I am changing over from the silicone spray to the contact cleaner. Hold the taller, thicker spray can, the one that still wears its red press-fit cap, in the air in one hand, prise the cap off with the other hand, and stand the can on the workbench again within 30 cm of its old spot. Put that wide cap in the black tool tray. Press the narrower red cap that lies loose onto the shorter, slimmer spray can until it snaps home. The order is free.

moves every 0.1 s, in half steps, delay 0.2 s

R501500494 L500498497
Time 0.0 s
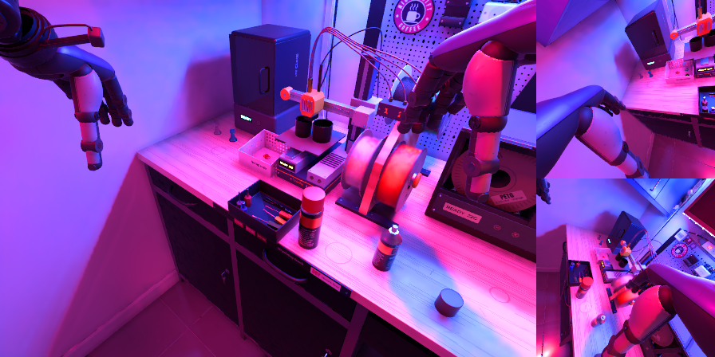C537 R573566357500600500491500600168t526481716i537682718m507683719r478684713l451681680e626531215 L408587404500600500509500400168t526519716i537318718m507317719r478316713l451319680e298541330

hold
Li502500500m501500500r500518502l500504502
Li503500500m502500500r501572489l503539511
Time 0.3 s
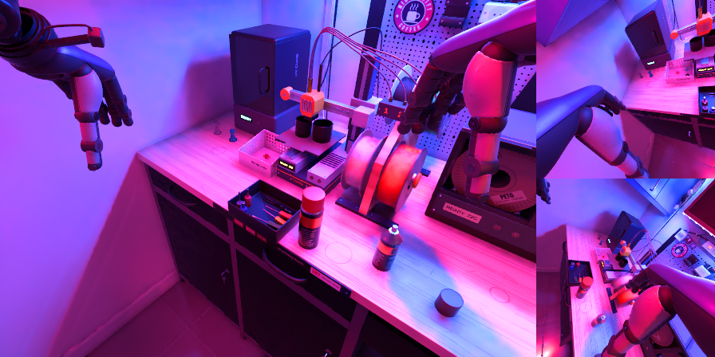C537 R572566357500600500491500600168t526481716i537682718m507683719r478684713l451681680e626531216 L408587404500600500509500400168t526519716i537318718m507317719r478316713l451319680e299541330

Li504500500m503500500r503601448l510593492
Lm503500500r504582408l513603443
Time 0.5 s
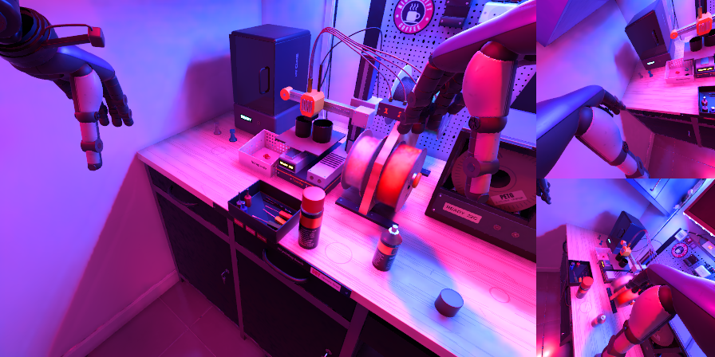C537 R572566357500600500491500600168t526481716i537682718m507683719r478684713l451681680e626531216 L408587404500600500509500400168t526518716i539318718m508317719r478349714l452333686e299541330

Lr504535428l508561421
Ll502514442
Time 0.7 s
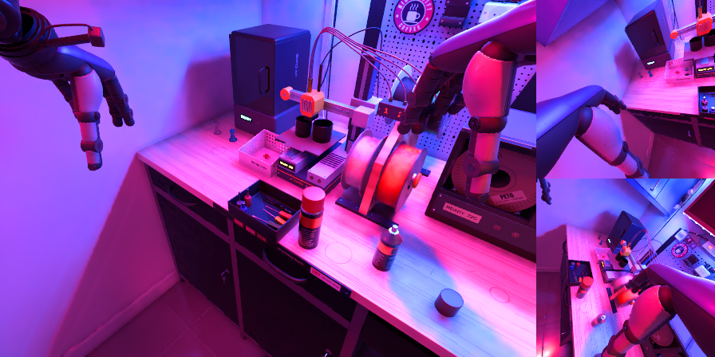C537 R572566357500600500491500600168t526481716i537682718m507683719r478684713l451681680e626531216 L408587404500600500509500400168t526519716i541318718m510317719r481425655l460419666e299541330

Ll500499480
Lr500500496l501500496
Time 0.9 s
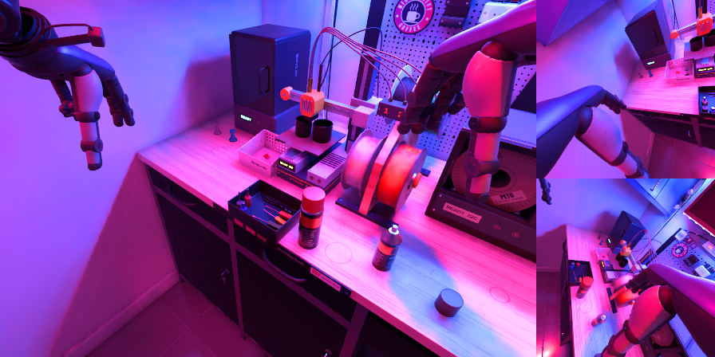C537 R572566357500600500491500600168t526481716i537682718m507683719r478684713l451681680e626531216 L408587404500600500509500400168t526519716i541318718m511317719r482431623l463434613e299541330

Lr500500496l501500497
Ri502500500m501500500r500482502l500496502 L499498496r500500496
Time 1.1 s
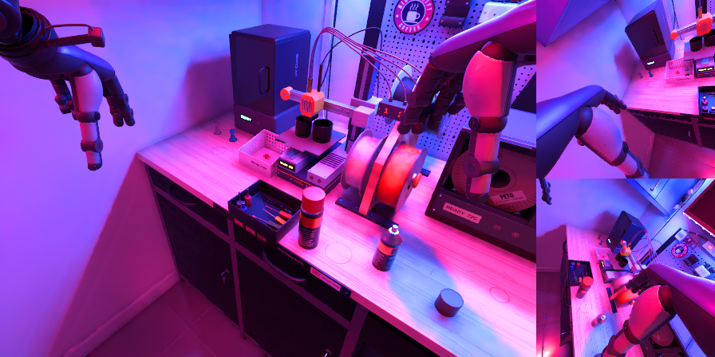C537 R572566357500600500491500600168t526481716i537682718m507683719r478684713l451681680e626531216 L408587404500600500509500400168t526519716i541318718m511317719r482431622l463434609e299541330

Ri503500500m502500500r501428488l503461511 Lr500500497l501499498
Ri504500500m503500500r503399448l510407492 Lr500499498l500499498
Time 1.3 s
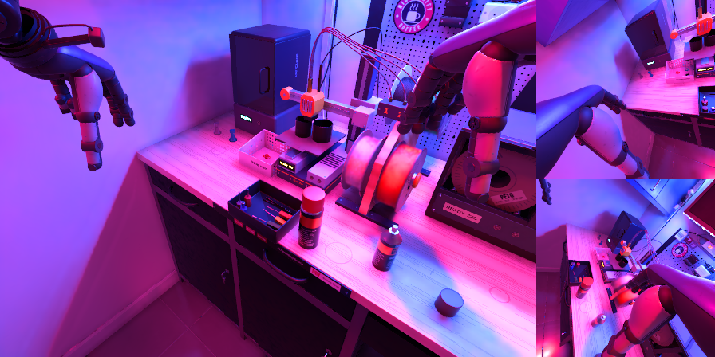C537 R572566357500600500491500600168t526482716i537682718m507683719r478679714l451679681e626531216 L408587404500600500509500400168t526519716i541318718m511317719r483431619l463434607e299541330

Rm503500500r504419408l513397442 Lr500499498
Rr504465429l508439421 Lr500499498l500499499
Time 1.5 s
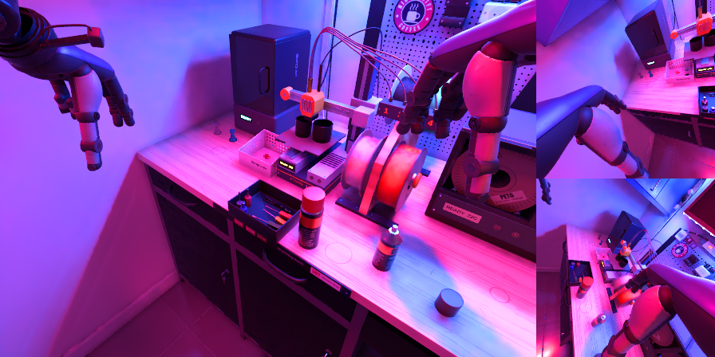C537 R572566357500600500491500600168t526482716i540682718m509683719r478604694l455627690e626530216 L408587404500600500509500400168t526519716i541318718m511317719r483431617l463433606e298541330

Rl502487442 Lr500499499
Rl500502480
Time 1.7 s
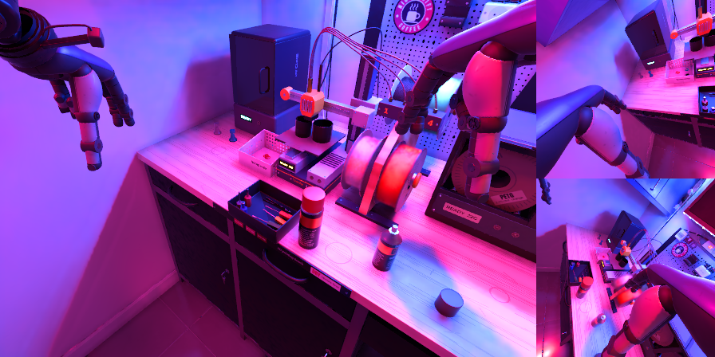C537 R572566357500600500491500600168t526481716i541682718m511683719r482570627l463565629e626530216 L408587404500600500509500400168t526519716i541318718m511317719r483430616l463432605e298541330

Rt500501500i500498501m500499500r500501492l501502492 Lt500499500i500502501m500501500
R505508493500498500500t500509502i500488501m500491500 Lt500491502i500512501m500509500
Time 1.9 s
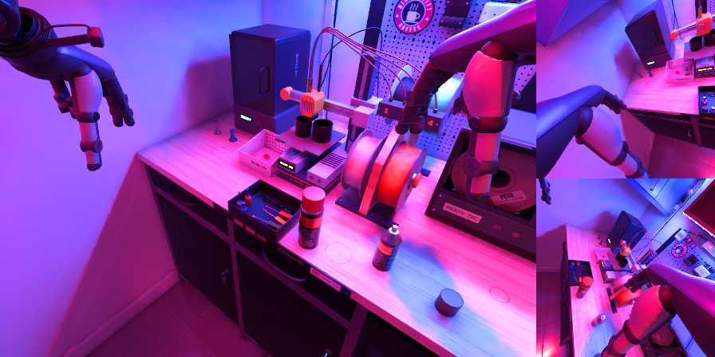C537 R572566357500600500491500600168t526481716i541682718m511683719r483569623l463567609e626531216 L408587404500600500509500400168t526519716i541318718m511317719r483430616l463432605e298541330

R514522489500494500500t500514502i500486501m500488500 Lt500486502i500514501m500512500
R525544483500488500500t500513501i500489500m500488500e504510502 Lt500487501i500511500m500512500
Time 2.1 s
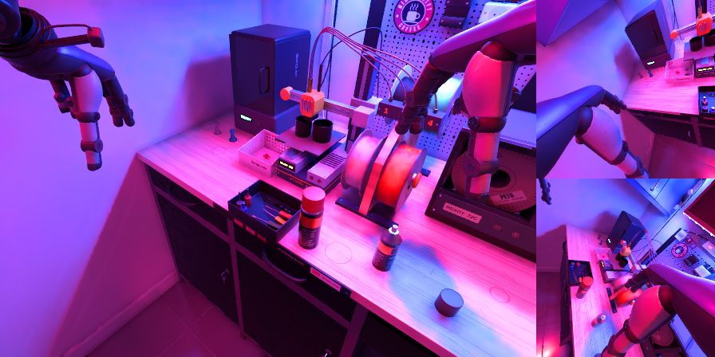C537 R573567357500600500491500600168t526483717i541677720m511680719r483570617l463568605e626531215 L408587404500600500509500400168t526517717i541323720m511320719r483430616l463432605e298541330

R538562477500482500500i500490499m500488500e500506484 Li500510499m500512500
R544574472500480500500i500489500m500488500e504520486 Li500511500m500512500
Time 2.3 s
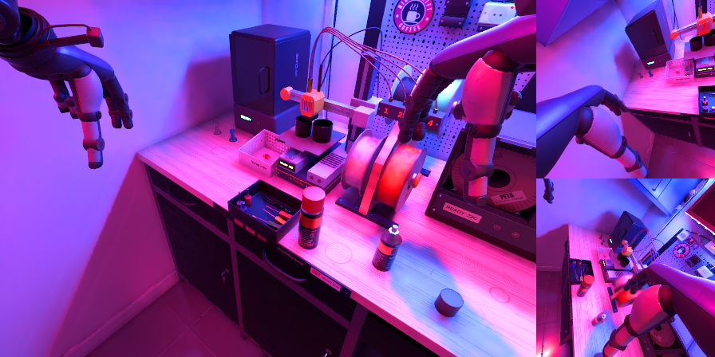C537 R575572356500600500486500599150t526493718i541667720m511671719r483570616l463568605e627534212 L408587404500600500509500400150t526507718i541333720m511329719r483430616l463432605e298541330

R546580471500480500500i500489500m500488500e509532492 Li500511500m500512500
R549584471499480498500t500504498i500488500m500488500e510532500 Lt500496498i500512500m500512500
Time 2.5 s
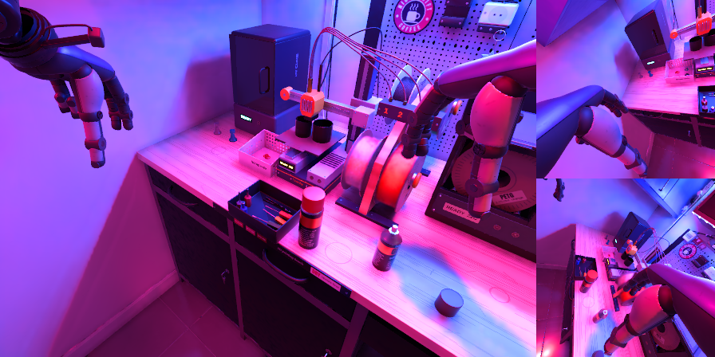C537 R578577354499600500480500598139t526498720i541661719m511665719r483570616l463568605e627534209 L408587404500600500509500400138t527502720i541339719m511335719r483430616l463432605e299541330

R547582472497478497500t500510500i500489500m500488500e511528507 Lt500490500i500511500m500512500
R546582471497478497500t500512500i500489500m500488500 Lt500488500i500511500m500512500
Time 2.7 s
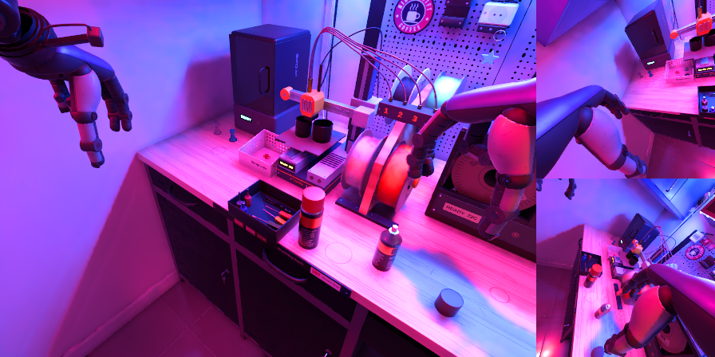C537 R583587352498600501472498596132t526497718i541654720m511657719r483570616l463568605e627538203 L408587404500600500509500400132t526503718i541346720m511343719r483430616l463432605e298541330

R546582471497478497500t500512500i500488500m500488500 Lt500488500i500510500m500512500
R546584471497480497500t500511500i500490500m500488500 Lt500489500i500505500m500505500
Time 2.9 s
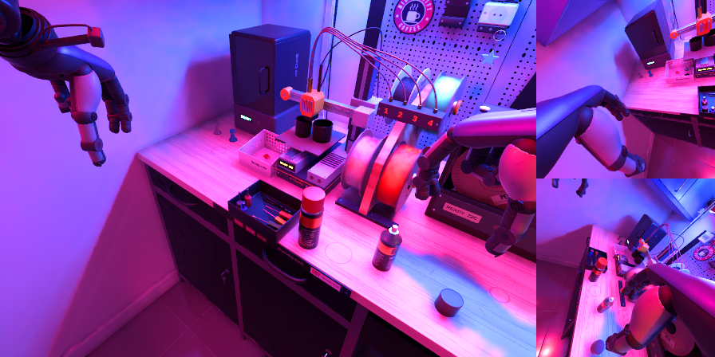C537 R588596349498600501463498593117t526505718i541646720m511649719r483570616l463568605e627541199 L408587404500600500509500400117t527495718i541354720m511351719r483430616l463432605e298541330

R544584475497480497500t500511500i500495500m500495500 Lt500489500i500503500m500504500
R538588477497482497500t500511500m500497500 Lt500489500
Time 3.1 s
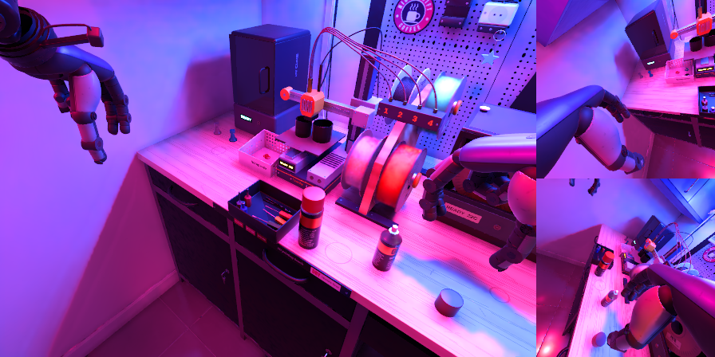C537 R594607346499600501454498589097t526514718i541637720m511639719r483570616l463568605e627546195 L408587404500600500509500400100t527486718i541361720m511360719r483430616l463432605e298541330

R532590479497486497500t500511500 Lt500497500i500504500m500504500r500500499l501500499
R523590484497492497500t500503500i500497500m500496500r500501499l500500499 Lt500487499i500509499m500509498r500499496l501499496
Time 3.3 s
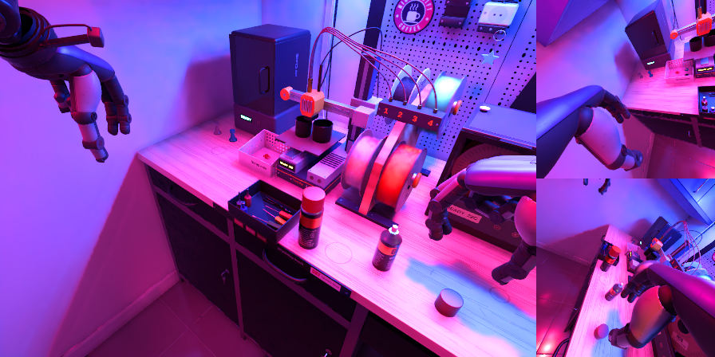C537 R598617344499600501447498585089t526521718i541636720m511637719r483570616l463568605e627548194 L408587404500600500509500400091t527479718i541361720m511361719r483430616l463432605e298541330

R514586489497494497500t501512499i500491499m500491498r500501496l500501496 Lt500497500i500501500m500502500r500500499l501500500
R508570494t500503500i500498500m500499500r500500499l500500499 Li501496500m500497500r500500501l500500501
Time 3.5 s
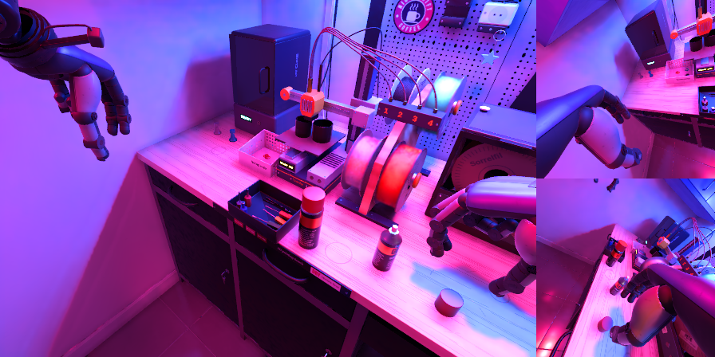C537 R601625342499600501444499583083t526526718i541635720m511636719r483570616l463568605e627549194 L408587404500600500509500400088t527477718i541364719m511363719r483430615l463432604e298541330

R503550495t500501500i500504500m500503500r500500501l500500501 Lm500495501
R501526494m500505501 L500498497i500498500l500500501
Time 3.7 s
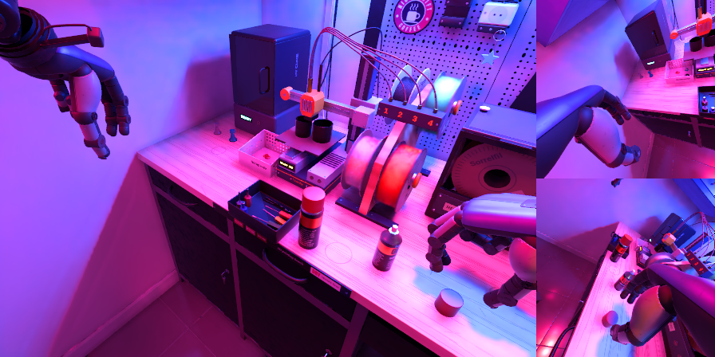C537 R602636342499600500442499582072t527532717i541630719m511630718r483570613l463569602e628551195 L408587404500600500509500400082t526473718i541364719m511364719r483430615l463432603e298541330

R499508496r500500501
hold
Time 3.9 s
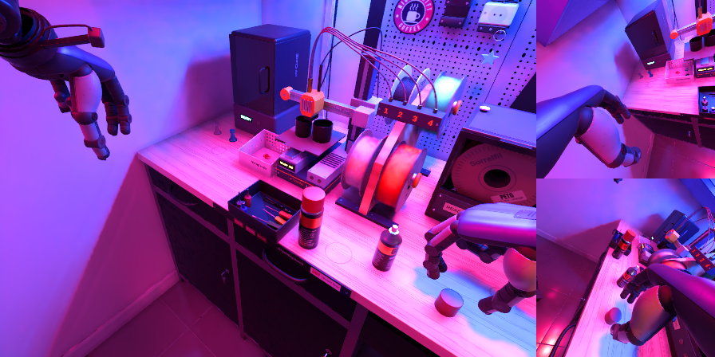C537 R602639341499600499442500582079t527530718i541635719m511634719r483570615l462568604e628551195 L408587404500600500509500400086t526474718i542362719m511362719r483430615l463432604e298541330

hold
hold
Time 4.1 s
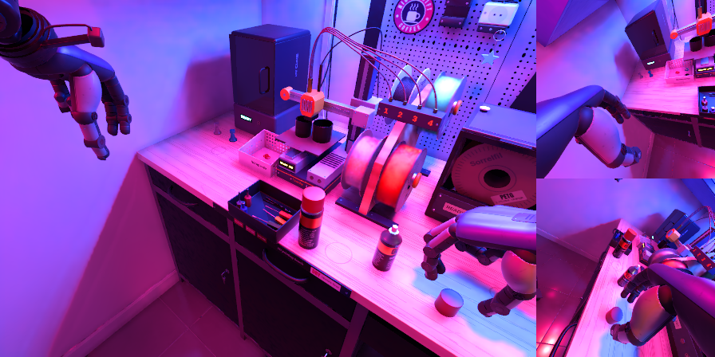C537 R602640341500600500443500582080t527529718i541635719m511635719r483570615l462569604e628551195 L408587404500600500509500400086t526474718i541362719m511362719r483430615l463432604e299541330

hold
hold
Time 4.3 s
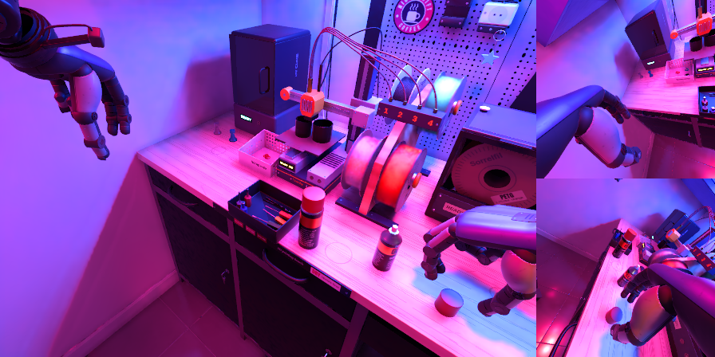C537 R602639341500600500443500582080t527529718i541635719m511635719r483570615l462569604e628550195 L408587404500600500509500400086t526474718i541362719m511362719r483430615l463432604e299541330

R502496496 L501496494
hold
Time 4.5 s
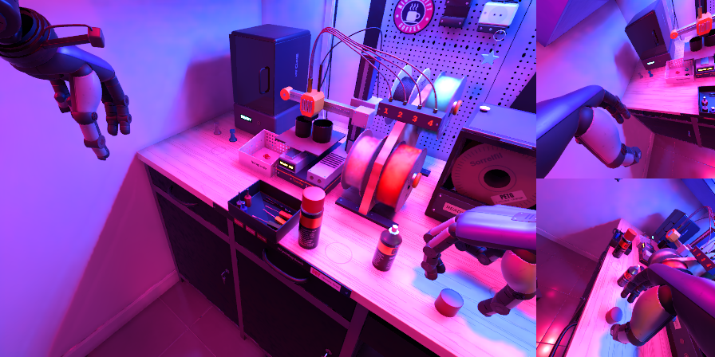C537 R602639341500600500443500582080t527529718i541635719m511635719r483570615l462569604e628550195 L408587404500600500509500400086t526474718i541362719m511362719r483430615l463432604e299541330

L501496494
hold
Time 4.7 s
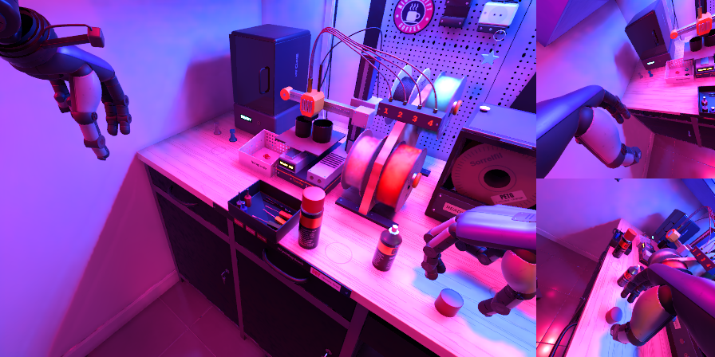C537 R602639341500600500443500582080t527529718i541635719m511635719r483570615l462569604e628550195 L408586404500600500509500400086t526474718i541362719m511362719r483430615l463432604e298541330

R500498497
R500502497t500505500i500495500m500495500
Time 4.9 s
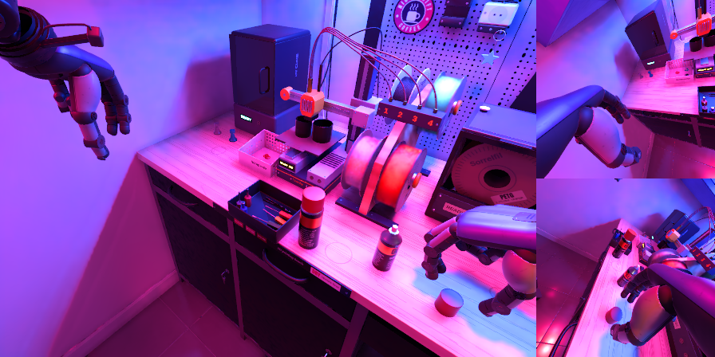C537 R602639341500600500443500582080t527529718i541635719m511635719r483570615l462569604e628550195 L408586404500600500509500400086t526474718i541362719m511362719r483430615l463432604e298541330

R497514497
R494530499t500505500i500495500m500495500
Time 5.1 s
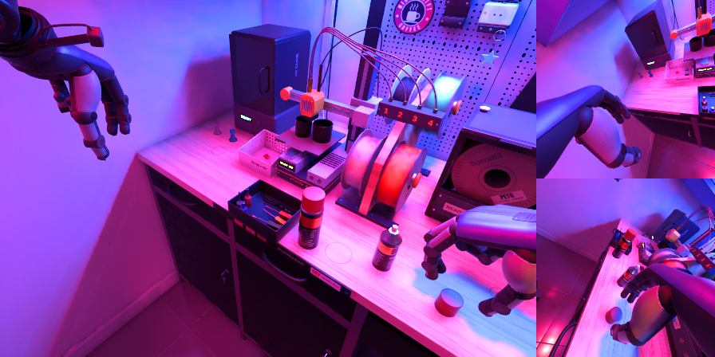C537 R602639341500600500443500582079t527530718i541635719m511635719r483570615l462569604e628550195 L408586404500600500509500400086t526474718i541362719m511362719r483430615l463432604e298541330

R496546501t500504500i500495500m500495500
R500550500t499504500
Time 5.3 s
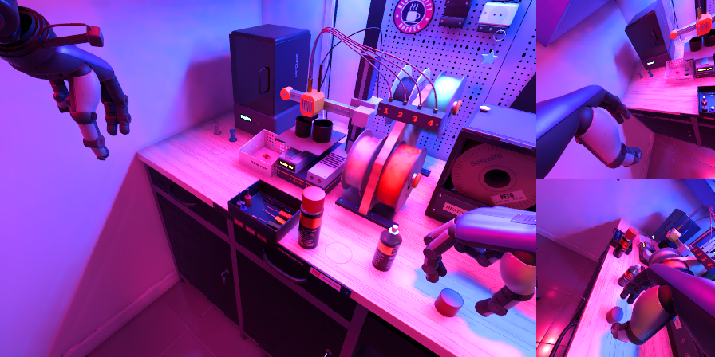C537 R602642341500600500443500582070t527534718i541630719m511630719r483570615l462569604e628551196 L408586404500600500509500400086t526474718i541362719m511362719r483430615l463432604e298541330

R500542497t500508499i500496500m500496499r500500498l501500499
R502528496t500501500i500499500m501500500r500500501l501500500
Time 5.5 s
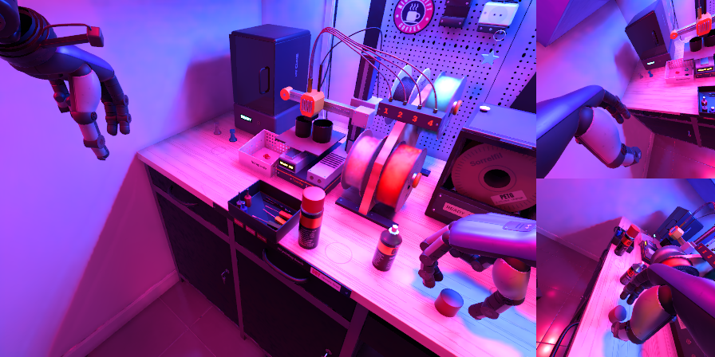C537 R601648342500600499442501582064t527537718i541627719m511626719r483570615l462569604e629551197 L408586404500600500509500400086t526474718i541362719m511362719r483430615l463432604e298541330

R500512497t500508499i500495499m500496499r500500498l501500498
Rt500497500i501500500m500501500r500500501l500500501
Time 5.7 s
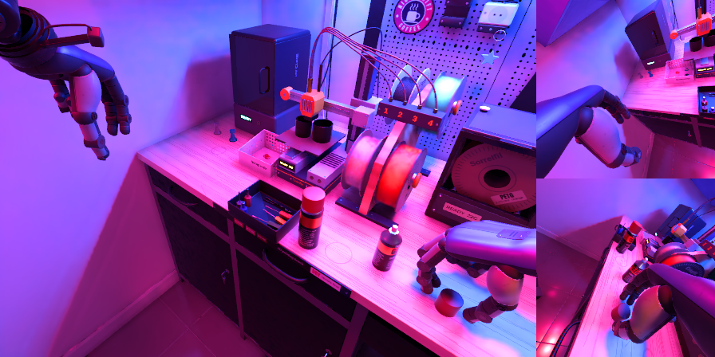C537 R601651342500600499443500582059t527540717i541626719m511625719r483570615l463568603e629551198 L408586404500600500509500400086t526474718i541362719m511362719r483430615l463432604e298541330

hold
R502498496m500502501
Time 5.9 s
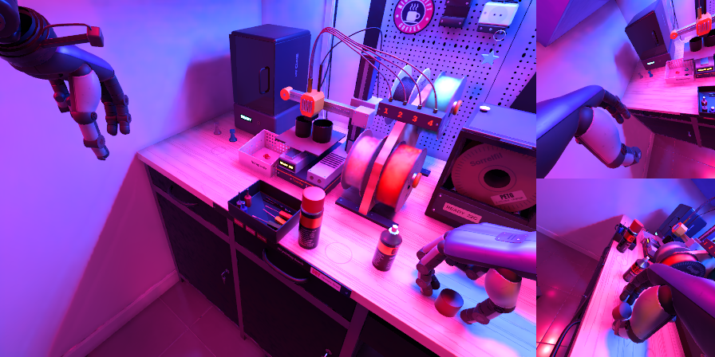C537 R601652342500600500443500582055t527543717i541623719m511624718r483570614l463568603e629552198 L408586404500600500509500400086t526474718i541362719m511362719r483430615l463432604e298541330

hold
Ri500499500
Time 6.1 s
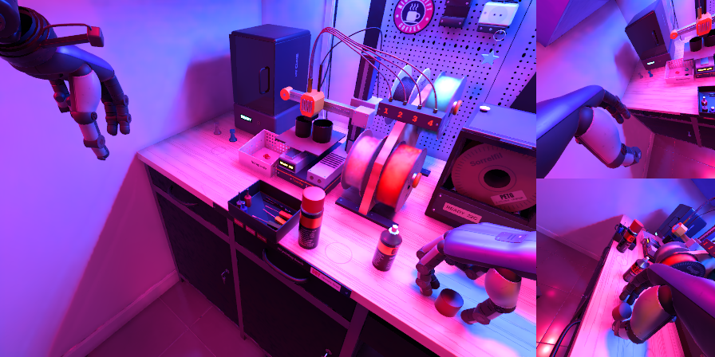C537 R601652342500600500443500582061t527538717i542625719m511626719r483570616l462568604e629552198 L408586404500600500509500400086t526474718i541362719m511362719r483430615l463432604e298541330

R500498497t500508500i500491500m500492500l501500500
Rt500511500i500488500m500488500
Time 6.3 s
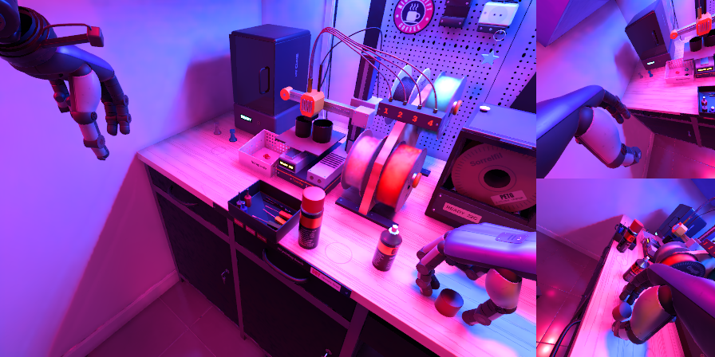C537 R602652342500600500443500582062t526538717i542625719m511626719r483570616l462568604e629552198 L408586404500600500509500400086t526474718i541362719m511362719r483430615l463432604e298541330

Rt500511500i500488500m500488500
Rt500509500i499488500m500488500
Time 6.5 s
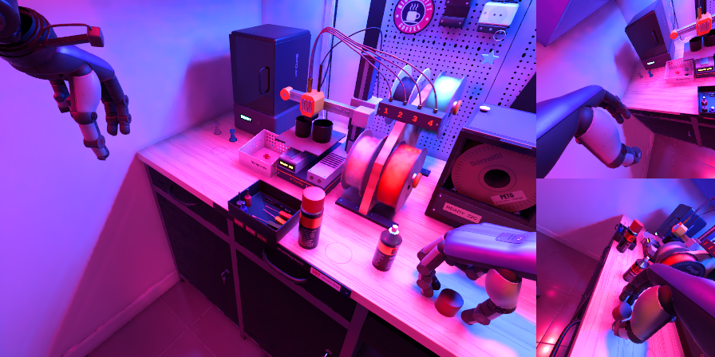C537 R602652342500600500443500582052t527542717i542620719m511621719r483570616l463568604e629552198 L408586404500600500509500400086t526474718i541362719m511362719r483430615l463432604e298541330

Rt500497500i499498500m500499500
Rt501511497i499496498m500495497r500501497l500500498
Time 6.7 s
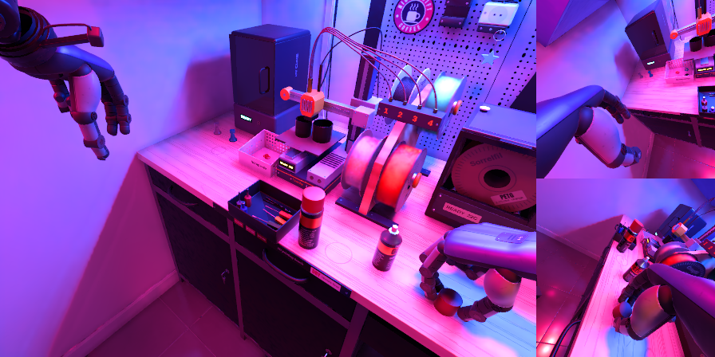C537 R602652342500600500443500582038t527548718i542611720m511613720r483570616l463568604e629551197 L408586404500600500509500400086t526474718i541362719m511362719r483430615l463432604e298541330

Rt502526492i498491496m499490494r500500495l501500495
Rt503535489i498486495m499486493r500500495l501501495
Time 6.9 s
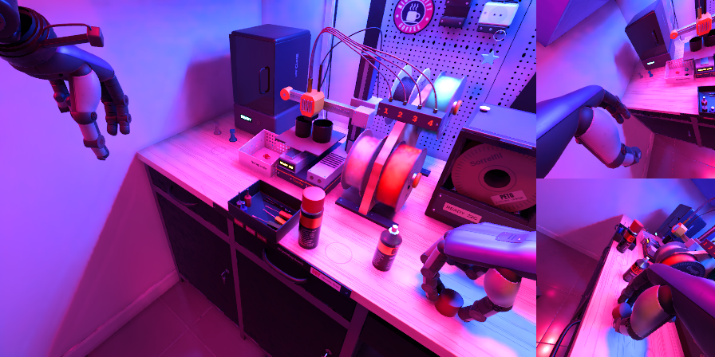C537 R602652342500600500443500582039t527547717i541611719m511612719r483570615l463568604e629551197 L408586404500600500509500400086t526474718i541362719m511362719r483430615l463432604e298541330

R500486497500498500500t502532490m499486494r500500495l501501496 L512502496500500497500
R500468497500496500500t502532490i498483495m500484494r500501495l501501496 L529510492501502494500
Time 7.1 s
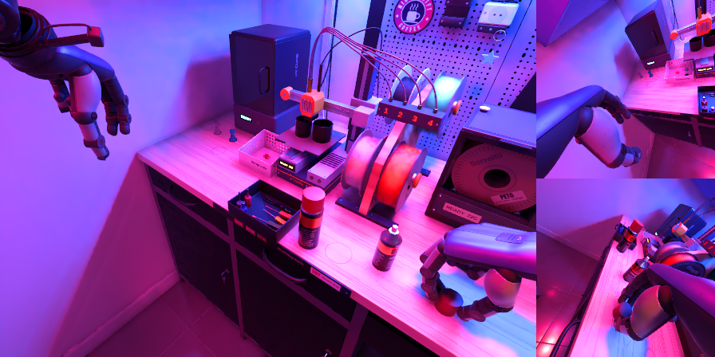C537 R602652342500600500443500582036t527549716i541611719m511612718r483570612l463569601e629552197 L408586404500600500509500400086t526474718i541362719m511362719r483430615l463432604e298541330

R502442499500494500500r500501495l501501496 L555522489501502489500
R502420499500494500500r499501495l501501496 L576532486500502484500
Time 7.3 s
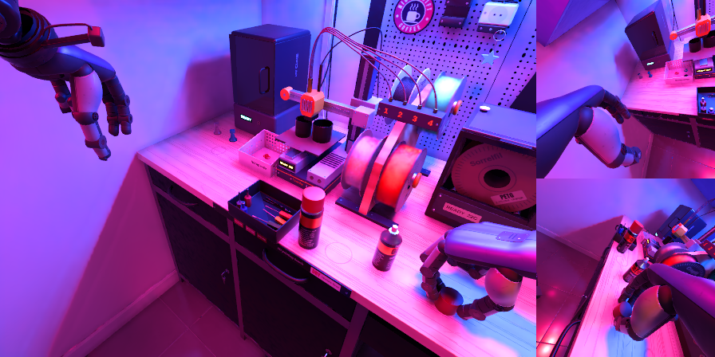C537 R601649342500600500441500581035t527550716i542611719m510612718r483571608l463570597e629552197 L411587403502600500508500400086t526474718i541362719m511362719r483430615l463432604e299542330

R502404499500492500500i497484495r499501495l500501496 L590540484501504482500e535546521
R500396497498490501500 L597542484501504479500
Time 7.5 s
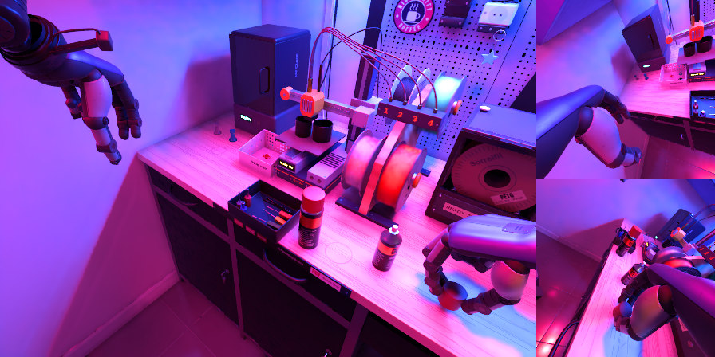C537 R602641342500600501440500580035t527550716i542611719m511612718r483571605l463571595e628551196 L419591402507600500508499400086t526474718i541362719m511362719r483430615l463432604e302546332

R494396505498488501500r500501496l500501496 L599540482501504479500
R482402519498488501500 L599542482500504477500
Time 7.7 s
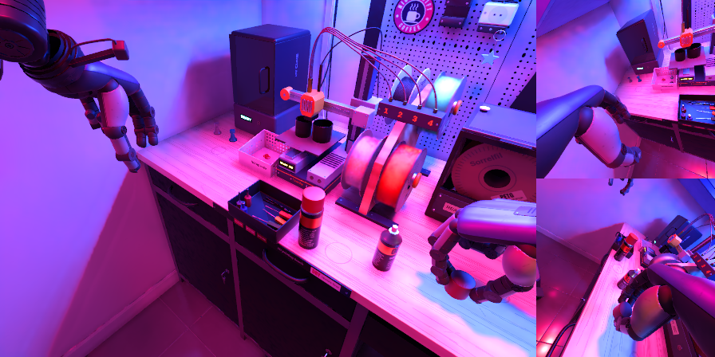C537 R602633342500600501437499578035t527550716i542611719m511612718r483571602l463571593e628551196 L427594401512599500506499400086t526474718i541362719m511362719r483430615l463432604e304547333

R463422537497488500500r499502497l500502498 L597542484501504476500e535564518
R445450557497488500500e532534626 L597542484501504476500e533564512
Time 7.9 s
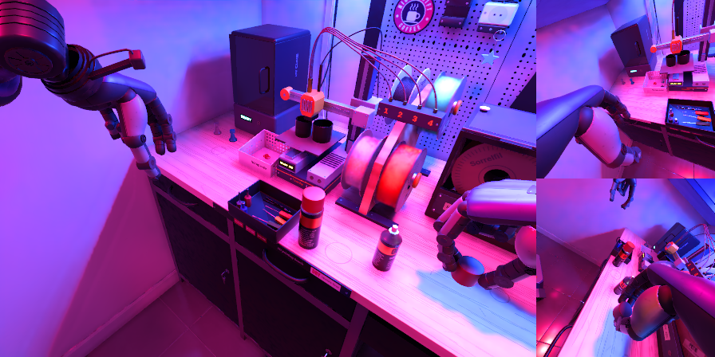C537 R600620343500600502433499574036t527550716i542611719m511612718r483572600l462572590e629552199 L441600399521598499504498400086t526474718i541362719m511362719r483430615l463432604e311555336

R433476569497488500500r499503499 L599542482501504476500e537570514
R429496575498488501500 L598548485501502476500e538574513
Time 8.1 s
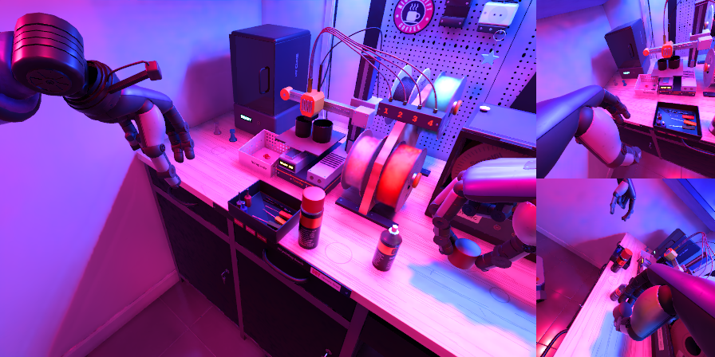C537 R595613349500600501430500572035t527550716i542611719m511612718r482573598l461573589e632554207 L452604398529596499503498400086t526474718i541362719m511362719r483430615l463432604e315559338

R430500576501490502500 L601542486503502475500e539572510
R431502568501492502500 L597542484501504476500e539574507
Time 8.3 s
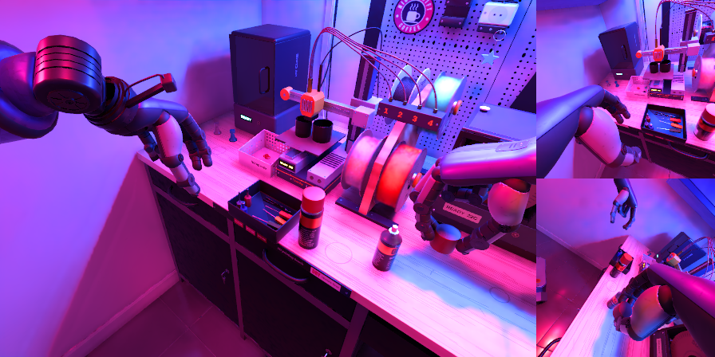C537 R587613357501600499427501568035t526550716i542611719m511612718r482574598l461574589e634558219 L464609397536593498501497400086t526474718i541362719m511362719r483430615l463432604e320565339

R444500555504494502500 L597542481501504476500e539578504
R460500540506494501500 L597544484502502473500e537586501
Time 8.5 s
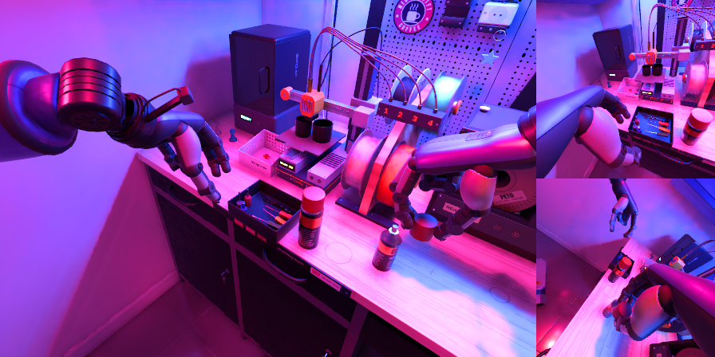C537 R580613365500600498425502566035t526550716i542611719m511612718r482575598l461574589e635563231 L475614395543590497500497400086t526474718i541362719m511362719r483430615l463432604e325571340

R476500522 L593550482503502469500e527598499
R489498506 L590552481502504465500e515612493
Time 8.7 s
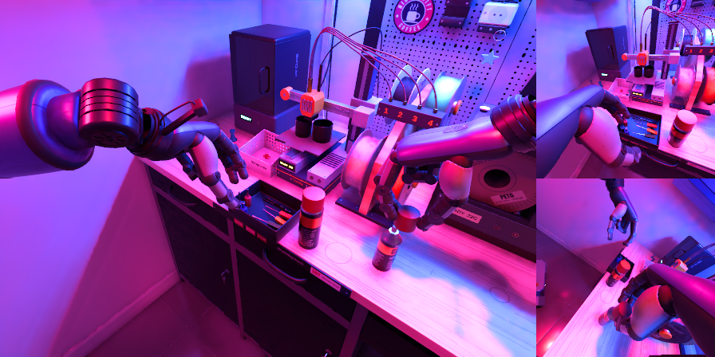C537 R576613370501600498423502564035t526550716i542611719m511612718r482575598l461574589e635567239 L486619394550586496498497400086t526474718i541362719m511362719r483430615l463432604e330578340

L577550481502504460500e503620488
L563546483500504459500
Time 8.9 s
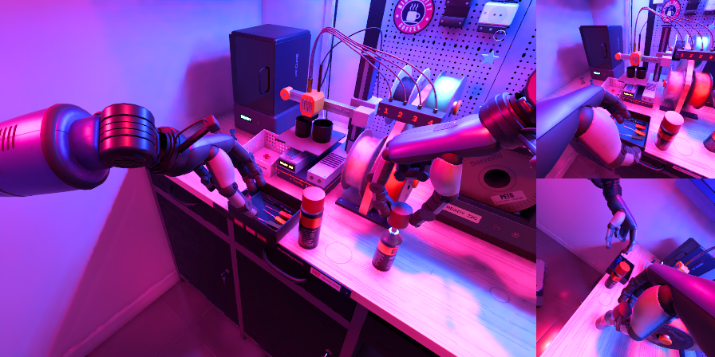C537 R574614371501600499423501564035t526550716i542611719m511612718r482575598l461574589e635568240 L496624392559580496496498400086t526474718i541362719m511362719r483430615l463432604e333587340

L543538486502504465500
R500500497501500502500 L525528493502502473500
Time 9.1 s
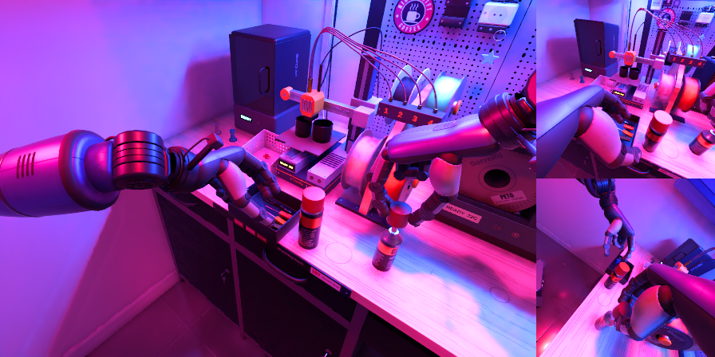C537 R574613371501600500423501564035t526550716i542611719m511612718r482575598l461574589e635568239 L505628390570571494493498400086t527474718i541362719m511362719r483430615l463432604e333598338

R500498497 L512514496501500482500
L503504495
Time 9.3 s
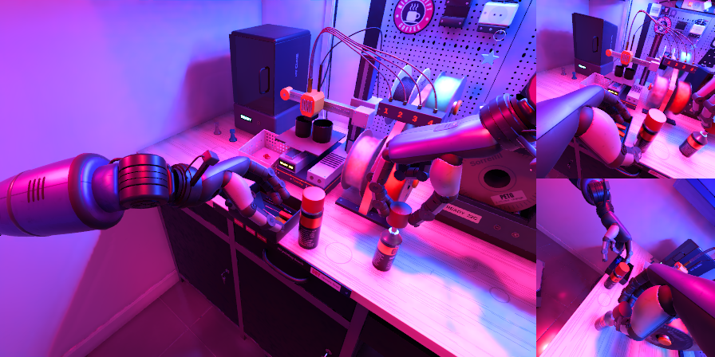C537 R574614371500600500423500564035t526550716i542611719m511612718r482575598l461574589e635567239 L508631390576565493491500400086t526474718i541362719m511362719r483430615l463432604e332607336

hold
hold
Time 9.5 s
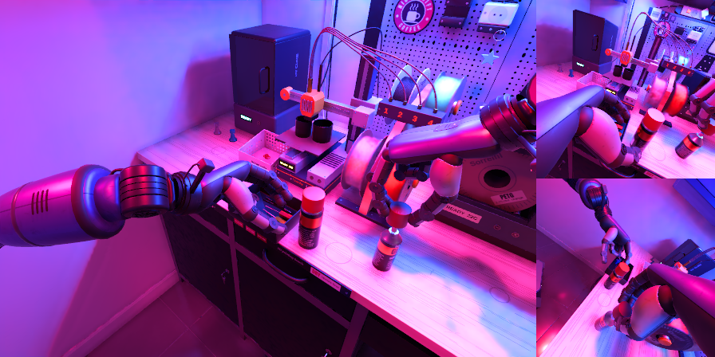C537 R574613371500600500423500564035t526550716i542611719m511612718r482575598l461574589e635567239 L509632389578562493491500400086t526474718i541362719m511362719r483430615l463432604e331611335

hold
hold
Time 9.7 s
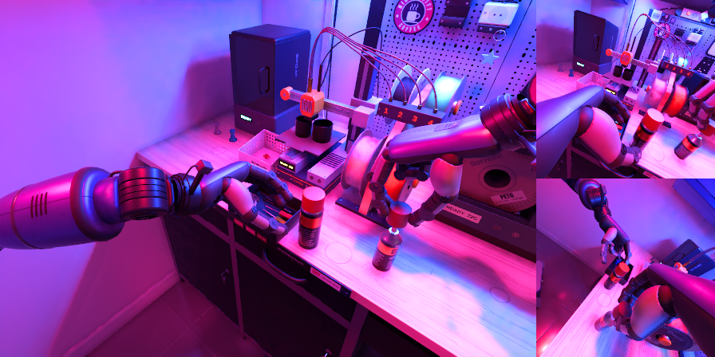C537 R574613371500600500423500564035t526550716i542611719m511612718r482575598l461574589e635567239 L509632389579561493492500400086t526474718i541362719m511362719r483430615l463432604e331611335

hold
L499498498
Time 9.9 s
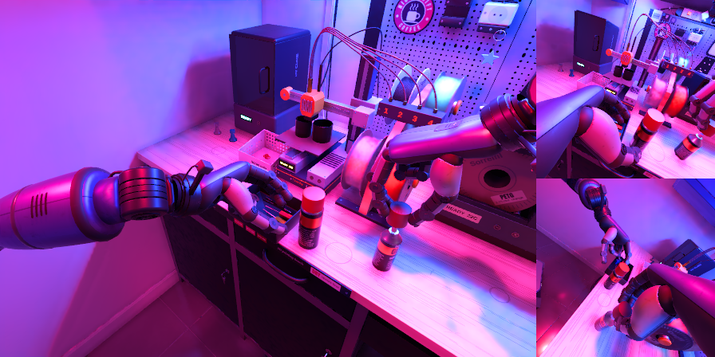C537 R574613371500600500423500564035t526550716i542611719m511612718r482575598l461574589e635567239 L509632389579562493492500400086t526474718i541362719m511362719r483430615l463432604e331611335

hold
hold
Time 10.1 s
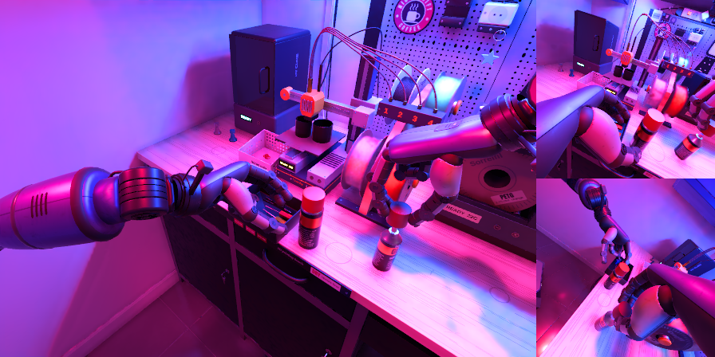C537 R574613371500600500423500564035t526550716i542611719m511612718r482575598l461574589e635567239 L509632389579562493492500400086t526474718i541362719m511362719r483430615l463432604e331611335

hold
R502516493
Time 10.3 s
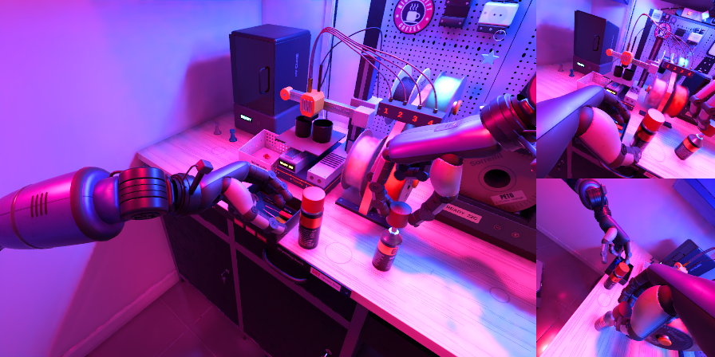C537 R574613371500600500423500564035t526550716i542611719m511612718r482575598l461574589e635567239 L509632389579562493492500400086t526474718i541362719m511362719r483430615l463432604e331611335

R504532492500500503500 L500500497
R502542493
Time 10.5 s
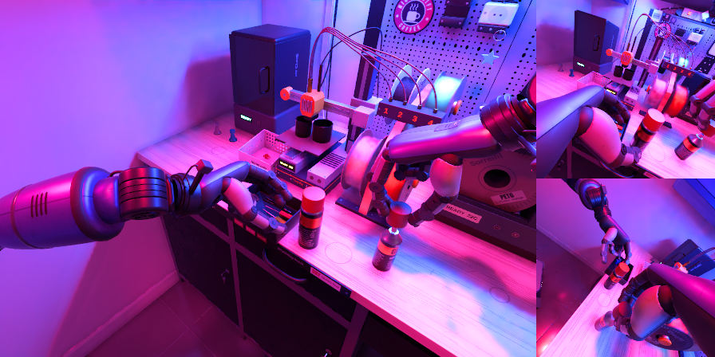C537 R574614371500600500423500564035t526550716i542611719m511612718r482575598l461574589e635567238 L509632389579562493492500400086t526474718i541362719m511362719r483430615l463432604e331611335

R502542496
R499540496
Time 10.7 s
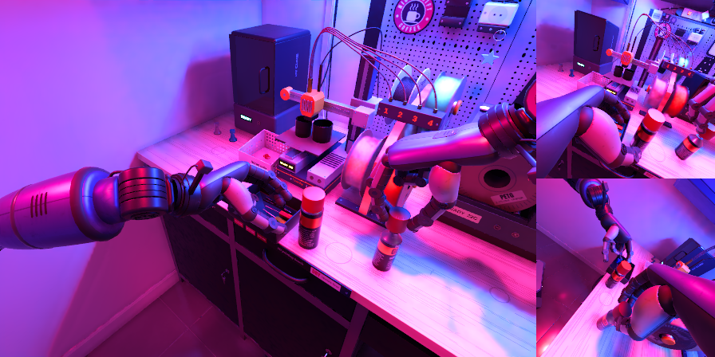C537 R574619370499600500423499564035t526550716i542611719m511612718r482575598l461574589e635566237 L509632389578562493492500400086t526474718i541362719m511362719r483430615l463432604e331611335

R500532497
R502528496
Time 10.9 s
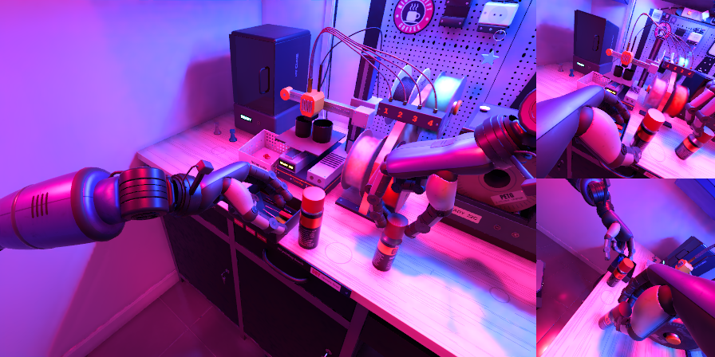C537 R574624370499600500423499564035t526550716i542611719m511612718r482575598l461574589e635566236 L509632390579562493492500400086t526474718i541362719m511362719r483430615l463432604e331611335

R502528496 L500498497
R502528496
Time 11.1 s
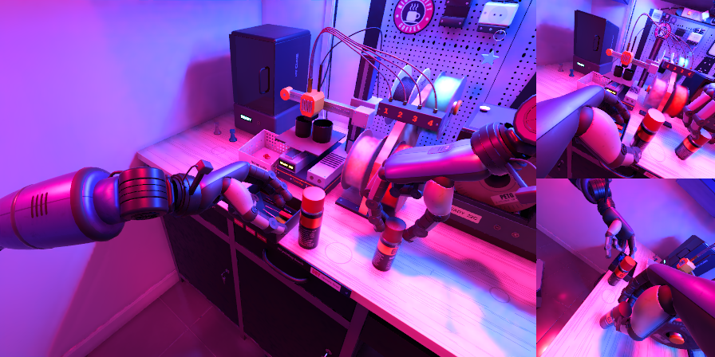C537 R574625371499600500423499564035t526550716i542611719m511611718r482575598l461574589e635565235 L509632389579562493492500400086t526474718i541362719m511362719r483430615l463432604e331611335

R502526496
R502512496
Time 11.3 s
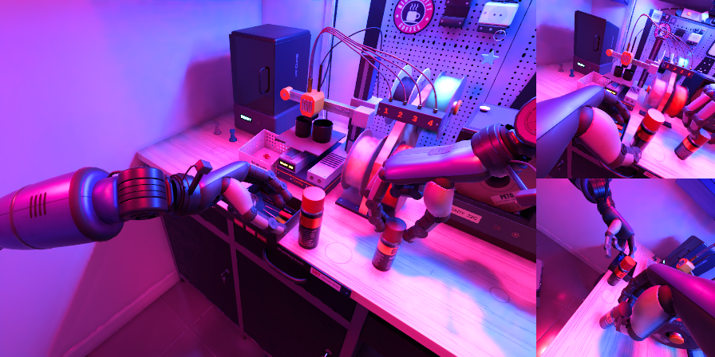C537 R574626371498600501423498564035t526550716i542610718m511611718r482575598l461574589e635565235 L508632389579561494492500400086t526474718i541362719m511362719r483430615l463432604e331611335

R502498496
R500484497
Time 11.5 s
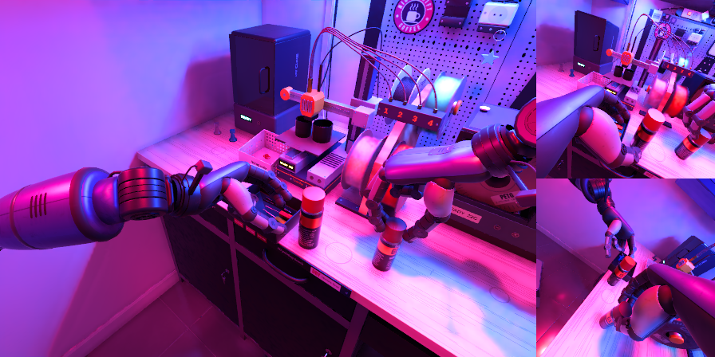C537 R574625371498600501423498564035t526550716i542610718m511611718r482575598l461574589e635565235 L508632389579562493492500400086t526474718i541362719m511362719r483430615l463432604e331611335

R500474497
R499474496
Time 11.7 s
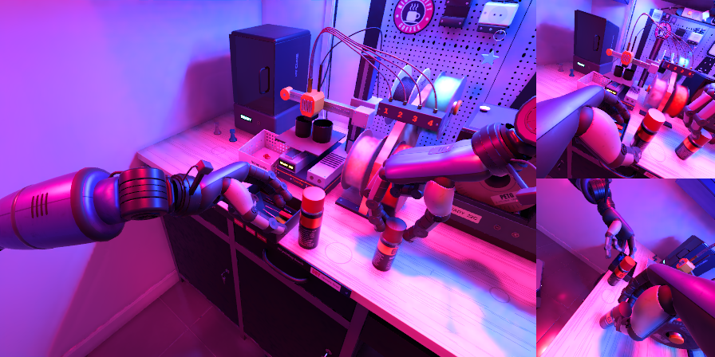C537 R574625370498600500423499564035t526550716i542611719m511612718r482575598l461574589e635565235 L509632390579562493492500400086t526474718i541362719m511362719r483430615l463432604e331611335

hold
R500496497
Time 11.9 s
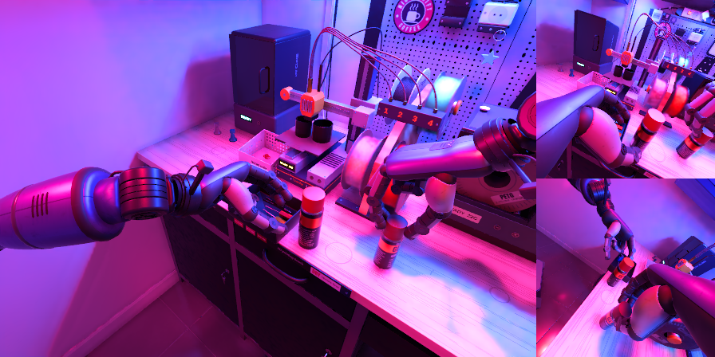C537 R574622370499600500423499564035t526550716i542611719m511612718r482575598l461574589e635566236 L509632389579562493492500400086t526474718i541362719m511362719r483430615l463432604e331611335

hold
hold
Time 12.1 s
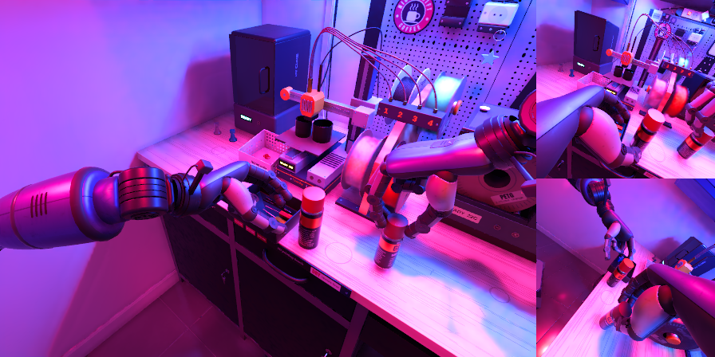C537 R574622370499600500423499564035t526550716i542611719m511612718r482575598l461574589e635565236 L509632390578562493492500400086t526474718i541362719m511362719r483430615l463432604e331611335

R500504497
R502512496
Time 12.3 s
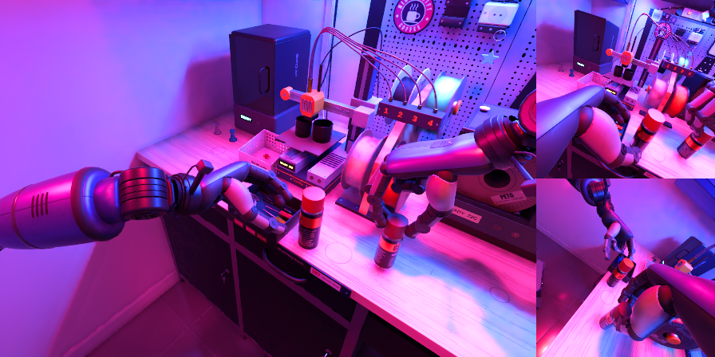C537 R574622370499600500423499564035t526550716i542611719m511612718r482575598l461574589e635566236 L509632390578562493492500400086t526474718i541362719m511362719r483430615l463432604e331611335

R502518496
R500514497
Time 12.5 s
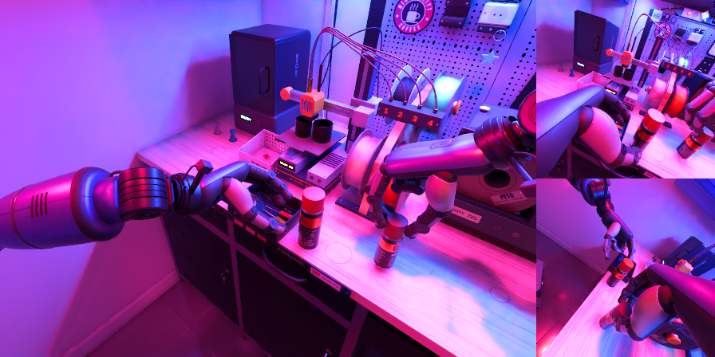C537 R574623370499600500423499564035t526550716i542611719m511612718r482575598l461574589e635565236 L509632389579562493492500400086t526474718i541362719m511362719r483430615l463432604e331611335

R499508496
hold
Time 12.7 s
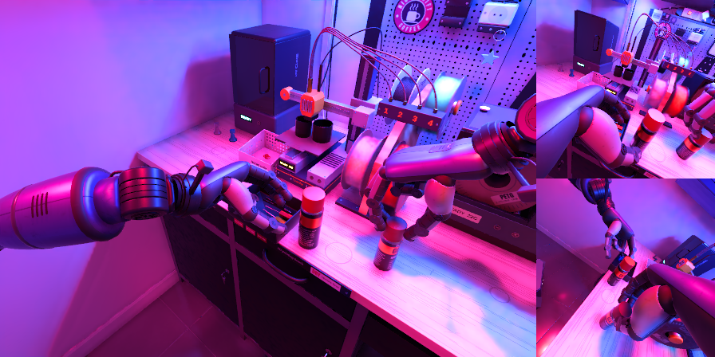C537 R574625370499600500423499564035t526550716i542610719m511611718r482575598l461574589e635565235 L509632390579562493492500400086t526474718i541362719m511362719r483430615l463432604e331611335

R500502497
hold
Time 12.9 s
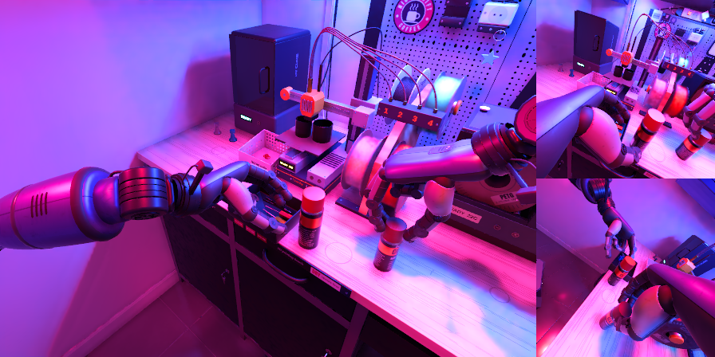C537 R574625370499600500423499564035t526550716i542611719m511611718r482575598l461574589e635565235 L509632389579562493492500400086t526474718i541362719m511362719r483430615l463432604e331611335

R500504497t502525494i498488497m499488496 Lt500495500i500504500m500504500
Rt501508498i499496499m500496499l501500500 Li500502500m500502500l500500499
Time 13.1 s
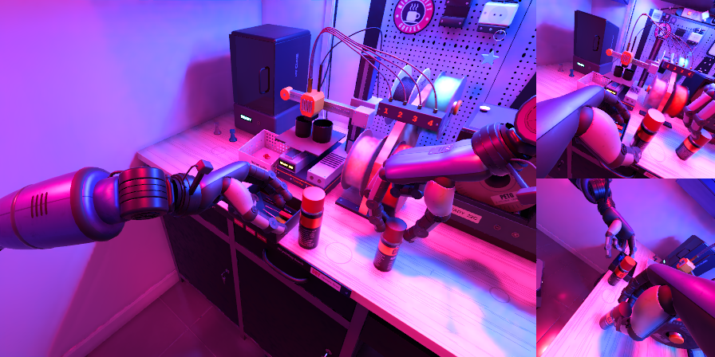C537 R574625370499600500423499564035t526550716i542610719m511611718r482575598l461574589e635565235 L509632389579562493492500400086t526474718i541362719m511362719r483430615l463432604e331611335

Rt500499500i500501500m500501500l500500501 Lt501484498i500507499m500507498r500499496l501499496
Rt500498500i500502500m500502500l500500501 Lt500497500i500502500m500502500r499500500l501500500
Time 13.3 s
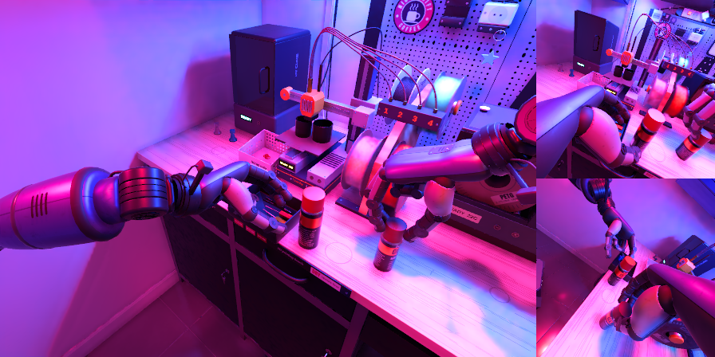C537 R574625370499600500423499564036t526549717i542611719m510612718r482575598l461574589e635565235 L509632389579562493492500400080t527470718i541365719m511365719r483430615l463432604e331611335

Rt500498500i500504500m500504500l501500500 Lt500488498i500507499m500507499r500500498l501500498
Rt500497500i500504500m500504500l501500500 Lt499507501i500499501m500499501r500500502l500501502
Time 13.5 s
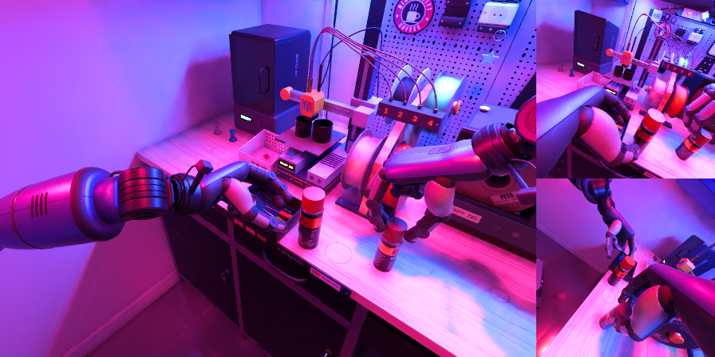C537 R574625370499600500423499564040t526547717i542612719m510613718r482575598l461574590e635565235 L509632389579562493492500400068t527462717i541368719m511368718r483429613l463431602e331611335

Rt500494500i500508500m500507500r500499503l502497504 Lr500500502l500500502
Rt501494501m500506501r500496511l501498505
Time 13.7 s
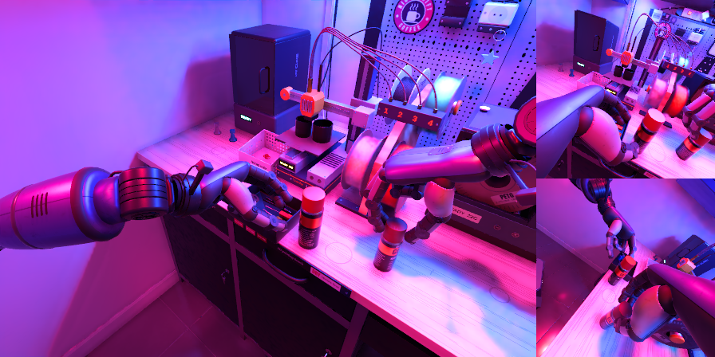C537 R574626370499600500423499564044t526545717i542615719m510616718r482575598l461574590e635565235 L509632390579562493492500400064t527461717i541370719m511370718r483430613l463432602e331611335

Rr501499508l501497509 Li500499500
Rt500500501i500502501r501499504l500499504
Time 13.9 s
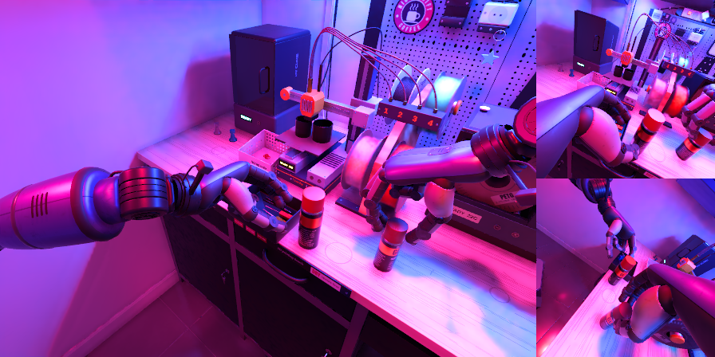C537 R574626370499600500423499564053t526541717i542620719m510620719r482572603l462571593e635565235 L509632389579562493492500400075t526469718i541367720m511367719r483430616l462432604e331611335

R500494497t500502500r501500504l500499503
R500476497r499500503l501500503
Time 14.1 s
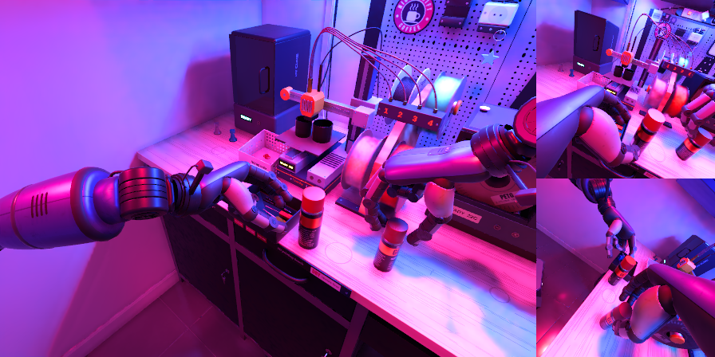C537 R574626370499600500423499564056t526540718i542621719m511621719r483572608l462570598e635565235 L509632389579562493492500400076t526469718i541367720m511367719r483430616l462432604e331611335

R499454498r499500504l501500503
R493428501500504500500r499500504l501500503
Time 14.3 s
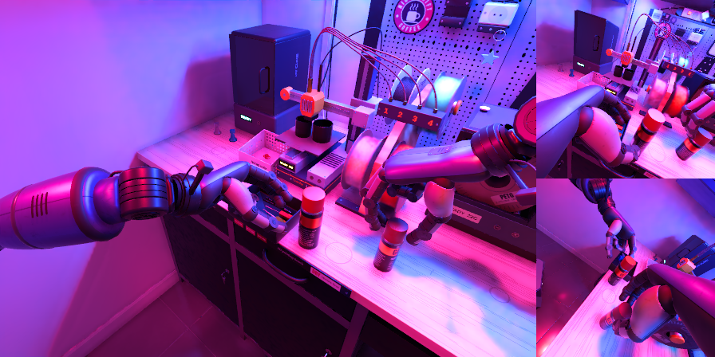C537 R574624370499600500423499564055t526541718i542622720m511621719r483572610l462570599e635565235 L509632390579562493492500400076t526469718i541367720m511367719r483430616l462432604e331611335

R481410505500510500500l500500503
R460408514499520498500r500499502l501499502
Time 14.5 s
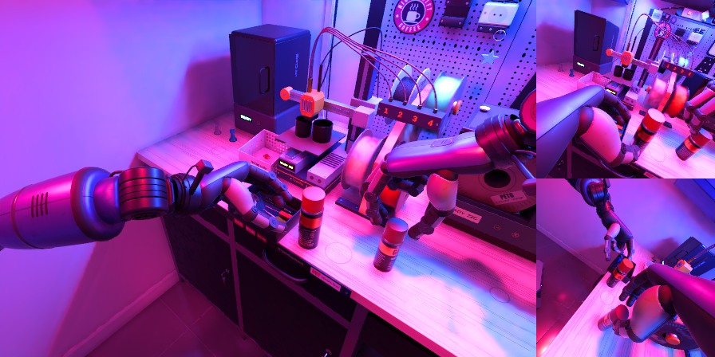C537 R574617371498600500424498565054t526541718i542622720m511621719r482572613l462570601e635566237 L509632389579562493492500400076t526469718i541367720m511367719r483430616l462431605e331611335

R438414522499530498500r500499502l501499502
R426422529499534498500r500499501
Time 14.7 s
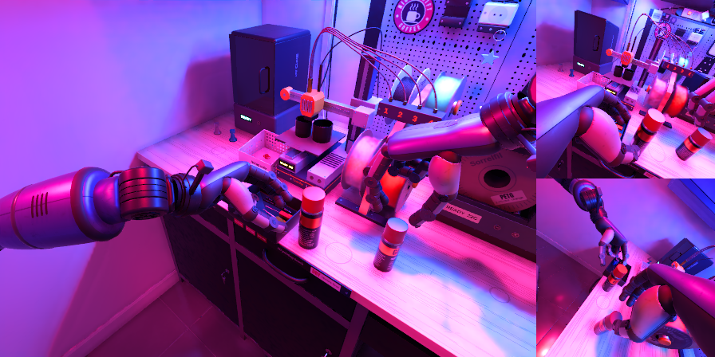C537 R570607372498600500429499570054t526541718i542622720m511621719r482572614l462569603e635568241 L509632389579562493492500400076t526469718i541367720m511367719r483430616l462431605e331611335

R423426529502536499500e480552634 L503500497
R421438530502536499500e470544639 L515500496
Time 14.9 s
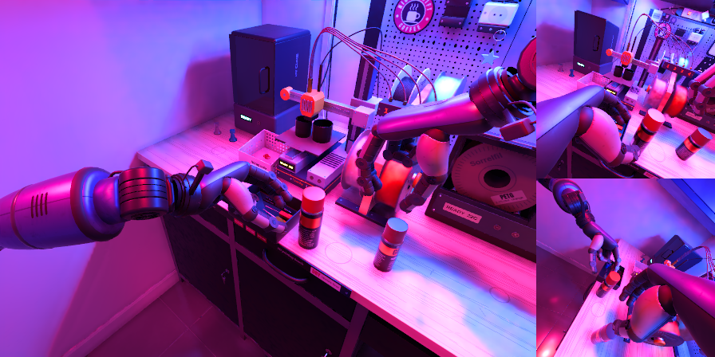C537 R562599375499600499439500579054t526541717i542622720m511621719r482571615l463569604e634572250 L509632390579562494492500400076t526469718i541367720m511367719r483430616l462431605e331611335

R419450529502536499500 L529502495e527494502
R419470529502534499500 L545506495e537470508
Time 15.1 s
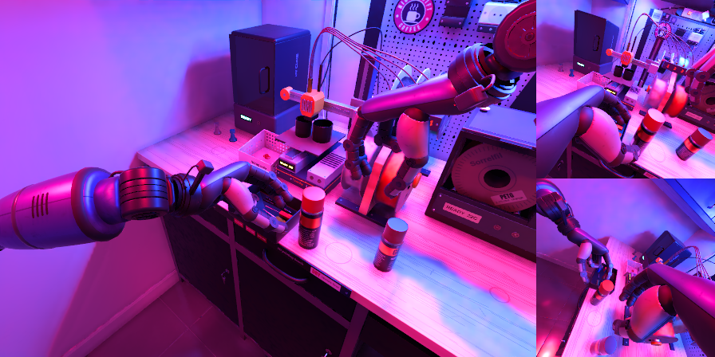C537 R554592379499600499451500587054t526541717i542622720m510622719r482571615l463569604e632575260 L510632390579562493492500400076t526469718i541367720m511367719r483430616l462431605e332611335

R420486531502534499500 L554510497e544446513
R423496528502534499500 L554508497e547446511
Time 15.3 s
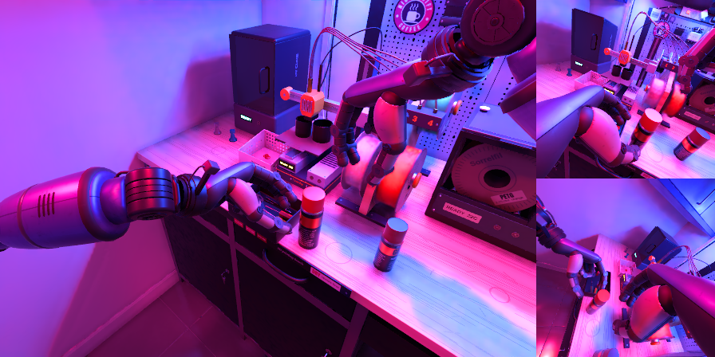C537 R546588382499600499464500593054t526541717i542622720m511622719r482571615l463569604e629578273 L514633389578562493491500400076t526469718i541367720m511367719r483430616l462431605e336608336

R426502526502530499500 L549504497e547468504
R439504520502524499500 L537504496e540492499
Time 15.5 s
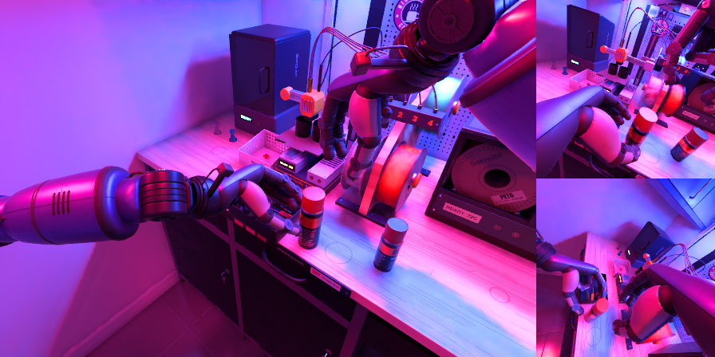C537 R538588385499600499478500598054t526541717i542622720m510622719r482571615l463569604e624579284 L521634389579561492491500400076t526469718i541367720m511367719r483430616l462431605e341602337

R459504513502516499500 L527504496
R481500505 L516500497
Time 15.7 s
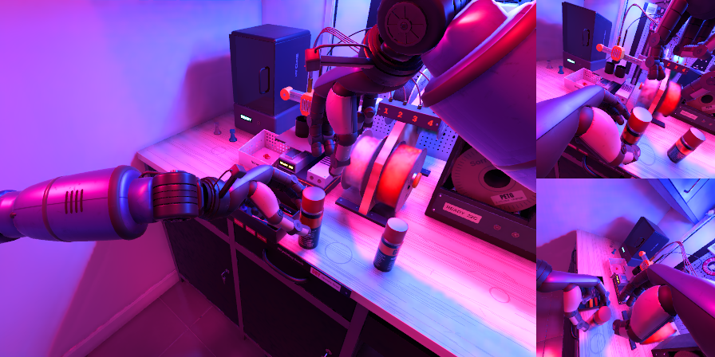C537 R531589388500600500488500599054t526541717i542622720m510622719r482571615l463569604e620580293 L525635389578562492491500400076t526469718i541367720m511367719r483430616l462431605e345600338

hold
hold
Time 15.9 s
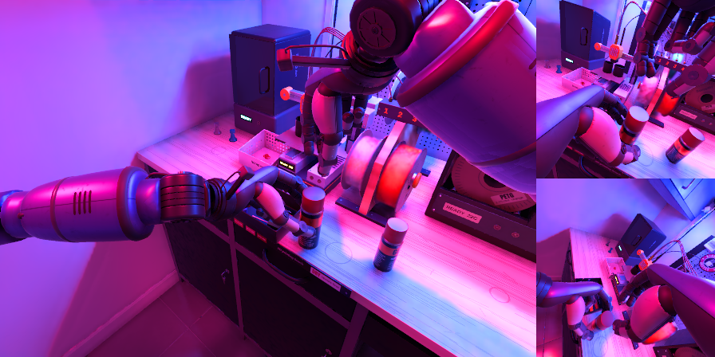C537 R529589389501600500492500600054t526541717i542622720m510622719r482571615l463569604e618580296 L527635389578562493491500400076t526469718i541367720m511367719r483430616l462431605e347600337

hold
hold
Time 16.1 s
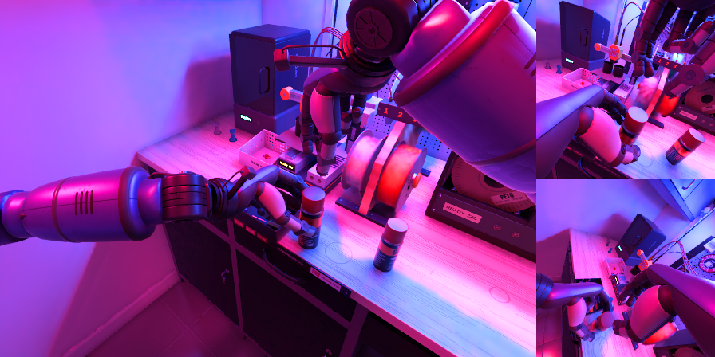C537 R529589389500600500491500600054t526541717i542622720m510622719r482571615l463569604e618580296 L527635389578562493491500400076t526469718i541367720m511367719r483430616l462431605e347600337

hold
L501498494
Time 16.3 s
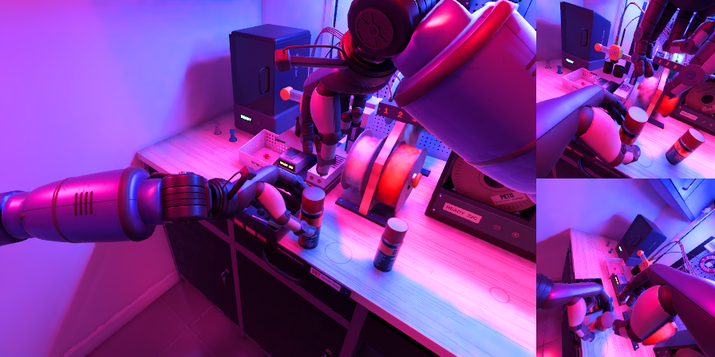C537 R529589389500600500491500600054t526541717i542622720m510622719r482571615l463569604e618580296 L527635390578562493492500400076t526469718i541367720m511367719r483430616l462431605e347600337

hold
hold
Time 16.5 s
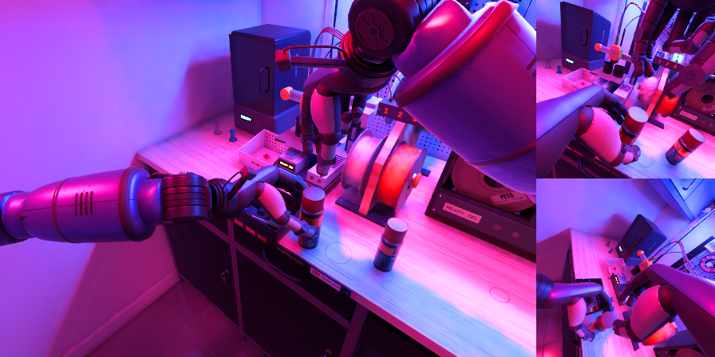C537 R529589389500600500491500600054t526541717i542622720m510622719r482571615l463569604e618580295 L527635389579562493492500400076t526469718i541367720m511367719r483430616l462431605e347601337

R499498498
hold
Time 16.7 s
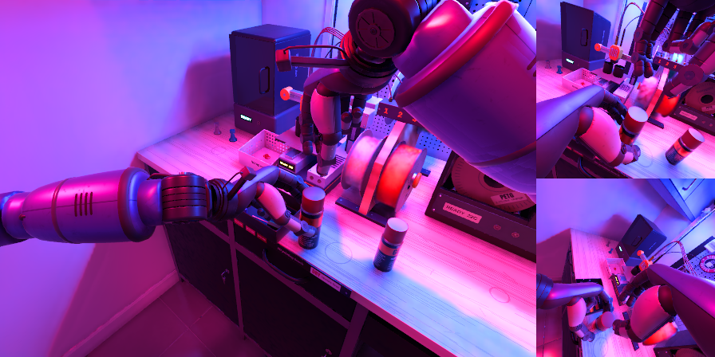C537 R529589389500600500491500600054t526541717i542622720m510622719r482571615l463569604e618580295 L527635389579562494492500400076t526469718i541367720m511367719r483430616l462431605e348601337

hold
Rt500492500i500508500m501509500 Lt500491500i500509500m500508500
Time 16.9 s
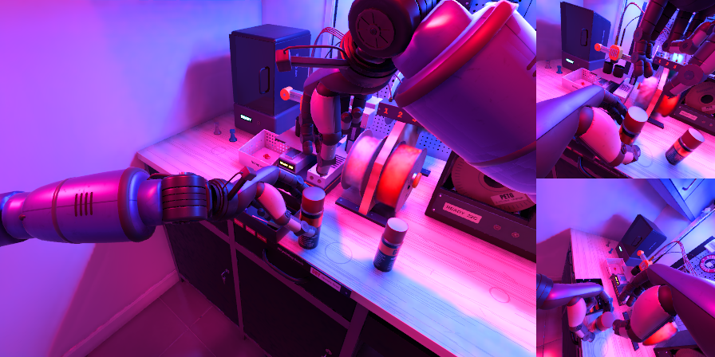C537 R529589389500600500491500600054t526541717i542622720m510622719r482571615l463569604e618580296 L527635389579562493492500400076t526469718i541367720m511367719r483430616l462431605e348601337

Rt500486500i500514500m501515500 Lt500487500i500513500m500512500
Rm500512500 Lt500488500i500513500m500512500
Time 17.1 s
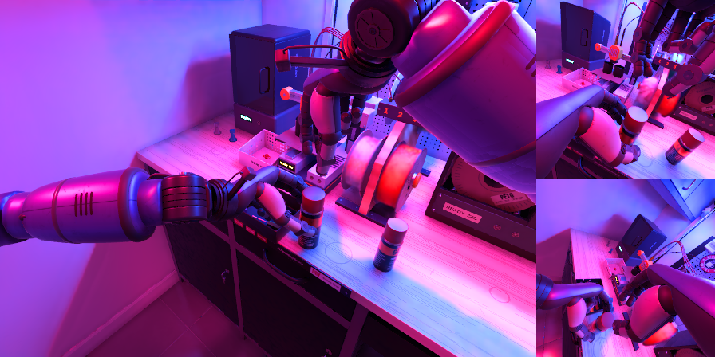C537 R529589389500600500491500600058t526540718i542624720m511624719r482571615l463569604e618580296 L527635389579562493492500400072t526467718i541369720m511369719r483430616l462431605e348601337

Lt500489500i500513500m500512500
Lt500500499i500501500m501500500
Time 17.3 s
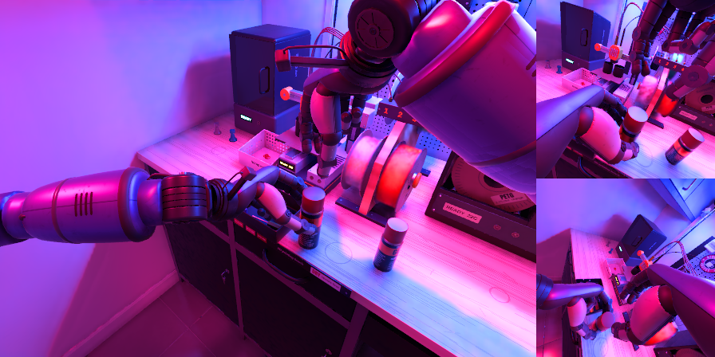C537 R529589389500600500491500600079t526529718i542635720m511635719r482571615l463569604e618580296 L527635389579562493492500400054t526459718i541379720m511378719r483430616l462431605e348601337

Lt501487497i499505498m500504498r500500497l501500497
Lt502473492i498511496m499510495r500500495l501499495
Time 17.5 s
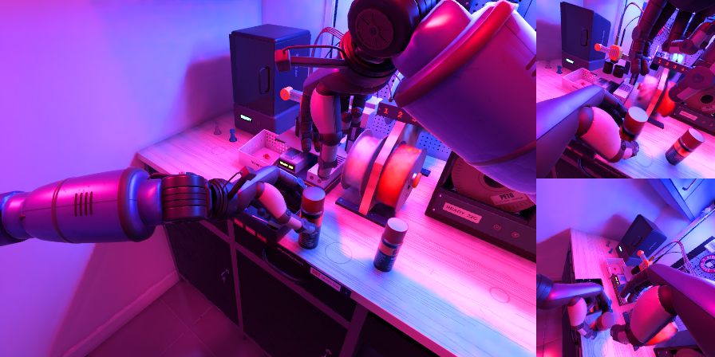C537 R529589389500600500491500600082t526528717i542636720m511636719r482571615l463569604e618580296 L527635389579562493492500400053t526460719i542381721m511380720r483430616l462431605e347600337

Lt503464490i498517495m499516494r500500495
L500490497r500500495l501499496
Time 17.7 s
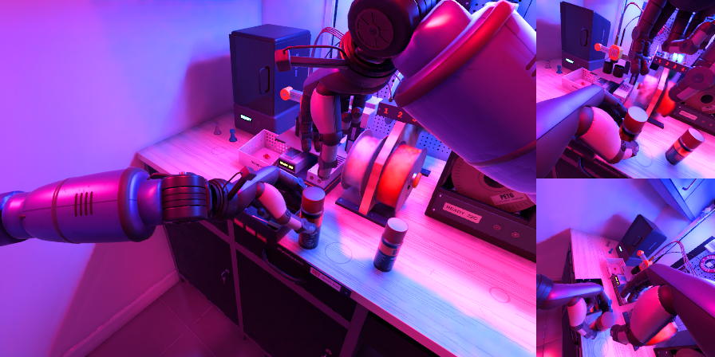C537 R529589389500600500491500600082t526528717i542636720m511636719r482571615l463569604e618580296 L527635389578562493492500400051t526457717i541381719m511380719r483430613l463431602e348601337

L500472497t503465491i498518496m500517495r500499495l501499496e501476504
L501452494500494500500r500499495l501499496e502442509
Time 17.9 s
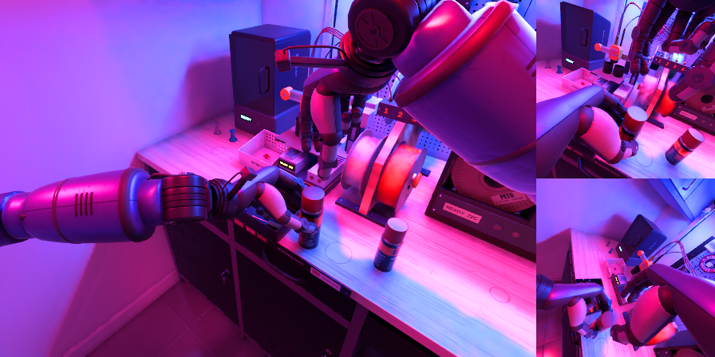C537 R529589389500600500491500600082t526528717i542636720m511636719r482571615l463569604e618580296 L527635389578562493492500400050t526456717i541381719m511380719r483430610l463430599e348600337

L498438491500484500500r500499495l501499496e513440507
L498442488501476502500i498518495r500499495l500499496e527462502
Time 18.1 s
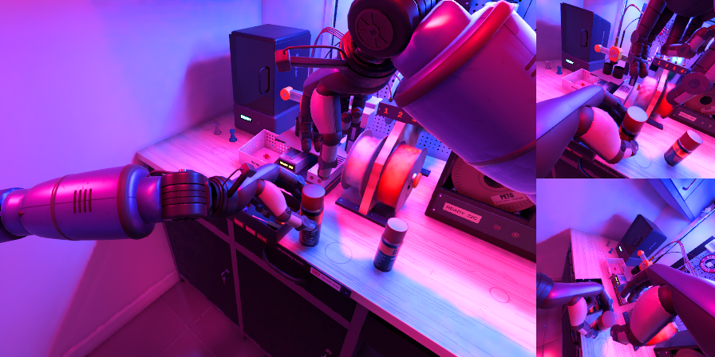C537 R529589389500600500491500600082t526528717i542636720m511636719r482571615l463569604e618580296 L527631390579561495494500400050t526457717i542381719m511380719r483429606l463429596e348595338

L502460486500472503500r499499495l500499496
L504476489500474503500r499499496l500499496
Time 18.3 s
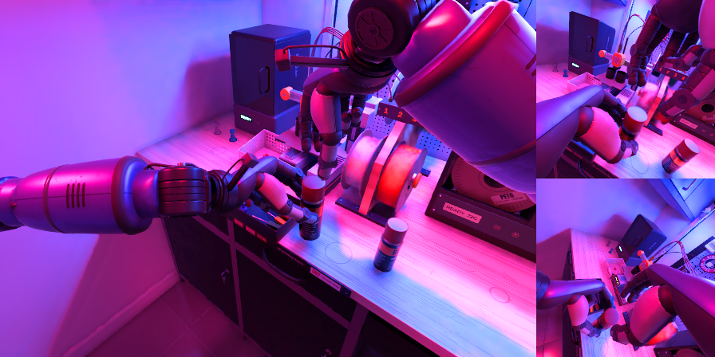C537 R529589389500600500491500600082t526528717i542636720m511636719r482571615l463569604e618580296 L527624389580561502503500400050t526457717i542381719m511380719r483429603l463429593e350590339

L505484493501482502500r499498497l500499497
L502488496501490502500
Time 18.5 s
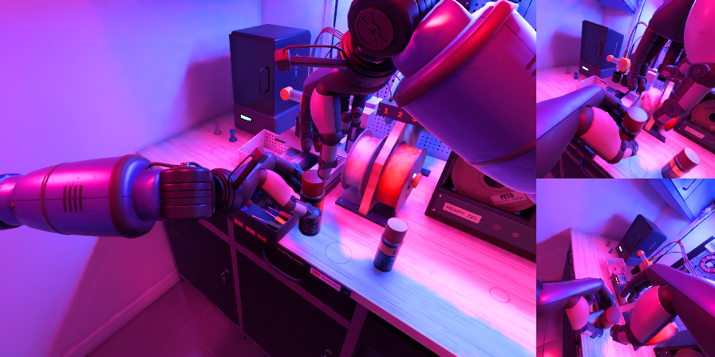C537 R529589389500600500491500600082t526528717i542636720m511636719r482571615l463569604e618580296 L527621389578561510513500401050t526457717i542382719m511380719r483428600l462428591e354589338

Lr500497498l500499499
hold
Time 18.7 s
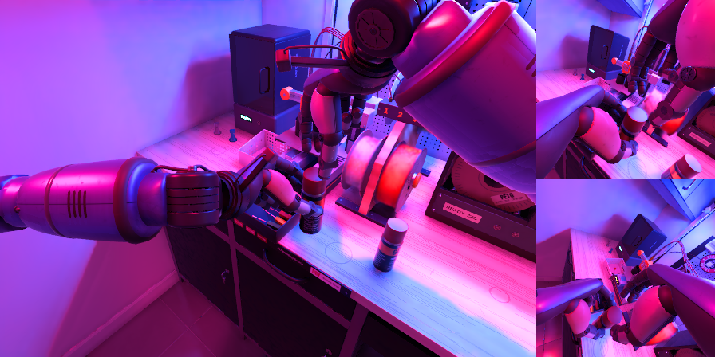C537 R529589389500600500491500600082t526528717i542636720m511636719r482571615l463569604e618580296 L527620389578561514518500402050t526457717i542382719m511380719r482427599l462427589e357589338

hold
R498514494t500507500i500494500m500495500
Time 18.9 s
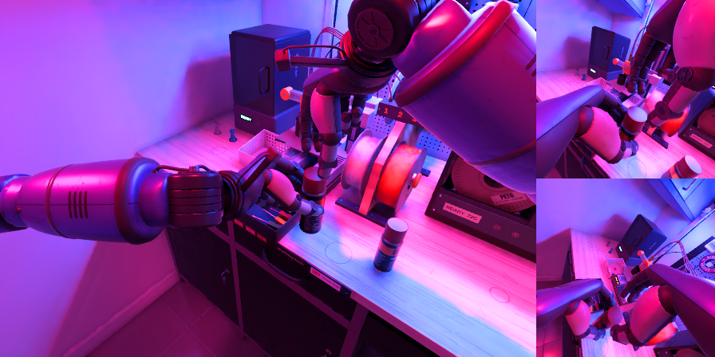C537 R529589389500600500491500600082t526528717i542636720m511636719r482571615l463569604e618580296 L527620389577562514518500402050t526457717i542382719m511380719r483425598l461427589e357589338

R497530493
R498546494i500494500m500495500
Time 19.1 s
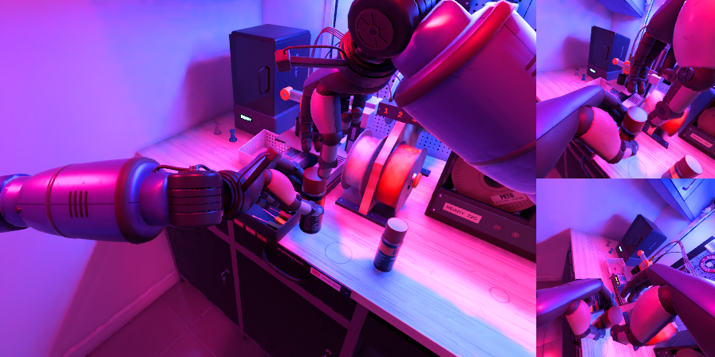C537 R529589389500600500491500600082t526528717i542636720m511636719r482571615l463569604e618580296 L527620389577562514518500402050t526457717i542382719m511380719r483425598l461426589e357589338

R499548496t500503500l500500499
R497542497t500510499i499494499m500495499r500500496l500500496
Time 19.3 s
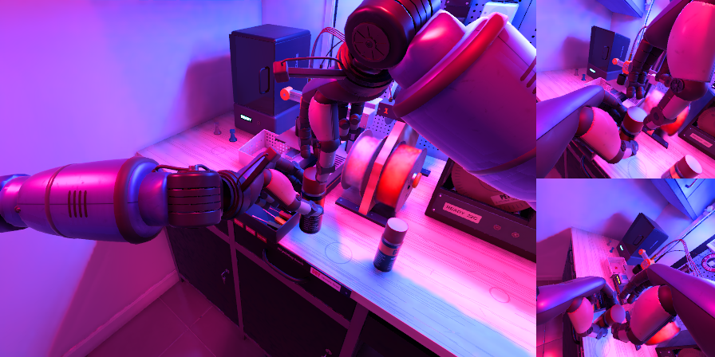C537 R528594389500600500491500600071t527534717i542631720m511631719r482571615l463569604e619581294 L527620389577562514517500402050t526457717i542382719m511380719r483425598l461426589e357589338

R500530497t499500500i500500499m500499500r500499500l501500500e498512501
R500514497t500497500i500502500r500500502l501500502
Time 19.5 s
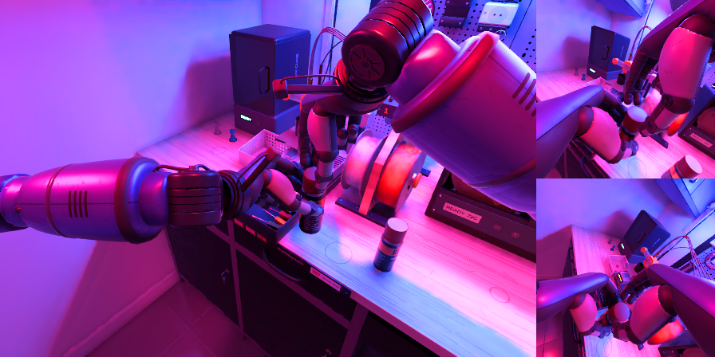C537 R528600389500600500491500600064t527538717i542627720m511629719r482571614l462569603e620584291 L527620389577562514517500402050t526457717i542382719m511380719r483425598l461426589e357589338

hold
hold
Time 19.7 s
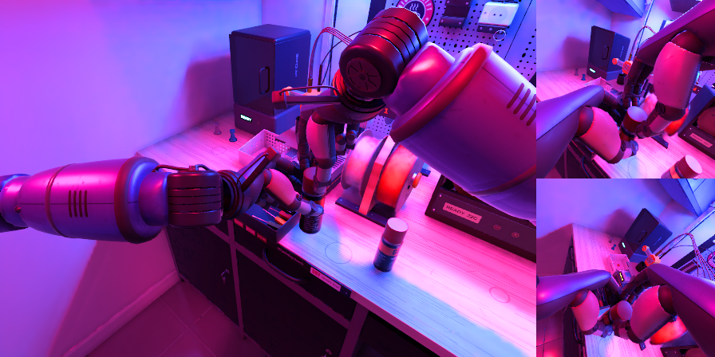C537 R528602389501600500491500600063t526538717i541627719m511628719r483570614l463568603e621584290 L527620389578562514517500402050t526457717i542382719m511380719r483425598l461426589e357589338

hold
Lt505464490m499517494
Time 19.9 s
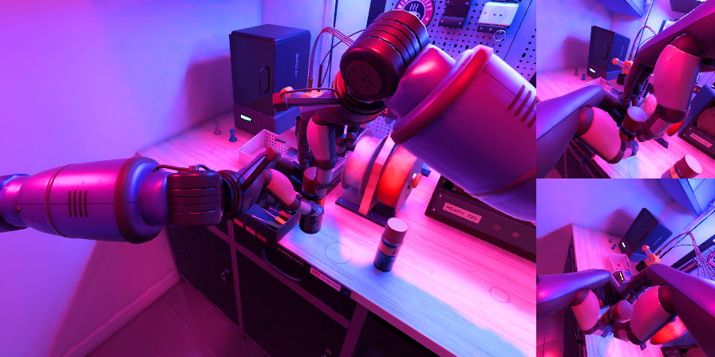C537 R528603389500600500491500600068t526535717i541629719m511629719r482571616l463569605e621583289 L527620389578562514517500402050t526457717i542381719m511380719r483425598l461426589e357589338

hold
Rt500508500i500491500m500492500
Rt500511500i500488500m500488500
Rt500511500i500487500m500488500
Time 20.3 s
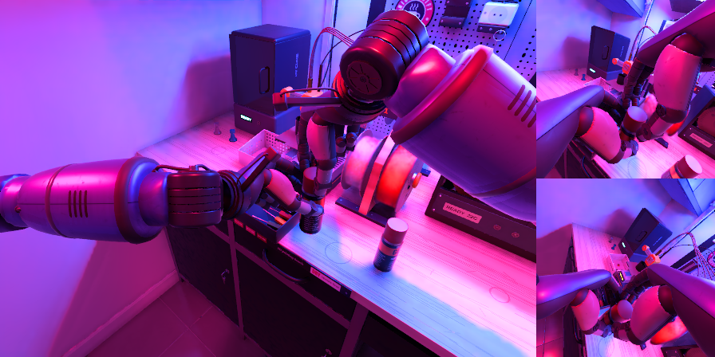C537 R528603389500600500491500600067t526535717i541629720m511628719r482571616l463569605e621583289 L527620389578562514517500402050t527457717i542381719m511380719r483425598l461426589e357589338

Rt500509500i500487500
Rt500504499i499498499m500498498r500500499l500500499
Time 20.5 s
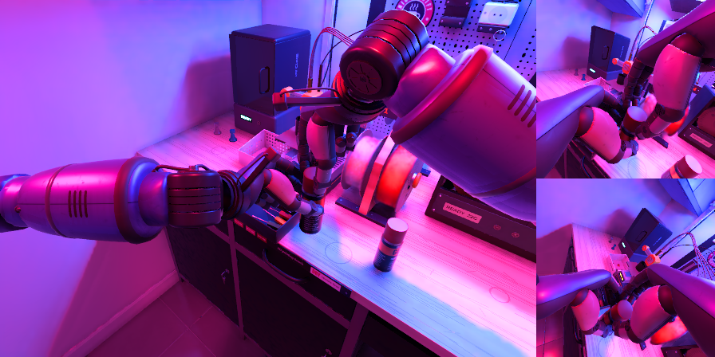C537 R528603389500600500491500600051t526543717i542619720m511620720r482571616l463569605e621583289 L527620389578562514517500402050t527457717i542382719m511380719r483425598l461426589e357589338

Rt501518495i498493497m500492496r500500495l500500496
Rt503531491i498487495m500486494l501501495
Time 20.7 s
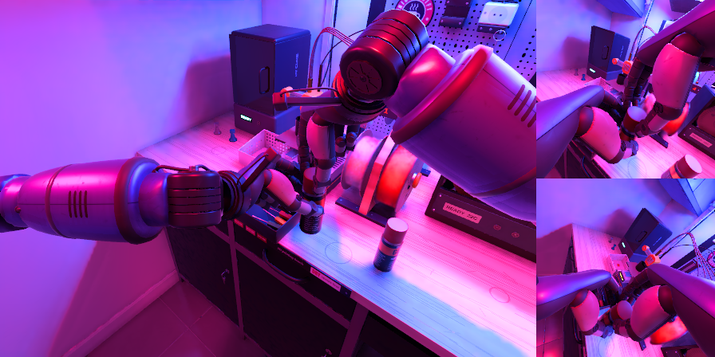C537 R528602389500600500491500600049t526543718i542616721m511618720r482571616l463569605e621583290 L527620389578562514517500402050t527457717i542382719m511381719r483425598l461426589e357589338

Rt503533490i498484495m499484494r500500495l501501496
R500492497t503534491i498482495m499482494r500500495l501501496
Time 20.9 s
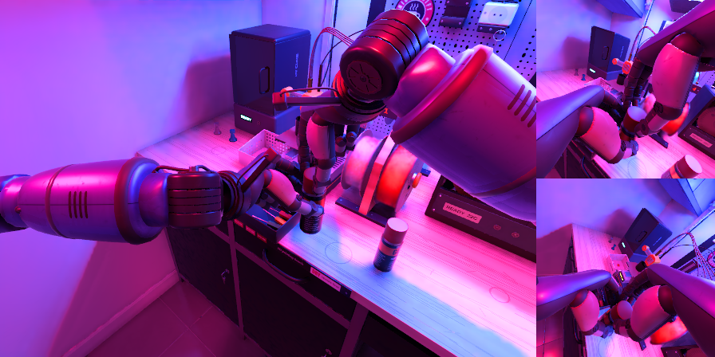C537 R528603389500600500491500600048t526544717i541617719m511619719r483571613l463569602e621583289 L527620389578562514517501402050t527457717i542382719m511381719r483425598l461426589e357589338

R500486497r500501495l501501496
R500480497r500501495l501501496
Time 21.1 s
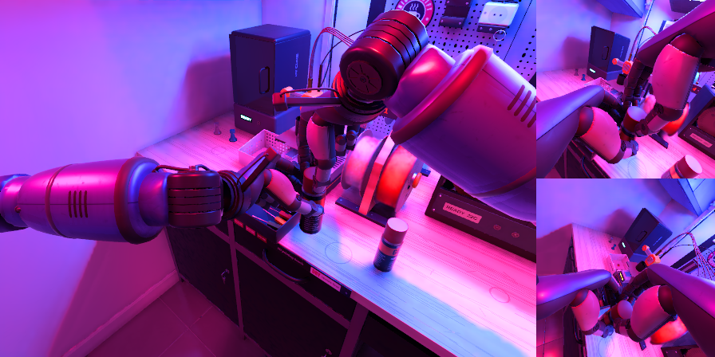C537 R528603389500600500491500600047t527545717i542617719m511619719r483571611l463569600e621583289 L527620389578562514517500402050t527457717i542382719m511381719r483425598l461426589e357589338

R500476497r500501495l500501496
R500470497
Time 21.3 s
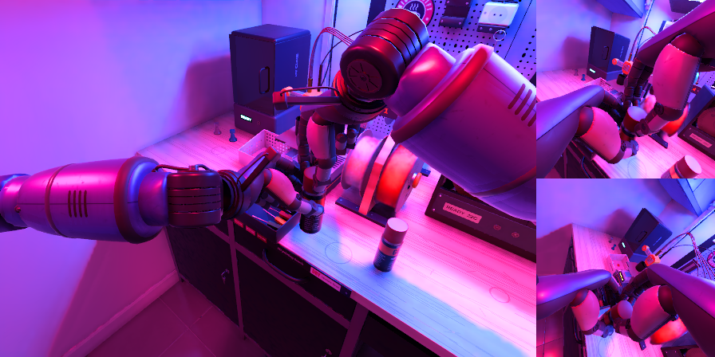C537 R528602389500600500491500600046t526545717i542617719m511619719r483571607l463570596e621583290 L527620389578561514517501402050t527457718i542382719m511381719r483425598l461426589e357588338

R500462497r500501495l500501496
R499466496 L502498496499500498500
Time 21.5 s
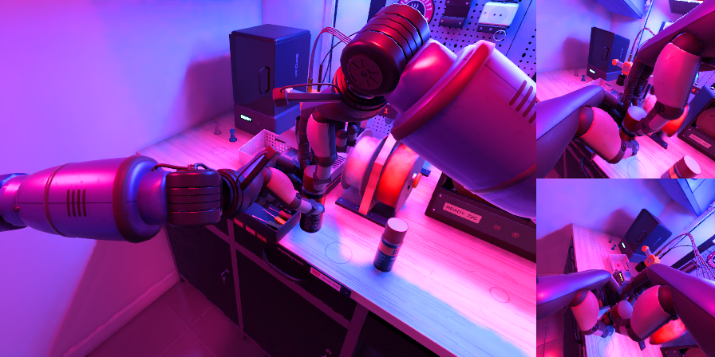C537 R528600389500600500490500600046t526545717i542617719m511619719r483571604l463571594e620583291 L527620389577562514517501402050t528457718i542382719m511381719r483425598l461426589e357588338

R499470496r499502497l500501497
R499476496
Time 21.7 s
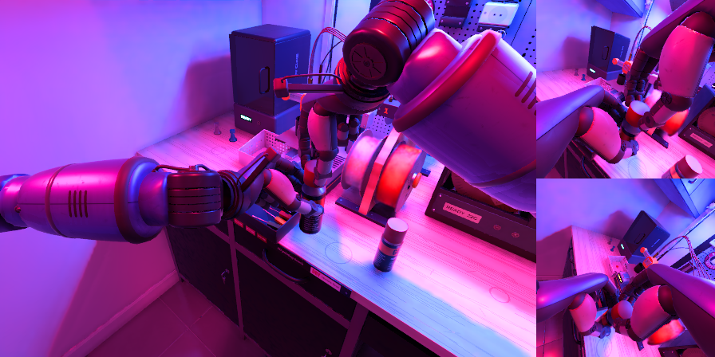C537 R528597389500600500491500600046t526545717i542617719m511619719r483572602l462572592e620582292 L527621389578562514517500402050t527457718i542382719m511381719r483425598l461426589e357589338

Rr499503498l500501499
hold
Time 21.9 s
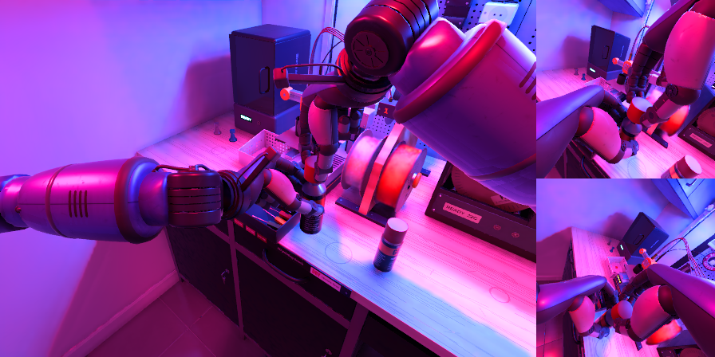C537 R528593389500600501491499600046t526545717i542617719m511619719r483573599l462572590e619581294 L527620389578561514517500402050t527457718i542382719m511381719r483425598l461426589e357589338

hold
Lt502464490m499516494
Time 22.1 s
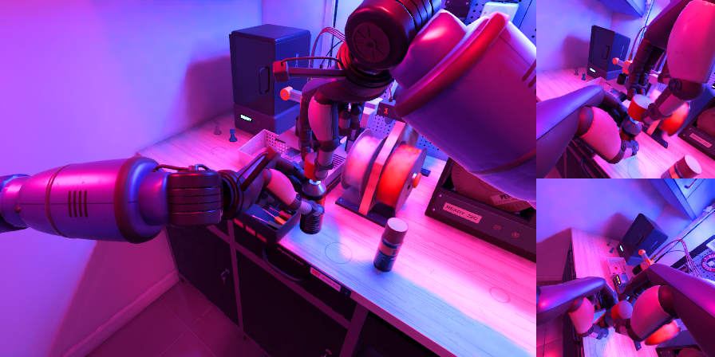C537 R528592389500600500491500600046t526545717i542617719m511619719r482574598l461573589e619581294 L527620389578561514518500402050t527457718i542382719m511381719r483425598l461426589e357589338

L502498499500502500500
L504504505500508500500
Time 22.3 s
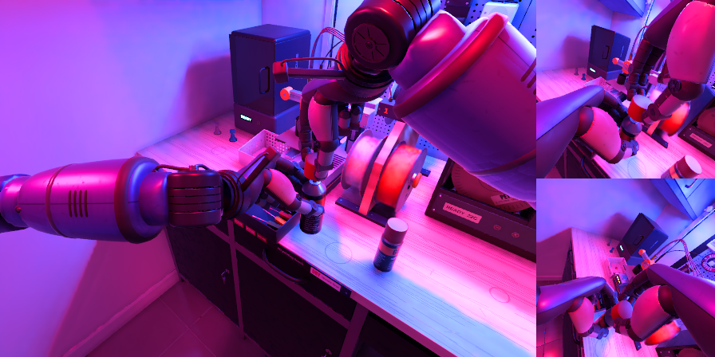C537 R528593389500600500491500600046t526545717i542617719m511619719r482575598l461573589e619581294 L527620389578561514517500402050t527457718i542382719m511381719r483425598l461426589e357589338

L508512514500516500500
R499498498 L513518523500524500500e480508503
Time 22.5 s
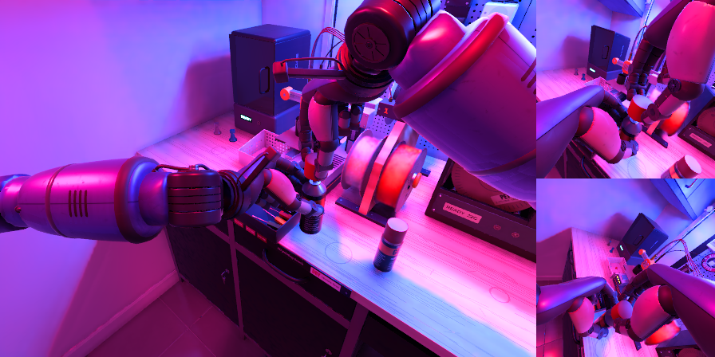C537 R528592388500600500491500600046t526545717i542617719m511619719r482575598l461573589e619581294 L527620389578561513517500401050t527457717i542382719m510381719r483425598l461426589e357589338

L516524526500526500500e481506502
L516530526500528500500e487512500
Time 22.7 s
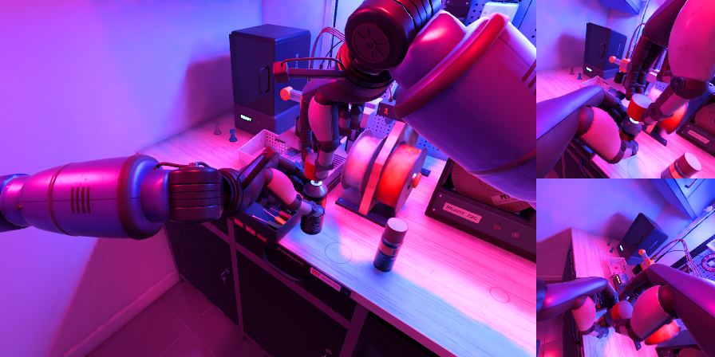C537 R528593389500600500491500600046t526545717i542617719m511619719r482575598l461573589e619581294 L529623391578562507509500400050t526457717i542382719m510381719r483425598l461426589e355589338

L509534518500520497500e494520499
R500496497 L500540510502508496500e496530498
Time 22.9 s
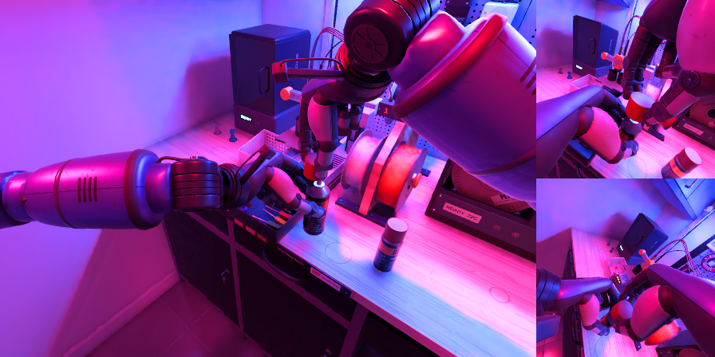C537 R528593389500600500491500600046t526545717i542617719m511619719r482575598l461573589e619581294 L531626393578563498498499400050t526457717i542382719m510381719r483425598l461426589e354589338

L496536501
L497526497
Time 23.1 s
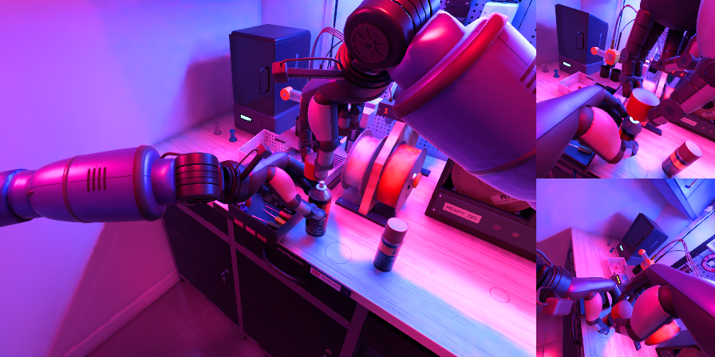C537 R528593389500600500491500600046t526545717i542617719m511619719r482575598l461573589e619581294 L533629395577563492491498400050t526457717i542382719m510381719r483425598l461426589e354589338

L499516493
L501506494
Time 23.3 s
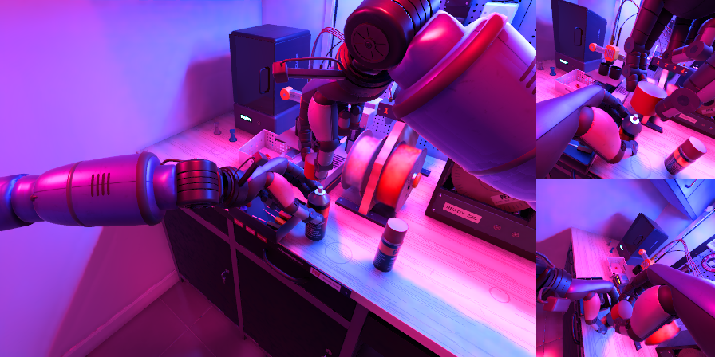C537 R528592389500600500491500600046t526545717i542617719m511619719r482575598l461573589e619581294 L532634395578562492490499400050t526457717i542382719m510381719r483425598l461426589e353594338

hold
hold
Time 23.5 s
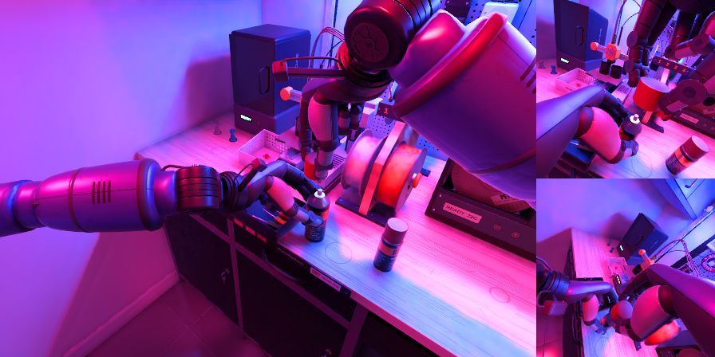C537 R528592389500600500491500600046t526545717i542617719m511619719r482575598l461573589e619581294 L532635395579561493491500400050t527457717i542382719m510381718r483425598l461426589e353595338

Lt502473493i498513497m500512496
Lt500491498i499504499m500504499
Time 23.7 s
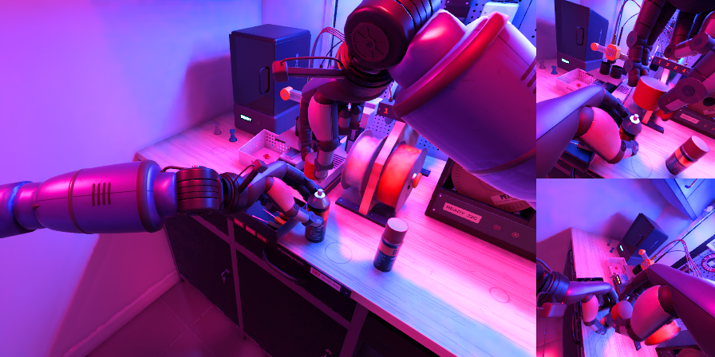C537 R528592389500600500491500600046t526545717i542617719m511619719r482575598l461573589e619581294 L532635395579561493491500400050t527457718i542382719m511381718r483425598l461426589e353595338

Lt500501500i500499500m500499500
Lt500502500i500498500m500498500
Lt500502500i500497500m500497500
Lt499503500i500496500m500496500
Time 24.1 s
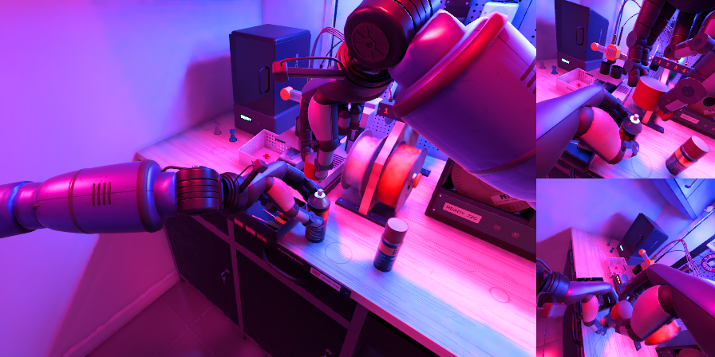C537 R528592389500600500491500600046t526545717i542617719m511619719r482575598l461573589e619581294 L532635395579561493491500400053t527460718i542380719m511380719r483425598l461426589e353595338

Lt499510500i500488500m500489500r500500505l501503506
L499500496r500502506l500502505
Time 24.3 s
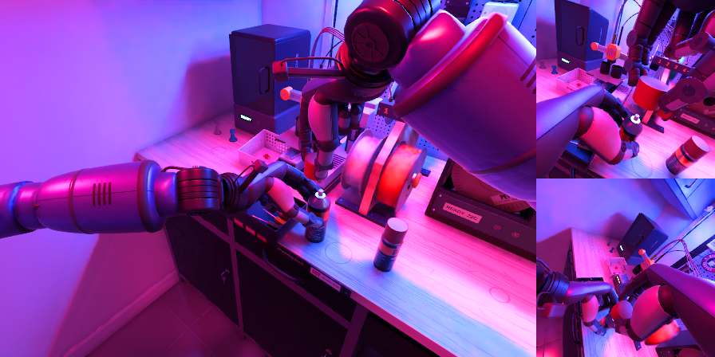C537 R528592389500600500491500600046t526545717i542617719m511619719r482575598l461573589e619581294 L532636395579562493491500400057t527461718i542378719m511378719r483425598l461426589e353595338

Lt499505500r500504512l501503510
Lt500501500m500498501r499501507l501501506
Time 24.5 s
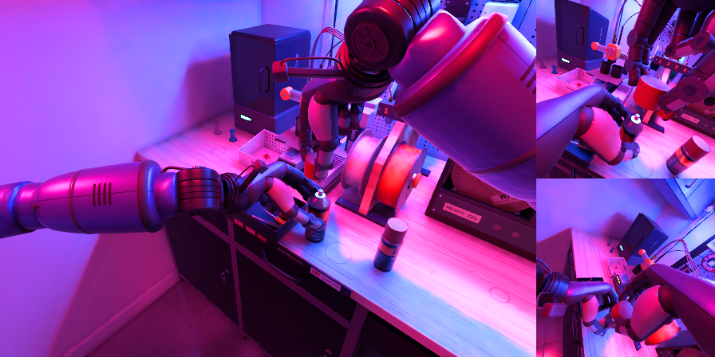C537 R528592389500600500491500600046t526545717i542617719m511619719r482575598l461573589e619581294 L532636395579562493491500400064t527464718i542374719m511374719r483425599l461428590e353595338

R500496497 L497498497r499499506l500499505
R496484501 L479496496r500500504l501500503
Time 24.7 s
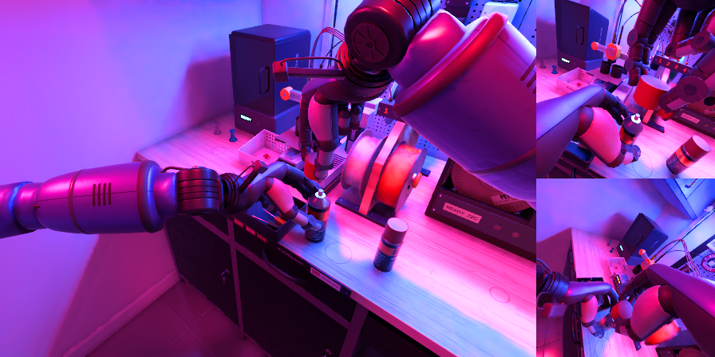C537 R528592389500600500491500600046t526545717i542617719m511619719r482575598l461573589e619581294 L532636395578562493491500400076t526470718i542367719m511368719r483429608l462430598e353595338

R489476506500498500500 L458492495r500500503l501500503
R472498523500492500500t504534490 L435488496r500501502l501501502e439494508
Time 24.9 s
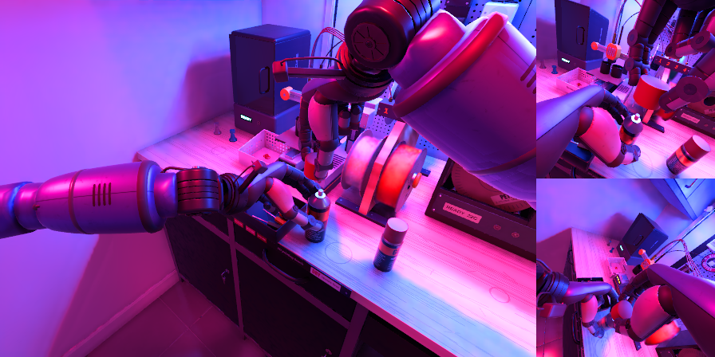C537 R528592389500600500491500600046t526545717i542617719m511619719r482575598l461573589e618581295 L532636395578562493491500400077t526470718i542367719m511367720r482427611l461429600e351595338

R454532539500488500500 L423484493r500501502l501501502
R448558550499486498500 L413482485498502501500
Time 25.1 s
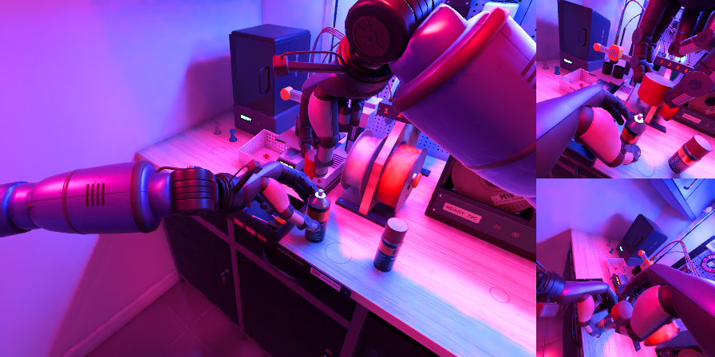C537 R527590390500600500490500600046t526545717i542617719m511619719r482575598l461573589e617581296 L528635395578562494492500400077t526470718i542367719m511367720r482428613l462430602e349595338

R444562552502484499500 L408484474r500501502l501501501e407490503
R444562548503484500500 L405480461e402484499
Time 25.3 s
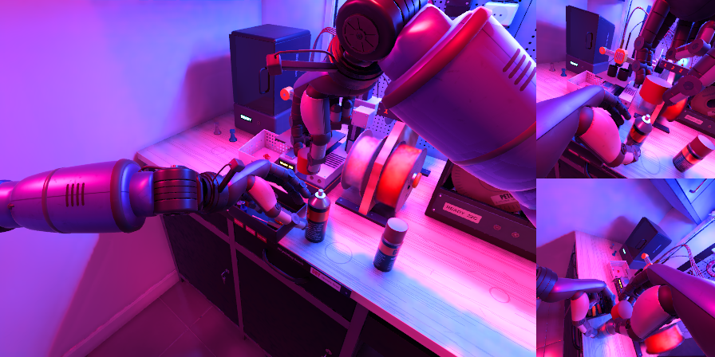C537 R523593394500600500486500599046t527545717i542617719m511619719r482575598l461573589e615582300 L520633395579561495493501400077t526470718i542367719m511367720r482429614l462431603e340595339

R447562545504486502500 L403478452e400486493
R451568544504488502500 L407478451e402484489
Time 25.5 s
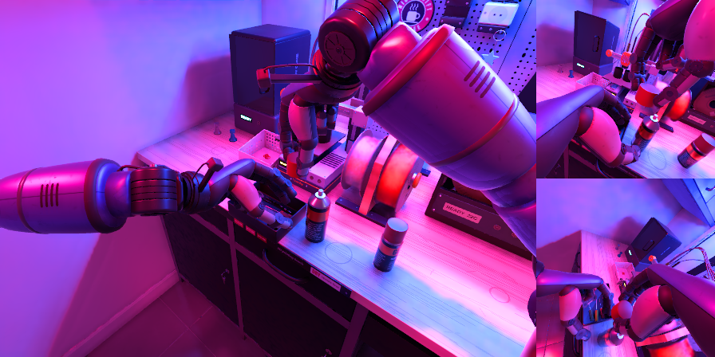C537 R516601401501600498478502597046t527545717i542617719m511619719r482575598l461573589e609587307 L507631392579561496494501400077t526470718i542367719m511367720r482429615l463431604e325594339

R454576542504490502500 L412482455e410480487
R459576535504492502500 L434488463e430480489
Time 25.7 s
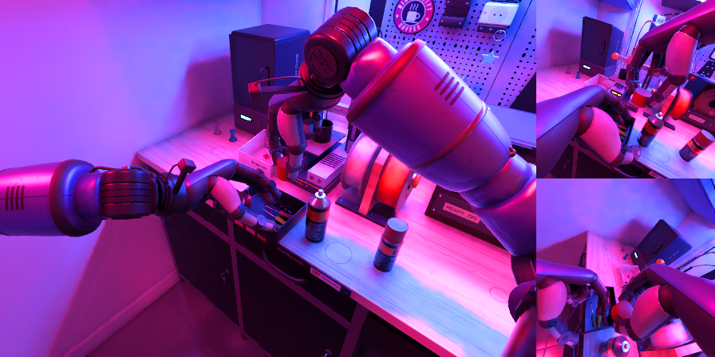C537 R510608406501600498473502596046t527545717i542617719m511619719r482575598l461573589e606590310 L496628387579561496494501400077t526470718i542367719m511367720r482430616l463432604e314594337

R467570529507494502500 L456492474
R479556519507496502500e486532508 L479496483
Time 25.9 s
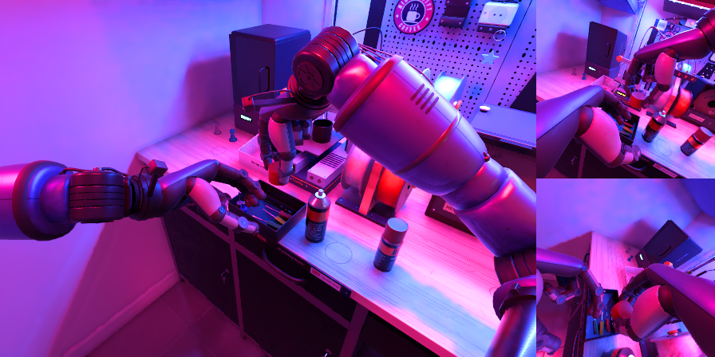C537 R505616411501600497469503595046t527545717i542617719m511619719r482575598l461573589e604594313 L487626383579561496494501400077t526470718i542367719m511367720r482430616l463432604e306593336

R488540510
R493516503
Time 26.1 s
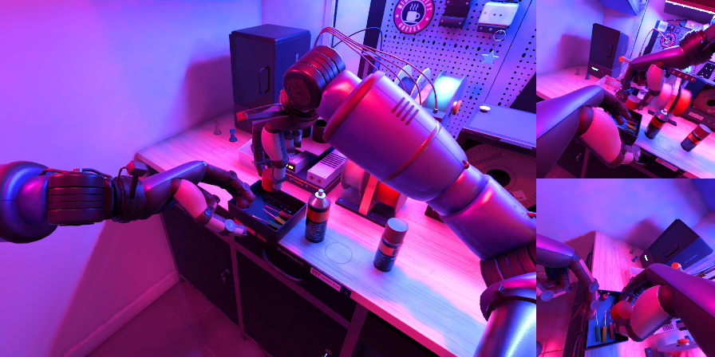C537 R502623414501600498467502594046t527545717i542617719m511619719r482575598l461573589e603597313 L483626381579561495494501400077t526470718i542367719m511367720r482430616l463432604e303592335

R496504498
hold
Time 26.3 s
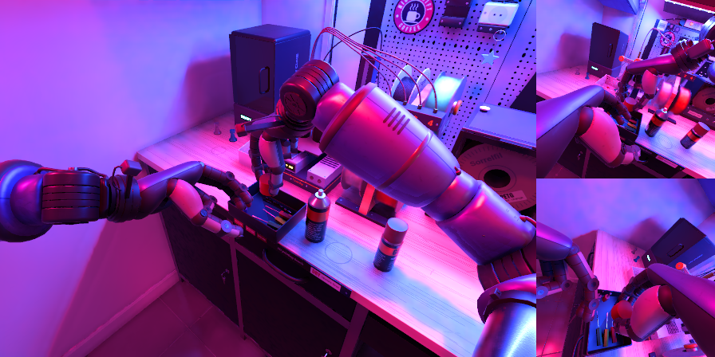C537 R501627415501600499466501594046t527545717i542617719m511619719r482575598l461573589e603598313 L483626380579561494492500400077t526470718i542367719m511367720r482430616l463432604e303591335

hold
R500518497500498500500
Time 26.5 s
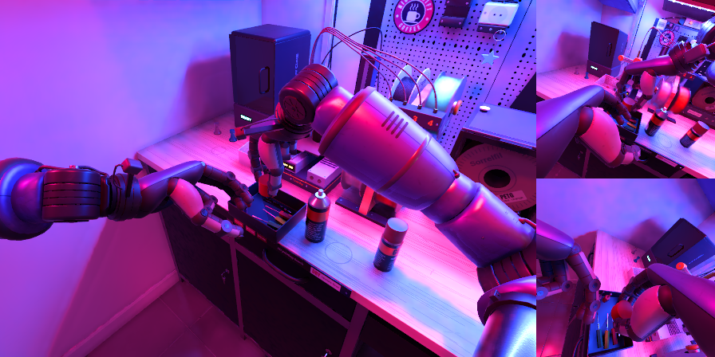C537 R501627415500600500466500594046t527545717i542617719m511619719r482575598l461573589e603598313 L483626380578562493492500400077t526470718i542367719m511367720r482430616l463432604e303591335

R500540497
R499560496
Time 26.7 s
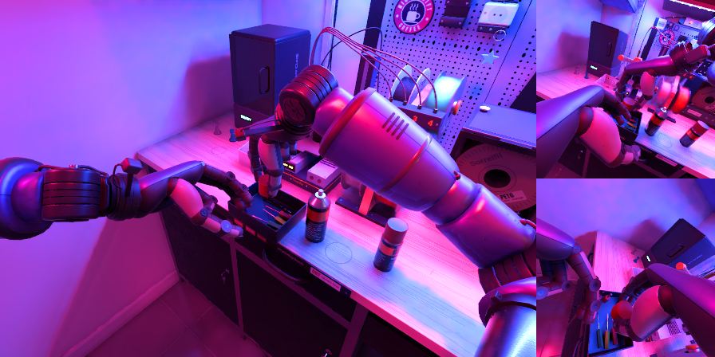C537 R501627415500600500466500594046t527545717i542617719m511619719r482575598l461573589e603598312 L483626380578562493492500400077t526470718i542367719m511367720r482430616l463432604e303591335

R502564496501500502500
R502562496
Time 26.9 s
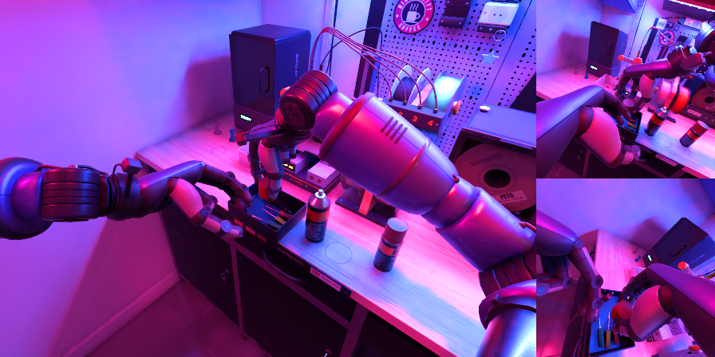C537 R501633415501600500465500594046t527545717i542617719m511619719r482575598l461573589e604601311 L483626380578562493492500400077t526470718i542367719m511367720r482430616l463432604e303591335

R502554496
R500540497
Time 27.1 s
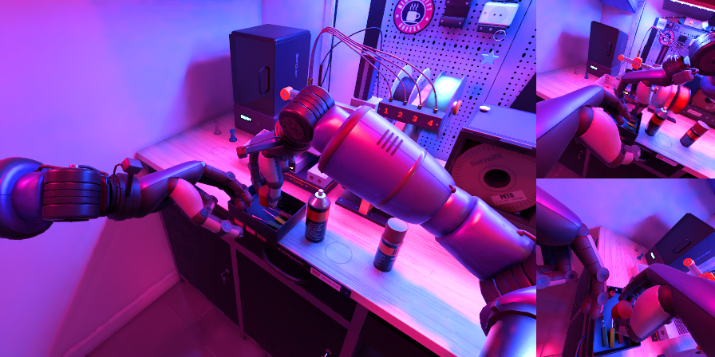C537 R501640415500600500465500594046t527545717i542617719m511619719r482575598l461573589e605604309 L483626380578562493492499400077t526470718i542367719m511367720r482430616l463432604e303591335

R497524497
R497510497
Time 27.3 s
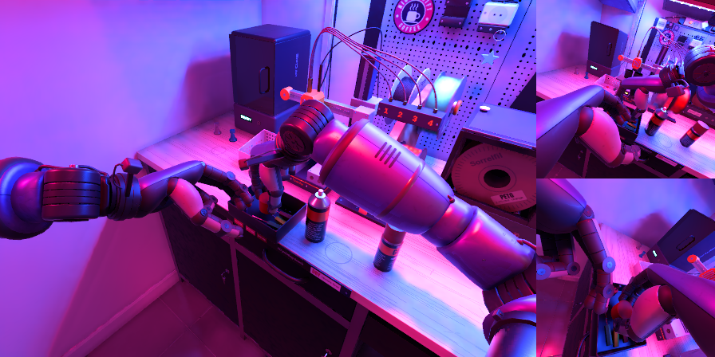C537 R501646415500600500465500594046t527545717i542617719m511619719r482575598l461573589e606606307 L483626380578562493492500400077t526470718i542367719m511367720r482430616l463432604e303591335

hold
hold
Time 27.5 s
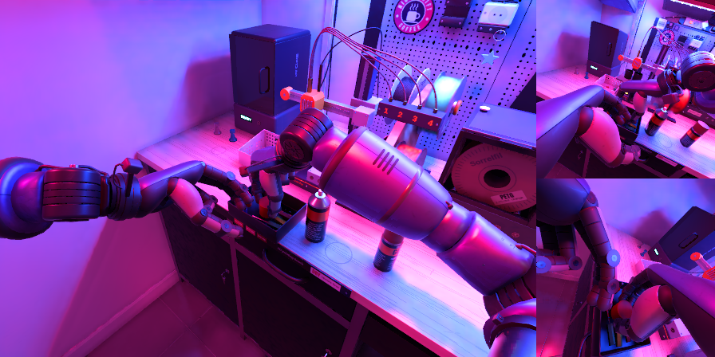C537 R501649415500600500465500594046t527545717i542617719m511619719r482575598l461573589e606606307 L483626380578562493492500400077t526470718i542367719m511367720r482430616l463432604e303591335

hold
Rt502519496i498490498m500490497
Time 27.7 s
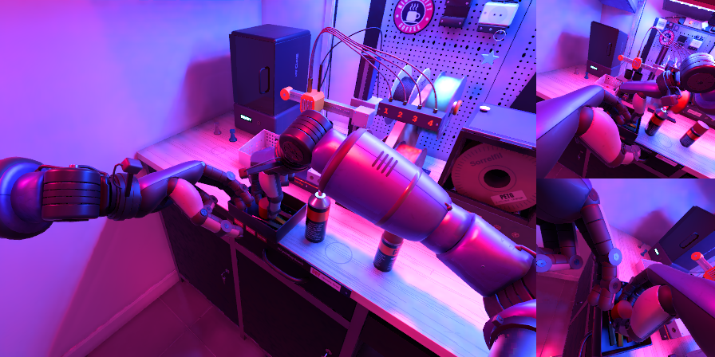C537 R501649415500600500465500594046t527545717i542617719m511619719r482575598l461573589e606606307 L483626380578562493492500400077t526470718i542367719m511367720r482430616l463432604e303591335

Rt500502500i500499500m500499500
Rt500499500i500501500m500501500l500500501
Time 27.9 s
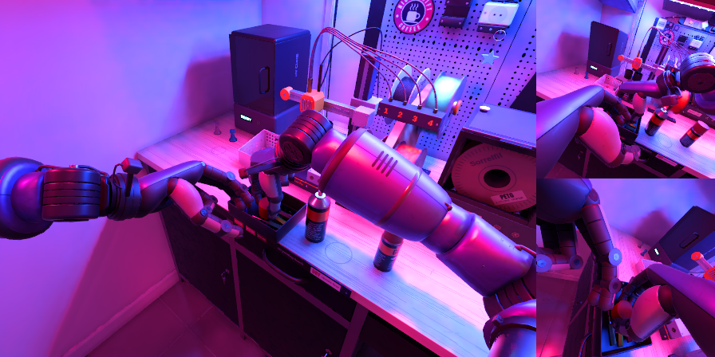C537 R501649415500600500465500594046t527545717i542617719m511619719r482575598l461573589e606606307 L483626380578562493492500400077t526470718i542367719m511367720r482430616l463432604e303591335

Rt500498500i500503500m500503500l500500501
Rt500497500i500503500m500503500l501500500
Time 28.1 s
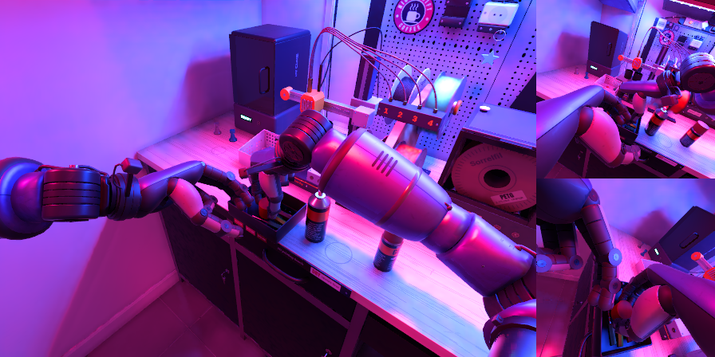C537 R501648415500600500465500594048t527544717i542618719m511619719r482575598l461573589e606606307 L483626380578562493492500400077t526470718i542367719m511367720r482430616l463432604e303591335

Rt500496500i500505500m500505500r500499503l501499502
Rr501495506l501497505
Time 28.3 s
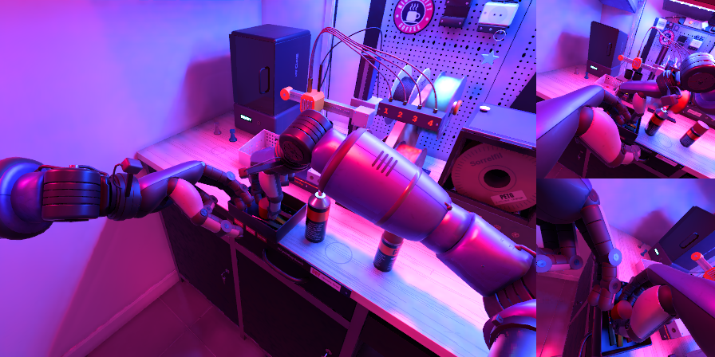C537 R501649415500600500465500594052t527542717i542620720m511621719r482575598l461573590e606606307 L483626380578562493492500400077t526470718i542367719m511367720r482430616l463432604e303591335

Rm500502500r500497511l502496510
Ri499501500r500499507l501499506
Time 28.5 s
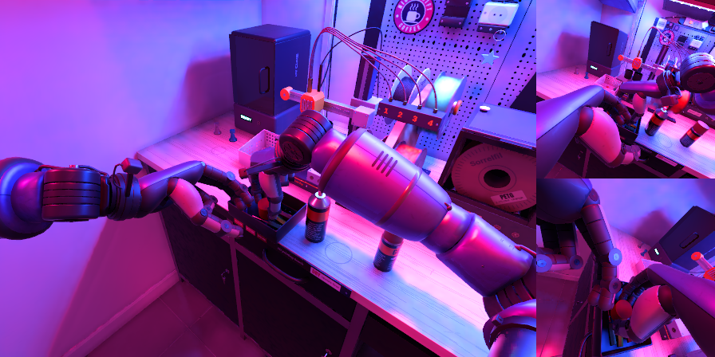C537 R501649415500600500465500594058t527540717i542623720m511624720r482574600l461572591e606606307 L483626380578562493492500400077t526470718i542367719m511367720r482430616l463432604e303591335

Rr500499504l501500505
R500488497r500500504l501500503
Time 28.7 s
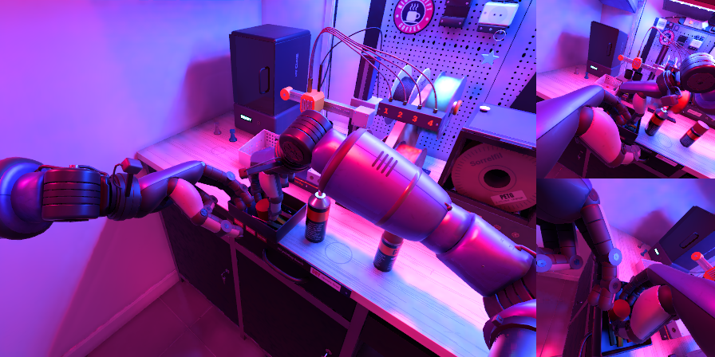C537 R501649415500600500465500594060t527539717i542624720m511625720r483571605l462570595e606606307 L483626380578562493492500400077t526470718i542367719m511367720r482430616l463432604e303591335

R500468497r500500504l500500503e485492520
R502440499r500500504l500500503e483482527
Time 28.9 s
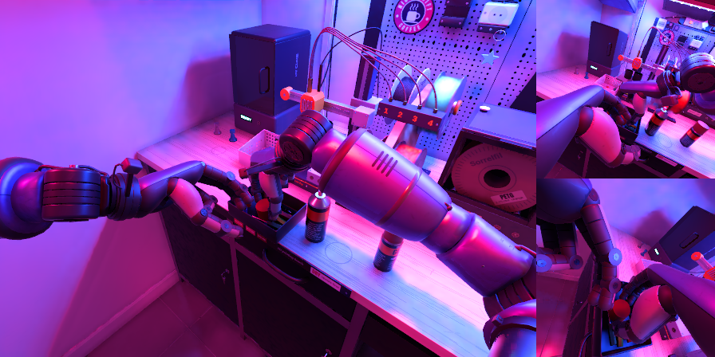C537 R501649415500600500465500594060t527539717i541625720m511625720r483570609l462570600e606606307 L483626380578562493492500400077t526470718i542367719m511367720r482430616l463432604e303591335

R502412499r500500504l501499502e478474536
R497400497e474470541
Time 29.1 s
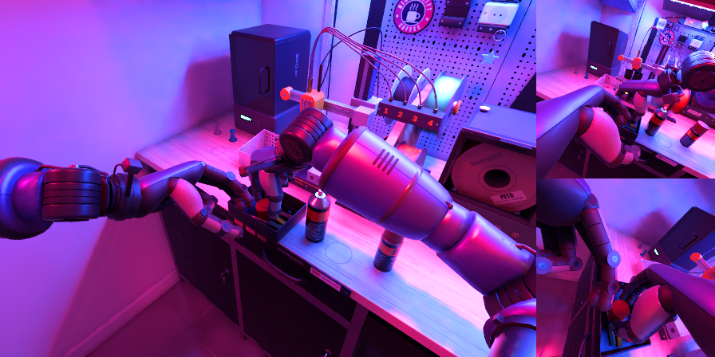C537 R501645415500600500466500594060t527539717i541625720m511625720r483571612l462570602e606603308 L483626380578562493492500400077t526470718i542367719m511367720r482430616l463432604e303590335

R499394498l501499501
R500404497
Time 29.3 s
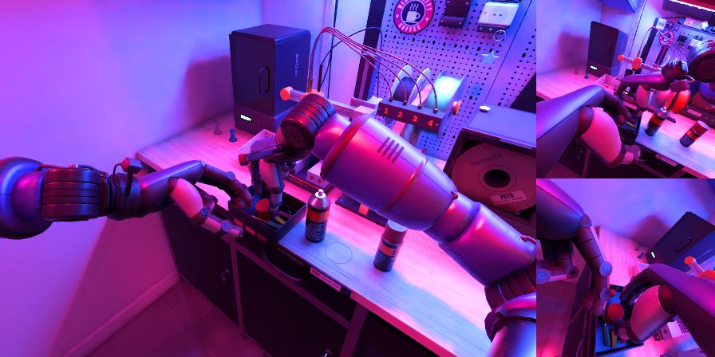C537 R501635415500600501466499594060t527539717i541625720m511625720r483570615l463569603e605600310 L483626380578562493492499400077t526470718i542367719m511367720r482430616l463432604e303591335

R500426497
R500456497
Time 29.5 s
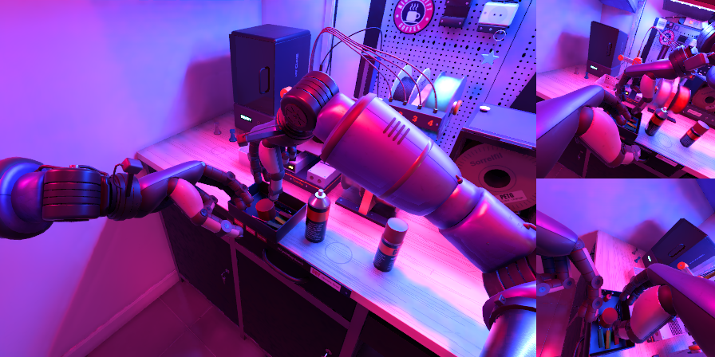C537 R501624415500600501465499594060t527539717i541625720m511625720r483571616l463569604e603596313 L483626380578562493492500400077t526470718i542367719m511367720r482430616l463432604e303591335

R500482500
hold
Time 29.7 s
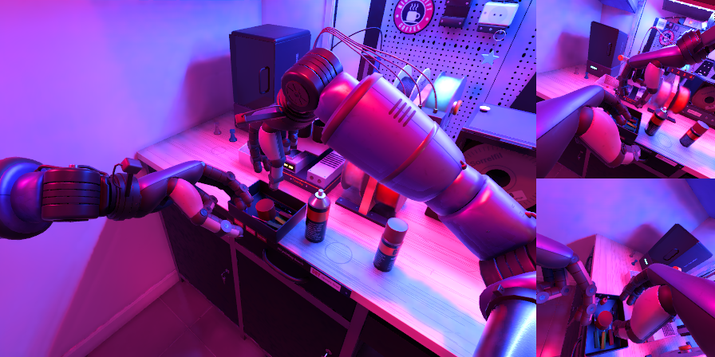C537 R501617415500600501466499594060t527539717i541625720m511625720r483571616l463568604e602594315 L483626380578562493492500400077t526470718i542367719m511367720r482430616l463432604e303591335

hold
hold
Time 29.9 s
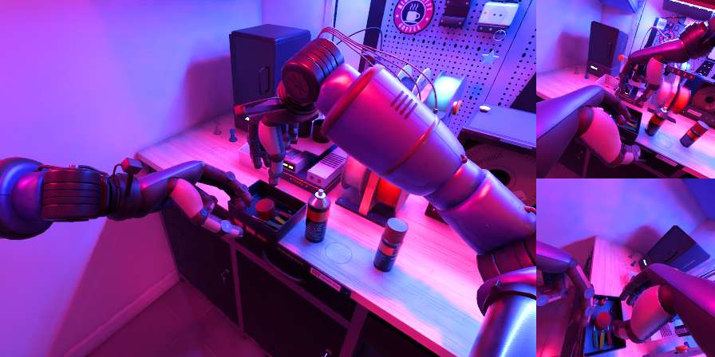C537 R501616415500600500465500594060t527539717i541625720m511625720r483571616l463568604e602594315 L483626380578562493492500400077t526470718i542367719m511367720r482430616l463432604e303591335

hold
hold
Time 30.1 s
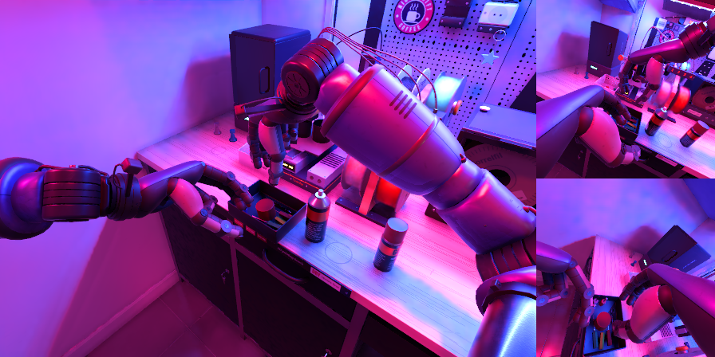C537 R501616415500600500465500594060t527539717i541625720m511625720r483571616l463568604e602594315 L483626380578562493492500400077t526470718i542367719m511367720r482430616l463432604e303591335

hold
hold
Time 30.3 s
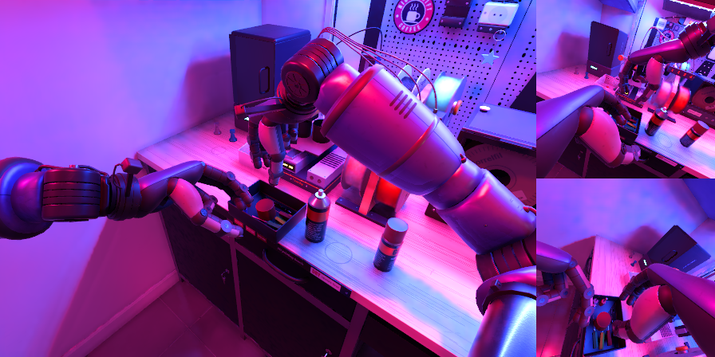C537 R501616415500600500465500594060t527539717i541625720m511625720r483571616l463568604e602594315 L483626380578562493492500400077t526470718i542367719m511367720r482430616l463432604e303591335

hold
hold
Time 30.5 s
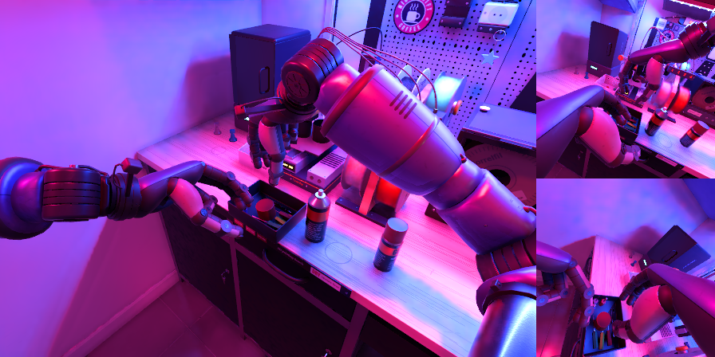C537 R501616415500600500465500594060t527539717i541625720m511625720r483571616l463568604e602594315 L483626380578562493492500400077t526470718i542367719m511367720r482430616l463432604e303591335

hold
hold
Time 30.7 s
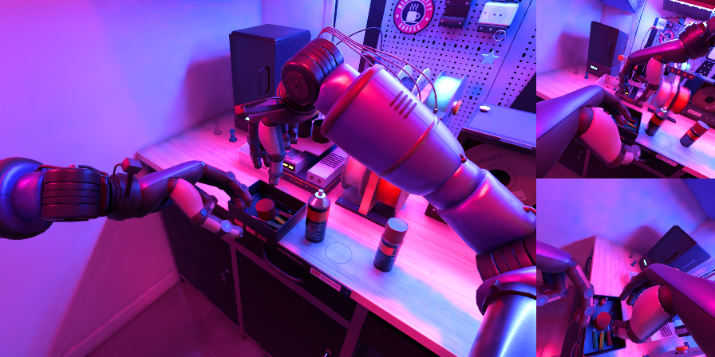C537 R501616415500600500465500594060t527539717i541625720m511625720r483571616l463568604e602594315 L483626380578562493492500400077t526470718i542367719m511367720r482430616l463432604e303591335

done
